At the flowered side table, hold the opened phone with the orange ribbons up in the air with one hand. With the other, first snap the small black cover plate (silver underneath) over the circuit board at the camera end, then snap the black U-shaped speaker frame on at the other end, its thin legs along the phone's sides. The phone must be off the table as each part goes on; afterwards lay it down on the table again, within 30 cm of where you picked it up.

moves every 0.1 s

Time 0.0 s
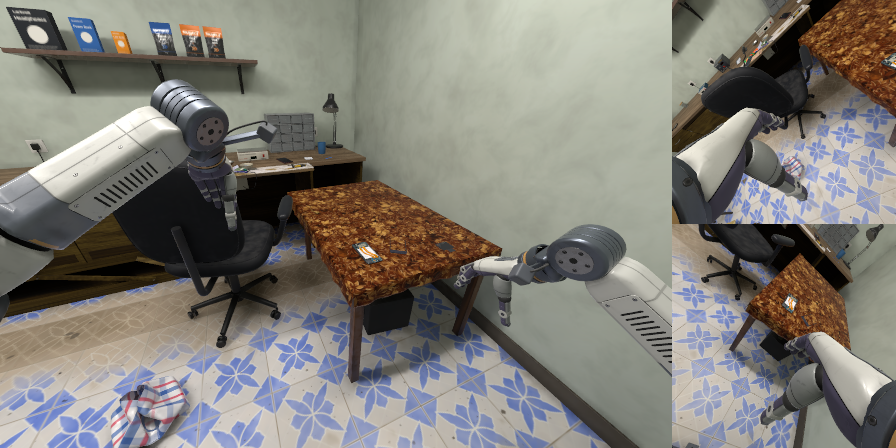C529 R581604349500600500461500592096t515488623i521606624m504606625r487607622l472604602e630594266 L444558365500600500539500408096t515512623i521394624m504394625r487393622l472396602e407545283

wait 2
Li501500500r500511501l500502501
Li502500500m501500500r500542494l502524507
Lm502500500r502564467l506554496
Li502500500r503552448l507562468
Lr502524453l504539454
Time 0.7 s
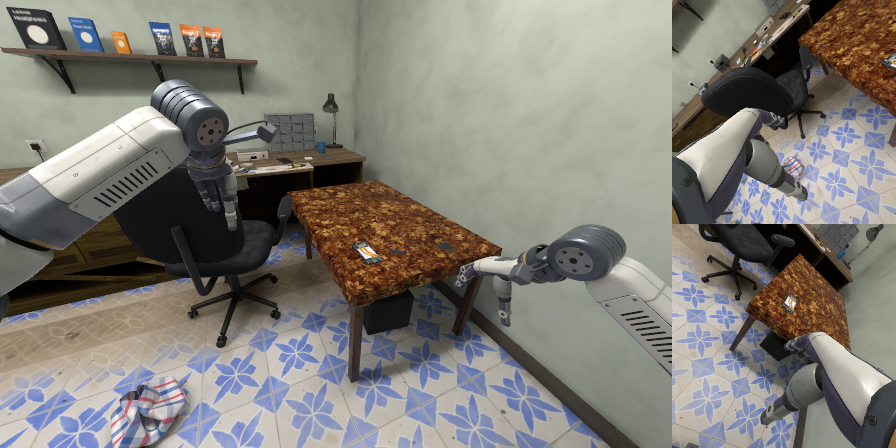C529 R581604349500600500461500592096t515488623i521606624m504606625r487607622l472604602e630594266 L444558365500600500539500408096t515512623i523394624m506394625r489457592l477449599e407545283

Ll502512462
hold
Lr500500498
Lr500500498l500500498
Ri501500500r500489501l500498501
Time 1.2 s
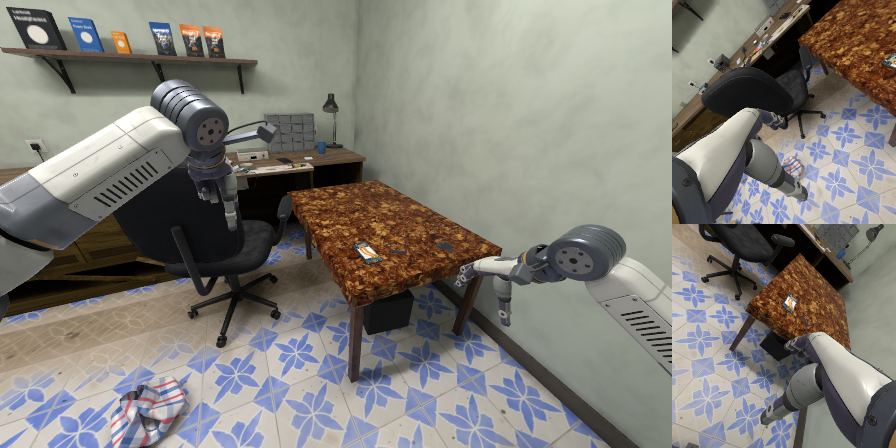C529 R581604349500600500461500592096t515488623i521606624m504606625r487606622l472604602e630594266 L444558365500600500539500408096t515512623i524395624m506394625r490460566l478461560e407545283

Ri502500500m501500500r500458494l502476507
Rm502500500r502436467l506446496
Rm502500500r503448447l507438468
Ri501500500r502475456l504461454
Rl502488462
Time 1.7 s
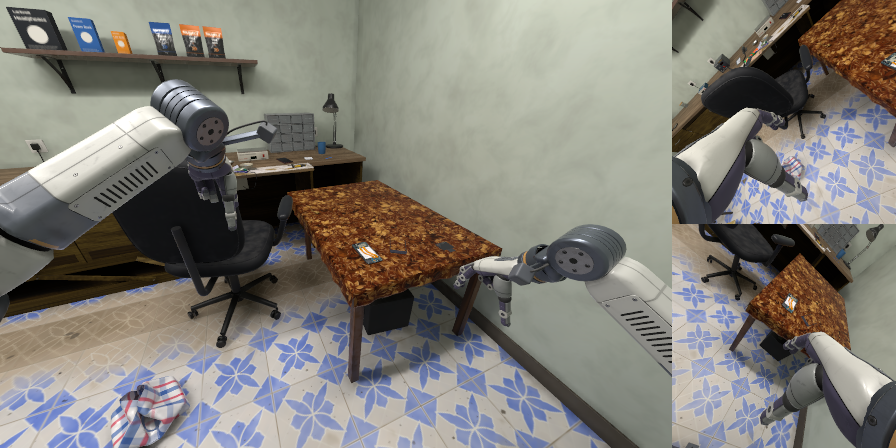C529 R581604349500600500461500592096t515488623i523605624m506606625r490539572l478538570e630594266 L444558365500600500539500408096t515512623i524395624m506394625r490460566l478461560e407545283

hold
Rr500501495l501501494
B500497503
Rl500500499 B500490511
B500481522
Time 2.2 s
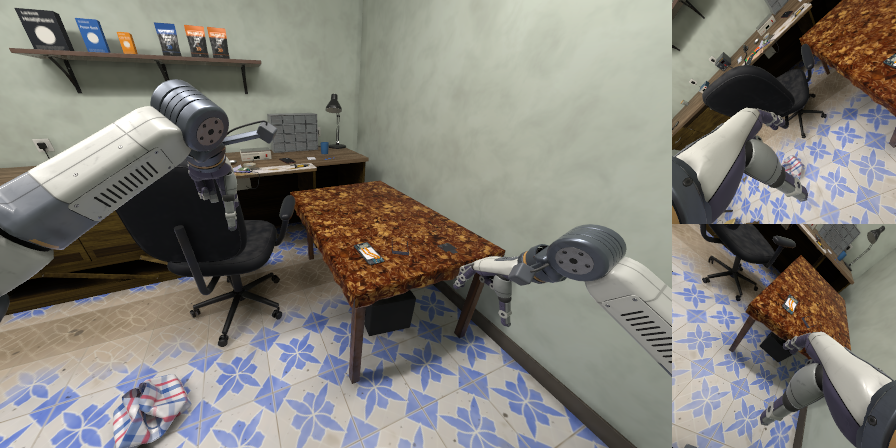C529 R581604349500600500461500592096t515488623i524605624m506606625r490540567l479539560e630594265 L444558365500600500539500408096t515512623i524395624m506394625r490460566l478461560e407545284

B500471533
B499461542
B497453551
B495446558
B492440565
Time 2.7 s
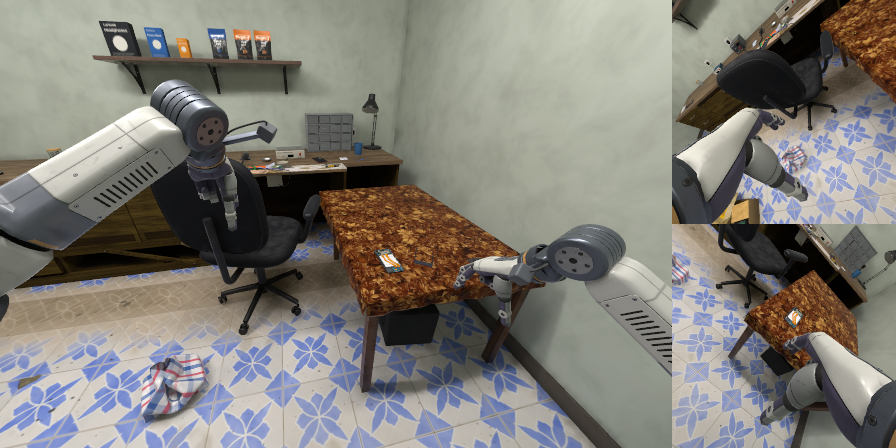C529 R581604349500600500461500592096t515488623i524605624m506606625r490540567l479539560e630594267 L444558365500600500539500408096t515512623i524395624m506394625r490460566l478461560e407545283

B488436569
B485435571
B481435573
B477436573
B476440569
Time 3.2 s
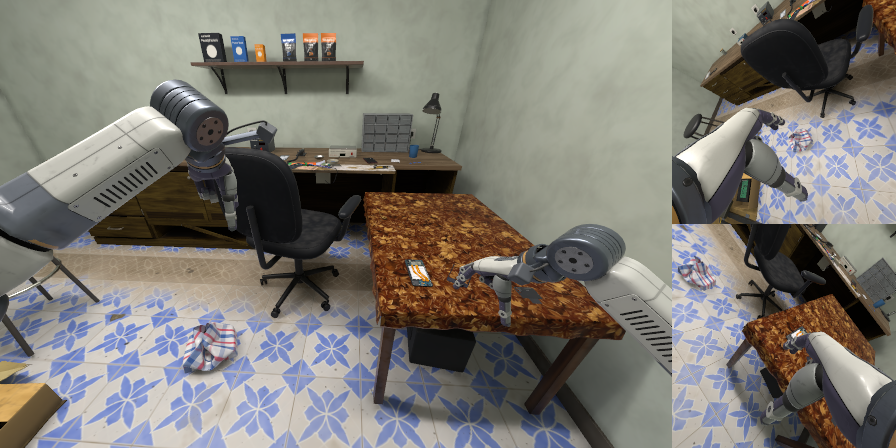C529 R581604349500600500461500592096t515488623i524605624m506606625r490540567l479539560e628594264 L444558365500600500539500408096t515512623i524395624m506394625r490460566l478461560e405545286

B474445565
B473452559
B475459552
B479467544
B483476534
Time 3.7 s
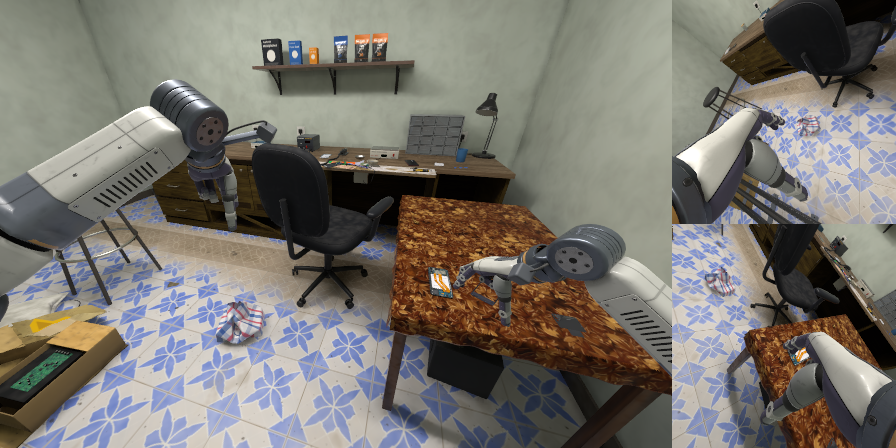C529 R581604349500600500461500592096t515488623i524605624m506606625r490540567l479539560e629594265 L444558365500600500539500408096t515512623i524395624m506394625r490460566l478461560e406545285

B487484523
B493492512
hold
hold
hold
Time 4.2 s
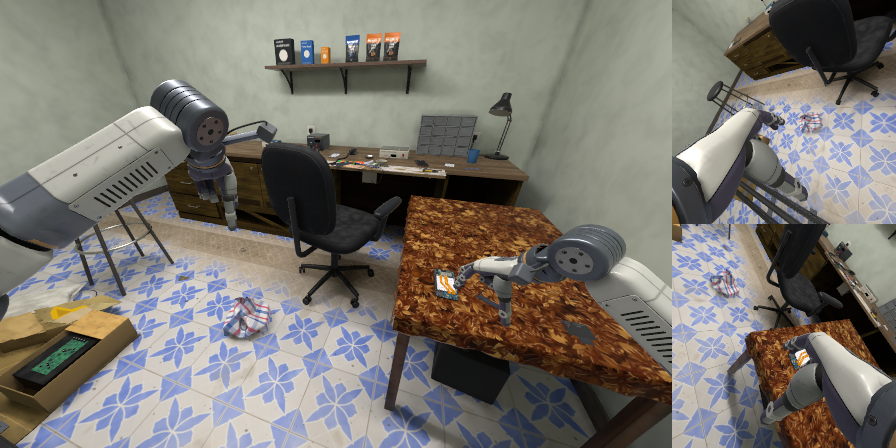C529 R581604349500600500461500592096t515488623i524605624m506606625r490540567l479539560e630594266 L444558365500600500539500408096t515512623i524395624m506394625r490460566l478461560e407545283

hold
hold
R500502500 L500502500
R500509500e500508500 L500509500e500508500
R500517500e500518500 L499518500e500518500
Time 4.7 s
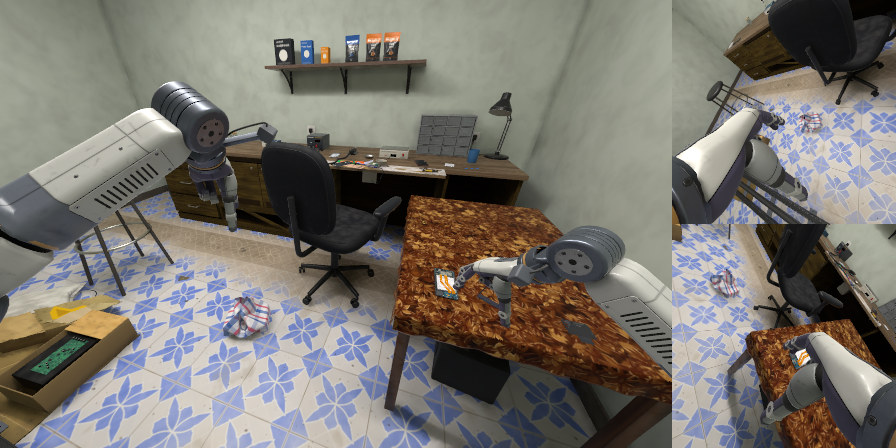C529 R581604349500600500461500592096t515488623i524605624m506606625r490540567l479539560e630593266 L444559365500600500539500408096t515512623i524395624m506394625r490460566l478461560e407544283

R500525500e500525500 L500525500e500525500
R500529501e499527499 L500529501e499527500
R500528500e500525498 L500528500e499526500
R500525500e500524499 L500525500e499525500
R500522500e500522500 L500521500e500523500
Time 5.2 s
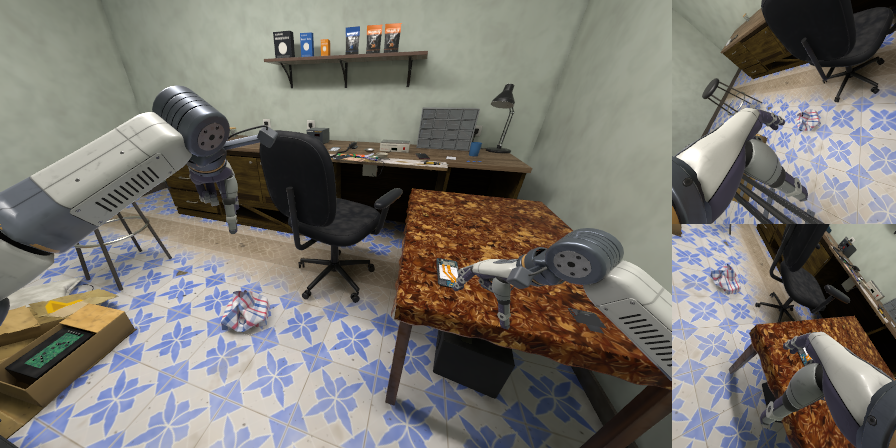C529 R581605349500600500461500592096t515488623i524605624m506606625r490540567l479539560e630594266 L444560365500600500539500408096t515512623i524395624m506394625r490460566l478461560e406545283

R500516500e500520503 L500516500e502518500
R500508500e501512503 Le502510500
hold
hold
hold
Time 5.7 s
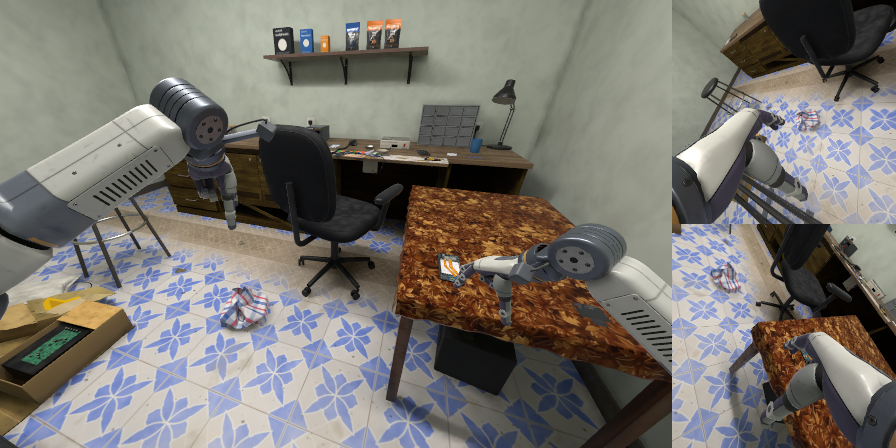C529 R581603349500600500461500592096t515488623i524605624m506606625r490540567l479539560e630594267 L444557365500600500539500408096t515512623i524395624m506394625r490460566l478461560e407545283

hold
hold
Re497506502 L500501500
Re493514505
Re489521509
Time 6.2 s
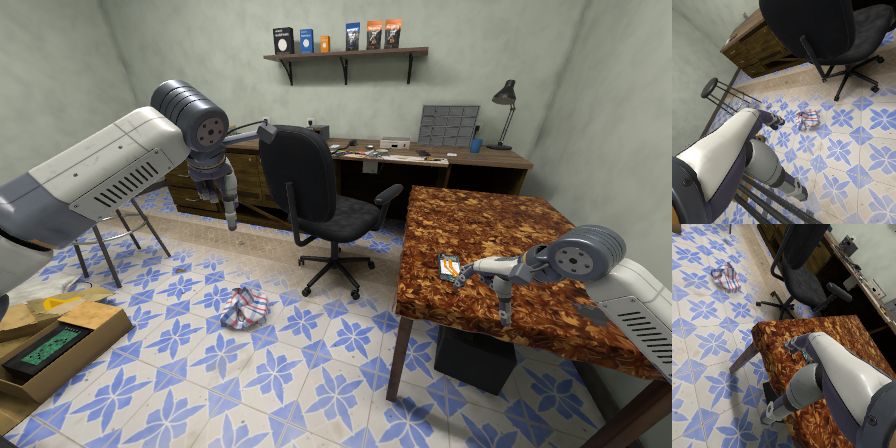C529 R581604349500600500461500592096t515488623i524605624m506606625r490540567l479539560e629597267 L444558365500600500539500408096t515512623i524395624m506394625r490460566l478461560e407545283

Re487524511
R500500500e485524512
Re484524513
Re482523514
Re481523514
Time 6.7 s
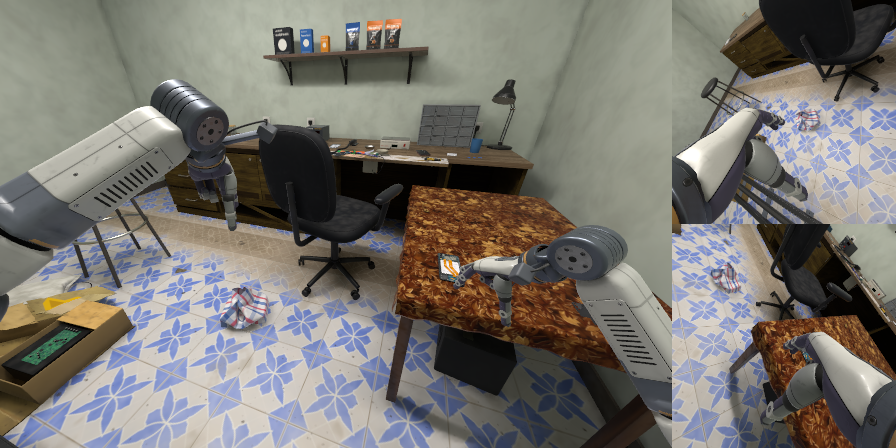C529 R581604349500600500461500592096t515488623i524605624m506606625r490540567l479539560e621608273 L444558365500600500539500408096t515512623i524395624m506394625r490460566l478461560e407545283

Re480522515
R501501505500502500500t500502501i500498501m500499500e485514514 L501504500499498497500t500491501i500512501m500509500
R505503519499506500500t500507502i500495502m500496501r500500498l500500499e497498513 L505514499496493490500t500488501i500515501m500512500
R510504534498510500500t500502501i500498501m500499500r500500499l501500500 L509525499493488482500t500487501i500513500m500512500
R513505545498514500500i500501500m500499500 L512533499490484476500t500488500i500511500m500512500
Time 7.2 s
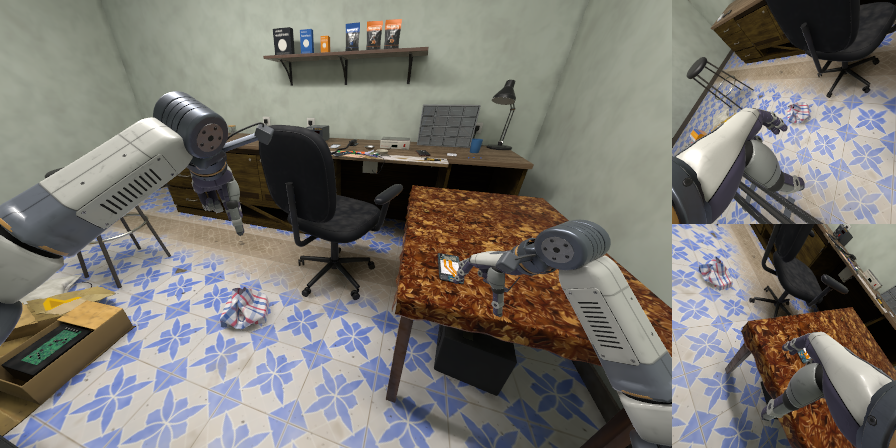C529 R584605358500600498469502595096t515491624i524602625m506604626r490540565l479539559e617611280 L447564365516599495548488413076t515499624i524410625m506406625r490460566l478461560e407549284

R514506551498516500500t500498499r500500501l500500501 L513537498489481472500t500487500i500512500m500512500e496523502
R514506556498518499500 L514541497488479469500t500487500i500512500m500512500e491527498
R515507559498519499500 L514543496487478467500t500488500i500512500m500512500
R517507560498519500500e494476537 L515546496487477466500t500489500i500512500m500512500
R518508560498519500500e485483540 L515548496487477467500t500491500i500511500m500512500
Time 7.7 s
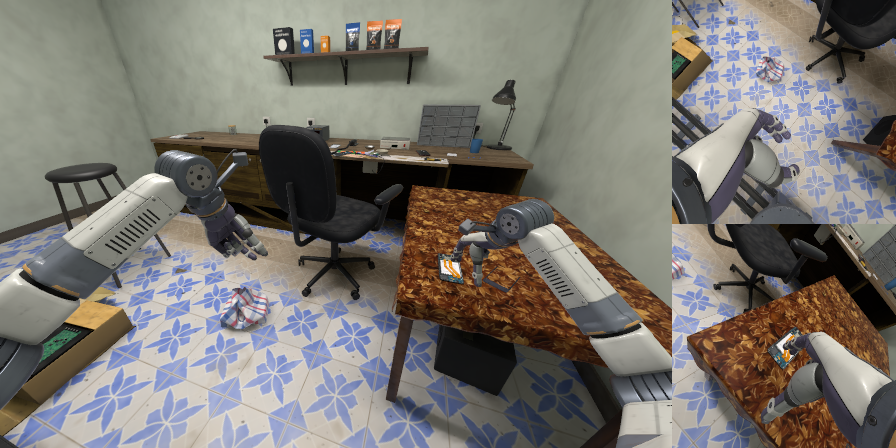C529 R591608385499600493499507600096t515490623i524604625m506604626r490540566l478539560e618598294 L456584363567574493556443440039t515481624i524429626m506425625r490460566l478461560e404565283

R516508559498517500500e477488543 L514550496487478468500t500491500i500505500m500510500
R515509555499516499500 L512549498488479470500t500497500i500503500m500505500
R514510551499513499500 L510549499489481474500t500497500m500503500
R512511546500511499500 L508550502490483477500
R510513541500508500500 L507552505491484478500t501489497i499506498m500506498r500500499l501500498
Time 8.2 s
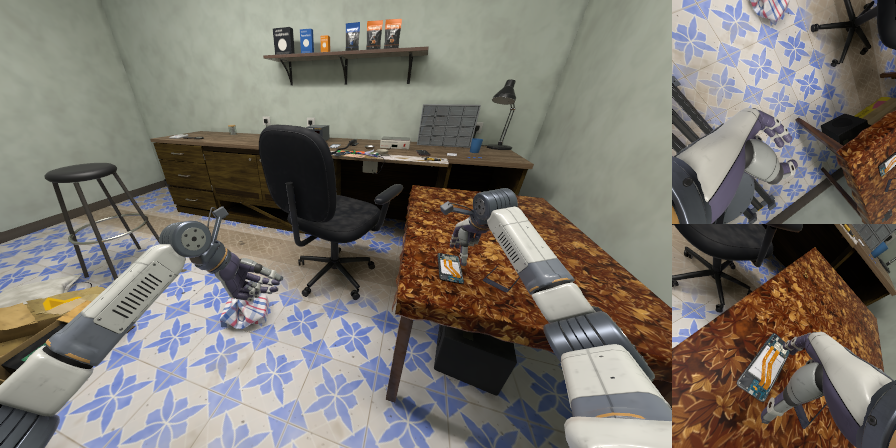C529 R597613410498599490522510597096t515490623i524604625m506604626r490540566l478539560e605593314 L463607364593536509537412469027t515475624i524434625m506433625r490460566l478461560e402590276

R509516537500506500500 L506556509491484479500t500497499i500502499m500502499r501500500l501500500
R508519533500504500500 L507558513492485480500t501489497i499505498m500505498r500500498l501500498e514537488
R507520530500504499500 L507556516493486480500t499503501i500497501m501497501r500500501l500500501e518532491
R506520526 L507551515494488482500
R504516520501502500500 L506539511495491486500t499506502
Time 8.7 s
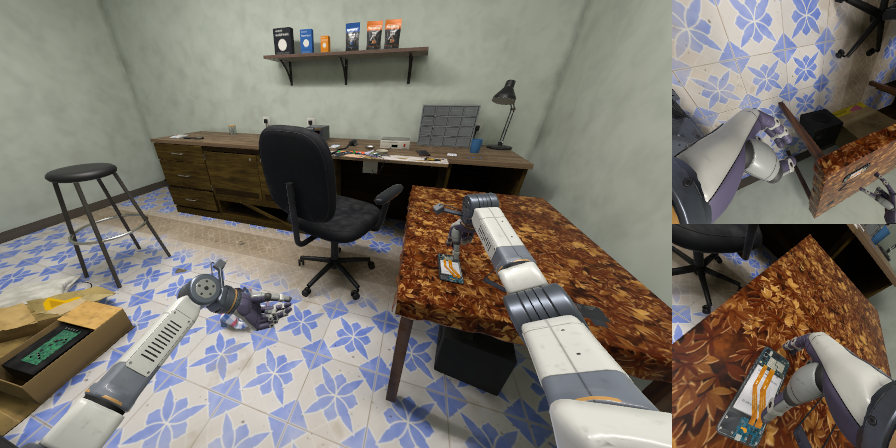C529 R601621423497599489528511595096t515490623i524604625m506604626r490540566l478539560e592588325 L466630370596509527513402486020t515470623i523435625m506435625r490460566l479461559e409608271

R502509511501501500500 L504522506497495493500
R501503504
R500500501
hold
hold
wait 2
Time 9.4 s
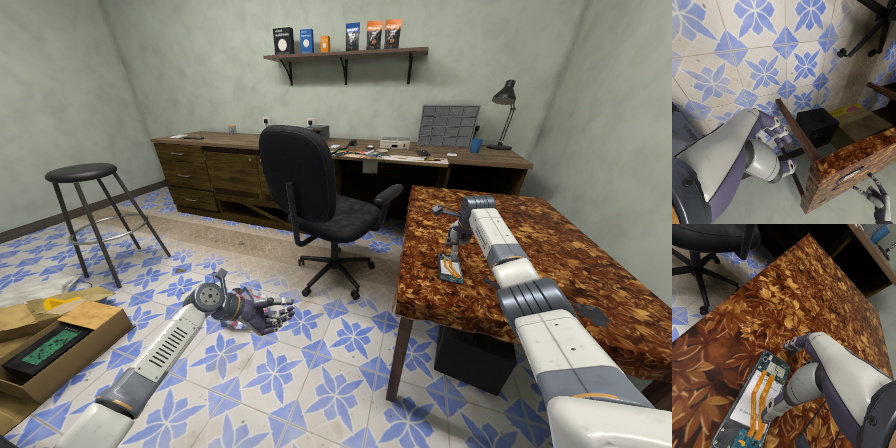C529 R601623426497599490529510595096t515490623i524604625m506604626r490540566l478539560e589587327 L467635372595504531508401489024t515473624i523434625m507433625r490460566l479461560e412611271

L499499501
hold
hold
hold
R500511499500501500500
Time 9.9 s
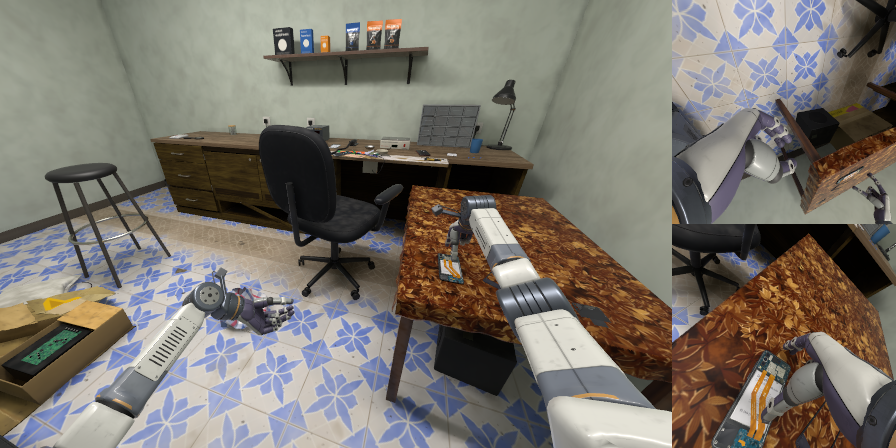C529 R601623426497599490529510595096t515490623i524604625m506604626r490540566l478539560e589587327 L466635372595504531508401489024t515473624i523434625m507433625r490460566l479461560e412611271

R501522499
R501524499
R500517500
R500508500
hold
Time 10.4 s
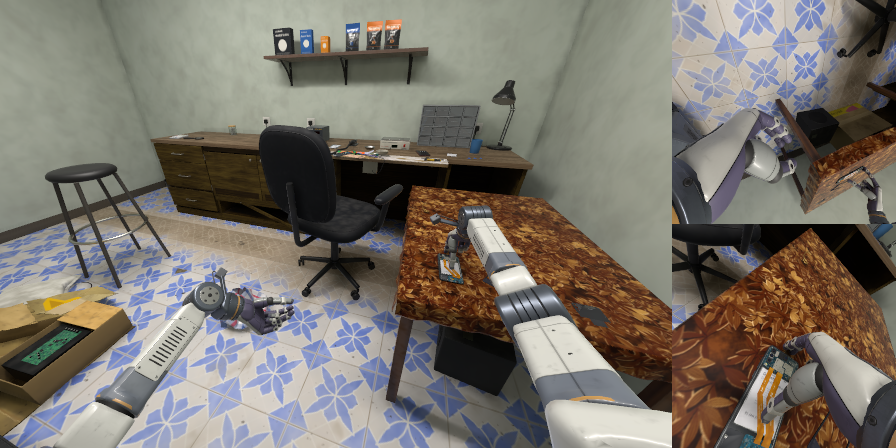C529 R602631426497600491530510595096t515490623i524604625m506604625r490540566l478539560e589590326 L466635372595504531508401489024t515473624i523434625m507433625r490460566l479461560e412611271

hold
Rm501501500
hold
R499503497
R497502492
R495501485
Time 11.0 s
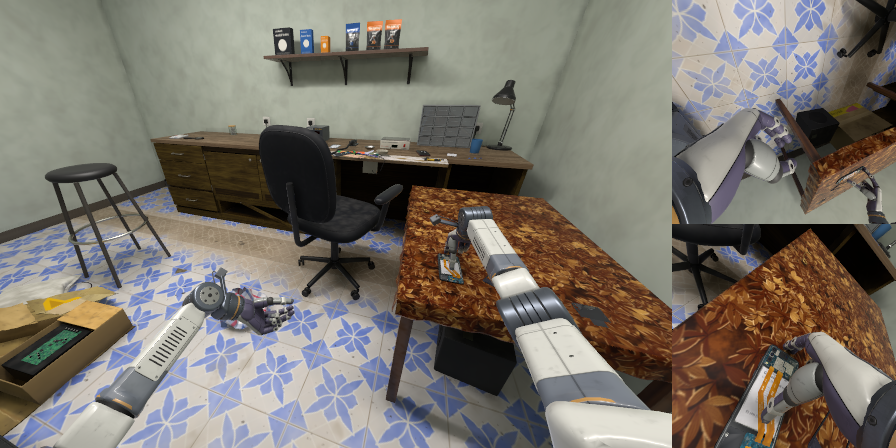C529 R601631425497600491530509595096t515490623i524604625m506607625r490540566l478539560e590592325 L466635372595504531508401489024t515473624i523434625m507433625r490460566l479461560e412611271

R493501477
R490501468
R487501460m500497501
R486501455i500498501
R485501452m500497501
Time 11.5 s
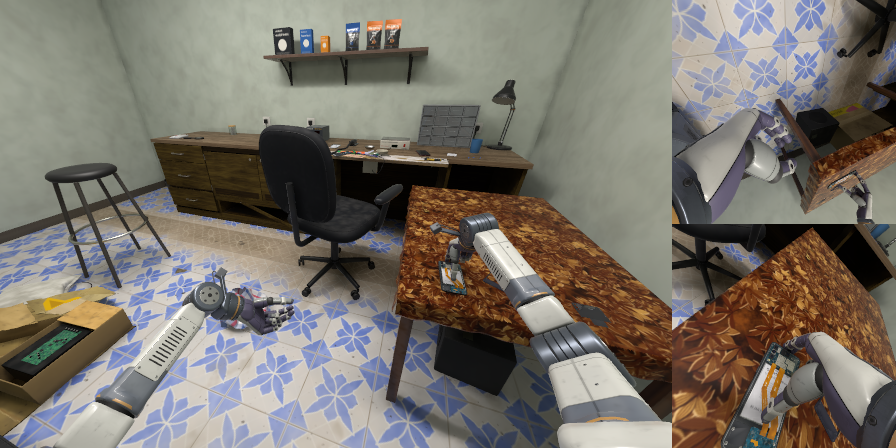C529 R596631410497600491530509595096t515490623i524605625m507606625r490540566l478539560e603601311 L466635372595504531508401489024t515473624i523434625m507433625r490460566l479461560e412611271

R485501455i500499500
R487501460m500497500
R489501468
R493501476m500498500
R495501485i500504499m499500500
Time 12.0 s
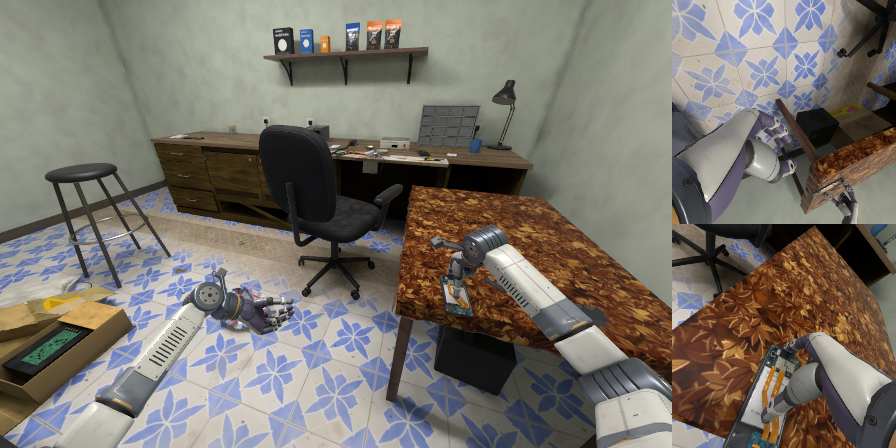C529 R591631392497600491530509595096t515490623i523601626m507603625r490540566l478539560e613603298 L466635372595504531508401489024t515473624i523434625m507433625r490460566l479461560e412611271

hold
R499501498i500505498
hold
Ri500501500m500499501
R500500500 L503500501
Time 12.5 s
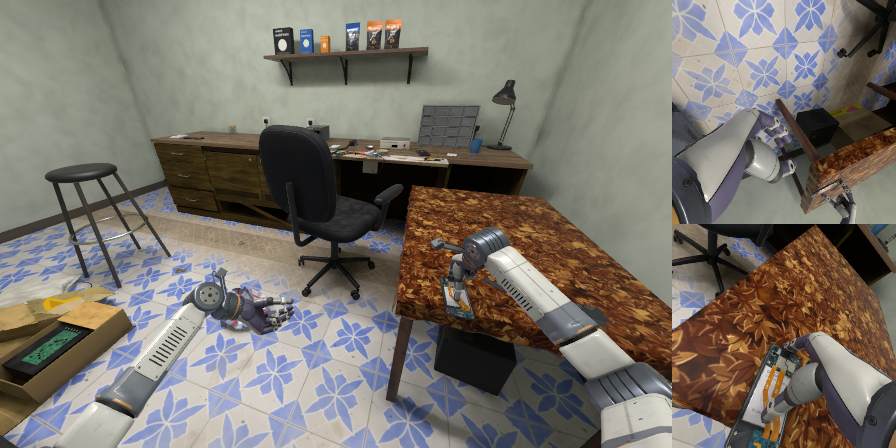C529 R590631390497600490530510595096t515490623i523603625m506605625r490540566l478539560e614603297 L466635372595504531508401489024t515473624i523434625m507433625r490460566l479461560e412611271

R501492501m501499501 L514500504500501500500
R501485503i501500500 L524500508500502499500
R497484504i500499500 L520500507
R490490504500499500500m500500499 L509500503
R478495505500498500500
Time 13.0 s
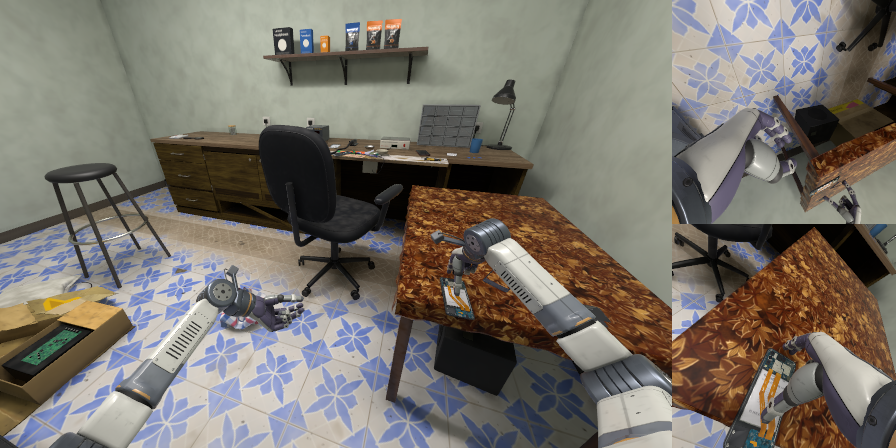C529 R589626391497599490529511595096t515490623i524603625m507604626r490540566l478539560e613601300 L473635374596503529507401489024t515473624i523434625m507433625r490460566l479461560e417610274

R468497507500497500500m500501499
R456498509500496500500
R447498511500495500500
R438498512500494500500
R432498514500493500500 L500500500
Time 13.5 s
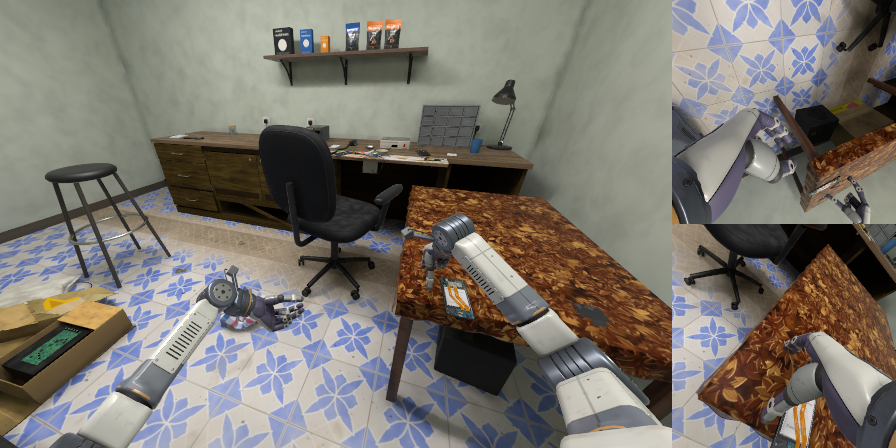C529 R567625396498599490522511597096t515490623i523604625m507604625r490540566l478539560e601605310 L473635374596503529507401489024t515473624i523434625m507433625r490460566l479461560e417610274

R427499515500492500500
R424499515500492500500
R423499515500493500500
R422499515500493500500
R424499515500492500500
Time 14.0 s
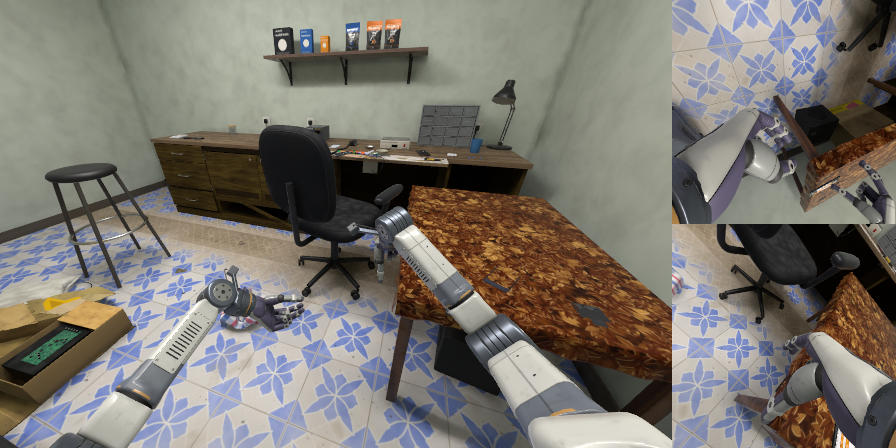C529 R534624402499599489511511599096t515490623i523604625m507604625r490540566l478539560e576606324 L473635374596503529507401489024t515473624i523434625m507433625r490460566l479461560e417610274

R427499514500492501500
R433499513500493501500
R439499512500494500500
R448499510500495500500
R458499508501496500500
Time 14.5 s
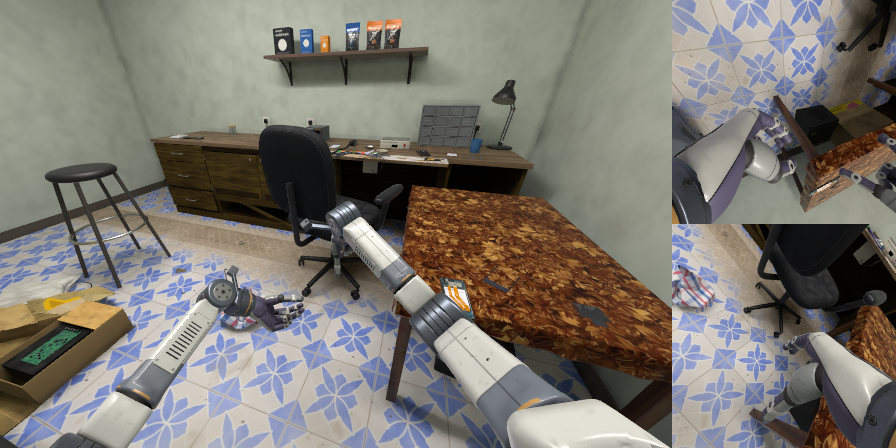C529 R501624408501599488499512599096t515490623i523604625m507604625r490540566l478539560e551601331 L473635374596503529507401489024t515473624i523434625m507433625r490460566l479461560e417610274

R475500505
R490500502
hold
R500500500
hold
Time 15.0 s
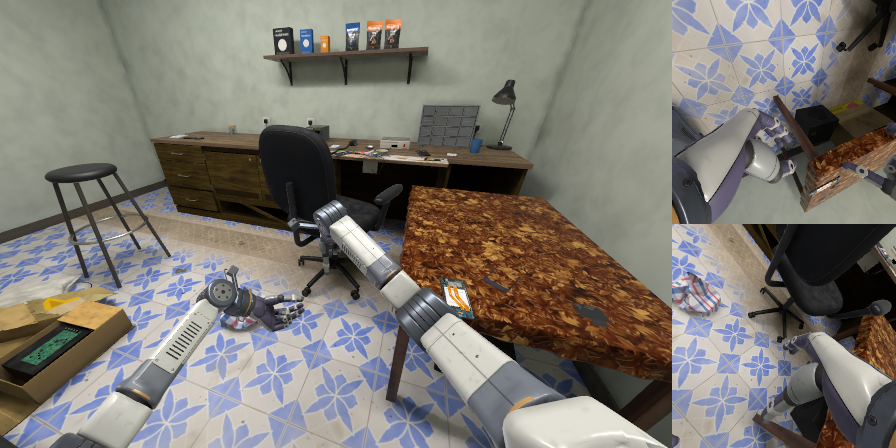C529 R492623409501599489497511599096t515490623i523604625m507604625r490540566l478539560e545599331 L473635374596503529507401489024t515473624i523434625m507433625r490460566l479461560e417610274

B498498497
B491490488
B482478476
L503499500500500501500 B473467464
L503499500 B467459455
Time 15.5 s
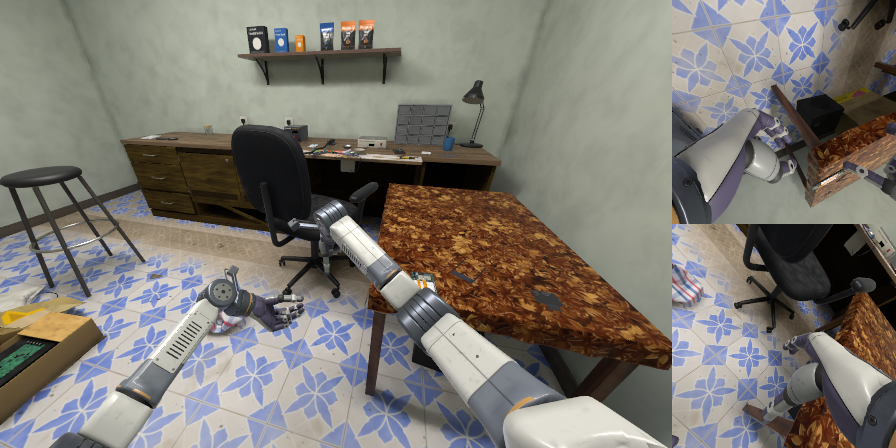C529 R492624409501599489497511599096t515490623i523604625m507604625r490540566l478539560e541599332 L473635374596503529507401489024t515473624i523434625m507433625r490460566l479461560e413610273

B465453451
B466450450
B470452452
B475458458
B482466467
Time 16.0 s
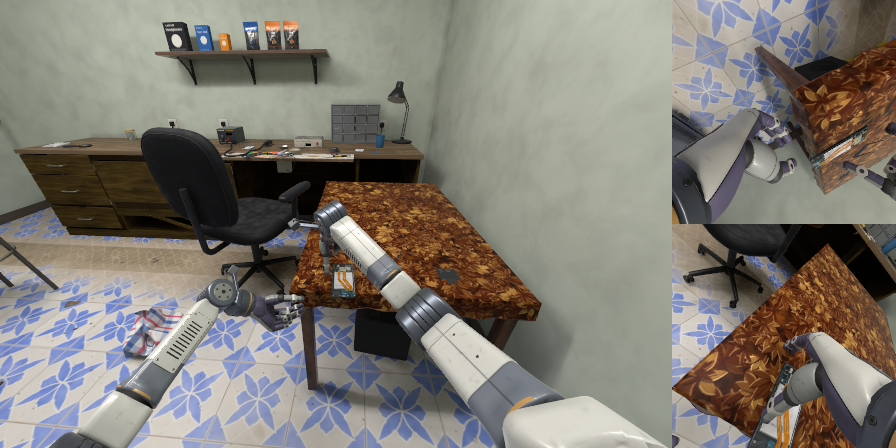C529 R492624409500599489497511599096t515490623i523604625m507604625r490540566l478539560e541599332 L473635374595504529507401489024t515473624i523434625m507433625r490460566l479461560e414610273

B490478479
B495491491
hold
hold
hold
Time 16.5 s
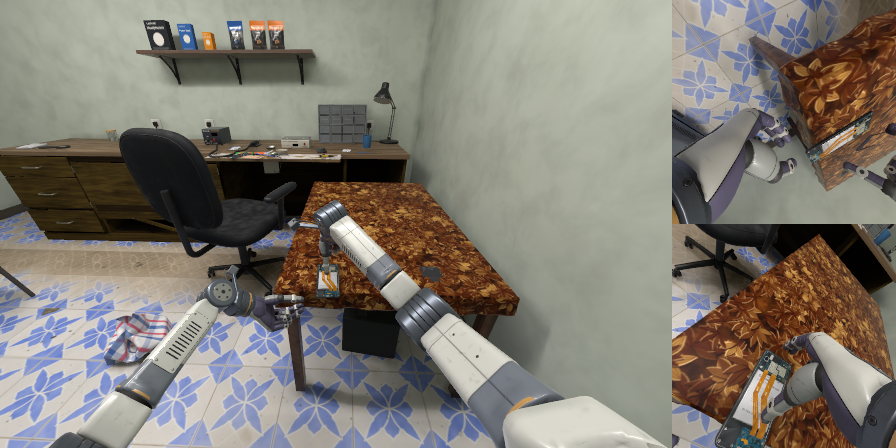C529 R492623409501599489497511599096t515490623i523604625m507604625r490540566l478539560e546599331 L473635374595503530507401489024t515473624i523434625m507433625r490460566l479461560e417610274

hold
hold
hold
hold
R501511500
R502520500
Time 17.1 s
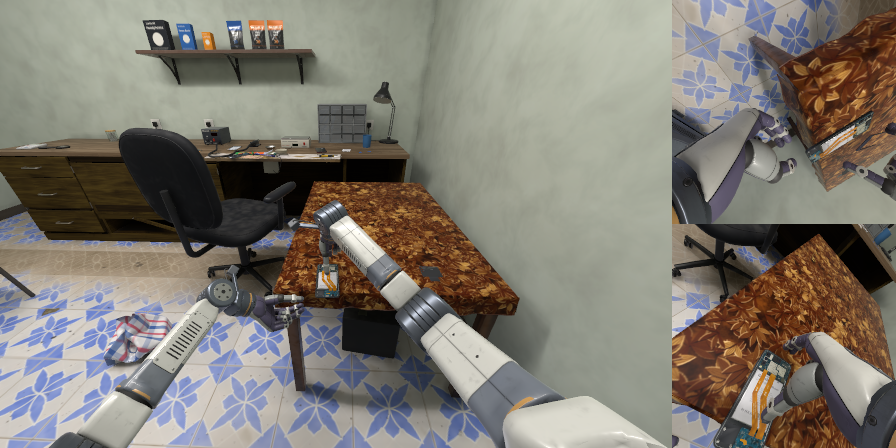C529 R492624409501599489497511599096t515490623i523604625m507604625r490540566l478539560e545599331 L473635374595503530507401489024t515473624i523434625m507433625r490460566l479461560e417610274

R502523500
R501516500
R500508500
hold
hold
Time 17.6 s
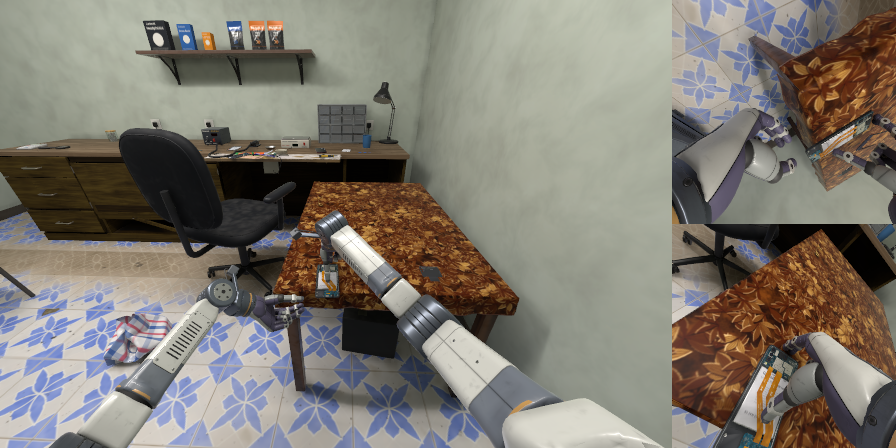C529 R493631410501599489497511599096t515490623i523604625m507604625r490540566l478539560e546602330 L473635374595503530507401489024t515473624i523434625m507433625r490460566l479461560e417610274

R500502500500500500500m500500501
hold
hold
R500500496495499500500 L504500502
R500498493490499500500m500501500 L508500504
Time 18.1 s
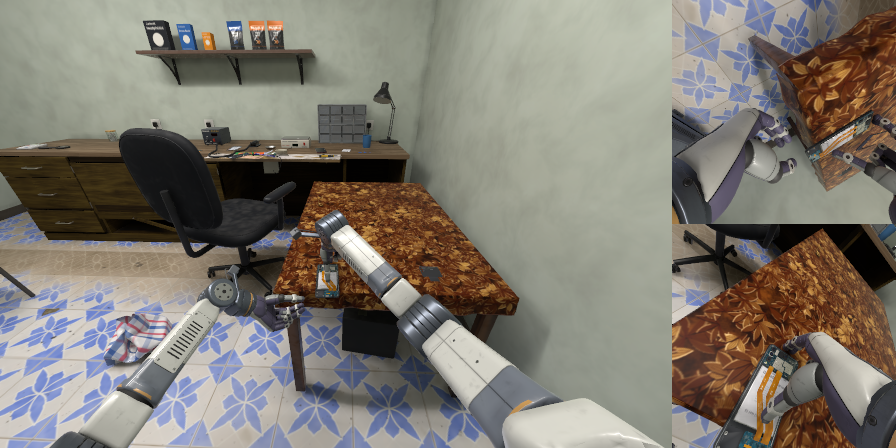C529 R493631409501599489497511599096t515490623i523604625m506605625r490540566l478539560e546602330 L474635375595503530507401489024t515473624i523434625m507433625r490460566l479461560e417610275

R500496489486500500500 L512500506
R500495487485500500500m500497501 L514500507500501500500
R500496486486500500500 L516500508
R500497487488500500500m499496501 L517500508
R501499487 L519500507
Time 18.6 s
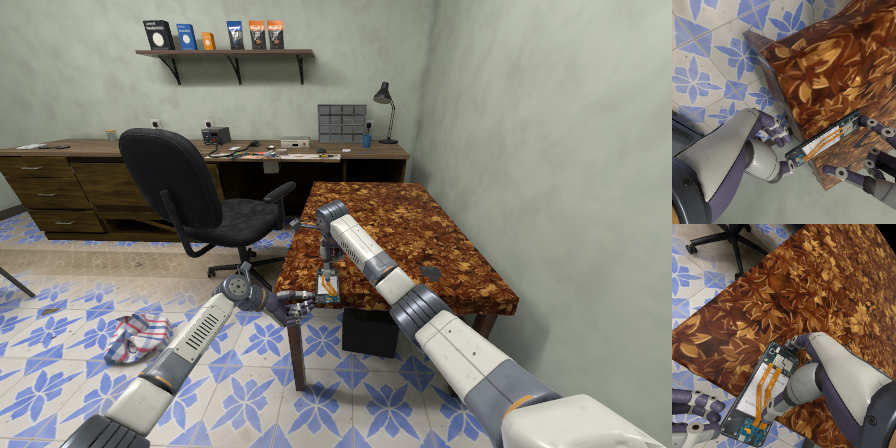C529 R493627402501595468497532595096t515490623i524604624m506606625r490540566l478539560e542597332 L481635378596503529507401488024t515473624i523434625m507433625r490460566l479461560e423608279

R501501488 L520500507e511493508
R501502491m500497500 L519500507e508490509
R500502494 L516500506e505489508
R500502496 L510500504
Rm501498501
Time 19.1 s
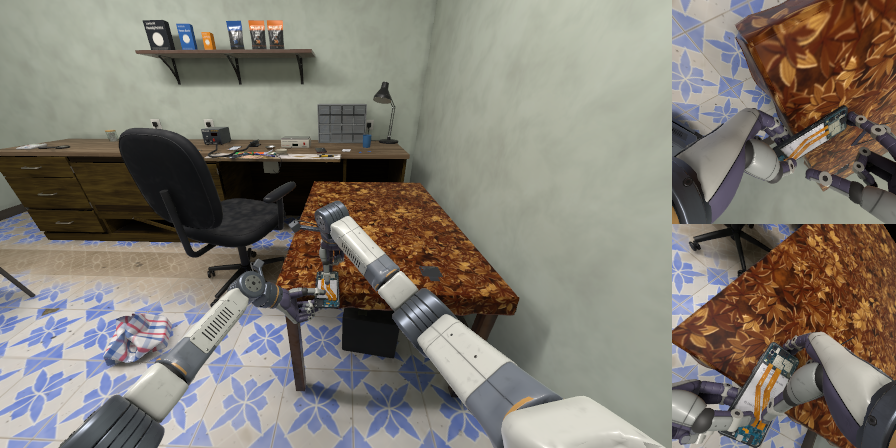C529 R493627399501594467497533594096t515490623i523604625m506604625r490540566l478539560e544599331 L489634381596503529507401489024t515473624i523434625m507433625r490460566l479461560e427604282

L500500500
Lt500494500i500504500m500505500
hold
Li500504500m500505500
Lt500495500i500505500m500505500
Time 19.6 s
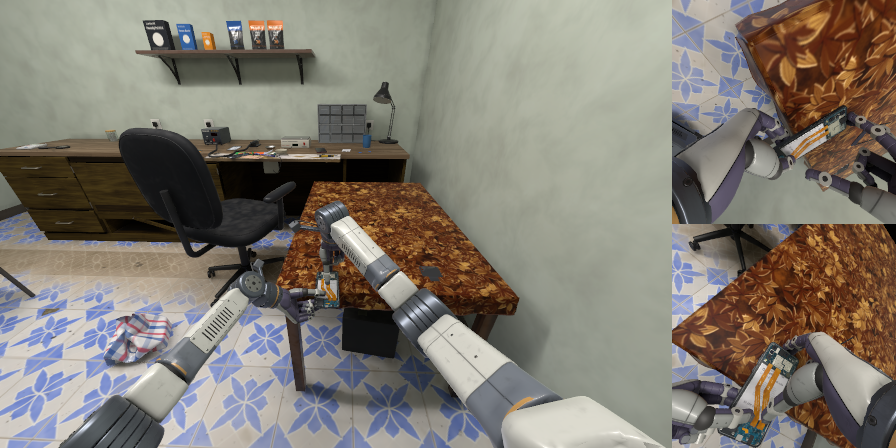C529 R493627399501594467497533594096t515490623i523604625m506604625r490540566l478539560e544599331 L489634381596503529507401489014t515467624i523438625m507439625r490460566l479461560e427604282

Lt500496500m500505500
Lt500496500i500505500m500505500
Rm501499500 Lt500495500i500505500m500505500
Lt500495500i501500500m500505500
Lt500495500i500499500m499506500
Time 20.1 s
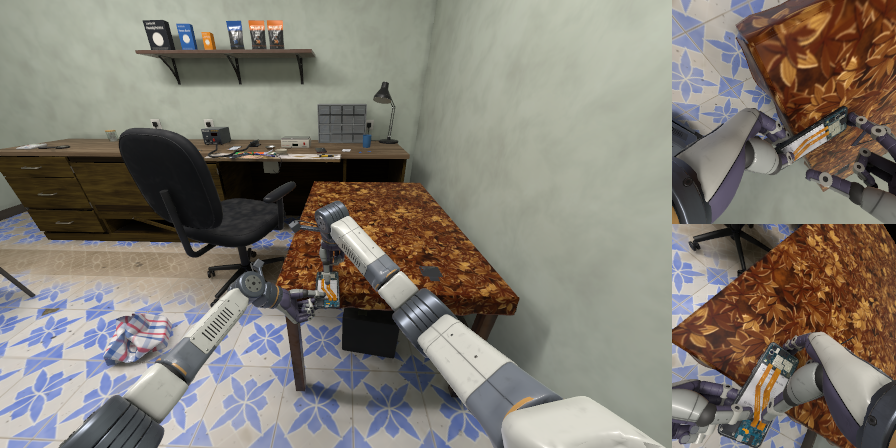C529 R493627399501594467497533594096t515490623i523604625m506604625r490540566l478539560e544599331 L489635381596503529507401489004t515462625i524442626m507445626r490460566l479461560e427604282

R500501500 Lt501494498i499505498m499503498
Lt503478490i497513495m499511493r500499498l500500498
Lt506462478i496522491m498519487r500500497l501500497
Rm500500501 Lt508453466i495527486m498525483r500500497
Lr500500497l501499497
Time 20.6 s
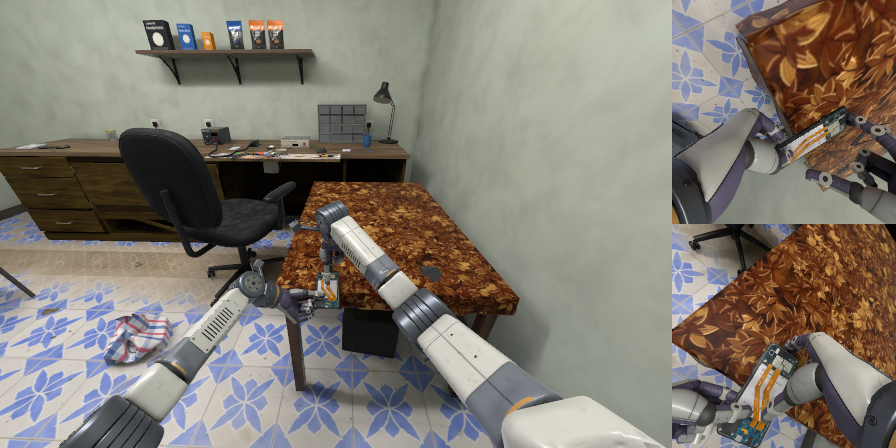C529 R493627399501594467497533594096t515490623i523604625m506604625r490540566l478539560e544599331 L489635381596503529507401489000t515459624i520444625m507446625r490460564l479461557e427604282

Li498527486r500500497
Lm498525483r500500497l501500498
Rm501501500 Lt507455468r500500497l500500498
hold
L500501501r500499497l500500498
hold
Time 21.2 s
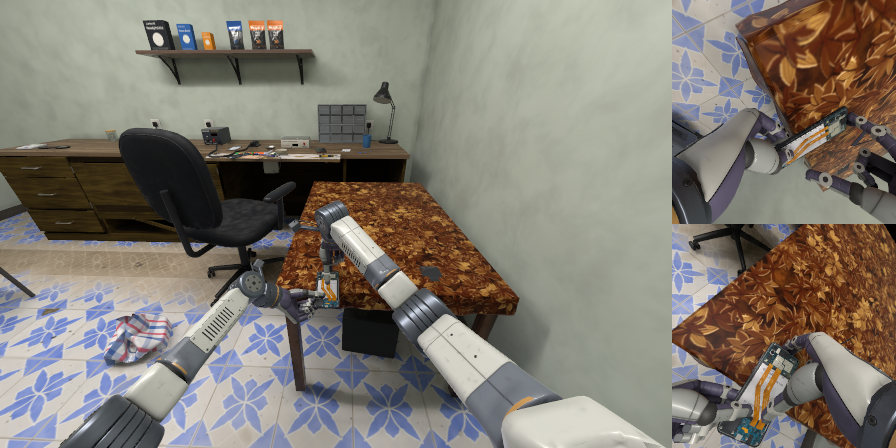C529 R493627399501594467497533594096t515490623i523604625m506604626r490540566l478539560e544599331 L489635381596503529507401489000t516459624i523444625m506446625r490459558l479460553e427604282

Li495526486l500499498
L500501500
Lt506455468r499499499
Rm500501500
R500496501 Ll500499499
R500486504 Lr500499499
R503480506m500501500
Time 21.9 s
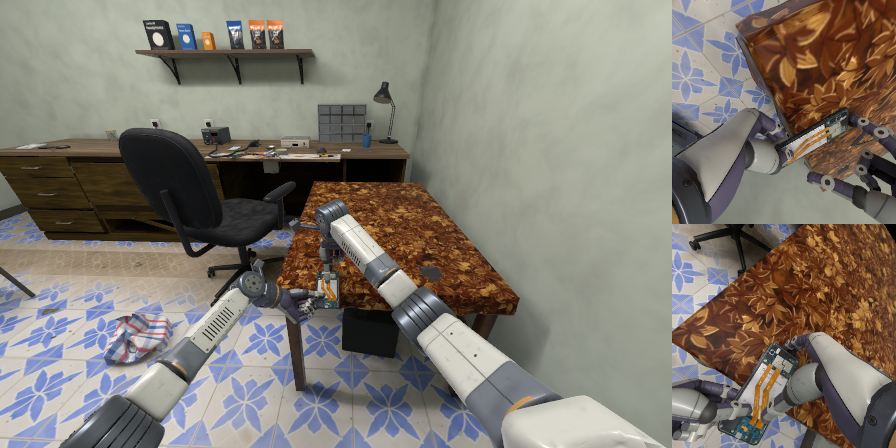C529 R493625399501594466497534594096t515490623i523604625m506605626r490540566l478539560e543598331 L489635381596503529507401489000t516459623i523444625m506446625r490458557l478458551e427604282

R509483506501500500500
R523491505502501500500t500506501i500493501m500496500
R539495503504501500500
R553497502506502500500m500496500 L500498500
R563497501507502500500m500496500 L500494500
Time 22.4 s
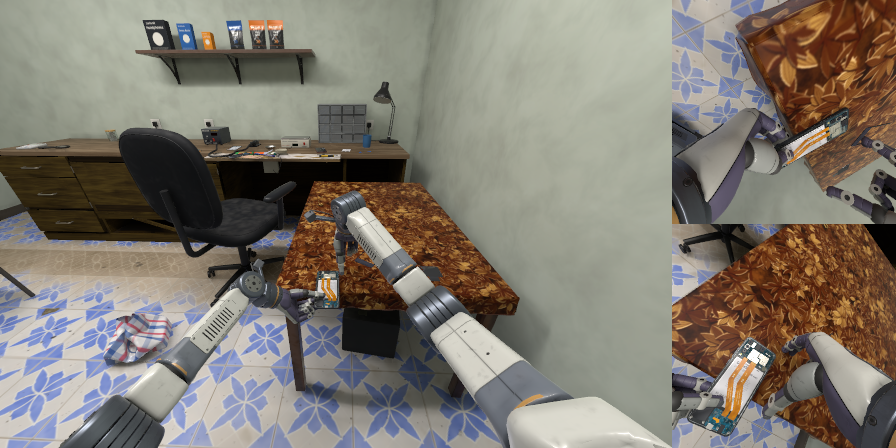C529 R506620402501596471498529596089t515495624i523597626m506601625r490540566l478539560e553599331 L489635381596503529507401489000t516459623i523444625m506446625r490458556l478458551e427604282

R566498501508502500500m500496500e555511487 L500487500e492492502
R566498502508502499500t500499500m500501500 L501480500e489488503
R563499502507502499500t500500501i500498500m500499500r500500498l501500499 L505474500
R558501503506502500500t500500499i500499500m500499500r500500499l501500500 L513467501t505455468
R556503504506502500500t500502500l500500499 L522464501500501500500e500479510
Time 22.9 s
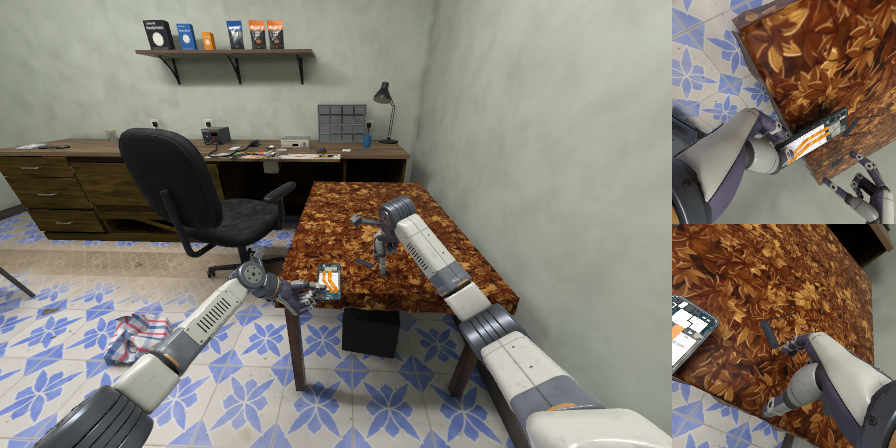C529 R537620403500599483501517599086t515496625i523596626m506598625r490540565l479539559e578603325 L491625381596504529507401489000t516459623i523444625m506446625r490458556l478458551e424599284

R557504504507502500500t500503500i500499500m500498500r500501498l500500498 L529463502501502500500e502471513
R557505504507502500500t500499499i500501500m500499500r500500501l500500501 L533469501501502500500e506470514
R556507504506502500500t500501500i500499500m500498500r500501500l501500500 L535475502500503500500e514471513
R554507504506502500500t500499499i500501500m500500499r500500502l500500501 L529483501e514477511
R550507504506502500500m500501500 L516491501
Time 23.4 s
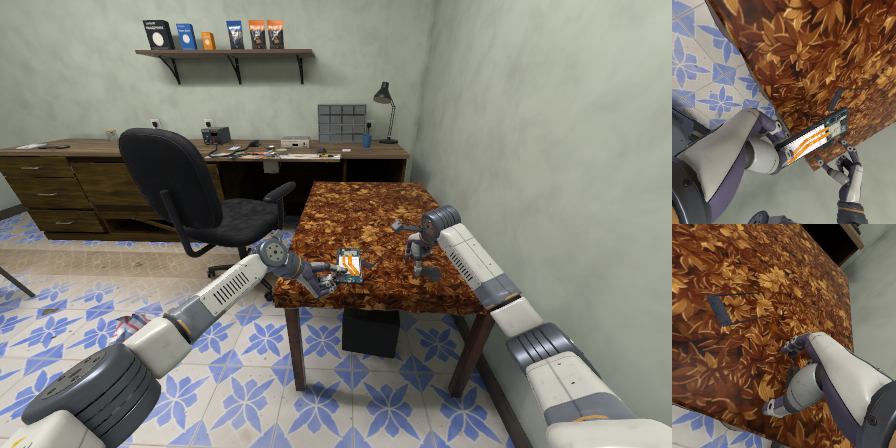C529 R564623406499600494505506600082t515498625i523595626m506596625r490541566l479539559e595604315 L506611382597504525507401489000t516459623i523444625m506446625r490458556l478458551e428586290

R545506504506501499500m500501500
R539506504505501499500
R529504502
R515502501501501500500 Lt504456469r500499500
L500500500
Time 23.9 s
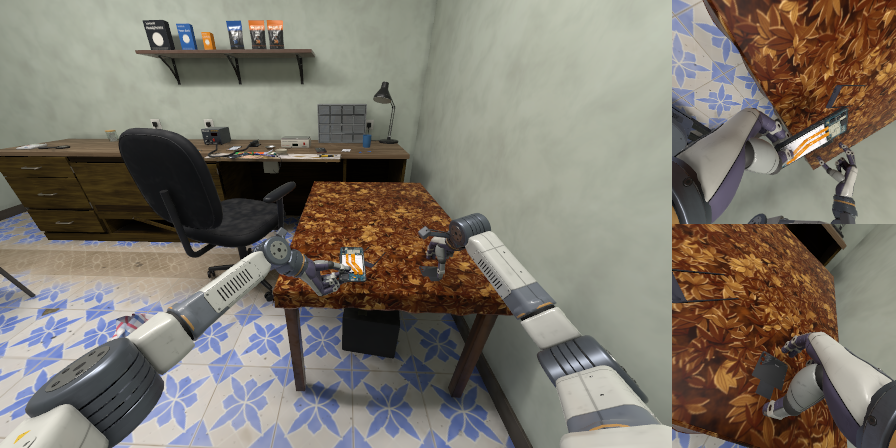C529 R581625408500600500506500600084t515497624i523596626m506597625r490540566l478539559e603603309 L507611382597504525507401489000t515459623i523444625m506446625r490457556l478458551e428585290

hold
hold
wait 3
R499500500
hold
hold
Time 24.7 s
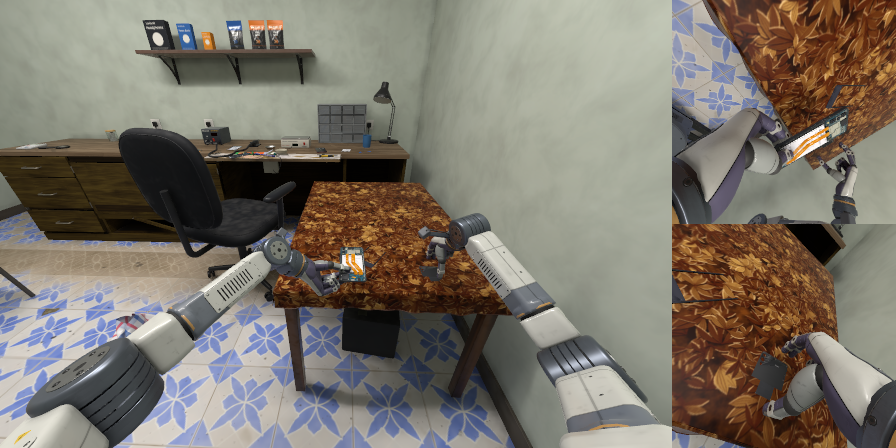C529 R581625408500600500507500600084t515497624i523596626m506597625r490540566l478539559e603603309 L507611382597504525507401489000t515459623i523444625m506446625r490457556l478458551e429585290

hold
R498510503501497500500
R497518506502495500500
R498521505
R499514502
R500507500
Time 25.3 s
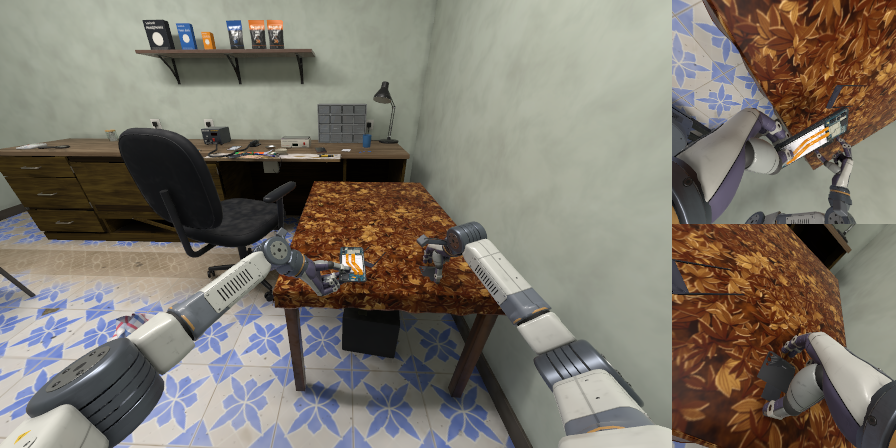C529 R580632410500600502502498600084t515497624i523596626m506597625r490540566l478539559e602606308 L507611382597504525507401489000t515459623i523444625m506446625r490457556l478458551e429585290

hold
hold
hold
Rt499507500i500496500m500495500
hold
Ri500496500m500495500 Lt503456469
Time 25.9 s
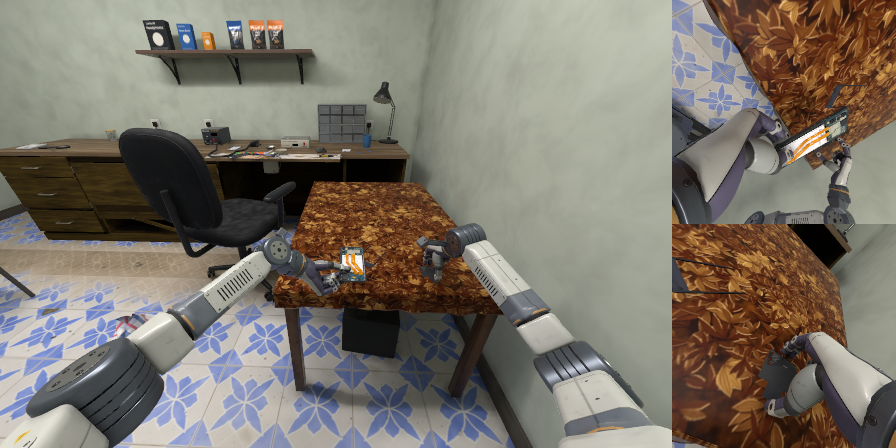C529 R580632410500600502502498600077t515501624i523593626m506594625r490540566l478539559e602606308 L507611382597504525507401489000t515459623i523444625m506446625r490457556l478458551e429585290

Rt500506500i500496500m500495500
Rt500506500i500496500m500495500
Rt500506500i500496500m500495500
Rt500506500i500496500m500495500
Rt500506500i500496500m500495500
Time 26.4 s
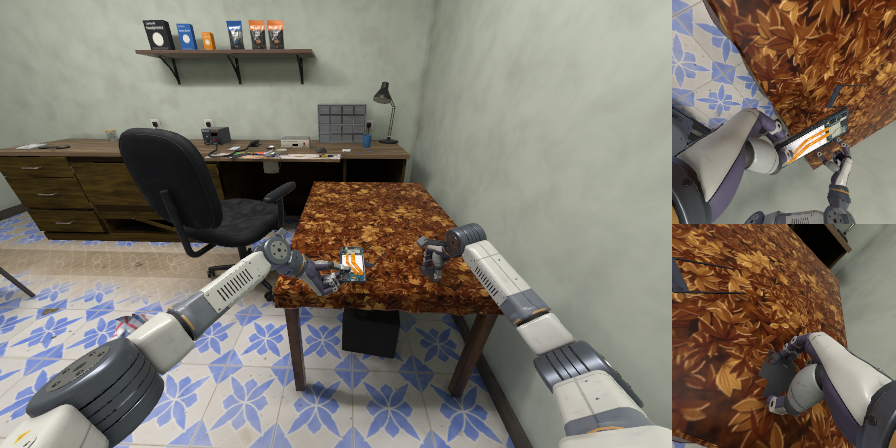C529 R580632410500600502502498600064t515508624i523587626m506586625r490540566l478539559e602606308 L507611382597504525507401489000t515459623i523444625m506446625r490457556l478458551e429585290

Rt500506500i500496500m500495500
Rt500506500i500496500m500501500
Rt500500501i500496500
Ri500496500
Ri500495500
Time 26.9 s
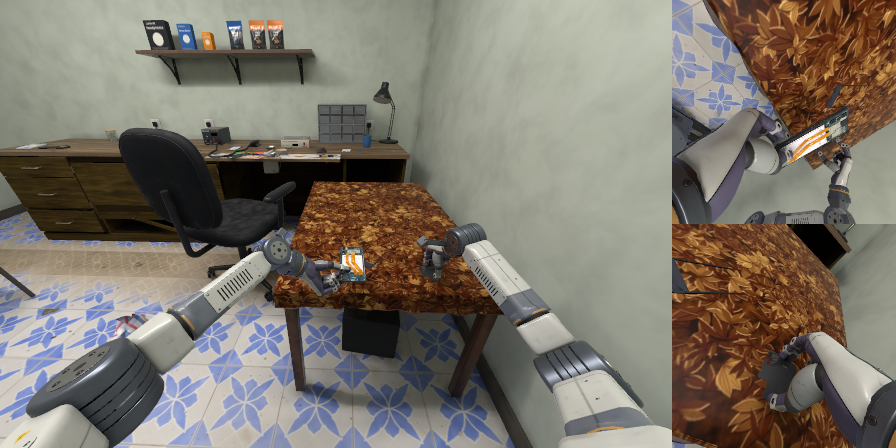C529 R580632410500600502502498600059t515510625i523582626m506586625r490540566l478539559e602606308 L507611382597504525507401489000t515459623i523444625m506446625r490457556l478458551e429585290

Rt501502500i500499500m500499500r500500499
Rt501505500i500499500m500497500r500500497l501500498
hold
R500499500r500500497l501500497
R500495500r500500497
R500488500l500501498
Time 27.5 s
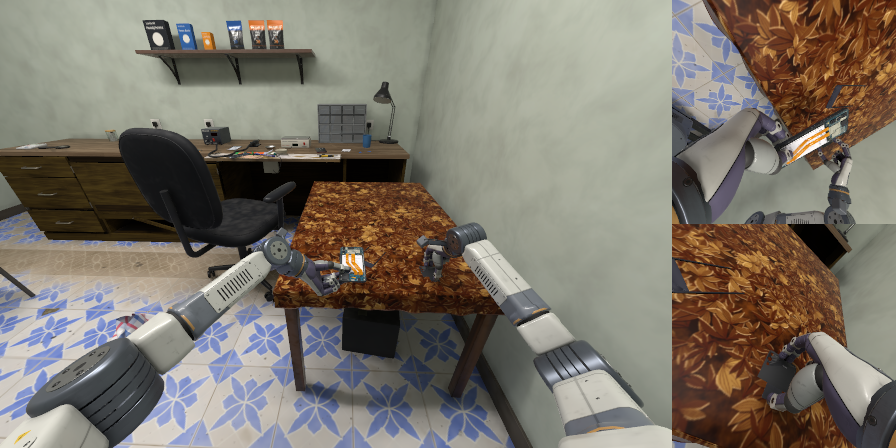C529 R580632410500600502502498600058t515510625i524582626m506585625r490540563l479539557e602606308 L507611382597504525507401489000t515459623i523444625m506446625r490457556l478458551e429585290

R500480500r500501498
R500480500
Lt502456470
hold
hold
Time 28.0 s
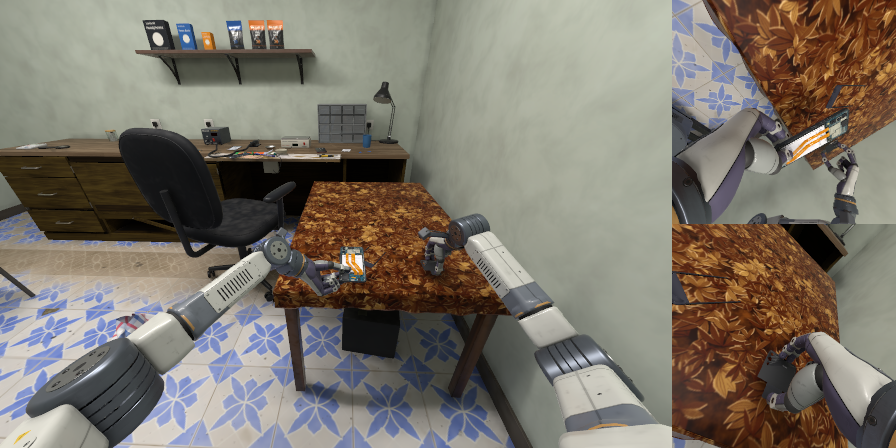C529 R580625410500600502502498600058t515511625i524582626m506585625r490541561l479540555e602603309 L507611382597504525507401489000t515459623i523444625m506446625r490457556l478458551e429585290

hold
R483487498
R466474496 L500499500e498496500
R450462495 L499499500500500500500e497493501
R445458494 L498498499499499500500e496492502
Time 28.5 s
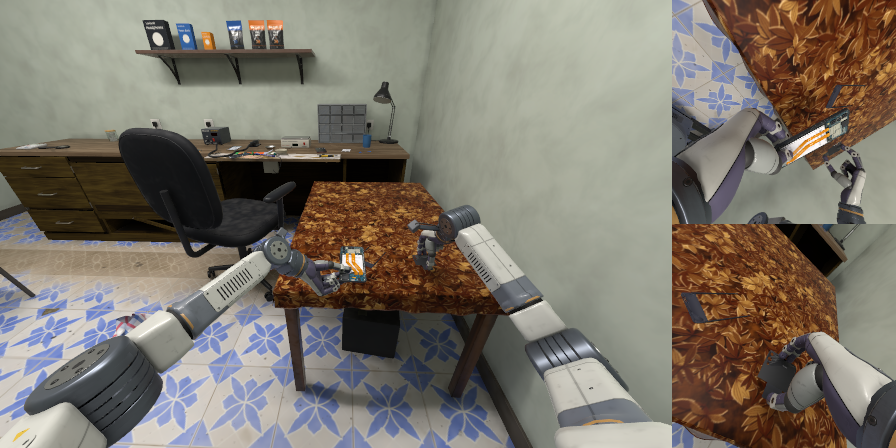C529 R569617409500600502502498600058t515511625i524582626m506585625r490541561l479540555e599603313 L507611382597504525507401489000t514459623i523444625m506446625r490457556l478458551e428584291

R440458493 Le496493501
R440461493 L499498499499500501500
R440468493
R442476493 Le499494501
R443484493 L500499500500499500500
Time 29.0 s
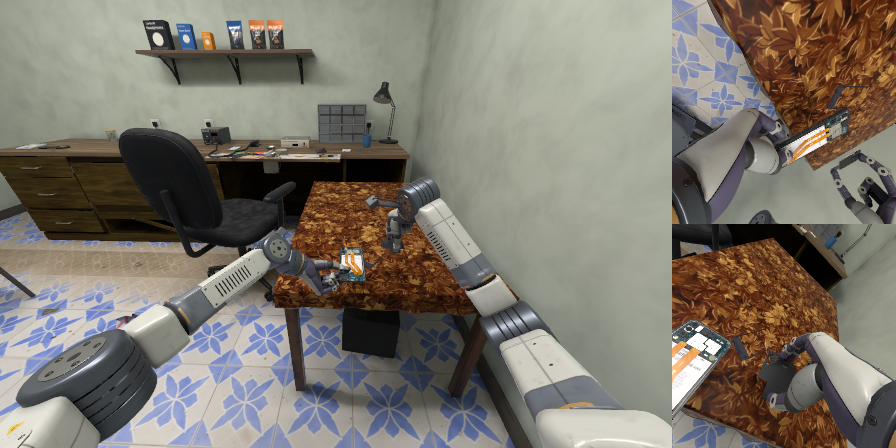C529 R541600405500600502502498600058t515511625i524582626m506585625r490541561l479540555e582599325 L507610381597505526508401491000t514459623i523444625m506446625r490457556l478458551e427581291

R445488493499500501500
R451494494 L499499500500500500500
R459499495
R467507496
R473512497
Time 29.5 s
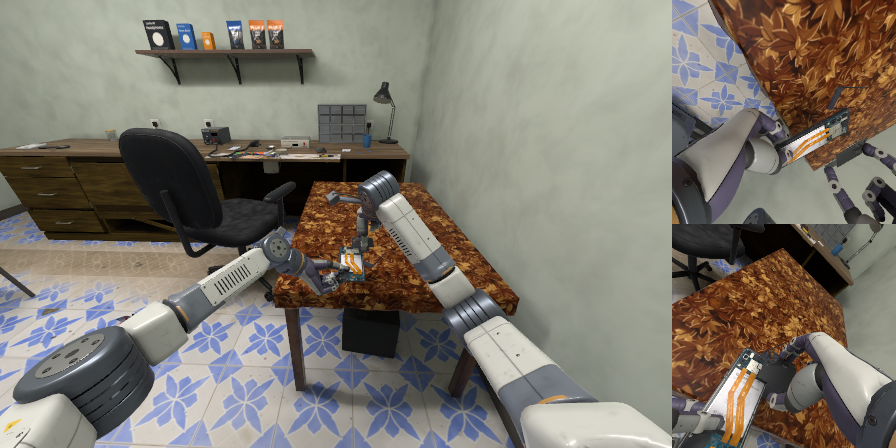C529 R518598402499600501503499600058t515511625i524582626m506585625r490541561l479540555e567598330 L506610382596506526508401491000t514459623i523444625m506446625r490457556l478458551e427580291

R478515498
R483514498
R490509499
R496504499
hold
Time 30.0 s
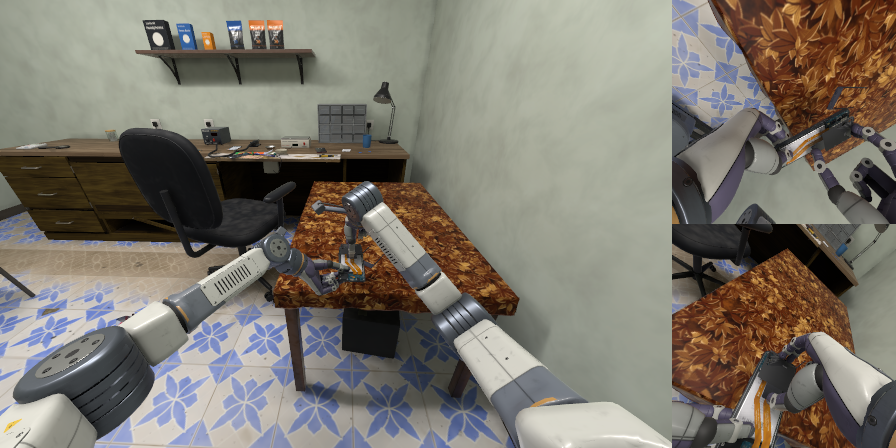C529 R511603401499600502503499600058t515511625i524582626m506585625r490541561l479540555e563601330 L506610382596506526508401491000t514459623i523444625m506446625r490457556l478458551e427580291

hold
hold
R500503500501500500500
R500506500502500500500
R500507500
R500505500m500499500
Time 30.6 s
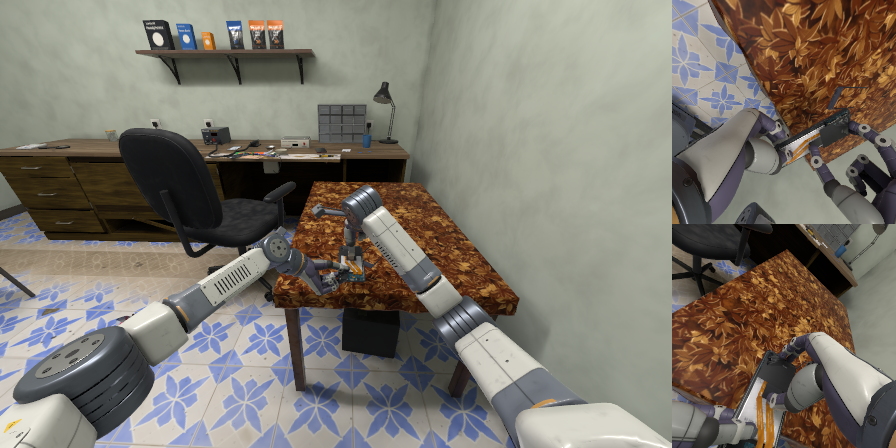C529 R511605401499600503502497600058t515511625i524583626m506585625r490541561l479540555e564602329 L506610382596506526508401491000t514459623i523444625m506446625r490457556l478458551e427580291

Rt500501500i500501500m500501500r500500501l500500501
R500499500t500495500i500506500m500505500r500500502l500500502
R501495500t500491500i500510500m500507500r500501503l500500503
R500492500t500490500r500500503l500500502
R500488500
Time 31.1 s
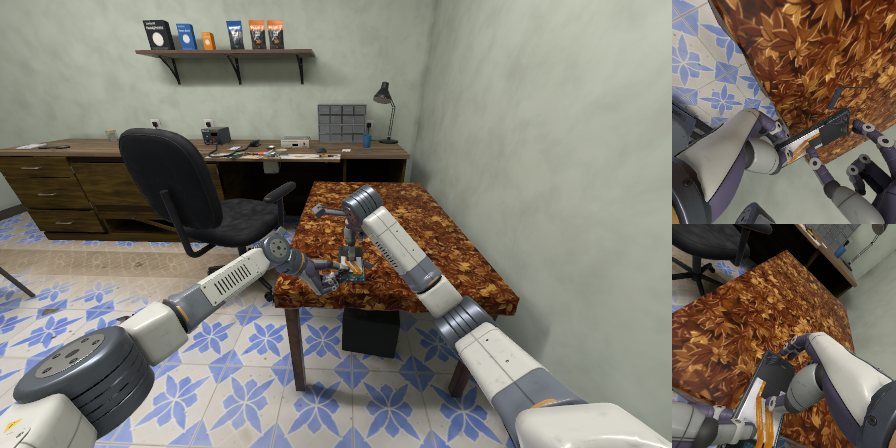C529 R511604401499600503503497600073t515503625i524591626m506591626r490542564l478540558e563602329 L506610382596506526508401491000t514459623i523444625m506446625r490457556l478458551e427580291

R500487500l500499501
R500489500m500501500r500499501
R500492499
Rr500499501l501500501 Lt502457471
hold
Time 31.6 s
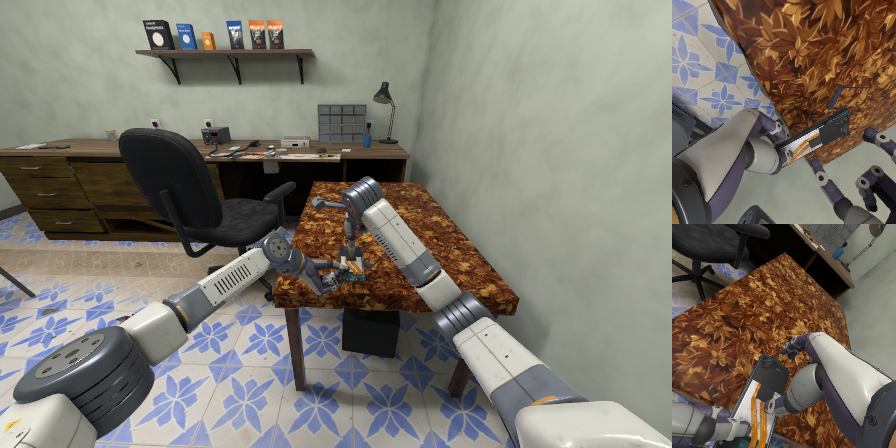C529 R511600401499600503503497600077t515500625i524593626m506593626r490540565l478539559e563600330 L506610382596506526508401491000t514459623i523444625m506446625r490457556l478458551e427580291

hold
R508496496513492500500t500504500i500496500m500494500 L501496500
R516492491526483500500t500510500i500489500m500488500e552520476 L500492500e498492501
R524489485533477500500m500488500 L501487499500500500500e497488502
R525487484533475500500t500509500i500490500m500488500 L501485499e497487502
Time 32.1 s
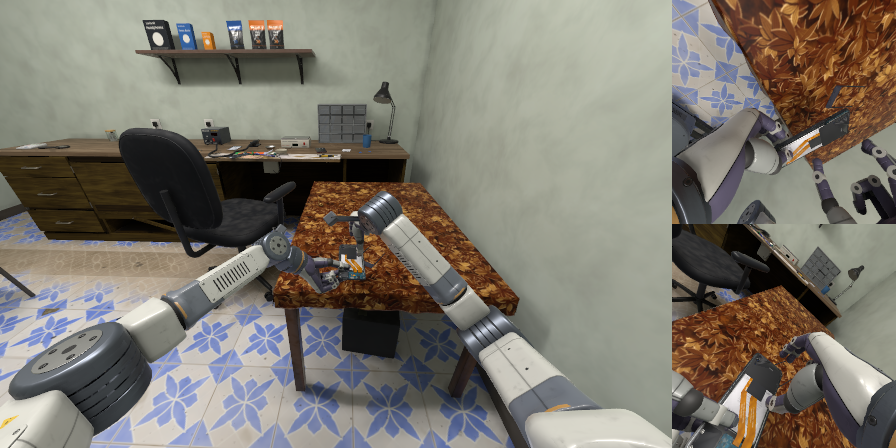C529 R516597399496595530485470594060t515508625i524584626m506583626r490540566l479539560e578605323 L506608382596506526508401491000t514459623i523444625m506446625r490457556l478458551e426577291

R523487485531475500500t500509500i500489500m500488500 L500485500e498488502
R521487488529474501500t500509500i500488500m500487500 L499484500
R517489490526474503500t500509500i500488500m500494500 L499483500
R514492493523473505500t500510500i500494500m500495500 L500482500499500500500
R511497495520474508500t500501499i500498499m500498499 L500482500
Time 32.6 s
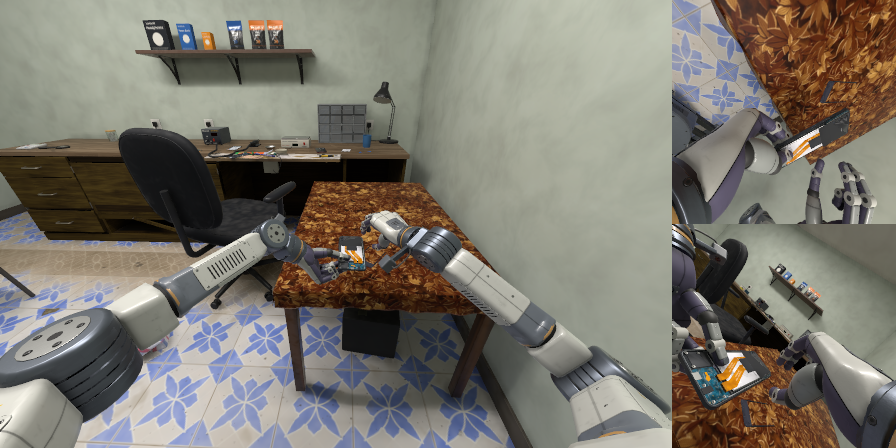C529 R524590395472572563453432556032t515521625i524568626m506569626r490540566l479539560e609604303 L506600382596506526508401492000t514459623i523444625m506446625r490457556l478458551e425572292

R510500497518476511500t500504499i500496499m500495499r500501498l500500498 L500483500
R509501499517479517500i500498500m500499500r500501500l500499500 L500484500
R509500501516482522500t500506500i500497500m500498500r500500499l500500499e515463500 L500484500500500499500
R507500502516485528500t500505500r500500498l500500498e498496506 L500485500
R501501502515487531500t500501500i500501500m500500499r500500501l500500501 L500486500
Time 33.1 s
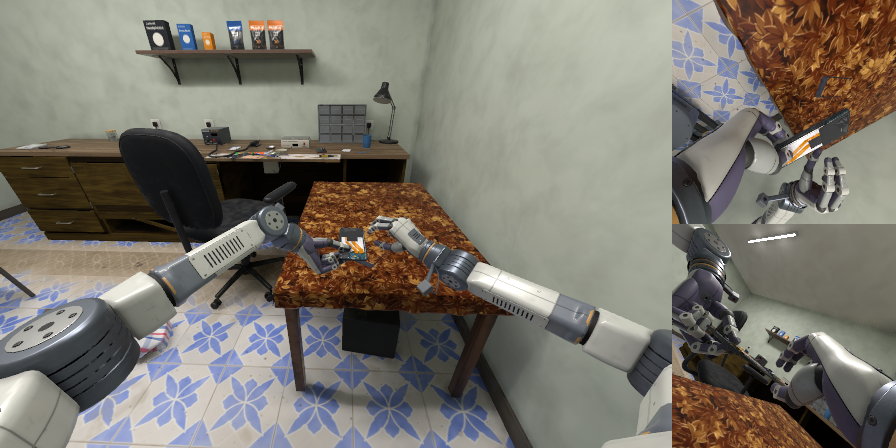C529 R527589395434539564464409518023t515527624i524565625m506565625r490540564l479539558e620587298 L506592382596506526508401492000t514459623i523444625m506446625r490457556l478458551e425568292

R496500504514490531500t500501500m500501500 L500488500
R492498505513492528500l500500502 L500490500
R488498507509495518500 L500494500
R484499510505498509500 L500496500500501500500
R481499514
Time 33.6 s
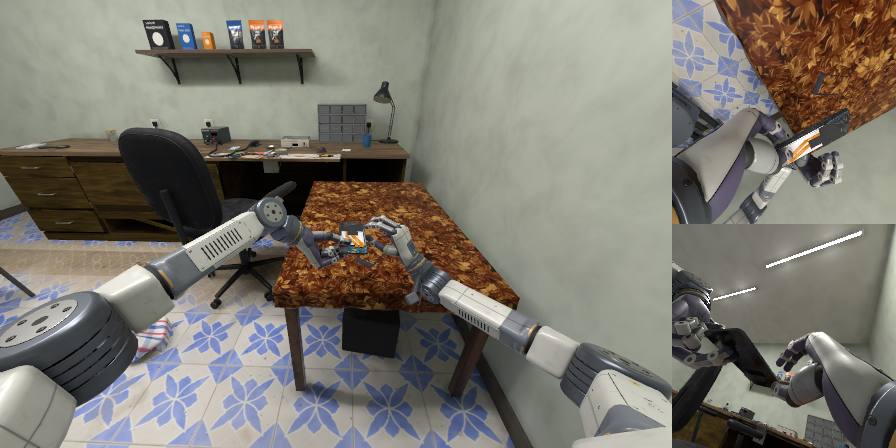C529 R523588397419500559500400500023t515527624i524566625m506566625r490540566l479539560e607604305 L506588381597506526508401493000t514459623i523444625m506446625r490457556l478458551e426566292

R479500517 L500499500500500500500
R479500517
R481500514
R488500508
hold
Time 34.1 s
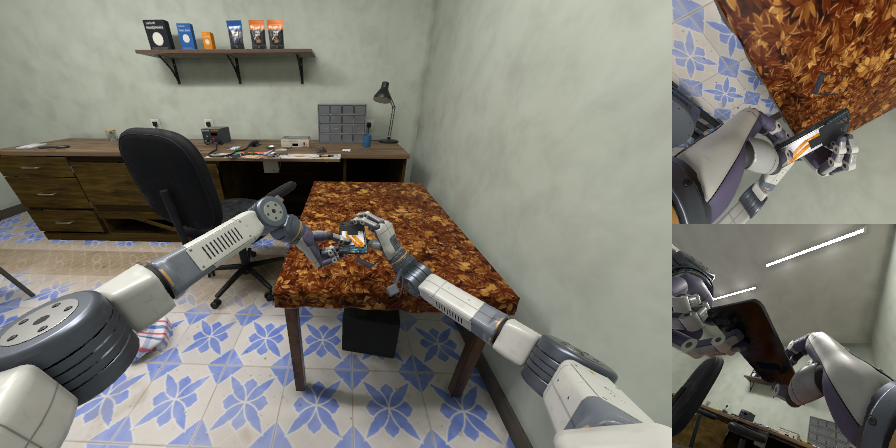C529 R514588404419499559500400499023t515527624i524566625m506566625r490540566l479539560e597607311 L507588382596506526508401493000t514459623i523444625m506446625r490457556l478458551e426566292

hold
R500499500 Lt501457472
hold
Rt500505500i500495500m500495500
hold
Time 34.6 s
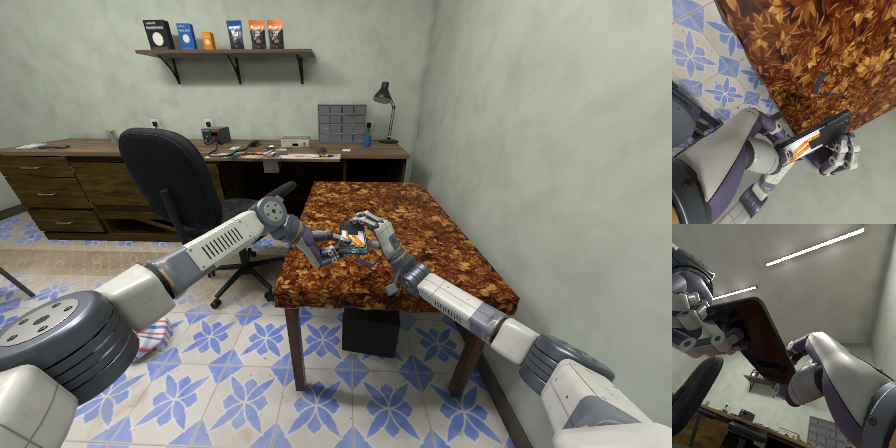C529 R513587405419499559500400499019t515530624i524564625m506564625r490540566l479539560e597607311 L506588382597506526508401493000t514459624i523445625m506446625r490457556l478458551e426566293

Ri500495500
Rt500504500i500495500m500495500
Rt500504500i500495500m500495500
Ri500495500m500495500
Rt500504500i500494500m500495500
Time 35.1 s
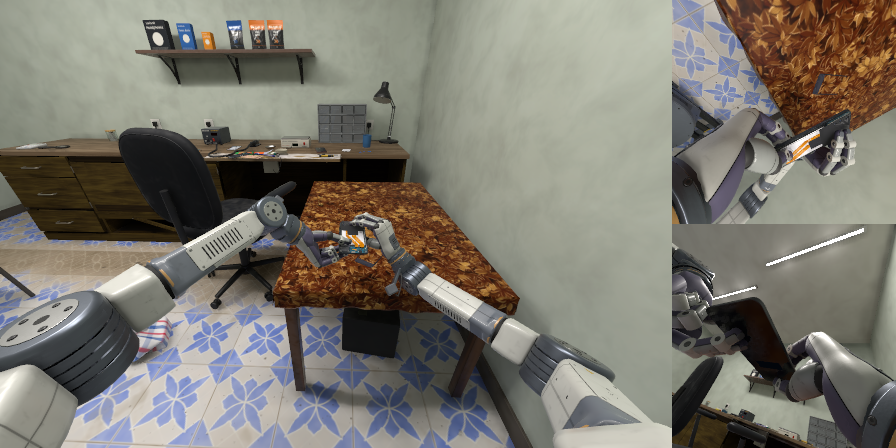C529 R513587405419499559500400499006t515535624i524557626m506557625r490540566l479539560e597607311 L506588382596506526508401493000t514459624i523445625m506446625r490457556l478458551e426566293

Rt500504500i500494500m500495500
Rt500504499i499497499m500498499
Rt502520492i498491495m499492495r500500498l500500498
Rt505537480i496483491m499484490r500500497l501500497
Rt508548467i494475486m498477484
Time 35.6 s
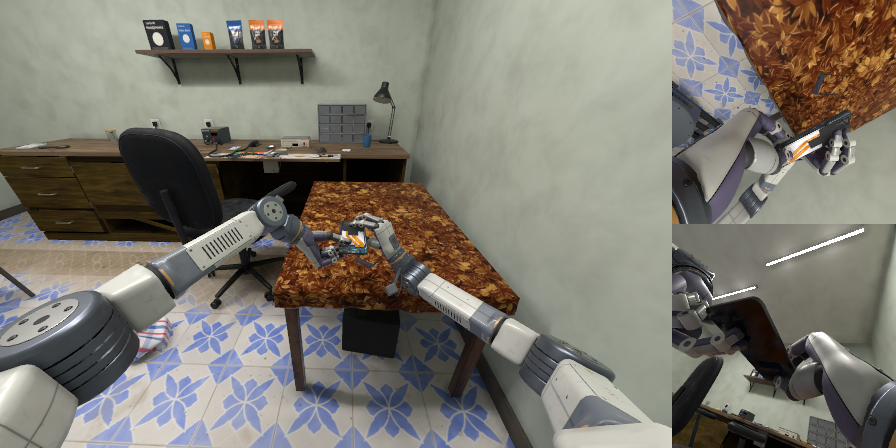C529 R513587405419499559500400499001t515538624i526554625m503554624r490540564l479539558e597607311 L507588382597506526508401493000t514459624i523445625m506446625r490457556l478458551e426566293

Rr500500497l501501497
Ri491476487m501477485r500500497
Ri493475486l500500498
Rt505538478i494479490m499481489r500500498l500500498
Rt502516494i498492497m499492497r500500501l501500500
Rt500499500i500501500m500501500l500500501
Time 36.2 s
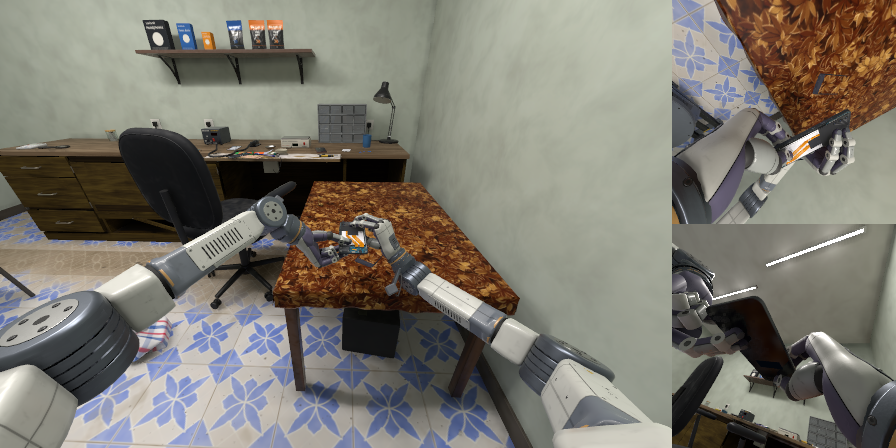C529 R513587405419499559500400499001t516538624i525554625m505554625r491540561l479540555e597607311 L506588382597506526508401493000t514459624i523445625m506446625r490457556l478458551e426566293

Rt500497500i500503500m500503500
Rt500496499i500505499m500505499
Rt500494500i500508500m500508500r500500502l500500502
Ri499507500
Ri499504501m501504501
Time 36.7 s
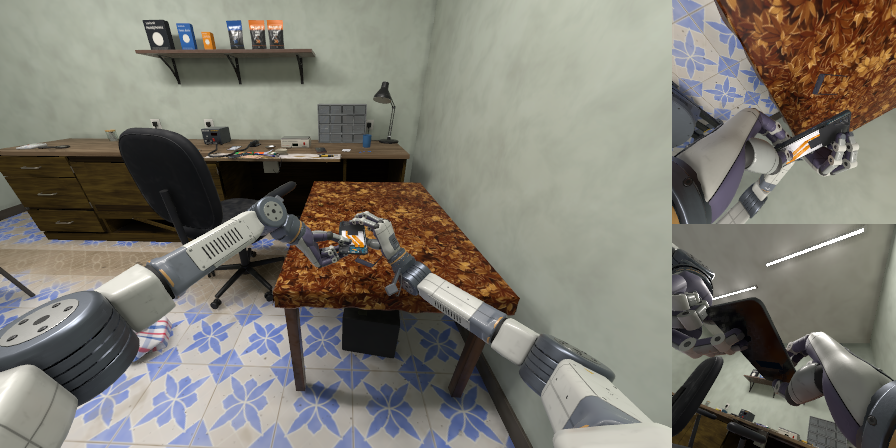C529 R513587404419499559500400499017t515531624i524563625m506563625r491540563l479540557e597607311 L506588382596506526508401493000t514459624i523445625m506446625r490457556l478458551e426566293

R501500499r499500502l500500502
R509501493
R518501486t500495501i500505500m500505500r500500502
R525500481t500492501i500507500m500507500r500500501
R527499479499500498500l500499501
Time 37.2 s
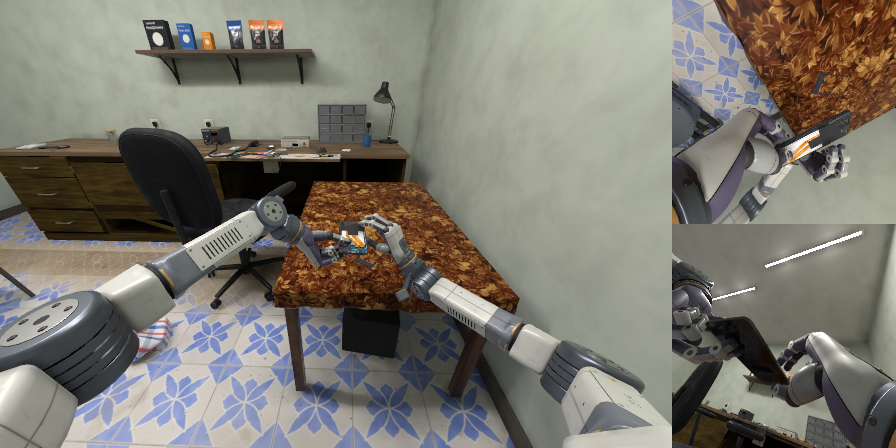C529 R520588399420500559500400499028t515525625i524569626m506569625r490540566l478540559e603606307 L506588382597506526508401493000t514459624i523445625m506446625r490457556l478458551e426566293

R523498485498501489500 Lt502457472i494526486
R517496492495503478500
R510495499491505473500 L498501501500499500500
R506495503488508473500 L496503502500498500500t503456471i494523487
R504496507485511478500 L493506505500496500500
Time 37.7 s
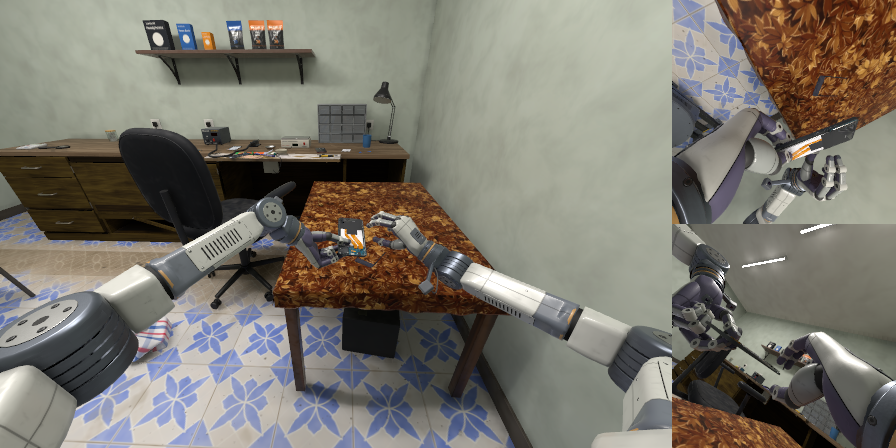C529 R527587397428531563469406511033t515523625i524570626m506571625r490540566l478539560e618589301 L506588382596506527508401493000t513460624i524447625m506446625r490457556l478458551e426566293

R502496509483514482500 L491508508500494500500
R500498511481518488500 L488511511500492500500
R498501513479521492500 L485514513500490500500
R498512516476525496500 L483518516501489500500
R499519521474529498500 L481519518501487500500
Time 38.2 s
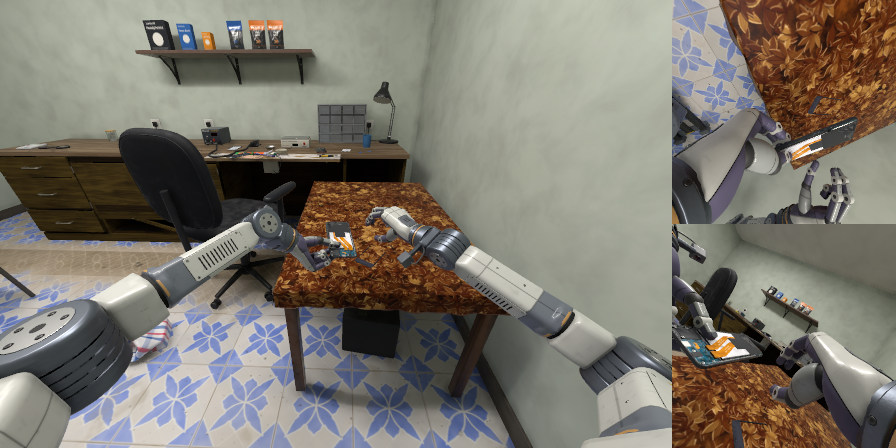C529 R528589403457564563460424551033t515523625i524570626m506571625r490540566l478539560e613597303 L499594388592506540509401494000t512460624i524447625m506446625r490457556l478458551e423569292

R499529525474533499500 L479520518500486500500e495504498
R498536528473535500500 L478520519500486500500t505456471m498526482e497502498
R496543528473536500500 L479520518500486500500
R495545528473537501500e432508535 L481520518500487500500
R494544526472538501500 L483518516500488500500
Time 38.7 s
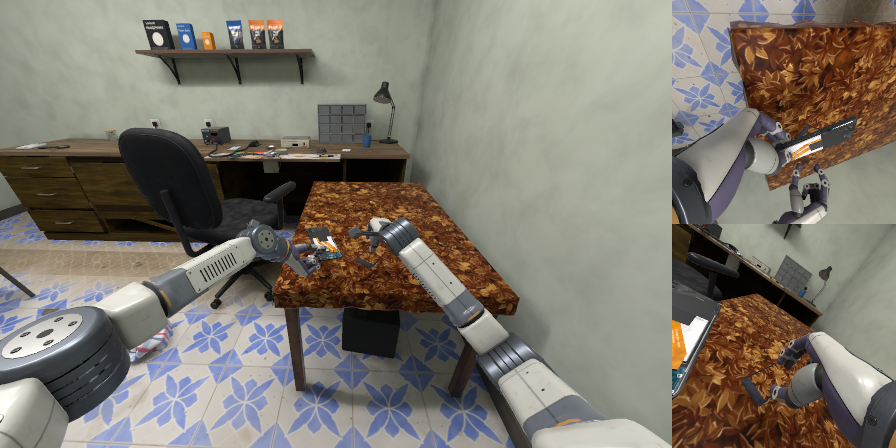C529 R528608415488590542503458591033t515523625i524570626m506571625r490540566l478539560e583613316 L489605398580506559510401497000t513460624i524447625m506446625r490457556l478458551e423571291

R495540524471538501500 L484515515501489500500
R495534519472535501500 L487512512501491500500
R497529516474532501500 L490509509500493500500
R498521511480524500500 L494506506500496500500
Lt506456471i494523487m498526482
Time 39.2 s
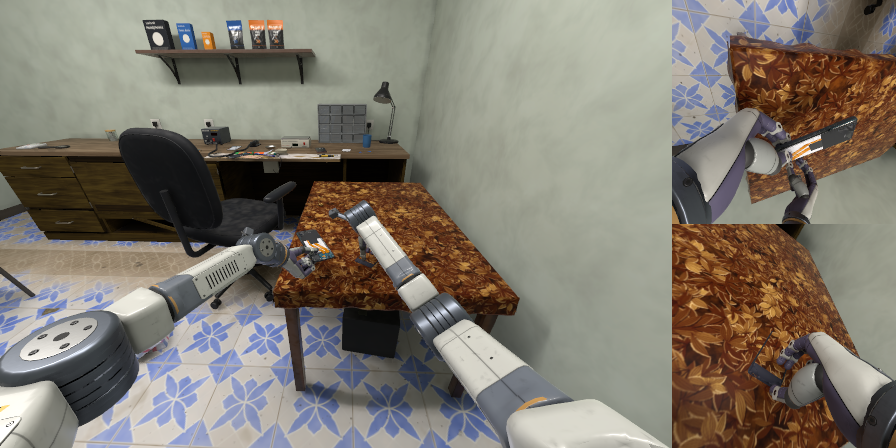C529 R526625422499600500555501584033t515523625i524570626m506571625r490540566l478539560e553601330 L482611404571506570510401498000t513460624i524447625m506446625r490457556l478458551e425573292

R500503501497504499500
hold
hold
hold
R501509500501500500500
R502517500
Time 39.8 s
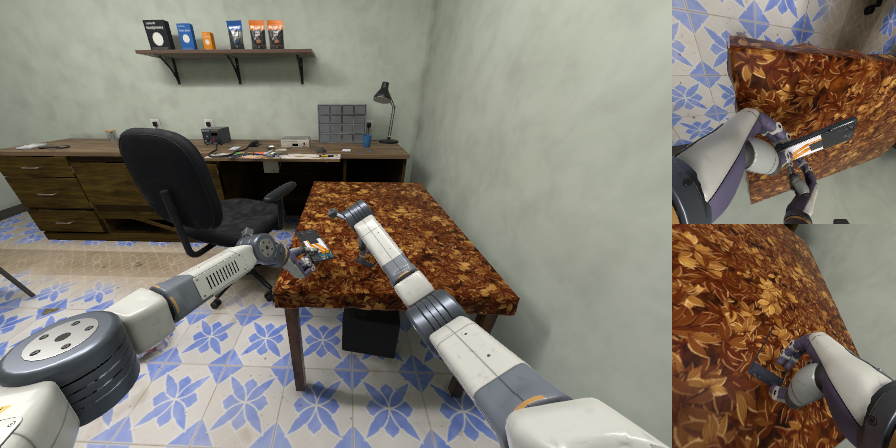C529 R526626422500600500556501583033t515523625i524570626m506571625r490540566l478539560e551600331 L482611404571506570510401498000t513460624i524447625m506446625r490457556l478458551e425573292

R503520500501500499500 Lt507455470
R502514501
R500507500
hold
hold
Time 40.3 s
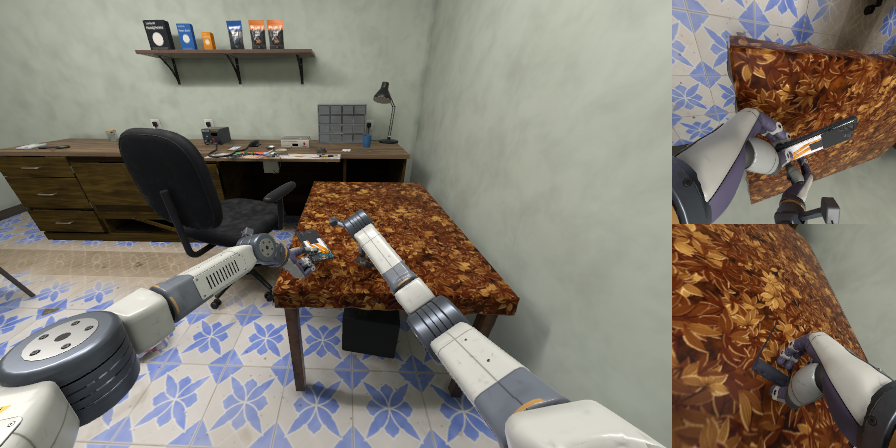C529 R527632423500600500556500583033t515523625i524570626m506571625r490540566l478539560e551603330 L482611404571506570510401498000t513460624i524447625m506446625r490457556l478458551e425573292

hold
Rt500507500i500494500m500495500
hold
Rt500507500i500494500m500495500
Rt500506500i500494500m500495500
Rt500506500i500494500m500495500
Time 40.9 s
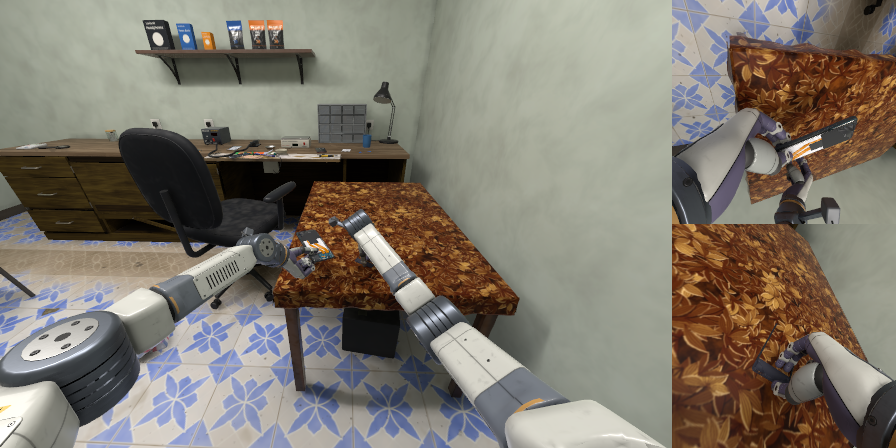C529 R527632423500600500556499583018t515530625i524563626m506565625r490540566l478539560e551603330 L482611404571506570510401498000t513460624i524447625m506446625r490457556l478458551e425573292

Rt500506500i500494500m500495500
Rt500506500i500493500m500495500
Rt499506500i500493500m500495500
Rt499506499i500493499m500495500
Rt500503499i499497499m500499499
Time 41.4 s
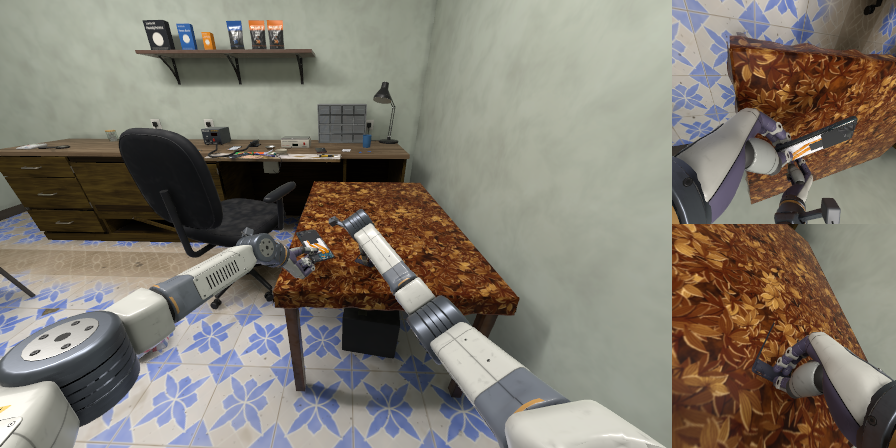C529 R527632423500600500556499583004t515537625i524554626m506559626r490540566l478539560e551603330 L482611404571506570510401498000t513460624i524447625m506446625r490457556l478458551e425573292

Rt501506497i499497498m500498498r500500499l501501499
Rt501507498i499498499r500500497l501501497 Lt508455470
hold
R500496500r500500497
R500491500r500501498l500500498
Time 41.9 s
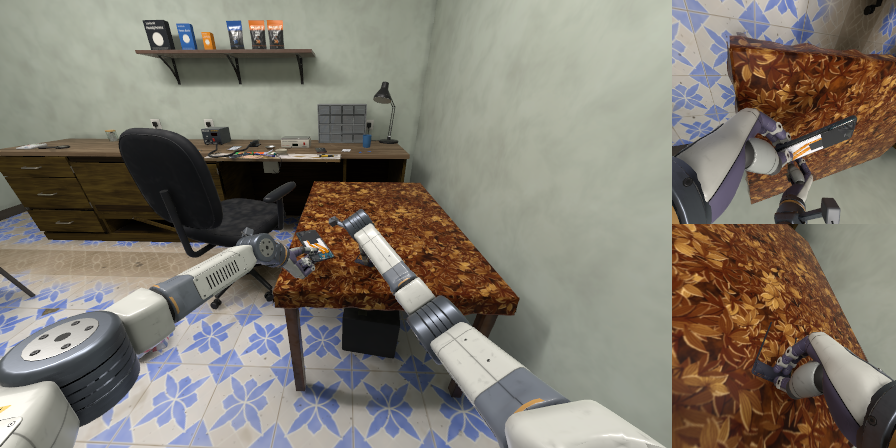C529 R527631423500600500556499583004t514537625i524554626m507560626r490540563l479540557e551603330 L482611404571506570510401498000t514460624i524447625m506446625r490457556l478458551e425573292

R500483500
R500480500
R501485500
hold
hold
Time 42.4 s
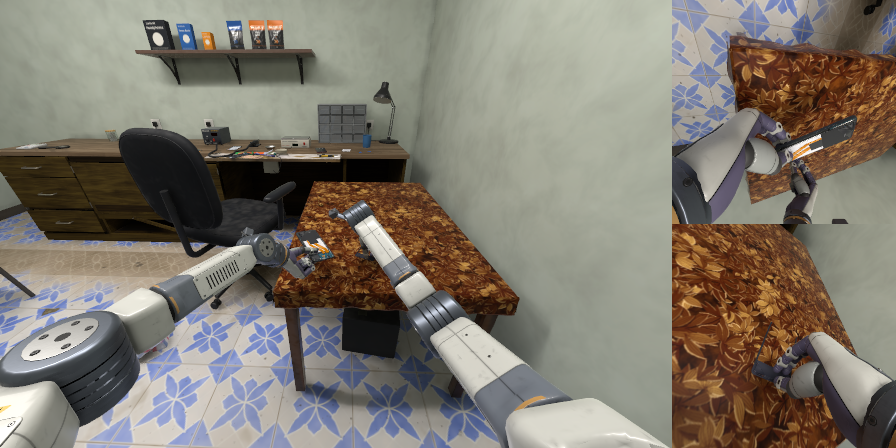C529 R527625423501600500556499583004t514537625i524554626m507560626r490541562l479540556e551600331 L482611404571506570510401498000t514460624i524447625m506446625r490457556l478458551e425573292

hold
R494482490500495500500 L499496500499500498500
R488464480500489500500 L499493500498500497500
R483448472500485500500e512497501 L500489500498499496500
R482443469500483499500e510491504 L500487500498499495500
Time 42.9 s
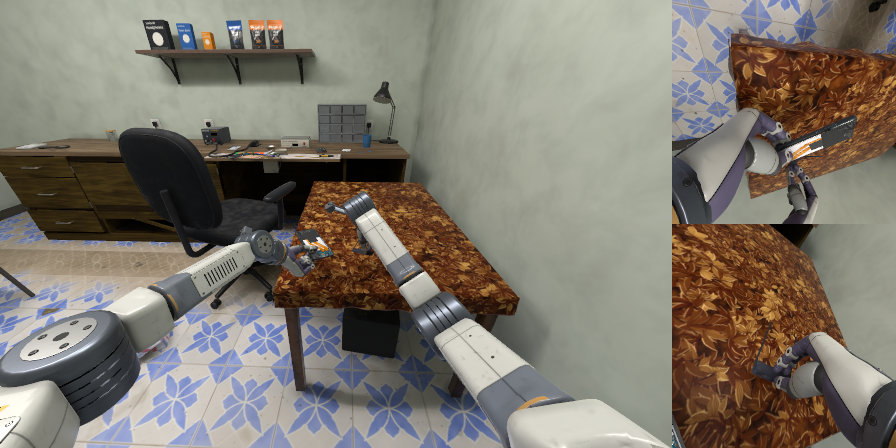C529 R524616418500600501549499587004t514537625i524554626m507560626r490541562l479540556e554600331 L482609404571505570508400500000t514460624i524447625m506446625r490457556l478458551e425573292

R480442466500481499500 L500488500497500494500
R479446463499479499500 L499488500497500494500
R479460460499477499500 L500490500497500495500
R480475457499475499500 L500491500498500496500
R479490448499470499500 L500495500
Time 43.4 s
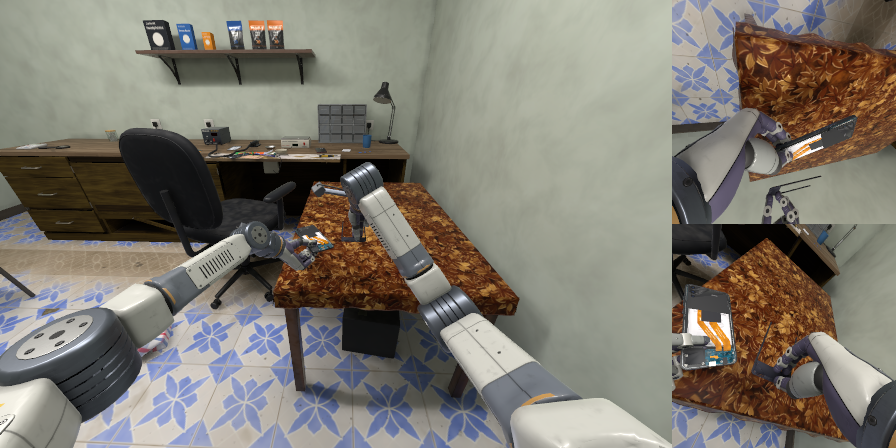C529 R515592400502600501517498599004t514537625i524554626m507560626r490541562l479540556e557598332 L482604404571502570499400505000t514460624i524447625m506446625r490457556l478458551e426572292

R479499442499467498500 L500497500t509455469i494524486m498526481
R480503449500469498500e515514491
R482506462499474499500e519505495
R483513480499482500500e518500497
R485518493499490500500e515499498
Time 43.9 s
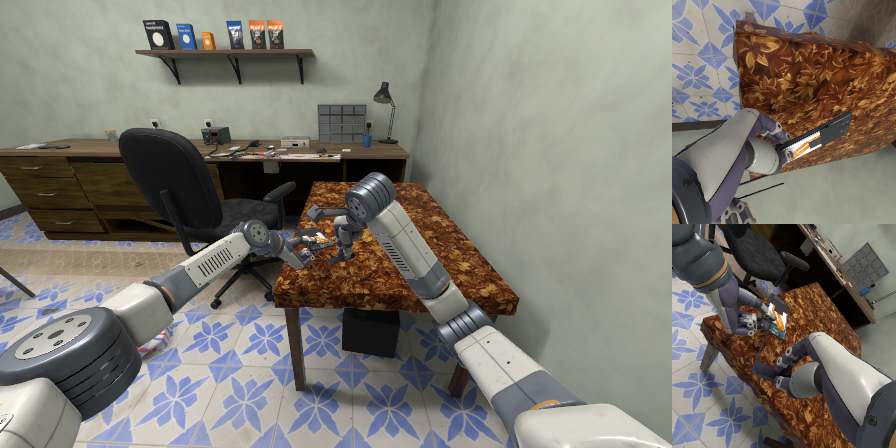C529 R506592378504600503470498595004t514537625i524554626m507560626r490541562l479540556e564603328 L482603404571502570498400505000t514460624i523446625m506446624r490457556l478458551e425572292

R490514499499496500500e508499499
R496506500 L500500500500500500500
hold
hold
hold
R496497506497500498500 Lt508455470m498525483
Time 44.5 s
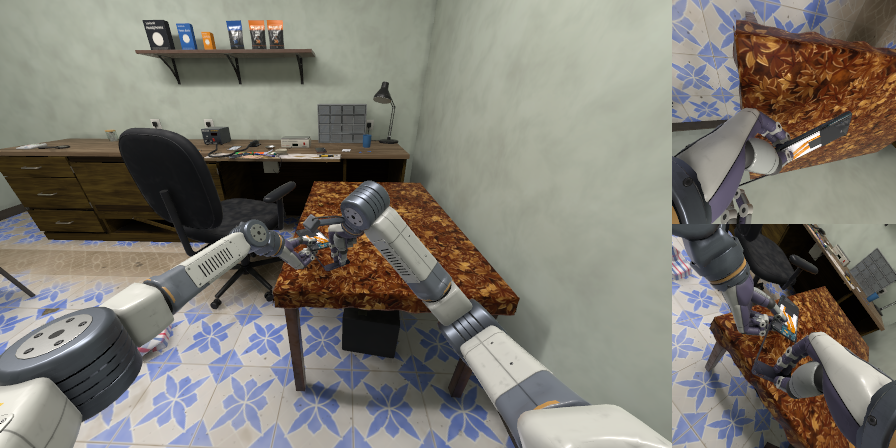C529 R503596377504600502464499593004t514537625i524554626m507560626r490541562l479540556e566603328 L482603404571502570498400505000t515460624i523446625m506446624r490457556l478458551e426572292

R492495513493500497500
R488495518493501497500
R487498521496501498500
R487501523
R487502526
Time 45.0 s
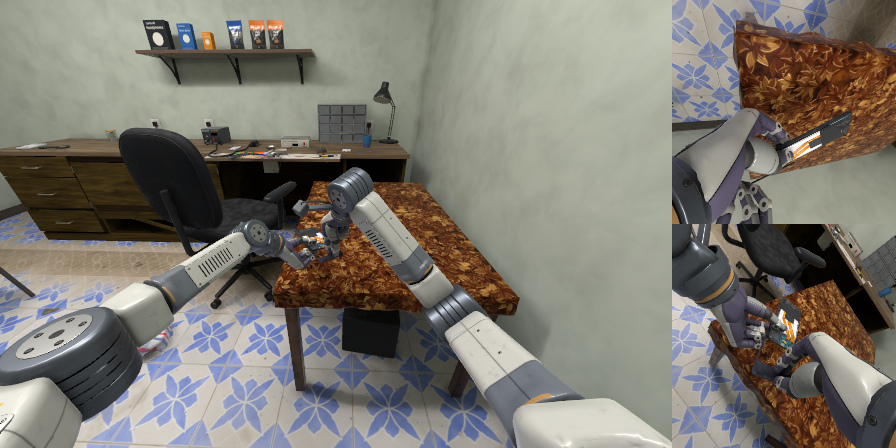C529 R498595385508600494465508593004t514537625i524554626m507560626r490541562l479540556e558597332 L482603404571502570498400505000t515460624i523446625m506446624r490457556l478458551e426572292

R487503527
R488503526
R489502524
R491502522501499500500
R493501518
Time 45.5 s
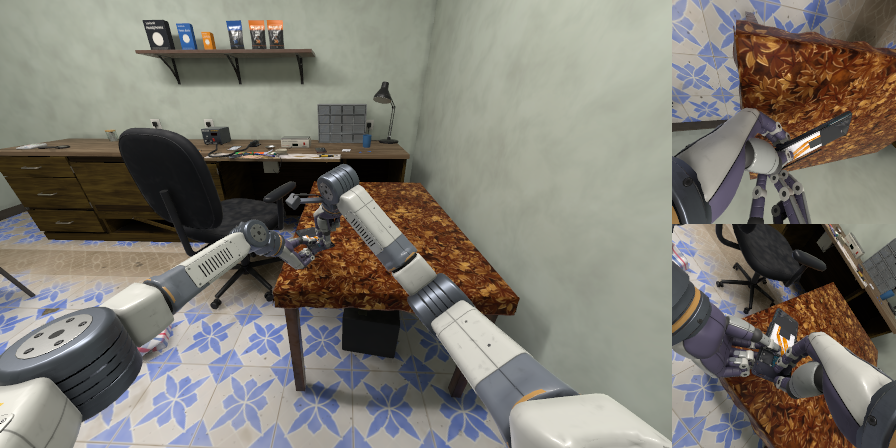C529 R492597398508600494465508593004t514537625i524554626m507560626r490541562l479540556e550592334 L482603404571502570498400505000t515460624i523446625m506446624r490457556l478458551e426572292

R496501514500499500500
R498500510500499500500
R498501507
R499500504501499501500
Rr500500499
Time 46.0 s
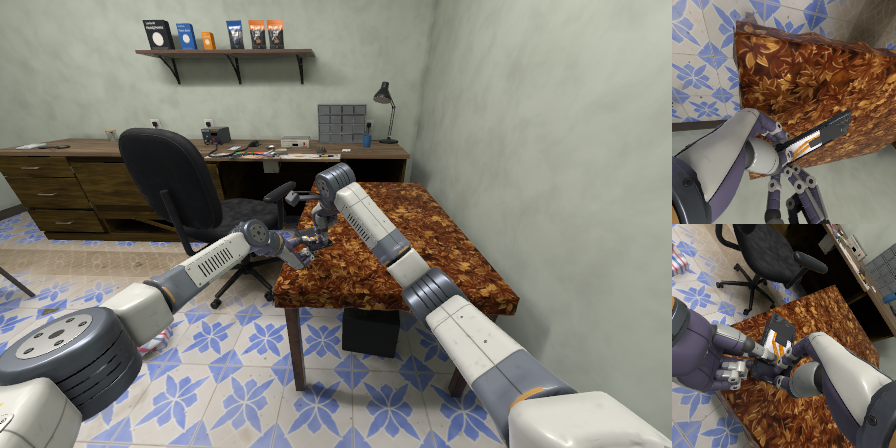C529 R490597402508600494463508593001t514539625i523552625m507557624r490541562l479540556e548589335 L482603404571502570498400505000t515460624i523446625m506446624r490457556l478458551e425572292

hold
R500500500500500500500
hold
hold
R500499500500501499500
R500498500501502499500 Lt506455469
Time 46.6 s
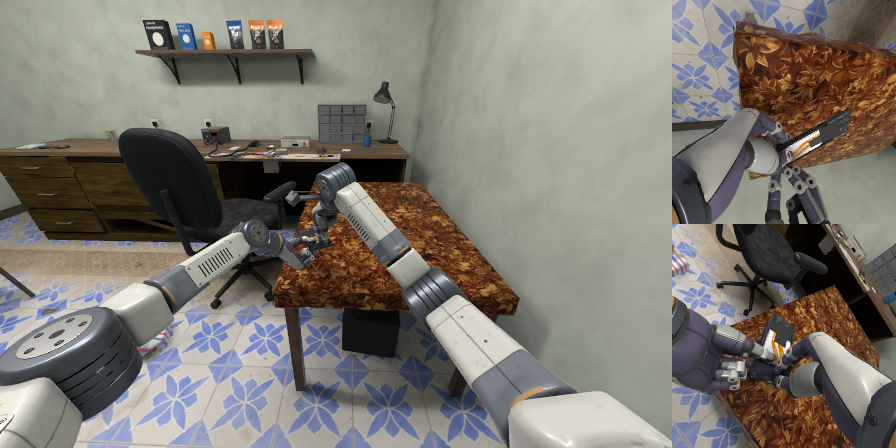C529 R490597403508600494463508593001t514539625i523552625m506557624r490541561l479540555e548589335 L482603404571502570498400505000t515460624i523446625m506447624r490457556l478458551e426572292

R500498500501503499500
R500499500501503499500
R500500500500503499500
R500500500500503500500
hold
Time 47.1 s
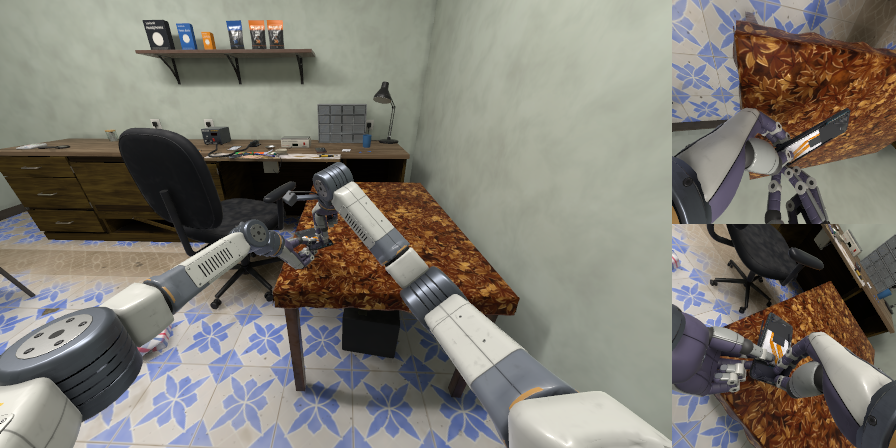C529 R490597403509599495468508594001t514539625i523552625m506557624r490541561l479540555e547589335 L482603404571502570497400505000t515460624i523446625m506447624r490457556l478458551e426572292

R500500500501501500500
hold
hold
R499499500500501499500
R499499500500501497500
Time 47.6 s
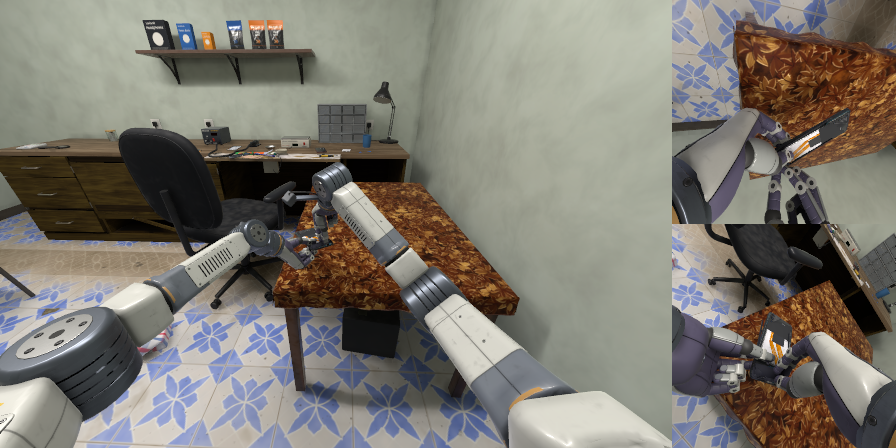C529 R490597403510599495469508595001t514539625i523552625m506557624r490541561l479540555e547589335 L482603404571502570498400505000t515460624i523446625m506447624r490457556l478458551e426572292

R498499499500501497500 Lm498524484
R499499499500502498500
R500500500500504499500i500499500m500499500
R501500500500505499500
R501500500500506499500
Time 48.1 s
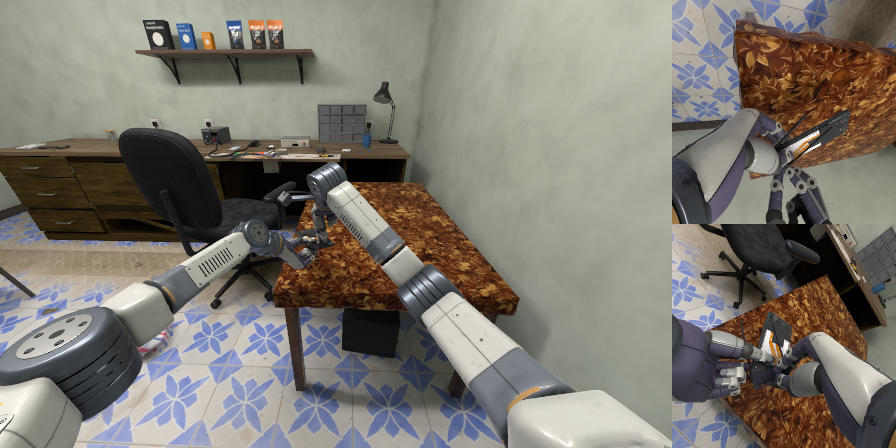C529 R490597402513599494474509596000t515542624i524552625m506556624r490541561l479540555e545588335 L482603404571502570498400505000t515460624i523446625m506447624r490457556l478458551e426572292

R500499499501506499500t501502499m500499500
R500500499501506499500i500498499
R500500499501505500500
R501500500500503500500
Ri499499500
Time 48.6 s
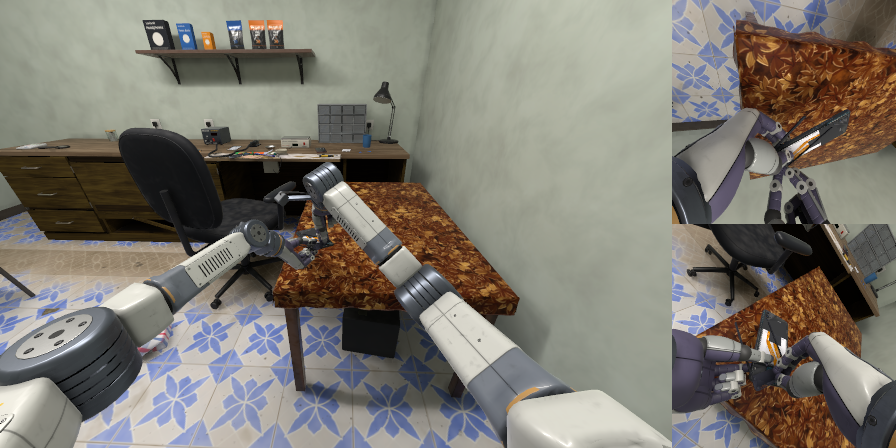C529 R490596402513599494482508598000t515542623i524551625m506555624r490541561l479540555e544588335 L482603404571502570498400505000t515460624i523446625m506447624r490457556l478458551e426572292

hold
hold
R500497500t501501500i500499499
R500495501500499500500t500497501i500503500m500502501r500500502l500500502
R500495501499494501500t500492501i501508500m500505501r500498503l501499503
R500497502498487502500t500491501i501509501m500505501r500498503
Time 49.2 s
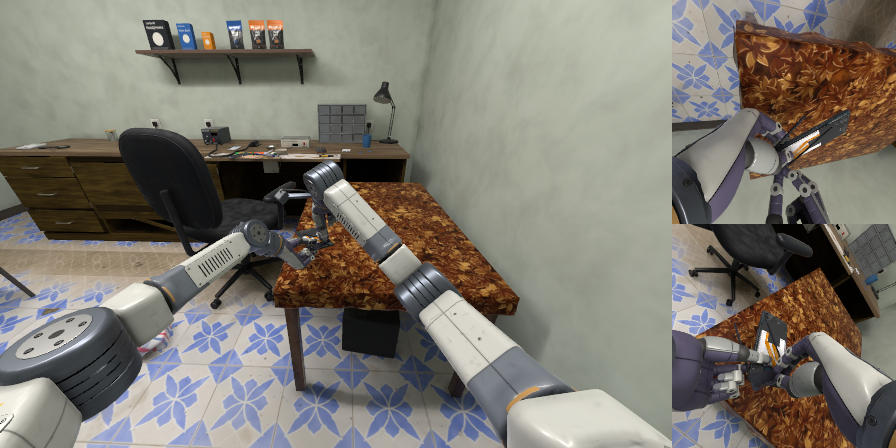C529 R490595403513599494479509597001t515540624i524554625m506557625r490541563l479539557e544587336 L482603404571502570497400505000t515460624i523446625m506447624r490457556l478458551e426572292

R501499503496477504500i500506500r500499503l500500502
R501500504495470505500m500502500
R501500504494467506500l500500501
R500500503494468506500i500501500r500501501
R500501503495469505500
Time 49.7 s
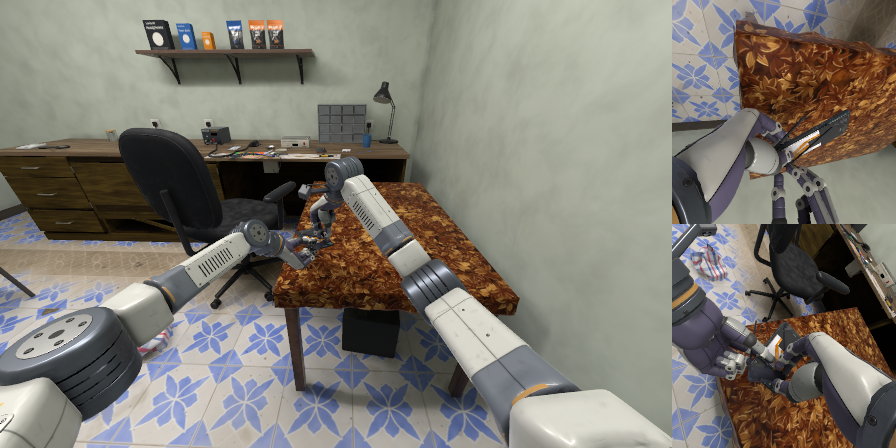C529 R490595404509599491441513580012t515533625i524560625m506561625r490539565l479539559e547585336 L482603404571502570498400505000t515460624i523446625m506447624r490457556l478458551e425572292

R500501503496472505500
R501502502497481504500
R501503500 Lt505455469
R500503499
R500503499
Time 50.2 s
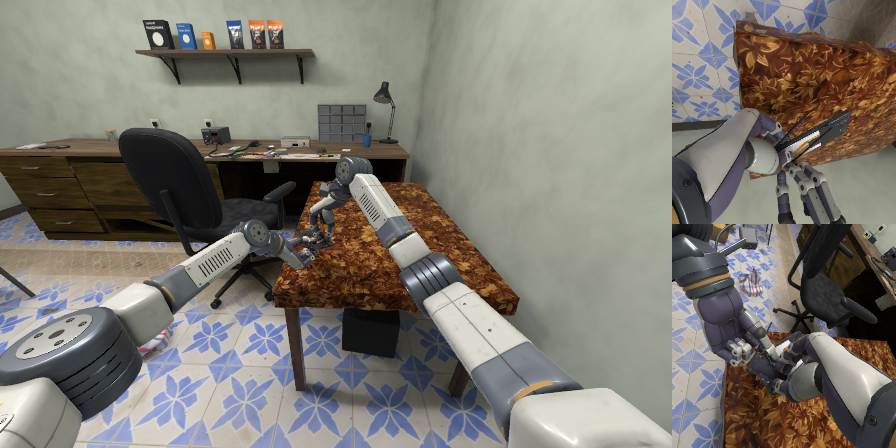C529 R490596405507599488418512556013t515533625i524561625m506561625r490540566l479539559e546582337 L482603404571502570498400505000t514460624i523446625m506447624r490457556l478458551e425572292

hold
hold
hold
Rt500506500i500496500m500495500
hold
Rt500506500i500495500m500495500
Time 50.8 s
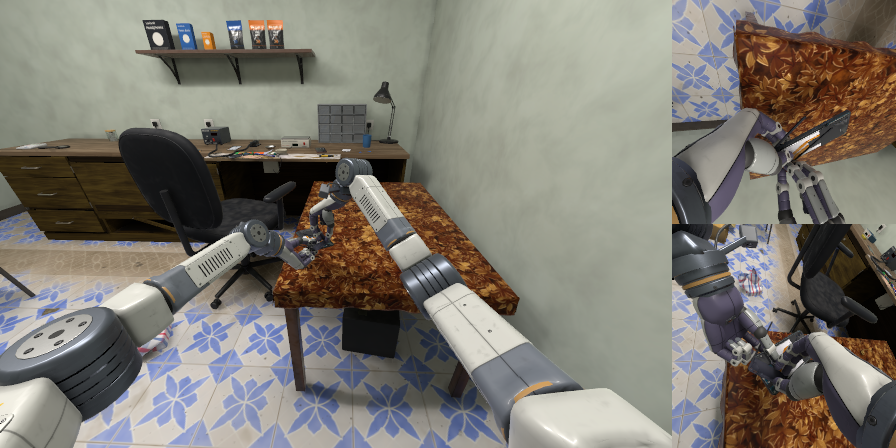C529 R491597405507599488418512556009t515535625i524559625m507559625r490540566l479539559e546582337 L482603404571502570498400505000t514460624i523446625m506446624r490457556l478458551e426572292

Rt500506500i500495500m500495500
Rt500505500i500495500m500495500
R500498500i500495500m500495500
R500497500t500504498i499498499m500499499
R500497500t500506498i499498499m500498499r500500497l500501498
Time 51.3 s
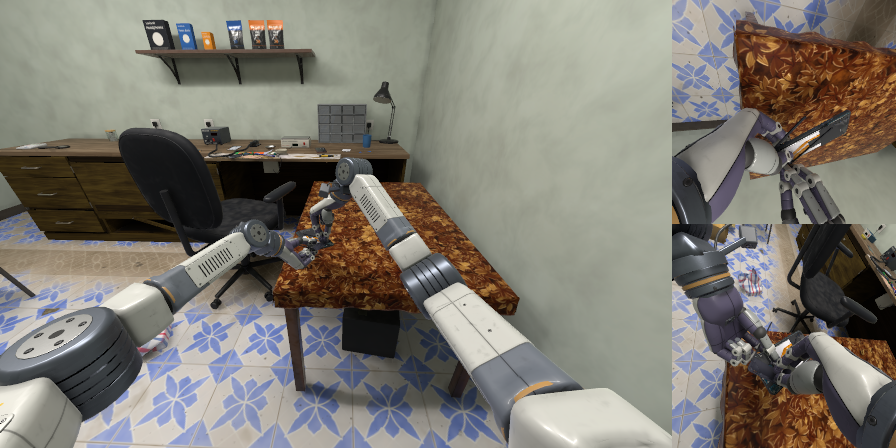C529 R491596405507599488418512556000t515542625i524552626m507552626r490540566l479539559e546582337 L482603404571502570498400505000t514460624i523446625m506446624r490457556l478458551e426572292

hold
Rr500500497l501500497
Rr500500498l500500498
Rr500501498l500501498
hold
Rr500501499 Lm498523485
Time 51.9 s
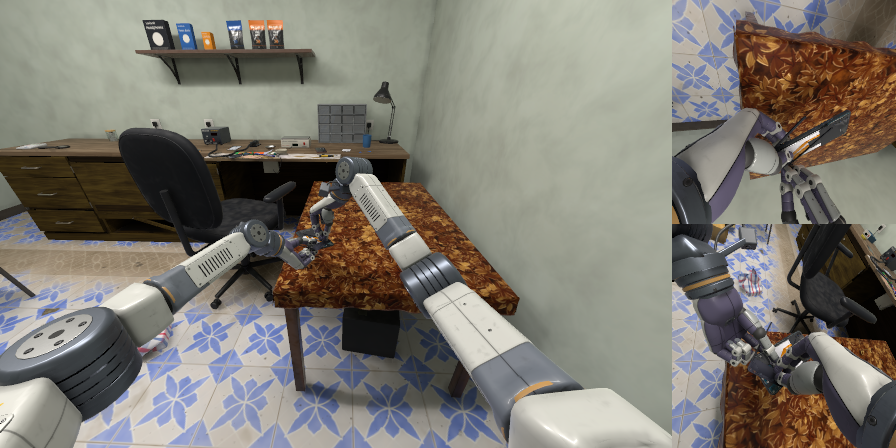C529 R491596405507599488418512556000t515543624i523553625m507553626r490541561l478540555e546582337 L482603404571502570498400505000t514460624i523446625m506446624r490457556l478458551e426572292

Rt501503499i500499500m499498499
Rt500498499i500503500m500502499r500500502l500499501
Rt500492500i500506500m500507500l501498503
Rt500490500i500507500m500508500r499500503l500499504
Ri500506500l500499502
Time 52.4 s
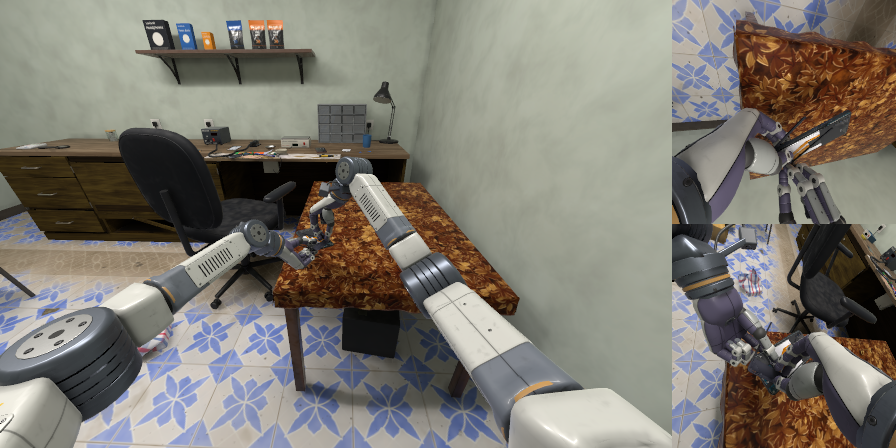C529 R491596405507599488418512556008t515536624i523559625m506559625r490541564l479539558e546582337 L482603404571502570498400505000t514460624i523446625m506446624r490457556l478458551e426572292

Rr500500502l500500502
hold
Rr500499501
Rr500499501
hold
R500500500
R500501500
R500503500
R500504499
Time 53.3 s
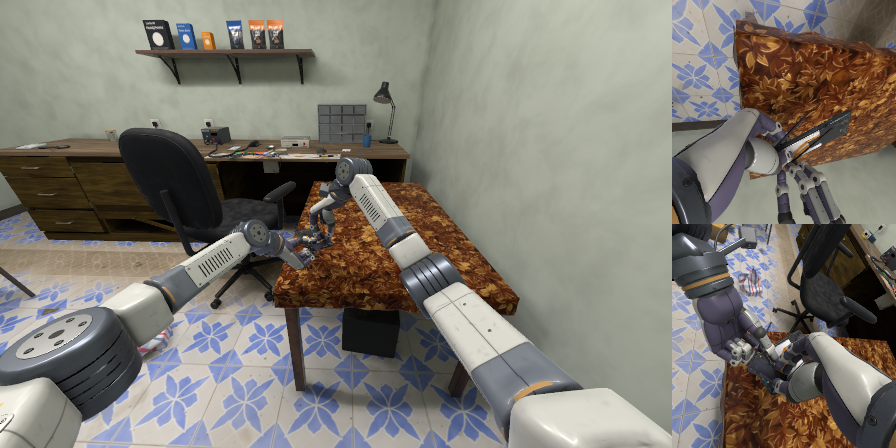C529 R491596405507599488418512556013t515533624i523561625m506561625r490540566l479539560e546582337 L482603404571502570498400505000t514460624i523446625m506446624r490457556l478458551e426572292

R500503499
hold
R500501500
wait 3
Ri501501501
Rt500505500i501496501m500495500
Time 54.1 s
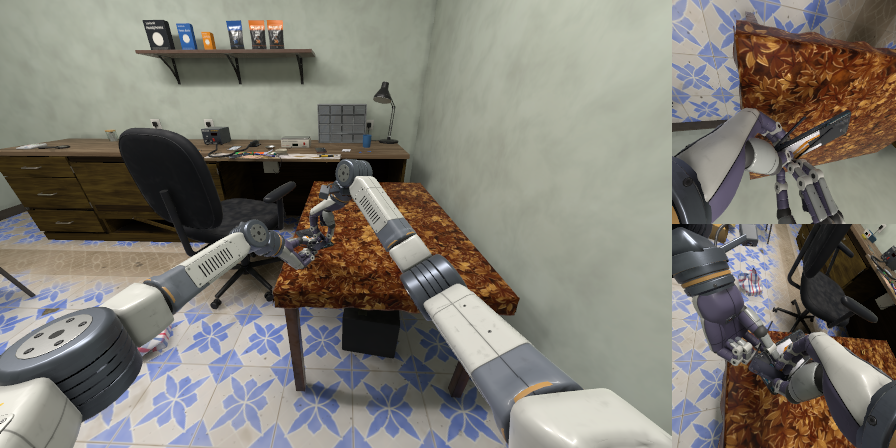C529 R491597405507599488418512556012t515533624i524560625m506561625r490540566l479539560e546583337 L482603404571502570498400505000t514460624i523446625m506446625r490457556l478458551e426572292

Ri500496500
Ri500494500m500495500
Rt500504500i500493500m500495500
Rt500504500m500494500
Rt500504500m500500499
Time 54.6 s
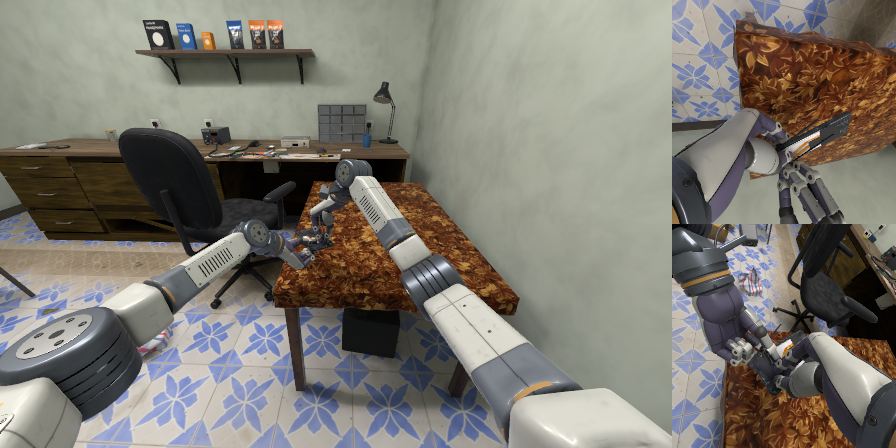C529 R491597405507599488418512556000t515540624i524552626m506553626r490540566l479539560e546583337 L482603404571502570498400505000t514460624i523446625m506446625r490457556l478458551e426572292

Rt500501500i499496499m500499499
Rt500503499i499496499m500498499r500500498l500500498
Rr500500497l501500497
R500499500
R500497500r500500497l501501498
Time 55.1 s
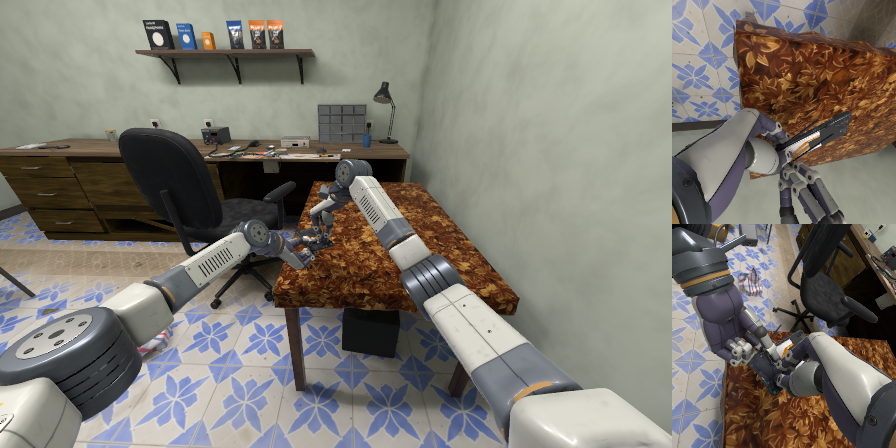C529 R490597405507599488418512556000t515542624i524551626m506552625r490540563l479539557e546583337 L482603404571502570498400505000t514460624i523446625m506446625r490457556l478458551e425572292

Rr500501498l500501498
hold
Rt500503499i499498499m500498499r500501499
hold
hold
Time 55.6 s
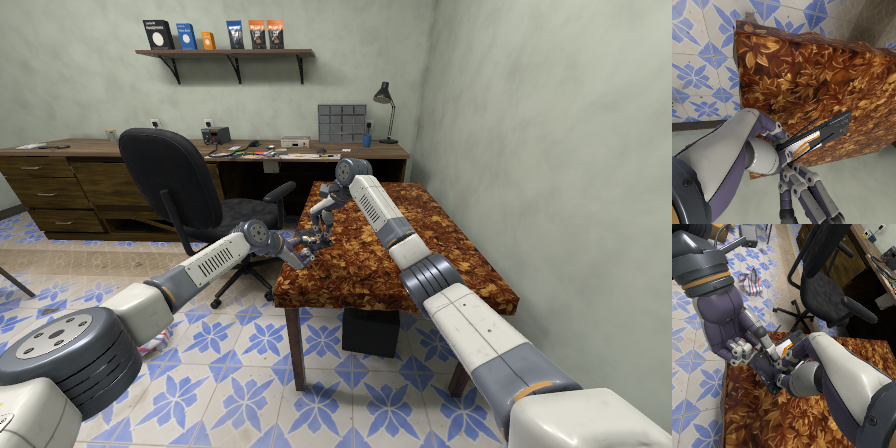C529 R490597405507599488418512556000t515542624i524550625m507551625r490541561l479540555e546582337 L482603404571502570498400505000t514460624i523446625m506446625r490457556l478458551e426572292

R500499499501503500500t501502499i500499499
R500499497502507500500t500498500i500504500m500503500r500500502l500500502
R500500497502509500500t500493500i501510500m500508500r500499503
R501500497502508500500t500492501i501510501m500509501r500499505
R501501498501505500500i500507500r500500502l500500502
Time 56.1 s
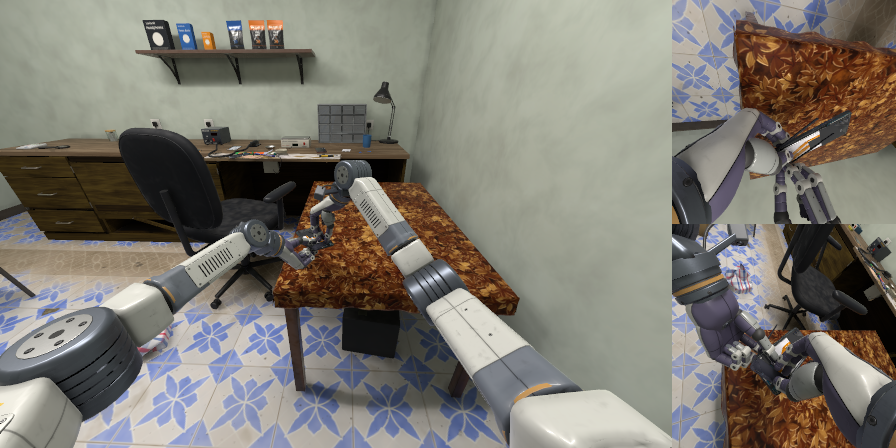C529 R491596404506599490425511565009t515535624i525559626m507559625r490540565l479540557e548585336 L482603404571502570498400505000t514460624i523446625m506446625r490457556l478458551e426572292

R500502499r500500502
R500503500
R500503500
Rl500499501
hold
hold
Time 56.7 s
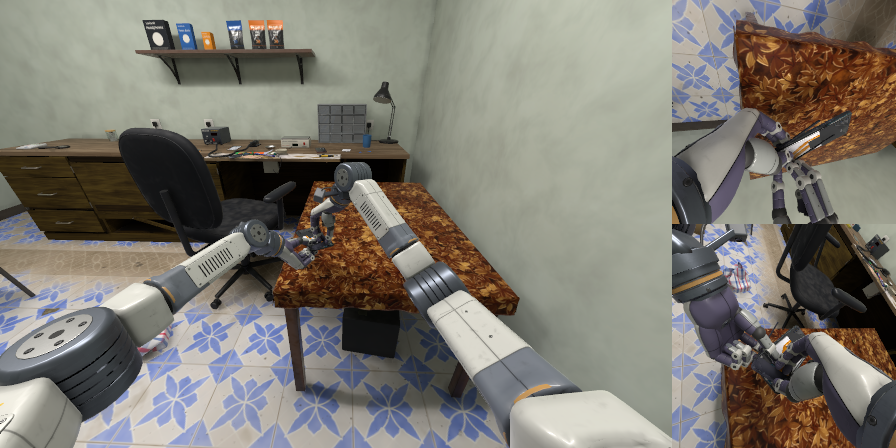C529 R491598404506599490425511565012t515533625i524560625m507561626r490540566l478539560e549586336 L482603404571502570498400505000t514460624i523446625m506446625r490457556l478458551e426572292

R500501499
Rt500506499i500496500m500494499
hold
Rt500506500i500495500m500494500
Rt500501500i500495500m499500500
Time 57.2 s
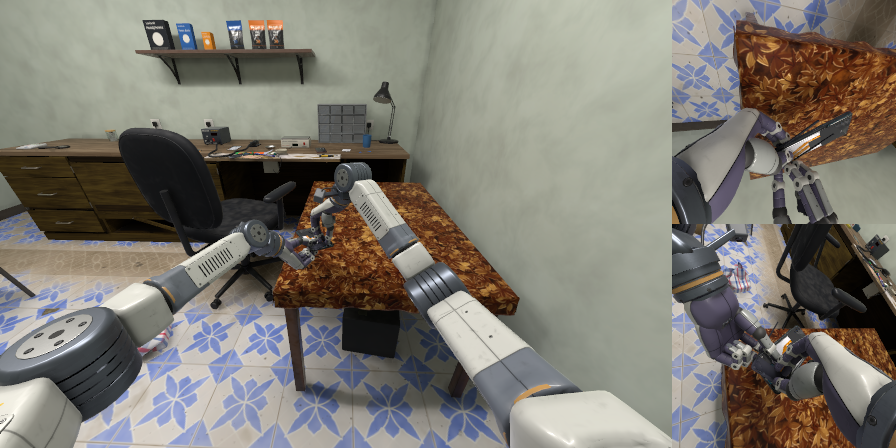C529 R491598403506599490425511565007t515535625i524557625m507558626r490540566l478539560e549587336 L482603404571502570498400505000t514460624i523446625m506446625r490457556l478458551e426572292

Rt500500499i500495500
R500501500t500500499i500495500
Rt501508498i499499499m500496499r500500499l501500499
Rr500500497l501501498
Ri499500499m500496499l501500497
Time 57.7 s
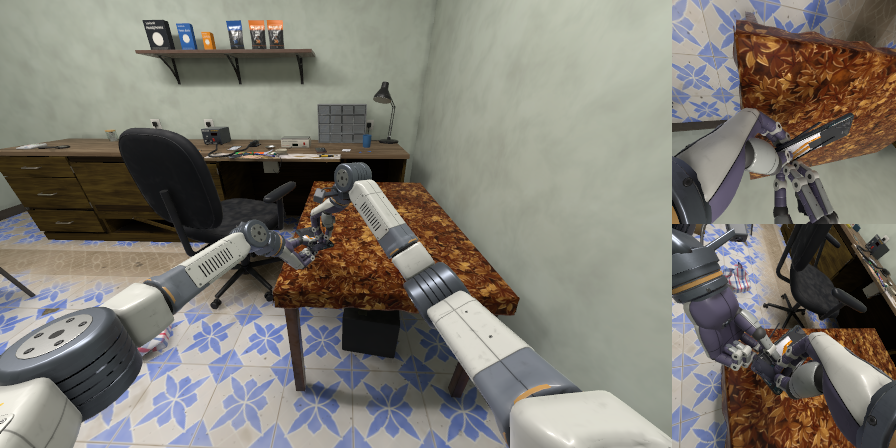C529 R491598404505599490425511565000t516541623i524554625m506555625r490540564l479539558e549587336 L482603404571502570498400505000t514460624i523446625m506446625r490457556l478458551e426572292

Rr500500497
Rr500500498l500500498
Rr499501498
Rl500501499
Rr500501498l500501499
R500500499500502500500
R501500499501506500500
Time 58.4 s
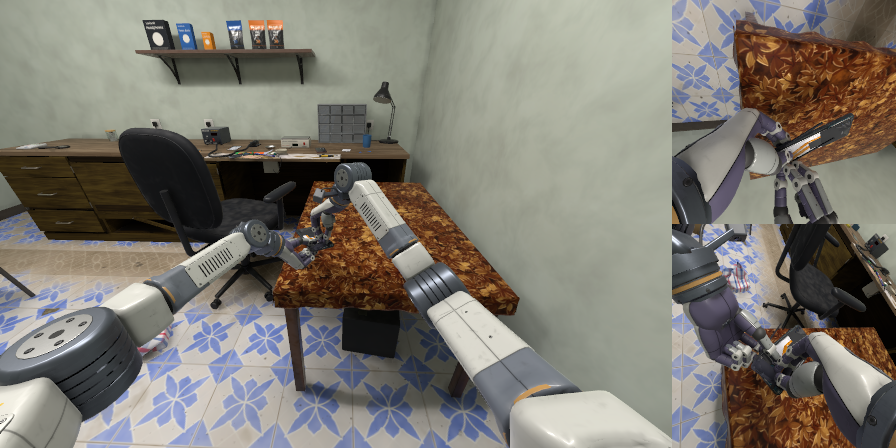C529 R491598404505599490426511566000t516542623i523554625m506555625r490541561l479540555e549587336 L482603404571502570498400505000t514460624i523446625m506446625r490457556l478458551e426572292

R501500499501509500500
R501500499500511499500
R501500499499511499500
R501500498500510499500
R501500498500509499500
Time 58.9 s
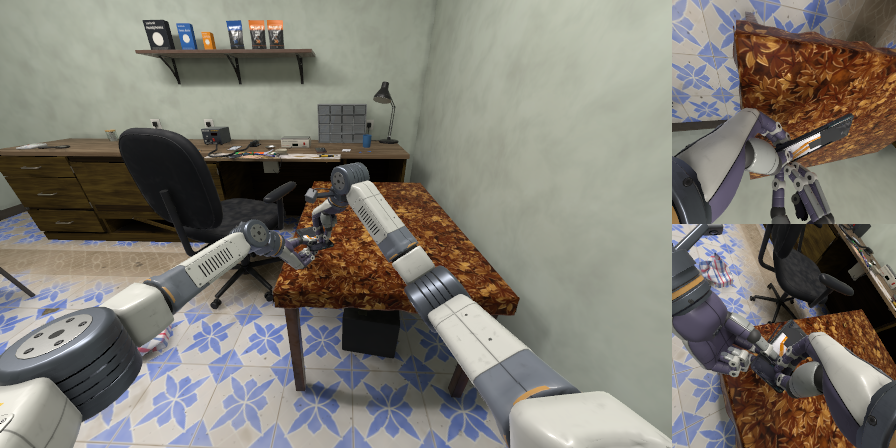C529 R491598403504599490439511579000t516542623i523554625m506555625r490541560l479540555e549588335 L482603404571502570498400505000t514460624i523446625m506446625r490457556l478458551e426572292

R501500499500508499500
R501500500500507499500
R501500500500506499500
R501500499500504499500
hold
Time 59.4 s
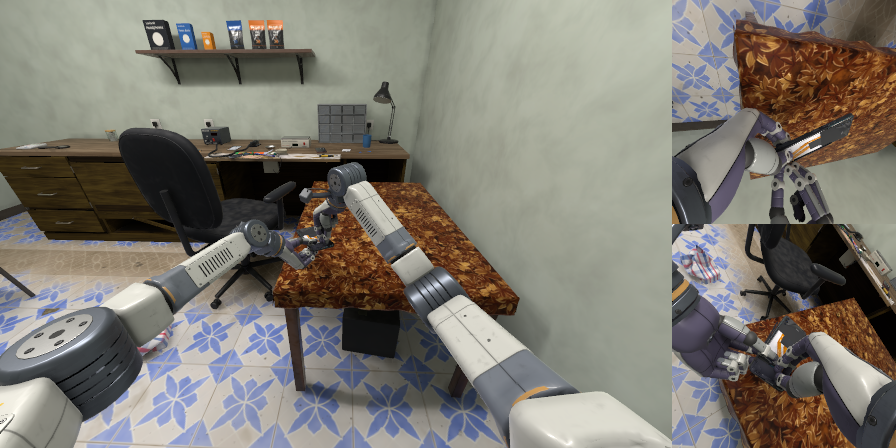C529 R491598403505599489447512584000t516542623i523554625m506556626r490541560l479540555e549589335 L482603404571502570498400505000t514460624i523446625m506446625r490457556l478458551e426572292

R500500499500501500500 Lt507455470
hold
R500500500
hold
hold
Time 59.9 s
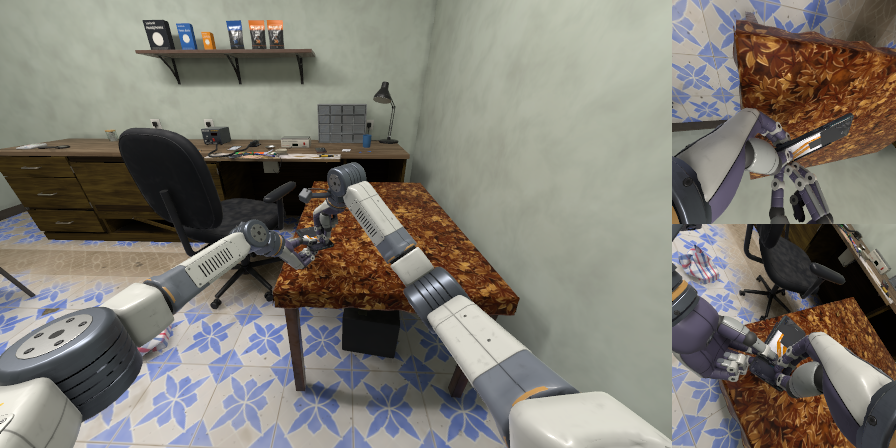C529 R491598403505599489448512585000t516542623i523554625m506556626r490541560l479540555e549589335 L482603404571502570498400505000t514460624i523446625m506446625r490457556l478458551e426572292

R501499499t499500500i500500499m500498499r500500501
R501498500t499496501i500503500m500501499r500500502l500500502
R500495500t499492501i500506500m500504499r499501503
R500492500t500491501i500506501m500504500r499501503l500500503
R499488500m500504500r500500502e500490503
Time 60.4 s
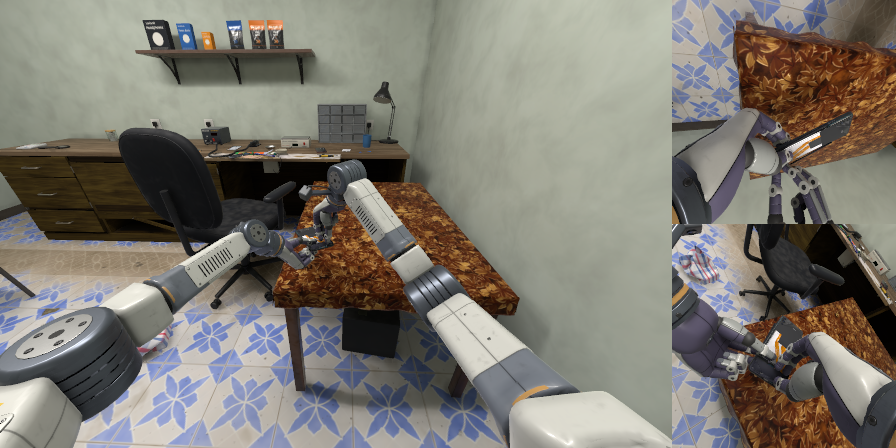C529 R491596403505599489448512584010t515535624i523560625m506560625r490542564l478540558e549588336 L482603404571502570498400505000t514460624i523446625m506446625r490457556l478458551e426572292

R500487500m500502500r500500502 L501500498
R500488501r500499501l500499501 L502505490501500501500
R500492500r500499501 L503512479502500501500
R499496500r500499501 L505522466503500502500
Rl501500501 L506528458504500502500e460499484
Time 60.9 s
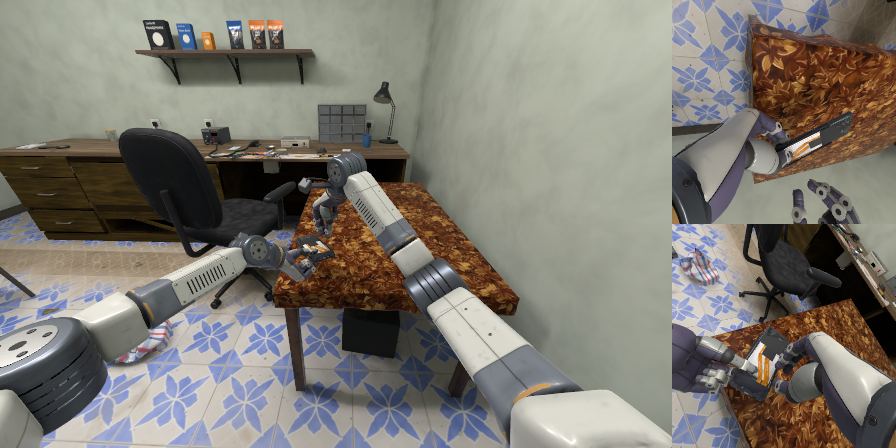C529 R491592403505599489448512584012t515533624i523560626m506561625r490541565l478539559e548585337 L483607397571502571499400503000t514460624i523446625m506446625r490457556l478458551e417573289

L507532460504501502500e469497486
L505532468503501502500
L504534478
L503534484501501501500
L502532489
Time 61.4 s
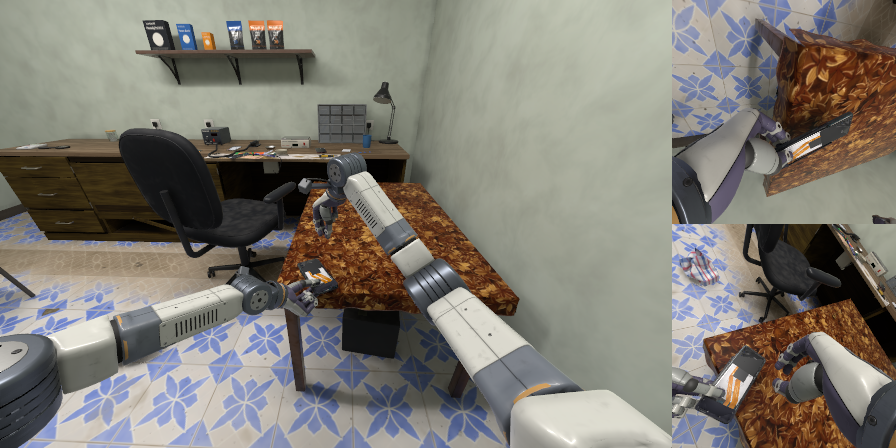C529 R491592403505599489448512584012t515533624i523560626m506561625r490540566l479539560e548585337 L486625382572501570502400499000t514460624i523446625m506446625r490457556l478458551e407575284

L501528493501500501500t507455469
L500521497
L501515498
L500510500
L500507500
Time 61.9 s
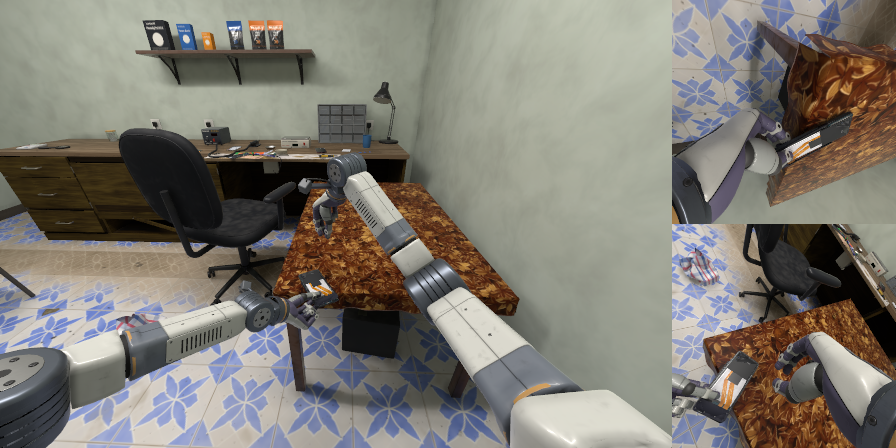C529 R491592403505599489448512584012t515533624i523560626m506561625r490540566l479539560e548585337 L486634381571501570503400498000t514460624i523446625m506446625r490457556l478458551e408580284

L500503501500501502500
L500500500501501504500e502492503
L500499500501502506500
L500499500500503508500
L500499501500503509500
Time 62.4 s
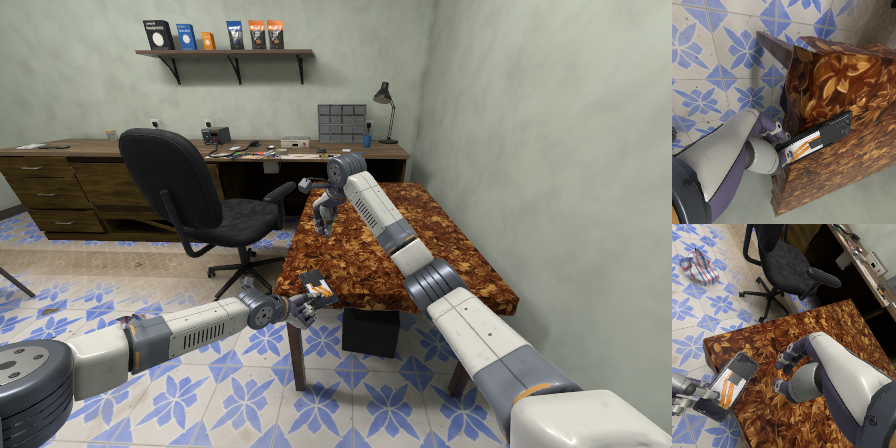C529 R491592403505599489448512584012t515533624i523560626m506561625r490540566l479539560e548585337 L486635381573507568511401498000t514460624i523446625m506446625r490457556l478458551e410578285

L499498501500502508500
L499500500500501505500
hold
hold
hold
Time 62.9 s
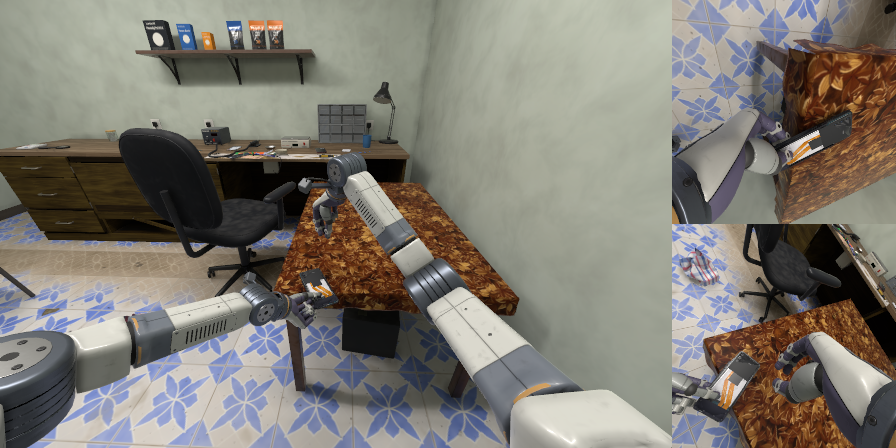C529 R491592403505599489448512584012t515533624i523560626m506561625r490540566l479539560e548585337 L486635381574511567517401498000t514460624i523445625m506446625r490457556l478458551e411575286

L500495500
L500491500500500499500
L500486500499500499500
L500484501499500498500e497492500
L500480505499500498500e500492502
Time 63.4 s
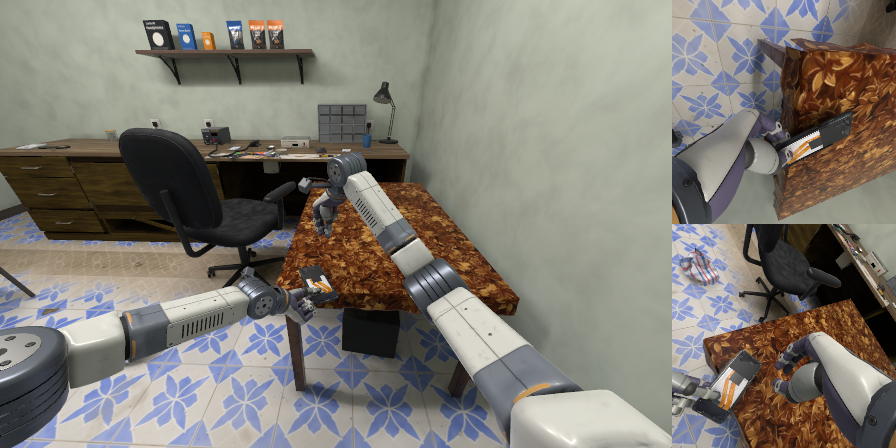C529 R491592403505599489448512584012t515533624i523560626m506561625r490540566l479539560e548585337 L486630381574511567515401499000t514459623i523445625m506446625r490457556l478458551e410573286

L499478512499500498500e502496501
R500500500 L498475521499500498500e508500503
R500501499501500500500 L497474528499500498500e514503505
R500502499502501501500 L495472534500500498500e521502509
R501503498503501502500 L495472534500500498500
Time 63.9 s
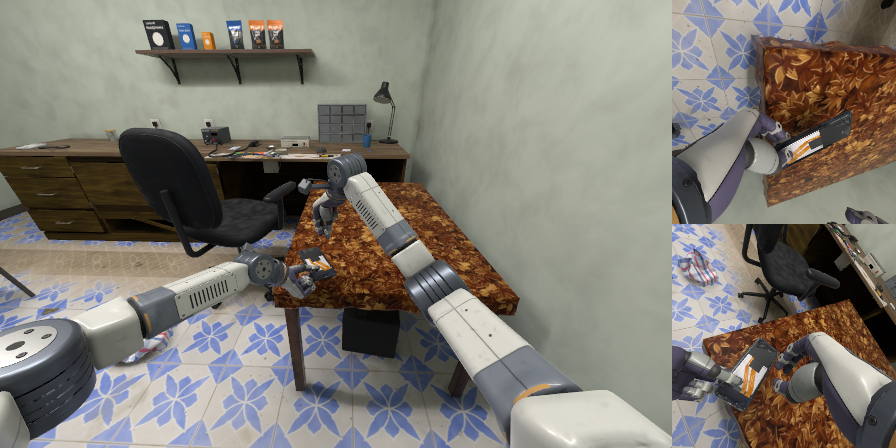C529 R491592403504599490448510585012t515533624i523560626m506561625r490540566l479539560e549585336 L484618391574510566512401501000t514459623i523445625m506446625r490457556l478458551e415573288

R501504498504502502500 L496474529500499498500
R501504497504502501500 L497477522
R501504498504502501500 L498479517500500499500m498525484
R500504498504501502500 L498481514500500499500
R500503498503501502500 L499484511
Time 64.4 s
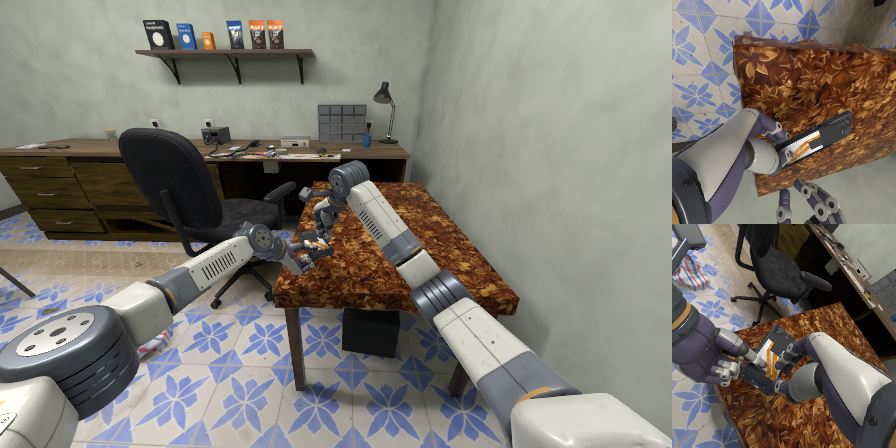C529 R491594402501600498450502587012t515533624i523560626m506561625r490540566l479539560e552590335 L483607403574508566510400502000t514459623i523445625m506446625r490457556l478458551e425571292

R500503498503501501500 L499487508
L499492505
hold
hold
hold
hold
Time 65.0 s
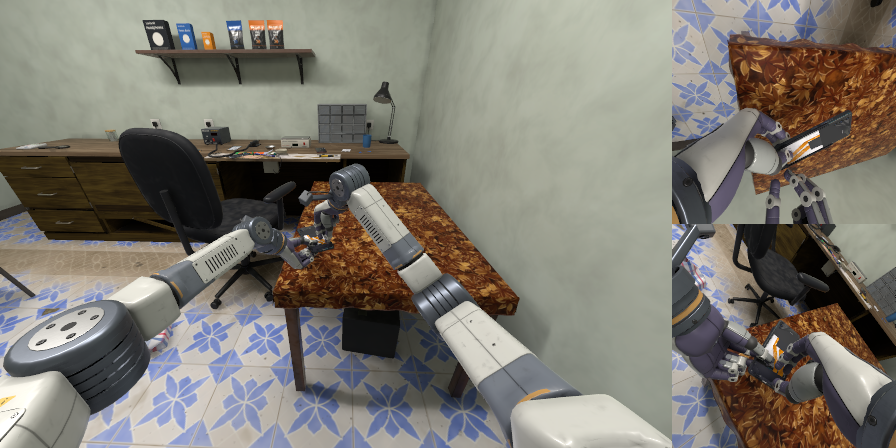C529 R491595402500600500451500587012t515533624i523560626m506561625r490540566l479539560e553592334 L482604404574508567509400502000t514459623i523445625m506446625r490457556l478458551e429570293

R501507500500501500500
R502514500
R502515500500501500500
R501509500t500505500i500494500m500496500
R500504500
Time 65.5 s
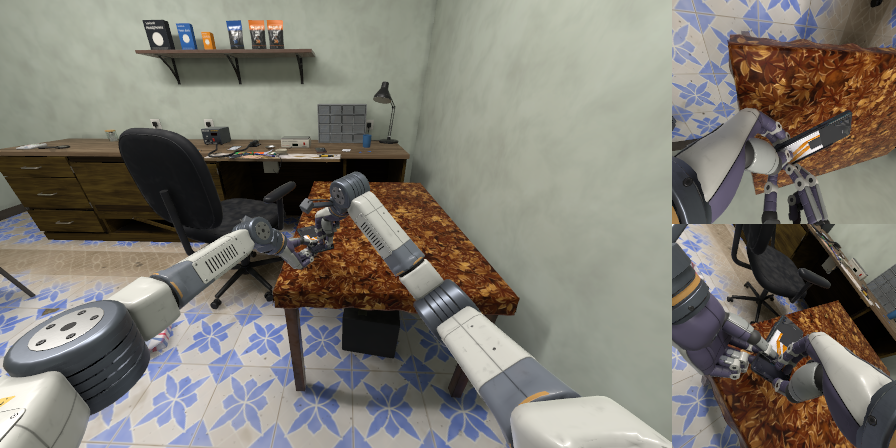C529 R492600402500600500452500588009t515535624i524558626m506559625r490540566l479539560e554595333 L482604404574508567509400502000t514459623i523445625m506446625r490457556l478458551e428570293

Rt500505500i500493499m500496500
R500501500t500505500i500493499m500501500
Rt500501499i500498499m500499499
Rt500504498i499497499m500498499r500500498l500500498
Rr500500497
Rl500500497
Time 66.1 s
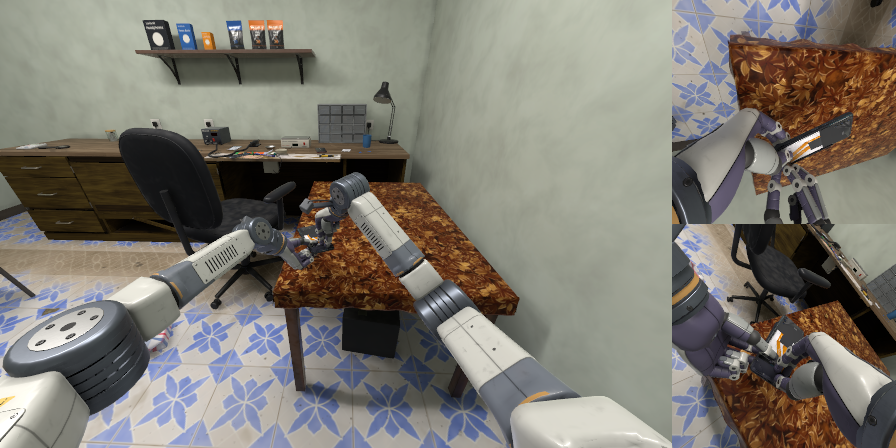C529 R492600402500600500452500588001t515540623i524555626m506557624r490540564l479540558e554595333 L482604404574508567510400502000t514459623i523445625m506446625r490457556l478458551e428570293

Rt500501500r500500497
Rr500501498l500500498
R500501499500501500500r500501498
R501501499500503500500
R501501499500504500500l501501499 Lt508456470i494526485m498525482
R501501499500505500500
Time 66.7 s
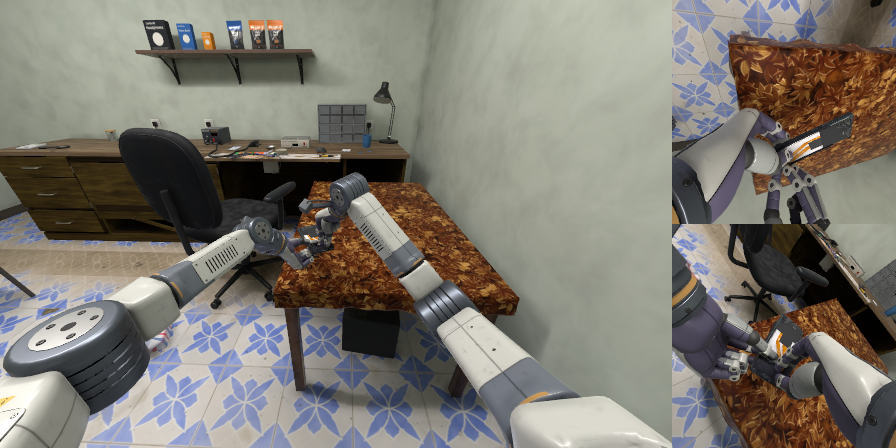C529 R492600402500600500454500589000t515541623i524555626m506556624r490541561l478540556e554596333 L482604404574508567510400502000t514459623i523445625m506446625r490457556l478458551e428570293

hold
R500501499500502500500
Li494525486
R500500500 L499499500
hold
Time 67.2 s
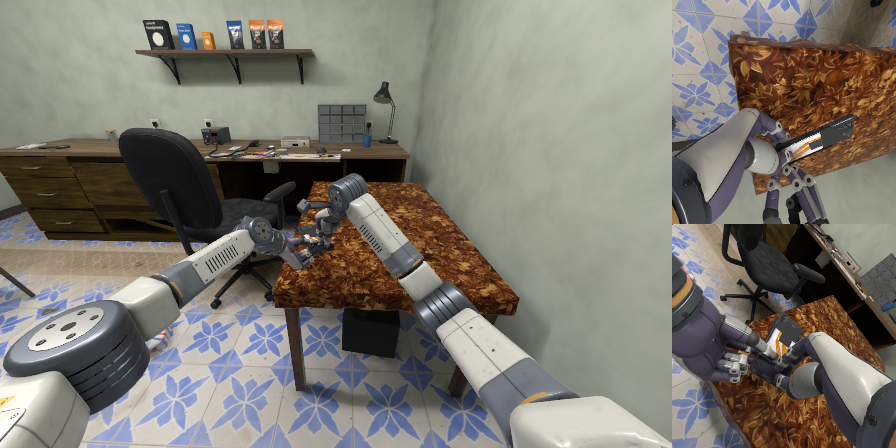C529 R492600402499600500458500591000t515541623i524555626m506556624r490541561l479541555e554596333 L482604404574508567510400502000t514459623i523446625m507445625r490457556l478458551e428570293

hold
R501499500t500498500i500499499m500501500r500500501l500499501
R501497499t500494501i500503500m500503501r500499503l501499503
R501493499t500492501i500505500m500504501r500499505l500499504
R499490500i500505500m500504501
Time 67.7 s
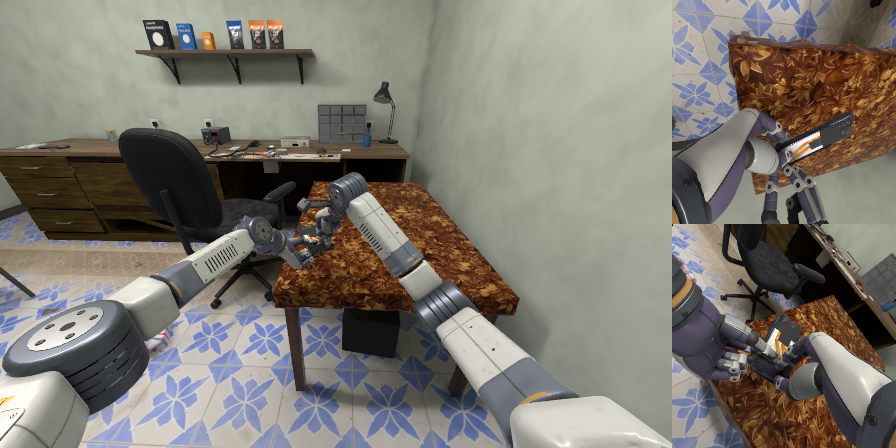C529 R492599402500600500458500591007t515536624i524558626m506559625r490540564l479539558e554595333 L482604404574508567509400502000t514460624i523445625m506446625r490457556l478458551e428570293

R489490507501497502500
R476493514502495503500m500501500l500500501
R461496520503492504500
R453498522503491504500
R453500519503492503500
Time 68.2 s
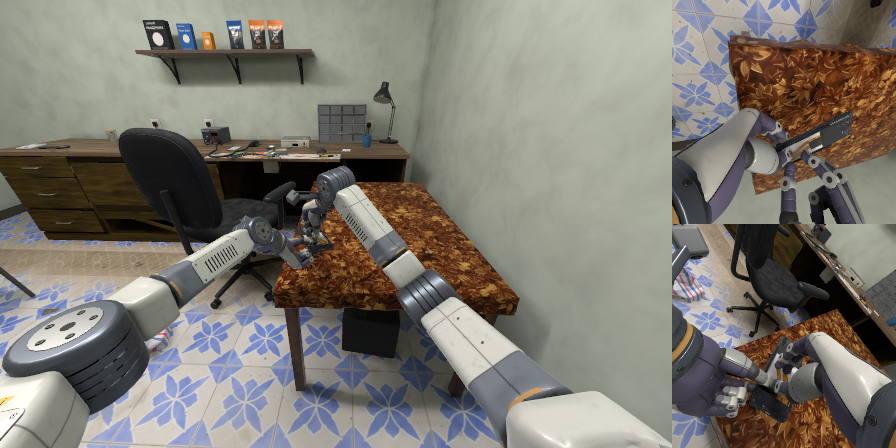C529 R481596408496600502451496587013t515533624i524561626m506561625r490540566l479539560e543589335 L482604404574508567509400502000t515459624i523445625m506446625r490457556l478458551e428570293

R458504513502494502500
R474508507
R488511503 L500499500
R498509501
hold
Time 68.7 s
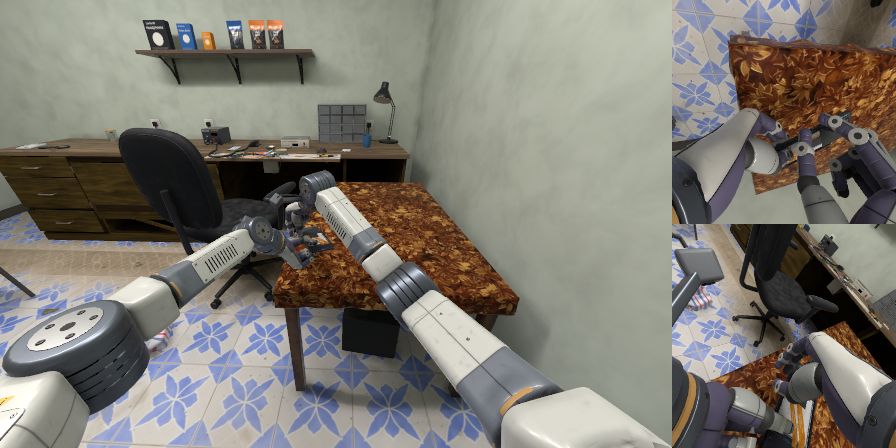C529 R468599412493600503445494584013t515533624i524561626m506561625r490540566l479539560e535586334 L482604404574508567509400502000t515460624i523445625m506446625r490457556l478458551e428570293

R500500500
hold
hold
R500494501497498496500
R503489501494498494500
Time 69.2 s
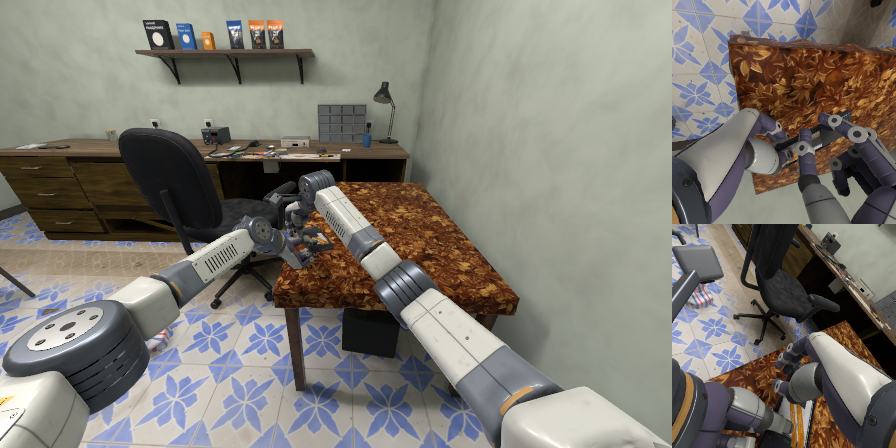C529 R468598412496600501444497583013t515533624i524561626m506561625r490540566l479539560e534585335 L482604404574508567509400502000t515460624i523445625m506446625r490457556l478458551e428570293

R518487497495501495500
R536492492497506497500
R548496485499508499500
R547498476500508500500
R539500466500506500500
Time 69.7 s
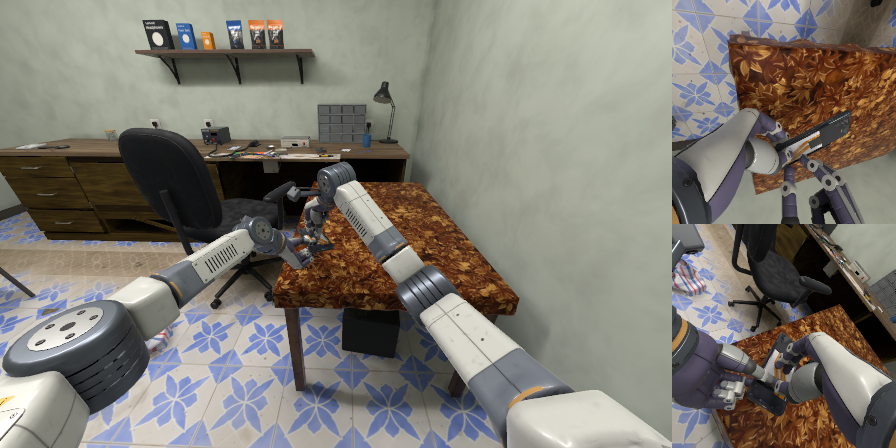C529 R486595406499600498453501588013t515533624i524561626m506561625r490540566l479539560e545588335 L482604404574508567509400502000t515460624i523445625m506446625r490457556l478458551e428570293

R531501462500504500500e538525492
R520505463
R512508468
R504511480
R500511492
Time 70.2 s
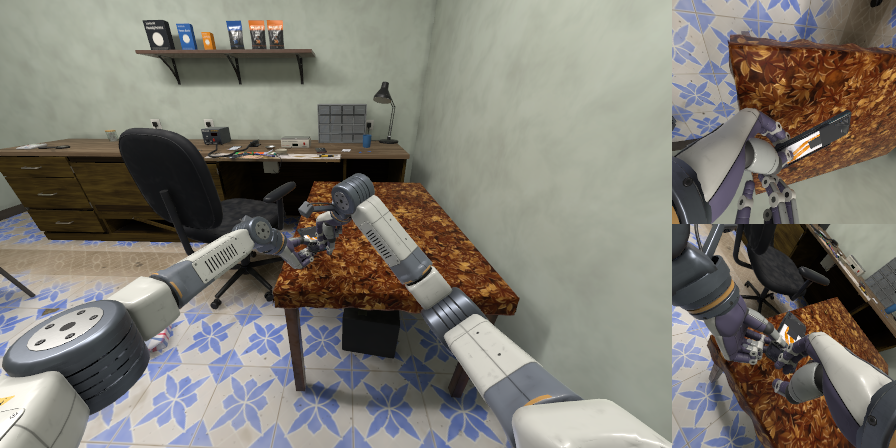C529 R493598392499600499455501589013t515533624i524561626m506561625r490540566l479539560e558599331 L482604404574508567509400502000t515460624i523445625m506446625r490457556l478458551e428570293

R499508498
hold
hold
hold
hold
R505501492513492503500t500495500i500505500m500505500 L501502495500502500500
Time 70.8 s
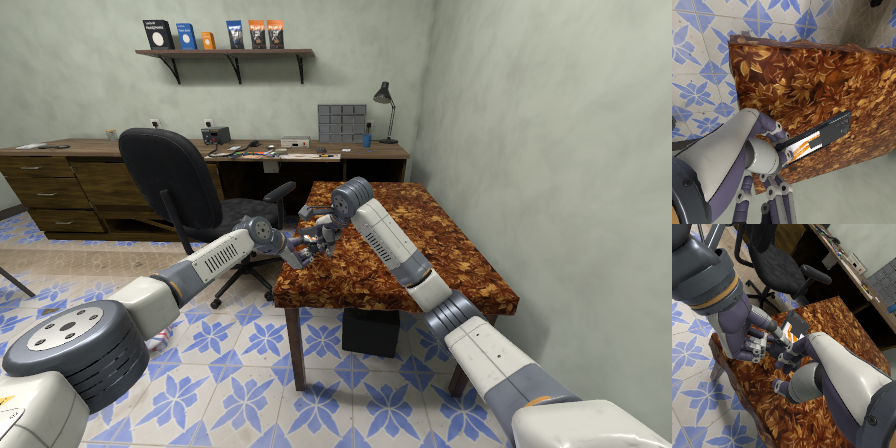C529 R493600391499600499454500589013t515533624i524561626m506561625r490540566l479539560e558600331 L482604404574508566509400502000t515460624i523445625m506446625r490457556l478458551e428570293

R511503483527484507500 L502505490500505499500
R517506474536479510500 L503507485501507499500
R517506471537479511500m500502500 L504508483501509499500t506456471i494526485m498525484
R515509468537480513500 L503509482501510499500
R513511466535482517500 L504510481501511499500
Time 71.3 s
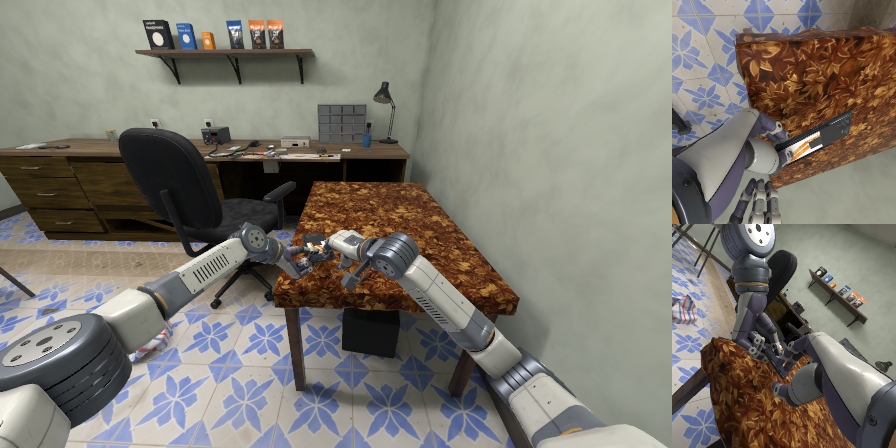C529 R499602381473582550435446554023t515528624i524566626m506566625r490540566l479539560e586616311 L484608396583507556508400500000t515460624i524446625m506446625r490457556l478458551e422574291

R511514466532487522500 L505510480501511499500
R508516467529493526500 L505510480501511499500
R505518468526499530500 L504510480501510499500e489508495
R504520470523505532500 L504510481501510499500e490507494
R500522477520511531500 L504510482501510499500
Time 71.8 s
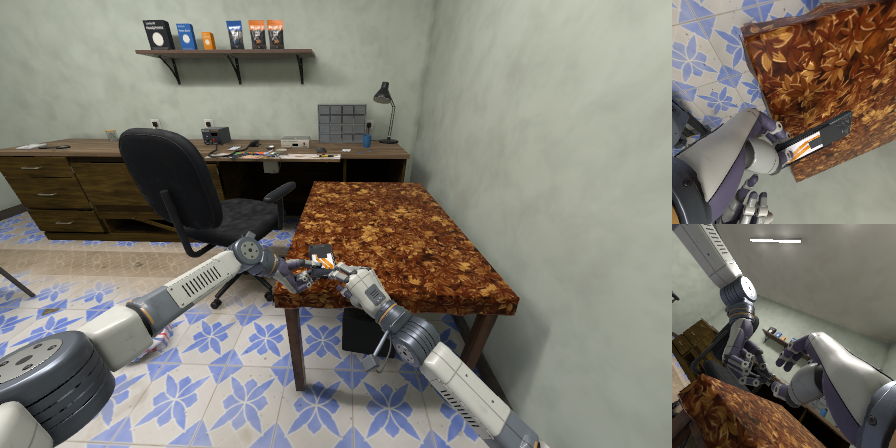C529 R501608367443533575468407517023t515528624i524566626m506566625r490540566l479539560e593635273 L487613386591505541506400497000t515460624i524446625m506446625r490457556l478458551e417578288

R495524485518514528500 L504509484501509499500
R490523496515515523500 L503507487501508499500
R487520503513514517500 L502506489500506499500
R488512509508509510500 L502504493500504499500
R490505513
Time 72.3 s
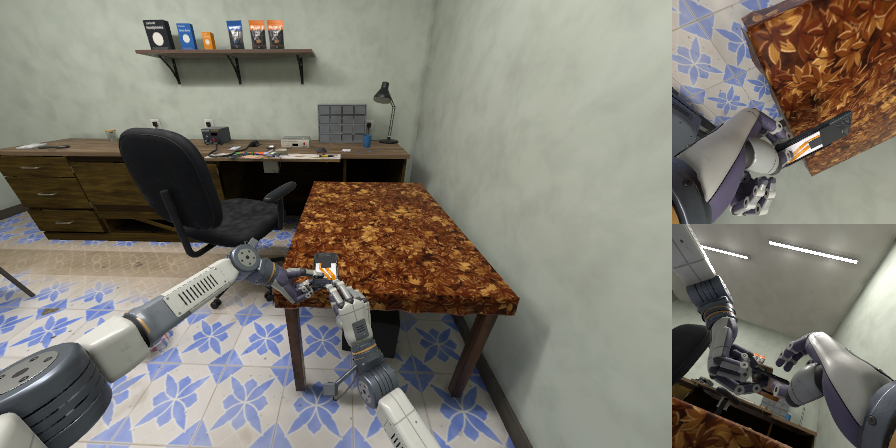C529 R497616367455500589500400500023t515528624i524566626m506566625r490540566l479539560e564647255 L488616381595503531504400496000t515460624i524446625m506446625r490457556l478458551e415582286

R493500515
R493500514
R494500512
R495500510
R497500506 L500499500
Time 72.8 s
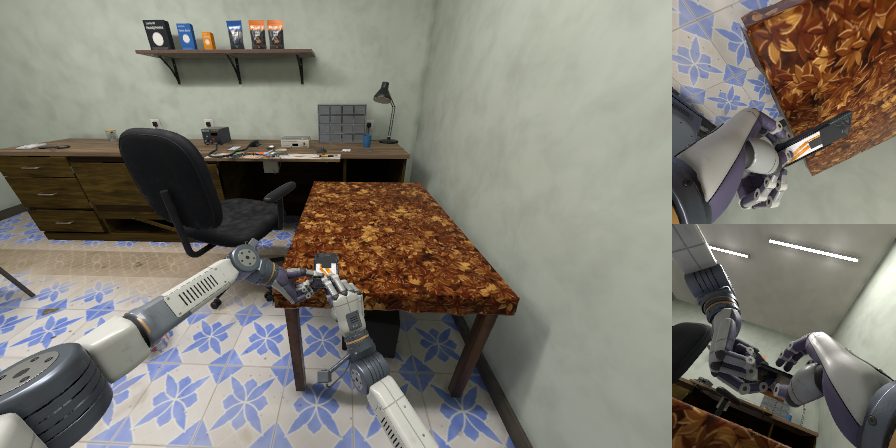C529 R494616373455501589500400500023t515528624i524566626m506566625r490540566l479539560e560647262 L488616381595503531504400496000t515460624i524446625m506446625r490457556l478458551e415582286

hold
hold
hold
Rt500505500i500494500m500495500
hold
Rt500505500i500493500m500495500
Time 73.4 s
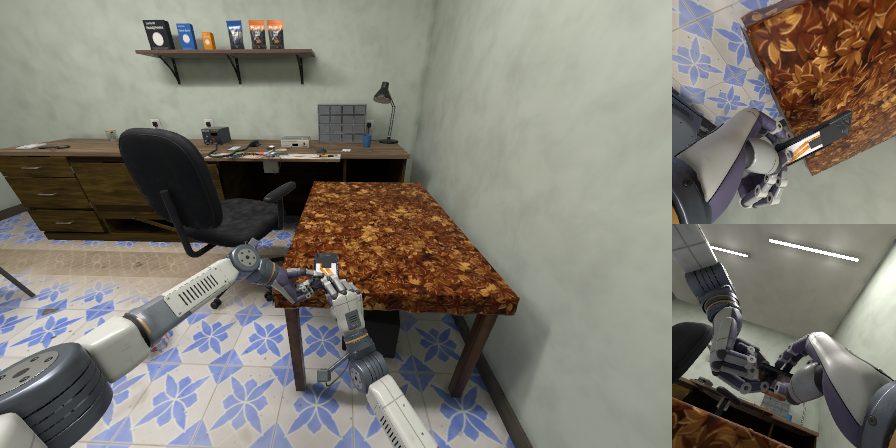C529 R494616373455501589500400501015t515532624i524561626m506562625r490540566l479539560e559647262 L488616381595503531504400496000t515460624i524446625m506446625r490457556l478458551e415582287

Rt500504500i500493499m500495500
Rt500504500i500493499m500495500
Rt500504500i500494500m500495500
Rt500504500i499500500m500495500
Rt499500500m500495500
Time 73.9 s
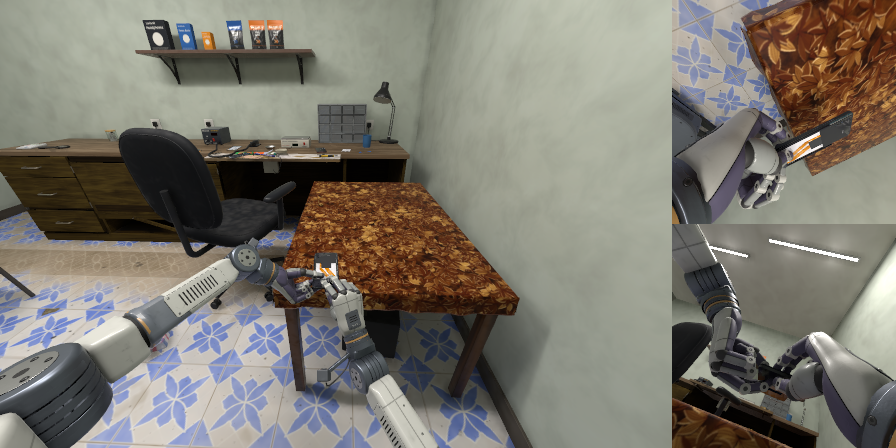C529 R494616373455501589500400500005t515536625i525556626m506556626r490540566l479539560e559647262 L488616381595503531505400496000t515460624i524446625m506446625r490457556l478458551e415582287

Rt500501499i499496499m500499499
Rt501514495i498489497m499494496r500500499l500500499
Rt504532485i496481493m499485491r500500497l500500497
Rt507546471i494474486m498477485l501500497
Rt508547467i493472484m497476484r500500497
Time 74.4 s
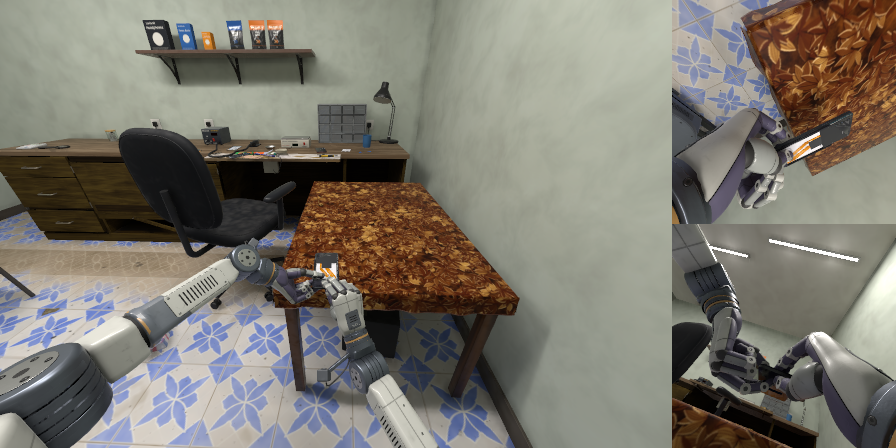C529 R494616373455501589500400501000t515539623i523554626m508554624r490540563l479539557e559647262 L488616381595503531505400496000t515460624i524446625m506446625r490457556l478458551e415582287

Rt508547467m495477485r500500497l501501498
Rt508546468m497477485l501501498
Rr500500497l500500498
Rr500500497l500500498
R500506500l500500498 L500505500
R500517500 L500516500
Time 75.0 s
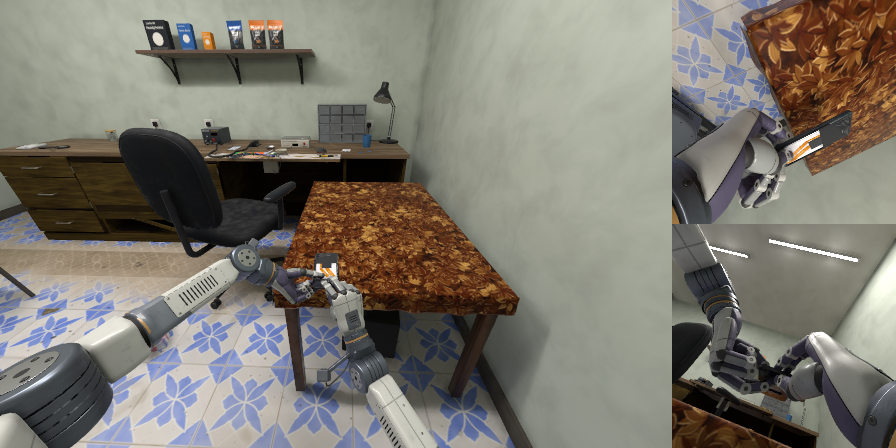C529 R494616373455500589500400500000t515539623i524553626m506554624r490540559l479540553e559647262 L488616381595503531504400496000t515460624i524445625m506446625r490457556l478458551e416583287

R500528500r500501498l500501498e504500501 L500527500
R500534500e503499502 L500533500
R500533500e502499502 L500532500
R500528500r499501499l500501499e500500502 L500527500
R501521500e500500502 L500520500
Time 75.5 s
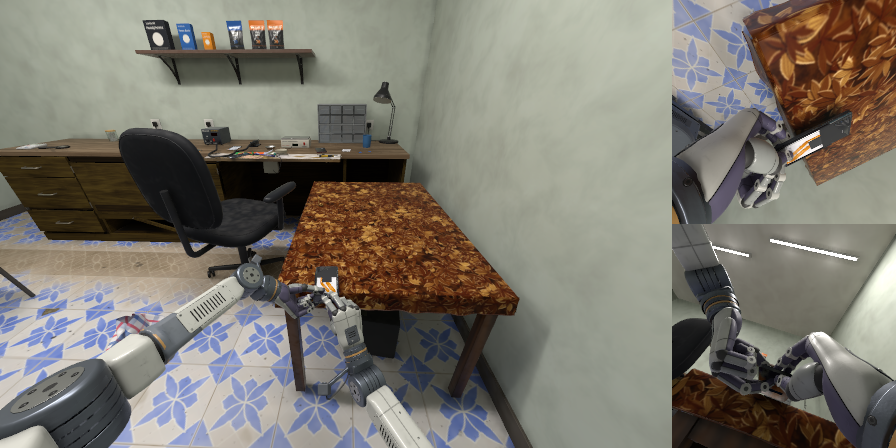C529 R494629373455500589500400500000t515539623i524553626m506554624r490541557l478541552e560647263 L488630381595503531504400496000t515460624i524445625m506446625r490457556l478458551e420590286

R500514500e499500501 L500513500
R500508500i492472484r500502499e499500500 L500508500t502475489i496514494m499513493
Lt499500500i500501500m500501500
Lt500502500i501498500m500498500
Lt501504500i501496500m501496500
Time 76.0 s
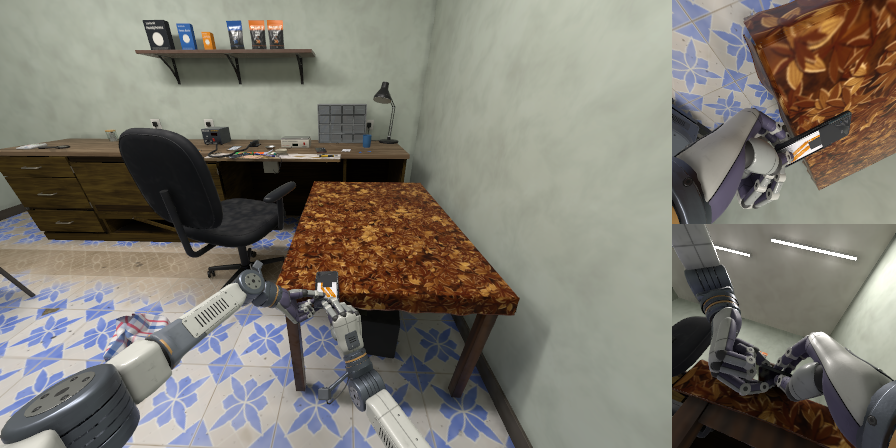C529 R494634373455500589500400500000t515539623i524553626m506554624r490543556l478542551e560647264 L488635381595503531504400496003t514462624i524444626m505444626r490457556l478458551e421592286

Lt501508499i500492499m501492499r500501502l500501501
Lt500508500i500492499m501492499r500500504l501503503
Lt500505500i500495500m501495500r500501505l501502505
Li500499501r500501503
L495500499r500503504l500500502
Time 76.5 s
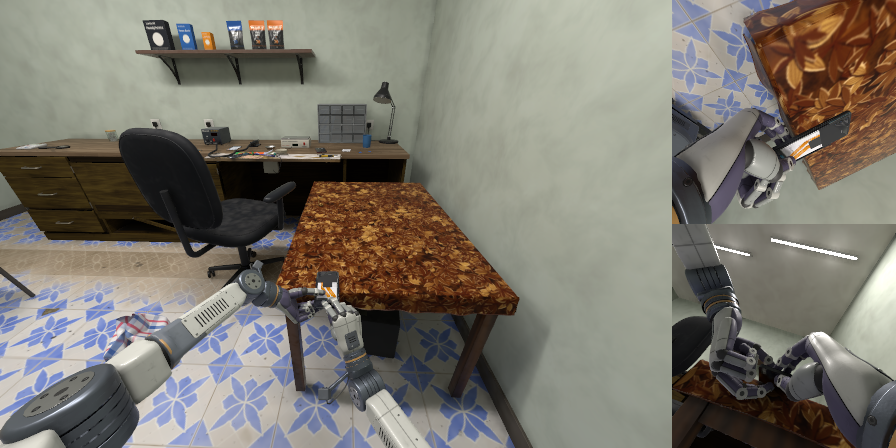C529 R494634373455500589500400500000t515539623i524553626m506554624r490543556l478542551e560647264 L488635381595503531504400496019t515470624i524435625m506436625r490458560l479461555e421592286

L487500497r500502504l500500502
L476500493
L466499490r500500502
R500500502 L462494485t500506500i500495499m500494500r500500502l500500502e464496485
R500500506 L462486481
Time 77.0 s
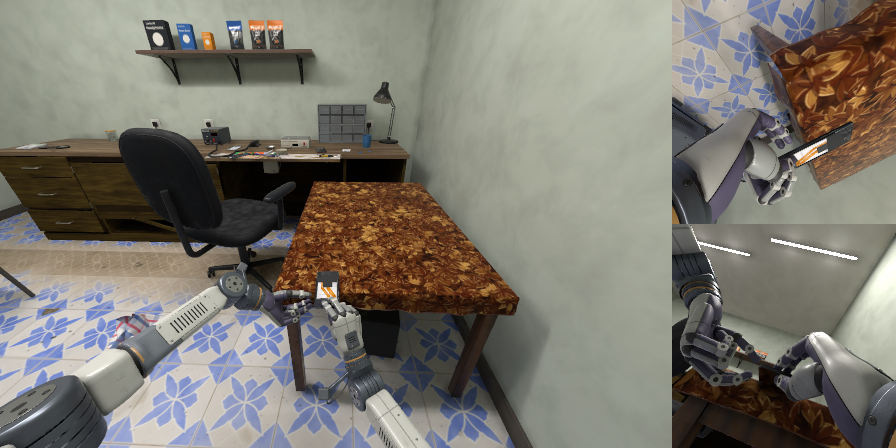C529 R494634373455500589500400500000t515539623i524553626m506554624r490543556l478542551e560647264 L477634377595503531504400496020t515470624i524436625m507435625r490460565l478461557e411592281

R501500513 L465476478i500495500
R501500519 L467469477l501500501
R501500521 L476473482
R500500520 L487485490
R500500515
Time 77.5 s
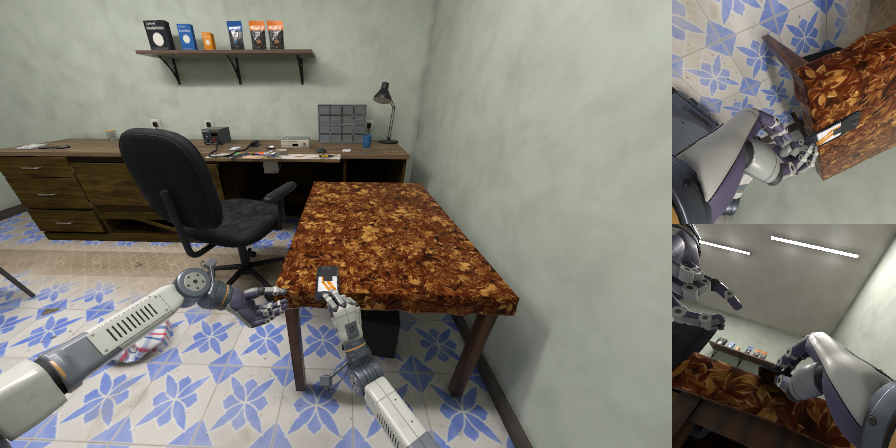C529 R494634381455500589500400500000t515539623i524553626m506554624r490543556l478542551e558646271 L464623368595503531505400496030t515475624i524431625m507430625r490460566l479461559e395587272

hold
Rt509546469i492471483m498477486
hold
hold
Rt504526488i496484493m499488494
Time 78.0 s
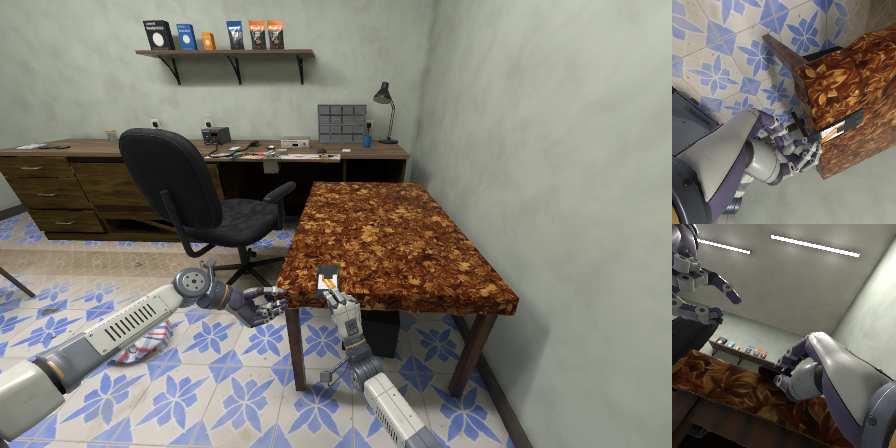C529 R494634383455500589500400500000t515539623i524553626m506554625r490543556l478542551e558646273 L463623368595503531504400496030t515475624i524431625m507430625r490460566l479461559e395587272

Rt499500500i501500500m501500500
Rt500498500i500502500m500502500
Rt500496500i500504500m500504500
Rt500492500i501510499m500508499r500499502l500499501
Rt499490501i500510499m500509500r500496503l501497503 L500500500
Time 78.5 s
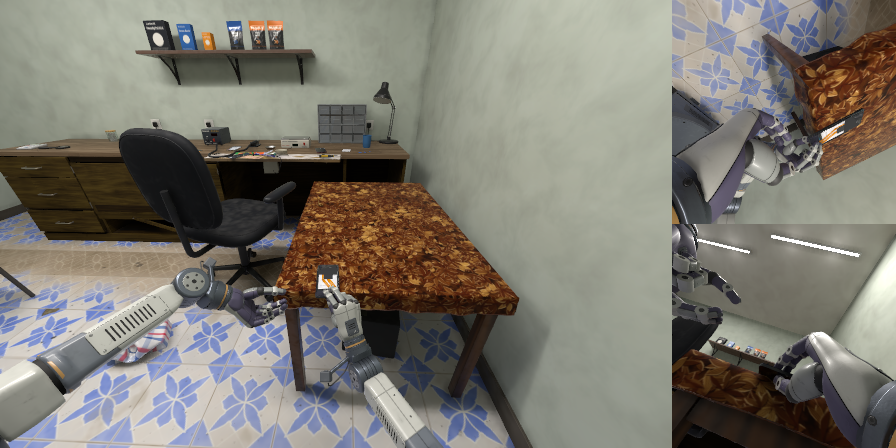C529 R494634383455500589500400500006t516537623i524559626m506559625r490543556l478542551e558646272 L463623368595503531504400496030t515475624i524431625m507430625r490460566l479461559e395587272

Rt499489502i500506499m500505500r500499505l500499504
R500501502t498489502i499501500r500499504l500499503
R500501497t498489502r500501505l500501504
R500501489t498489502r500499505l501499504
R499500484t497491502i500499500r500499504l501499504
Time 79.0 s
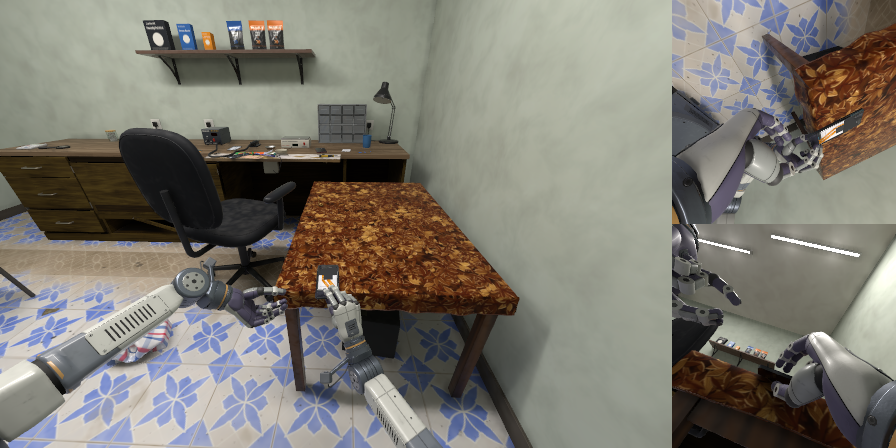C529 R494634381455501589500400501023t515526624i524564625m507564625r490541563l478540557e558646271 L463623367595503531504400496030t515475624i524431625m507430625r490460566l479461559e395587272

R499497483t499501501r500500502
R500493487t500506500r500500501
R500489493
R500488501
R500492507
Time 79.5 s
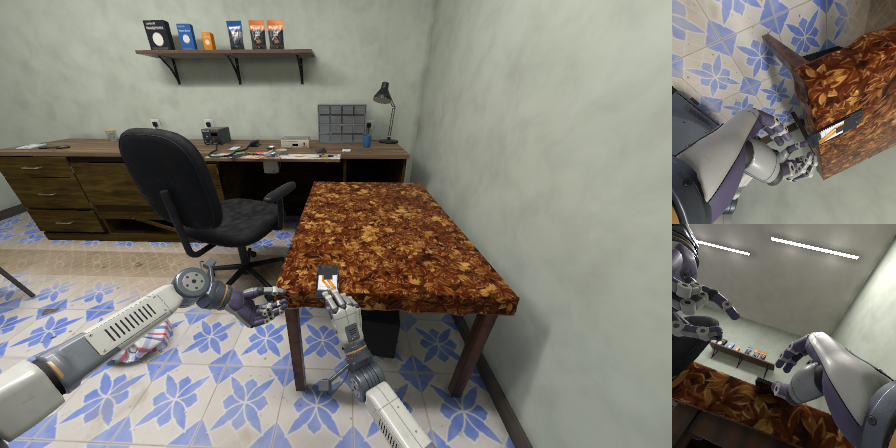C529 R494631377455501589500400501019t515529625i524563625m507564625r490540566l479539559e559647266 L463623367595503531504400496030t515475624i524431625m507430625r490460566l479461559e395587272

R500497513
R500499518t501502499
R500500519t501503499
R500500517
R500499507
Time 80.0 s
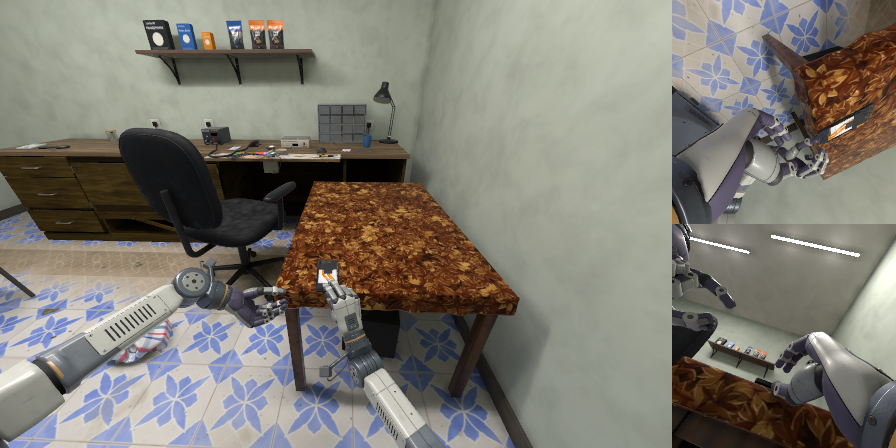C529 R494630384455500589500400500018t516530624i524563625m507564625r490540566l479539559e558646273 L463623367595503531504400496030t515475624i524431625m507430625r490460566l479461559e395587272

R500497495
R500494483t499501500
R501489475
R505483469
R510476465
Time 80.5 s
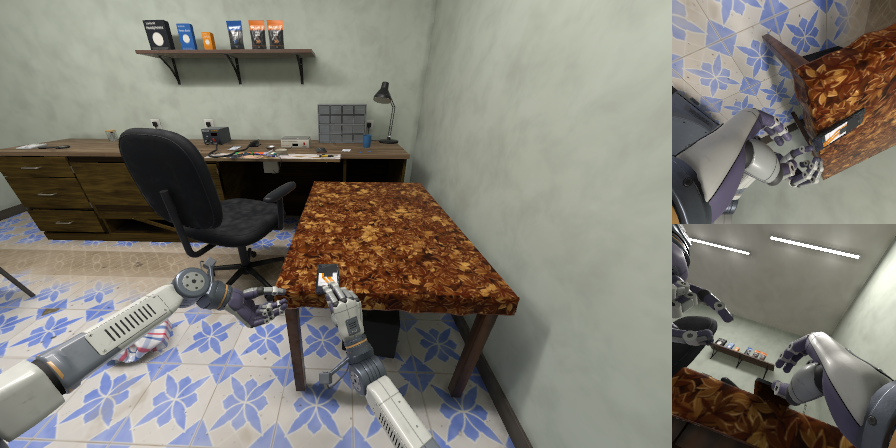C529 R495626376455501589500400501019t515530624i524563625m507564625r490540566l479539559e560647265 L463623367595503531504400496030t515475624i524431625m507430625r490460566l479461559e395587272

R514471464
R516472466t500501500
R513479476t500499500
R507489487
hold
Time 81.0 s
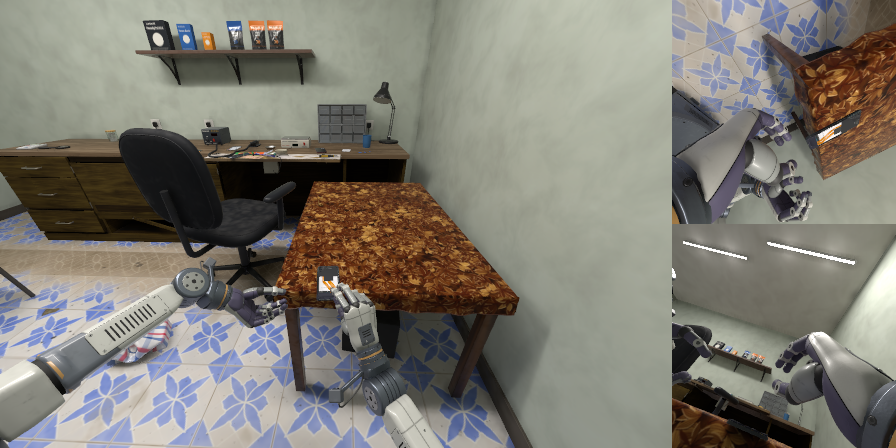C529 R501615363455501589500400501017t515531624i524563625m507564625r490540566l479539559e566647252 L463623368595503531504400496030t515475624i524431625m507430625r490460566l479461559e394587272

hold
hold
R495512506
R491525513
R488532518
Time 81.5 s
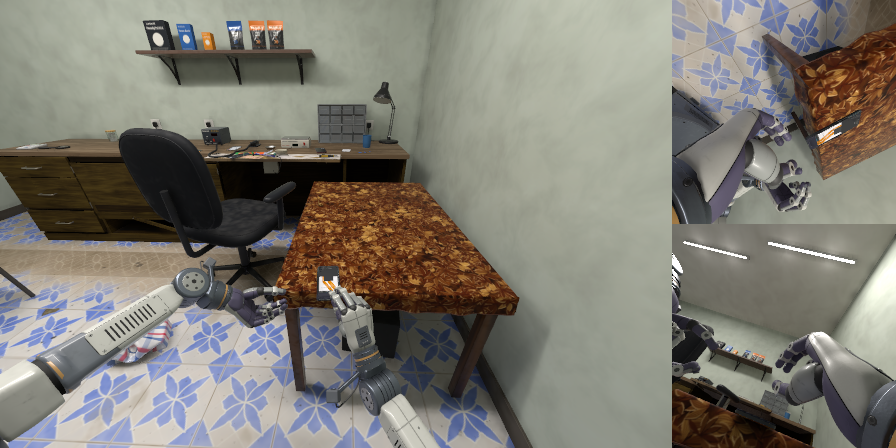C529 R499621366455500589500400500018t515530624i524563625m507564625r490540566l479539559e565647254 L463623367595503531504400496030t515475624i524431625m507430625r490460566l479461559e395587272

R489530518
R491523517
R494515515
R496509513
R498506511
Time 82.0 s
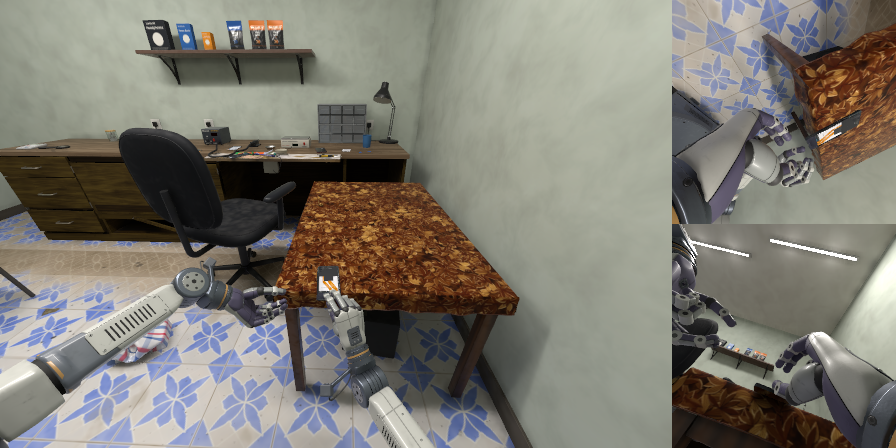C529 R495630373455500589500400500018t515530624i524563625m507564625r490540566l479539559e561647262 L463623367595503531504400496030t515475624i524431625m507430625r490460566l479461559e395587272

R499503507
hold
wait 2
R500501502
R500502505
R500501509
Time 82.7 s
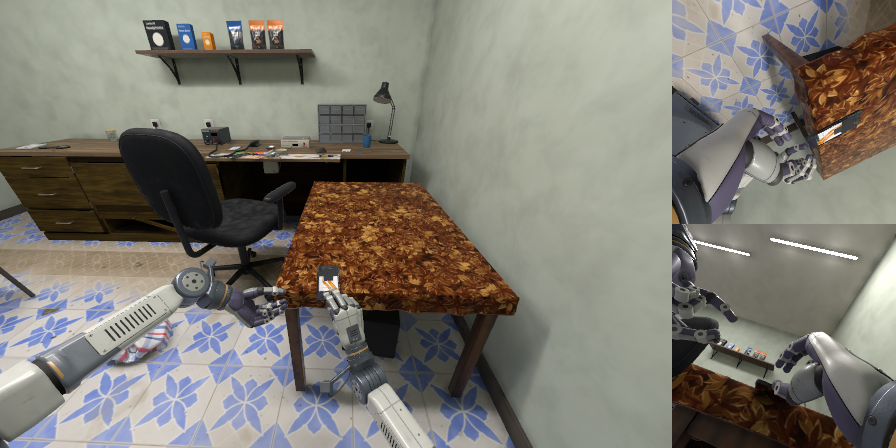C529 R495631375455501589500400500018t515531624i524563625m507564625r490540566l479539559e560647265 L463623367595503531504400496030t515475624i524431625m507430625r490460566l479461559e395587272

R500501512
R500500514
R500500515
R500499514
R500500512
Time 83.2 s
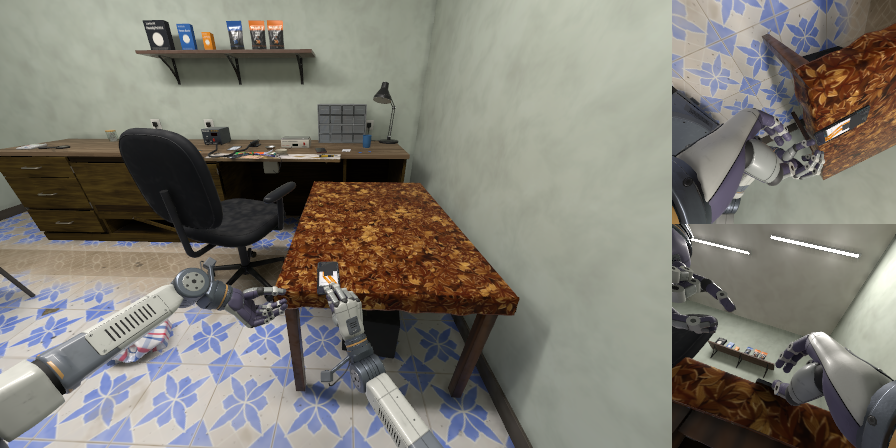C529 R495631382455501589500400500018t515531624i524563625m507564625r490540566l479539559e559646270 L463623367595503531504400496030t515475624i524431625m507430625r490460566l479461559e395587272

R500500507
hold
Rt500499501
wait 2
R499499492
R499498483
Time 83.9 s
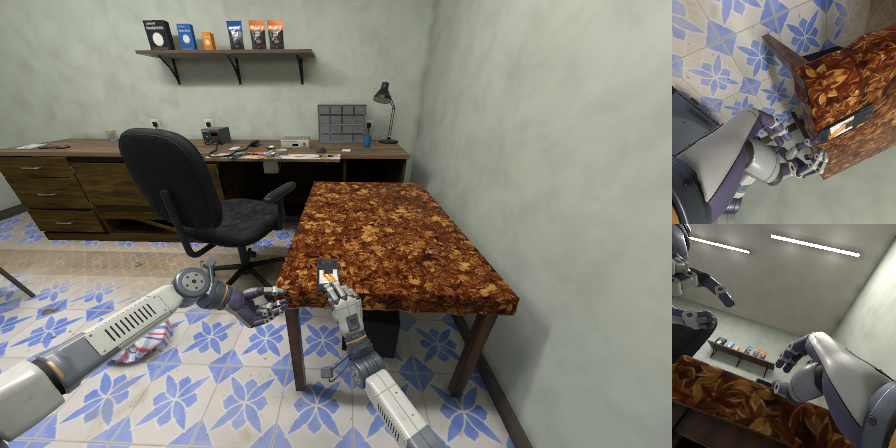C529 R495630383455501589500400501018t515530625i524563625m507564625r490540566l479539559e559646271 L463623367595503531504400496030t515475624i524431625m507430625r490460566l479461559e395587272

R500494474
R503489471t500500499
R508480468
R513473466
R516469467
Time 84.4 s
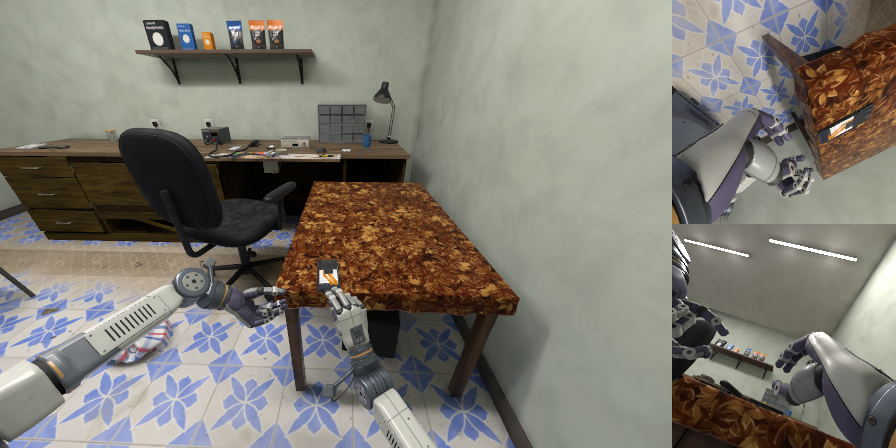C529 R497623368455501589500400501018t515530624i524563625m507564625r490540566l479539559e563647257 L463623367595503531504400496030t515475624i524431625m507430625r490460566l479461559e395587272

R515472472
R509482483
R503493493
hold
hold
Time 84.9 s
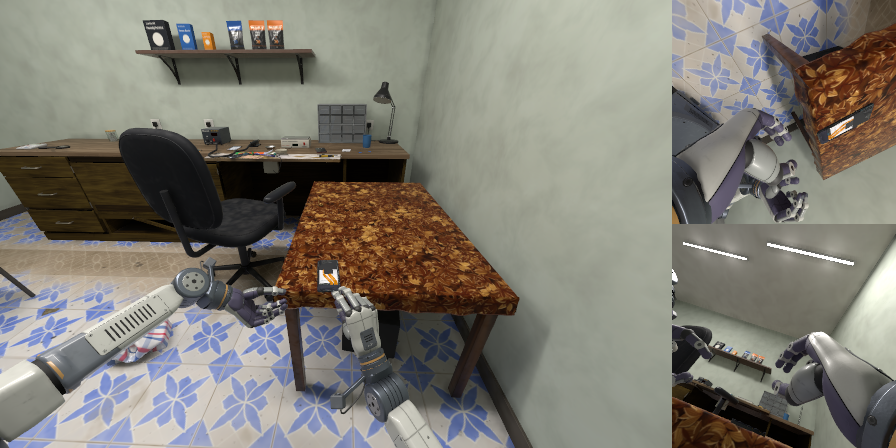C529 R502616361455501589500400501018t515530624i524563625m507564625r490540566l479539559e567646250 L463623367595503531504400496030t515475624i524431625m507430625r490460566l479461559e395587272

R500500500
hold
hold
hold
hold
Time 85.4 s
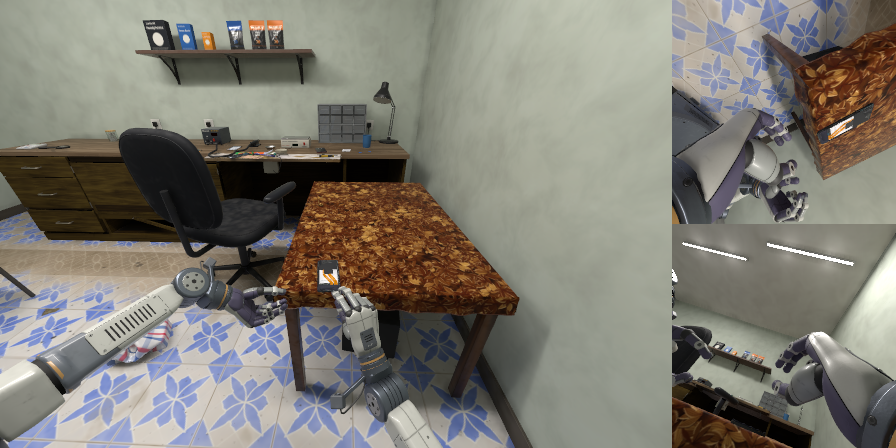C529 R502616361455501589500400501018t515530624i524563625m506564625r490540566l479539559e567646250 L463623367595503531504400496030t515475624i524431625m507430625r490460566l479461559e395587272

hold
hold
hold
hold
hold
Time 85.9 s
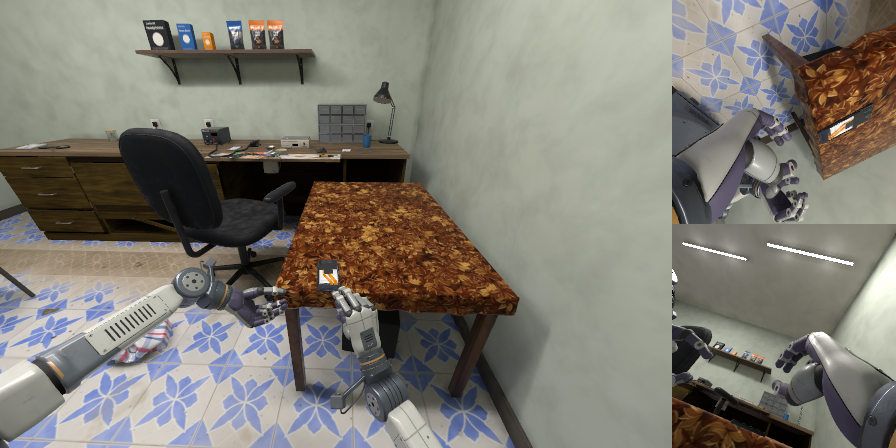C529 R502616361455501589500400501018t515530624i524563625m507564625r490540566l479539559e567646250 L463623367595503531504400496030t515475624i524431625m507430625r490460566l479461559e395587272

done
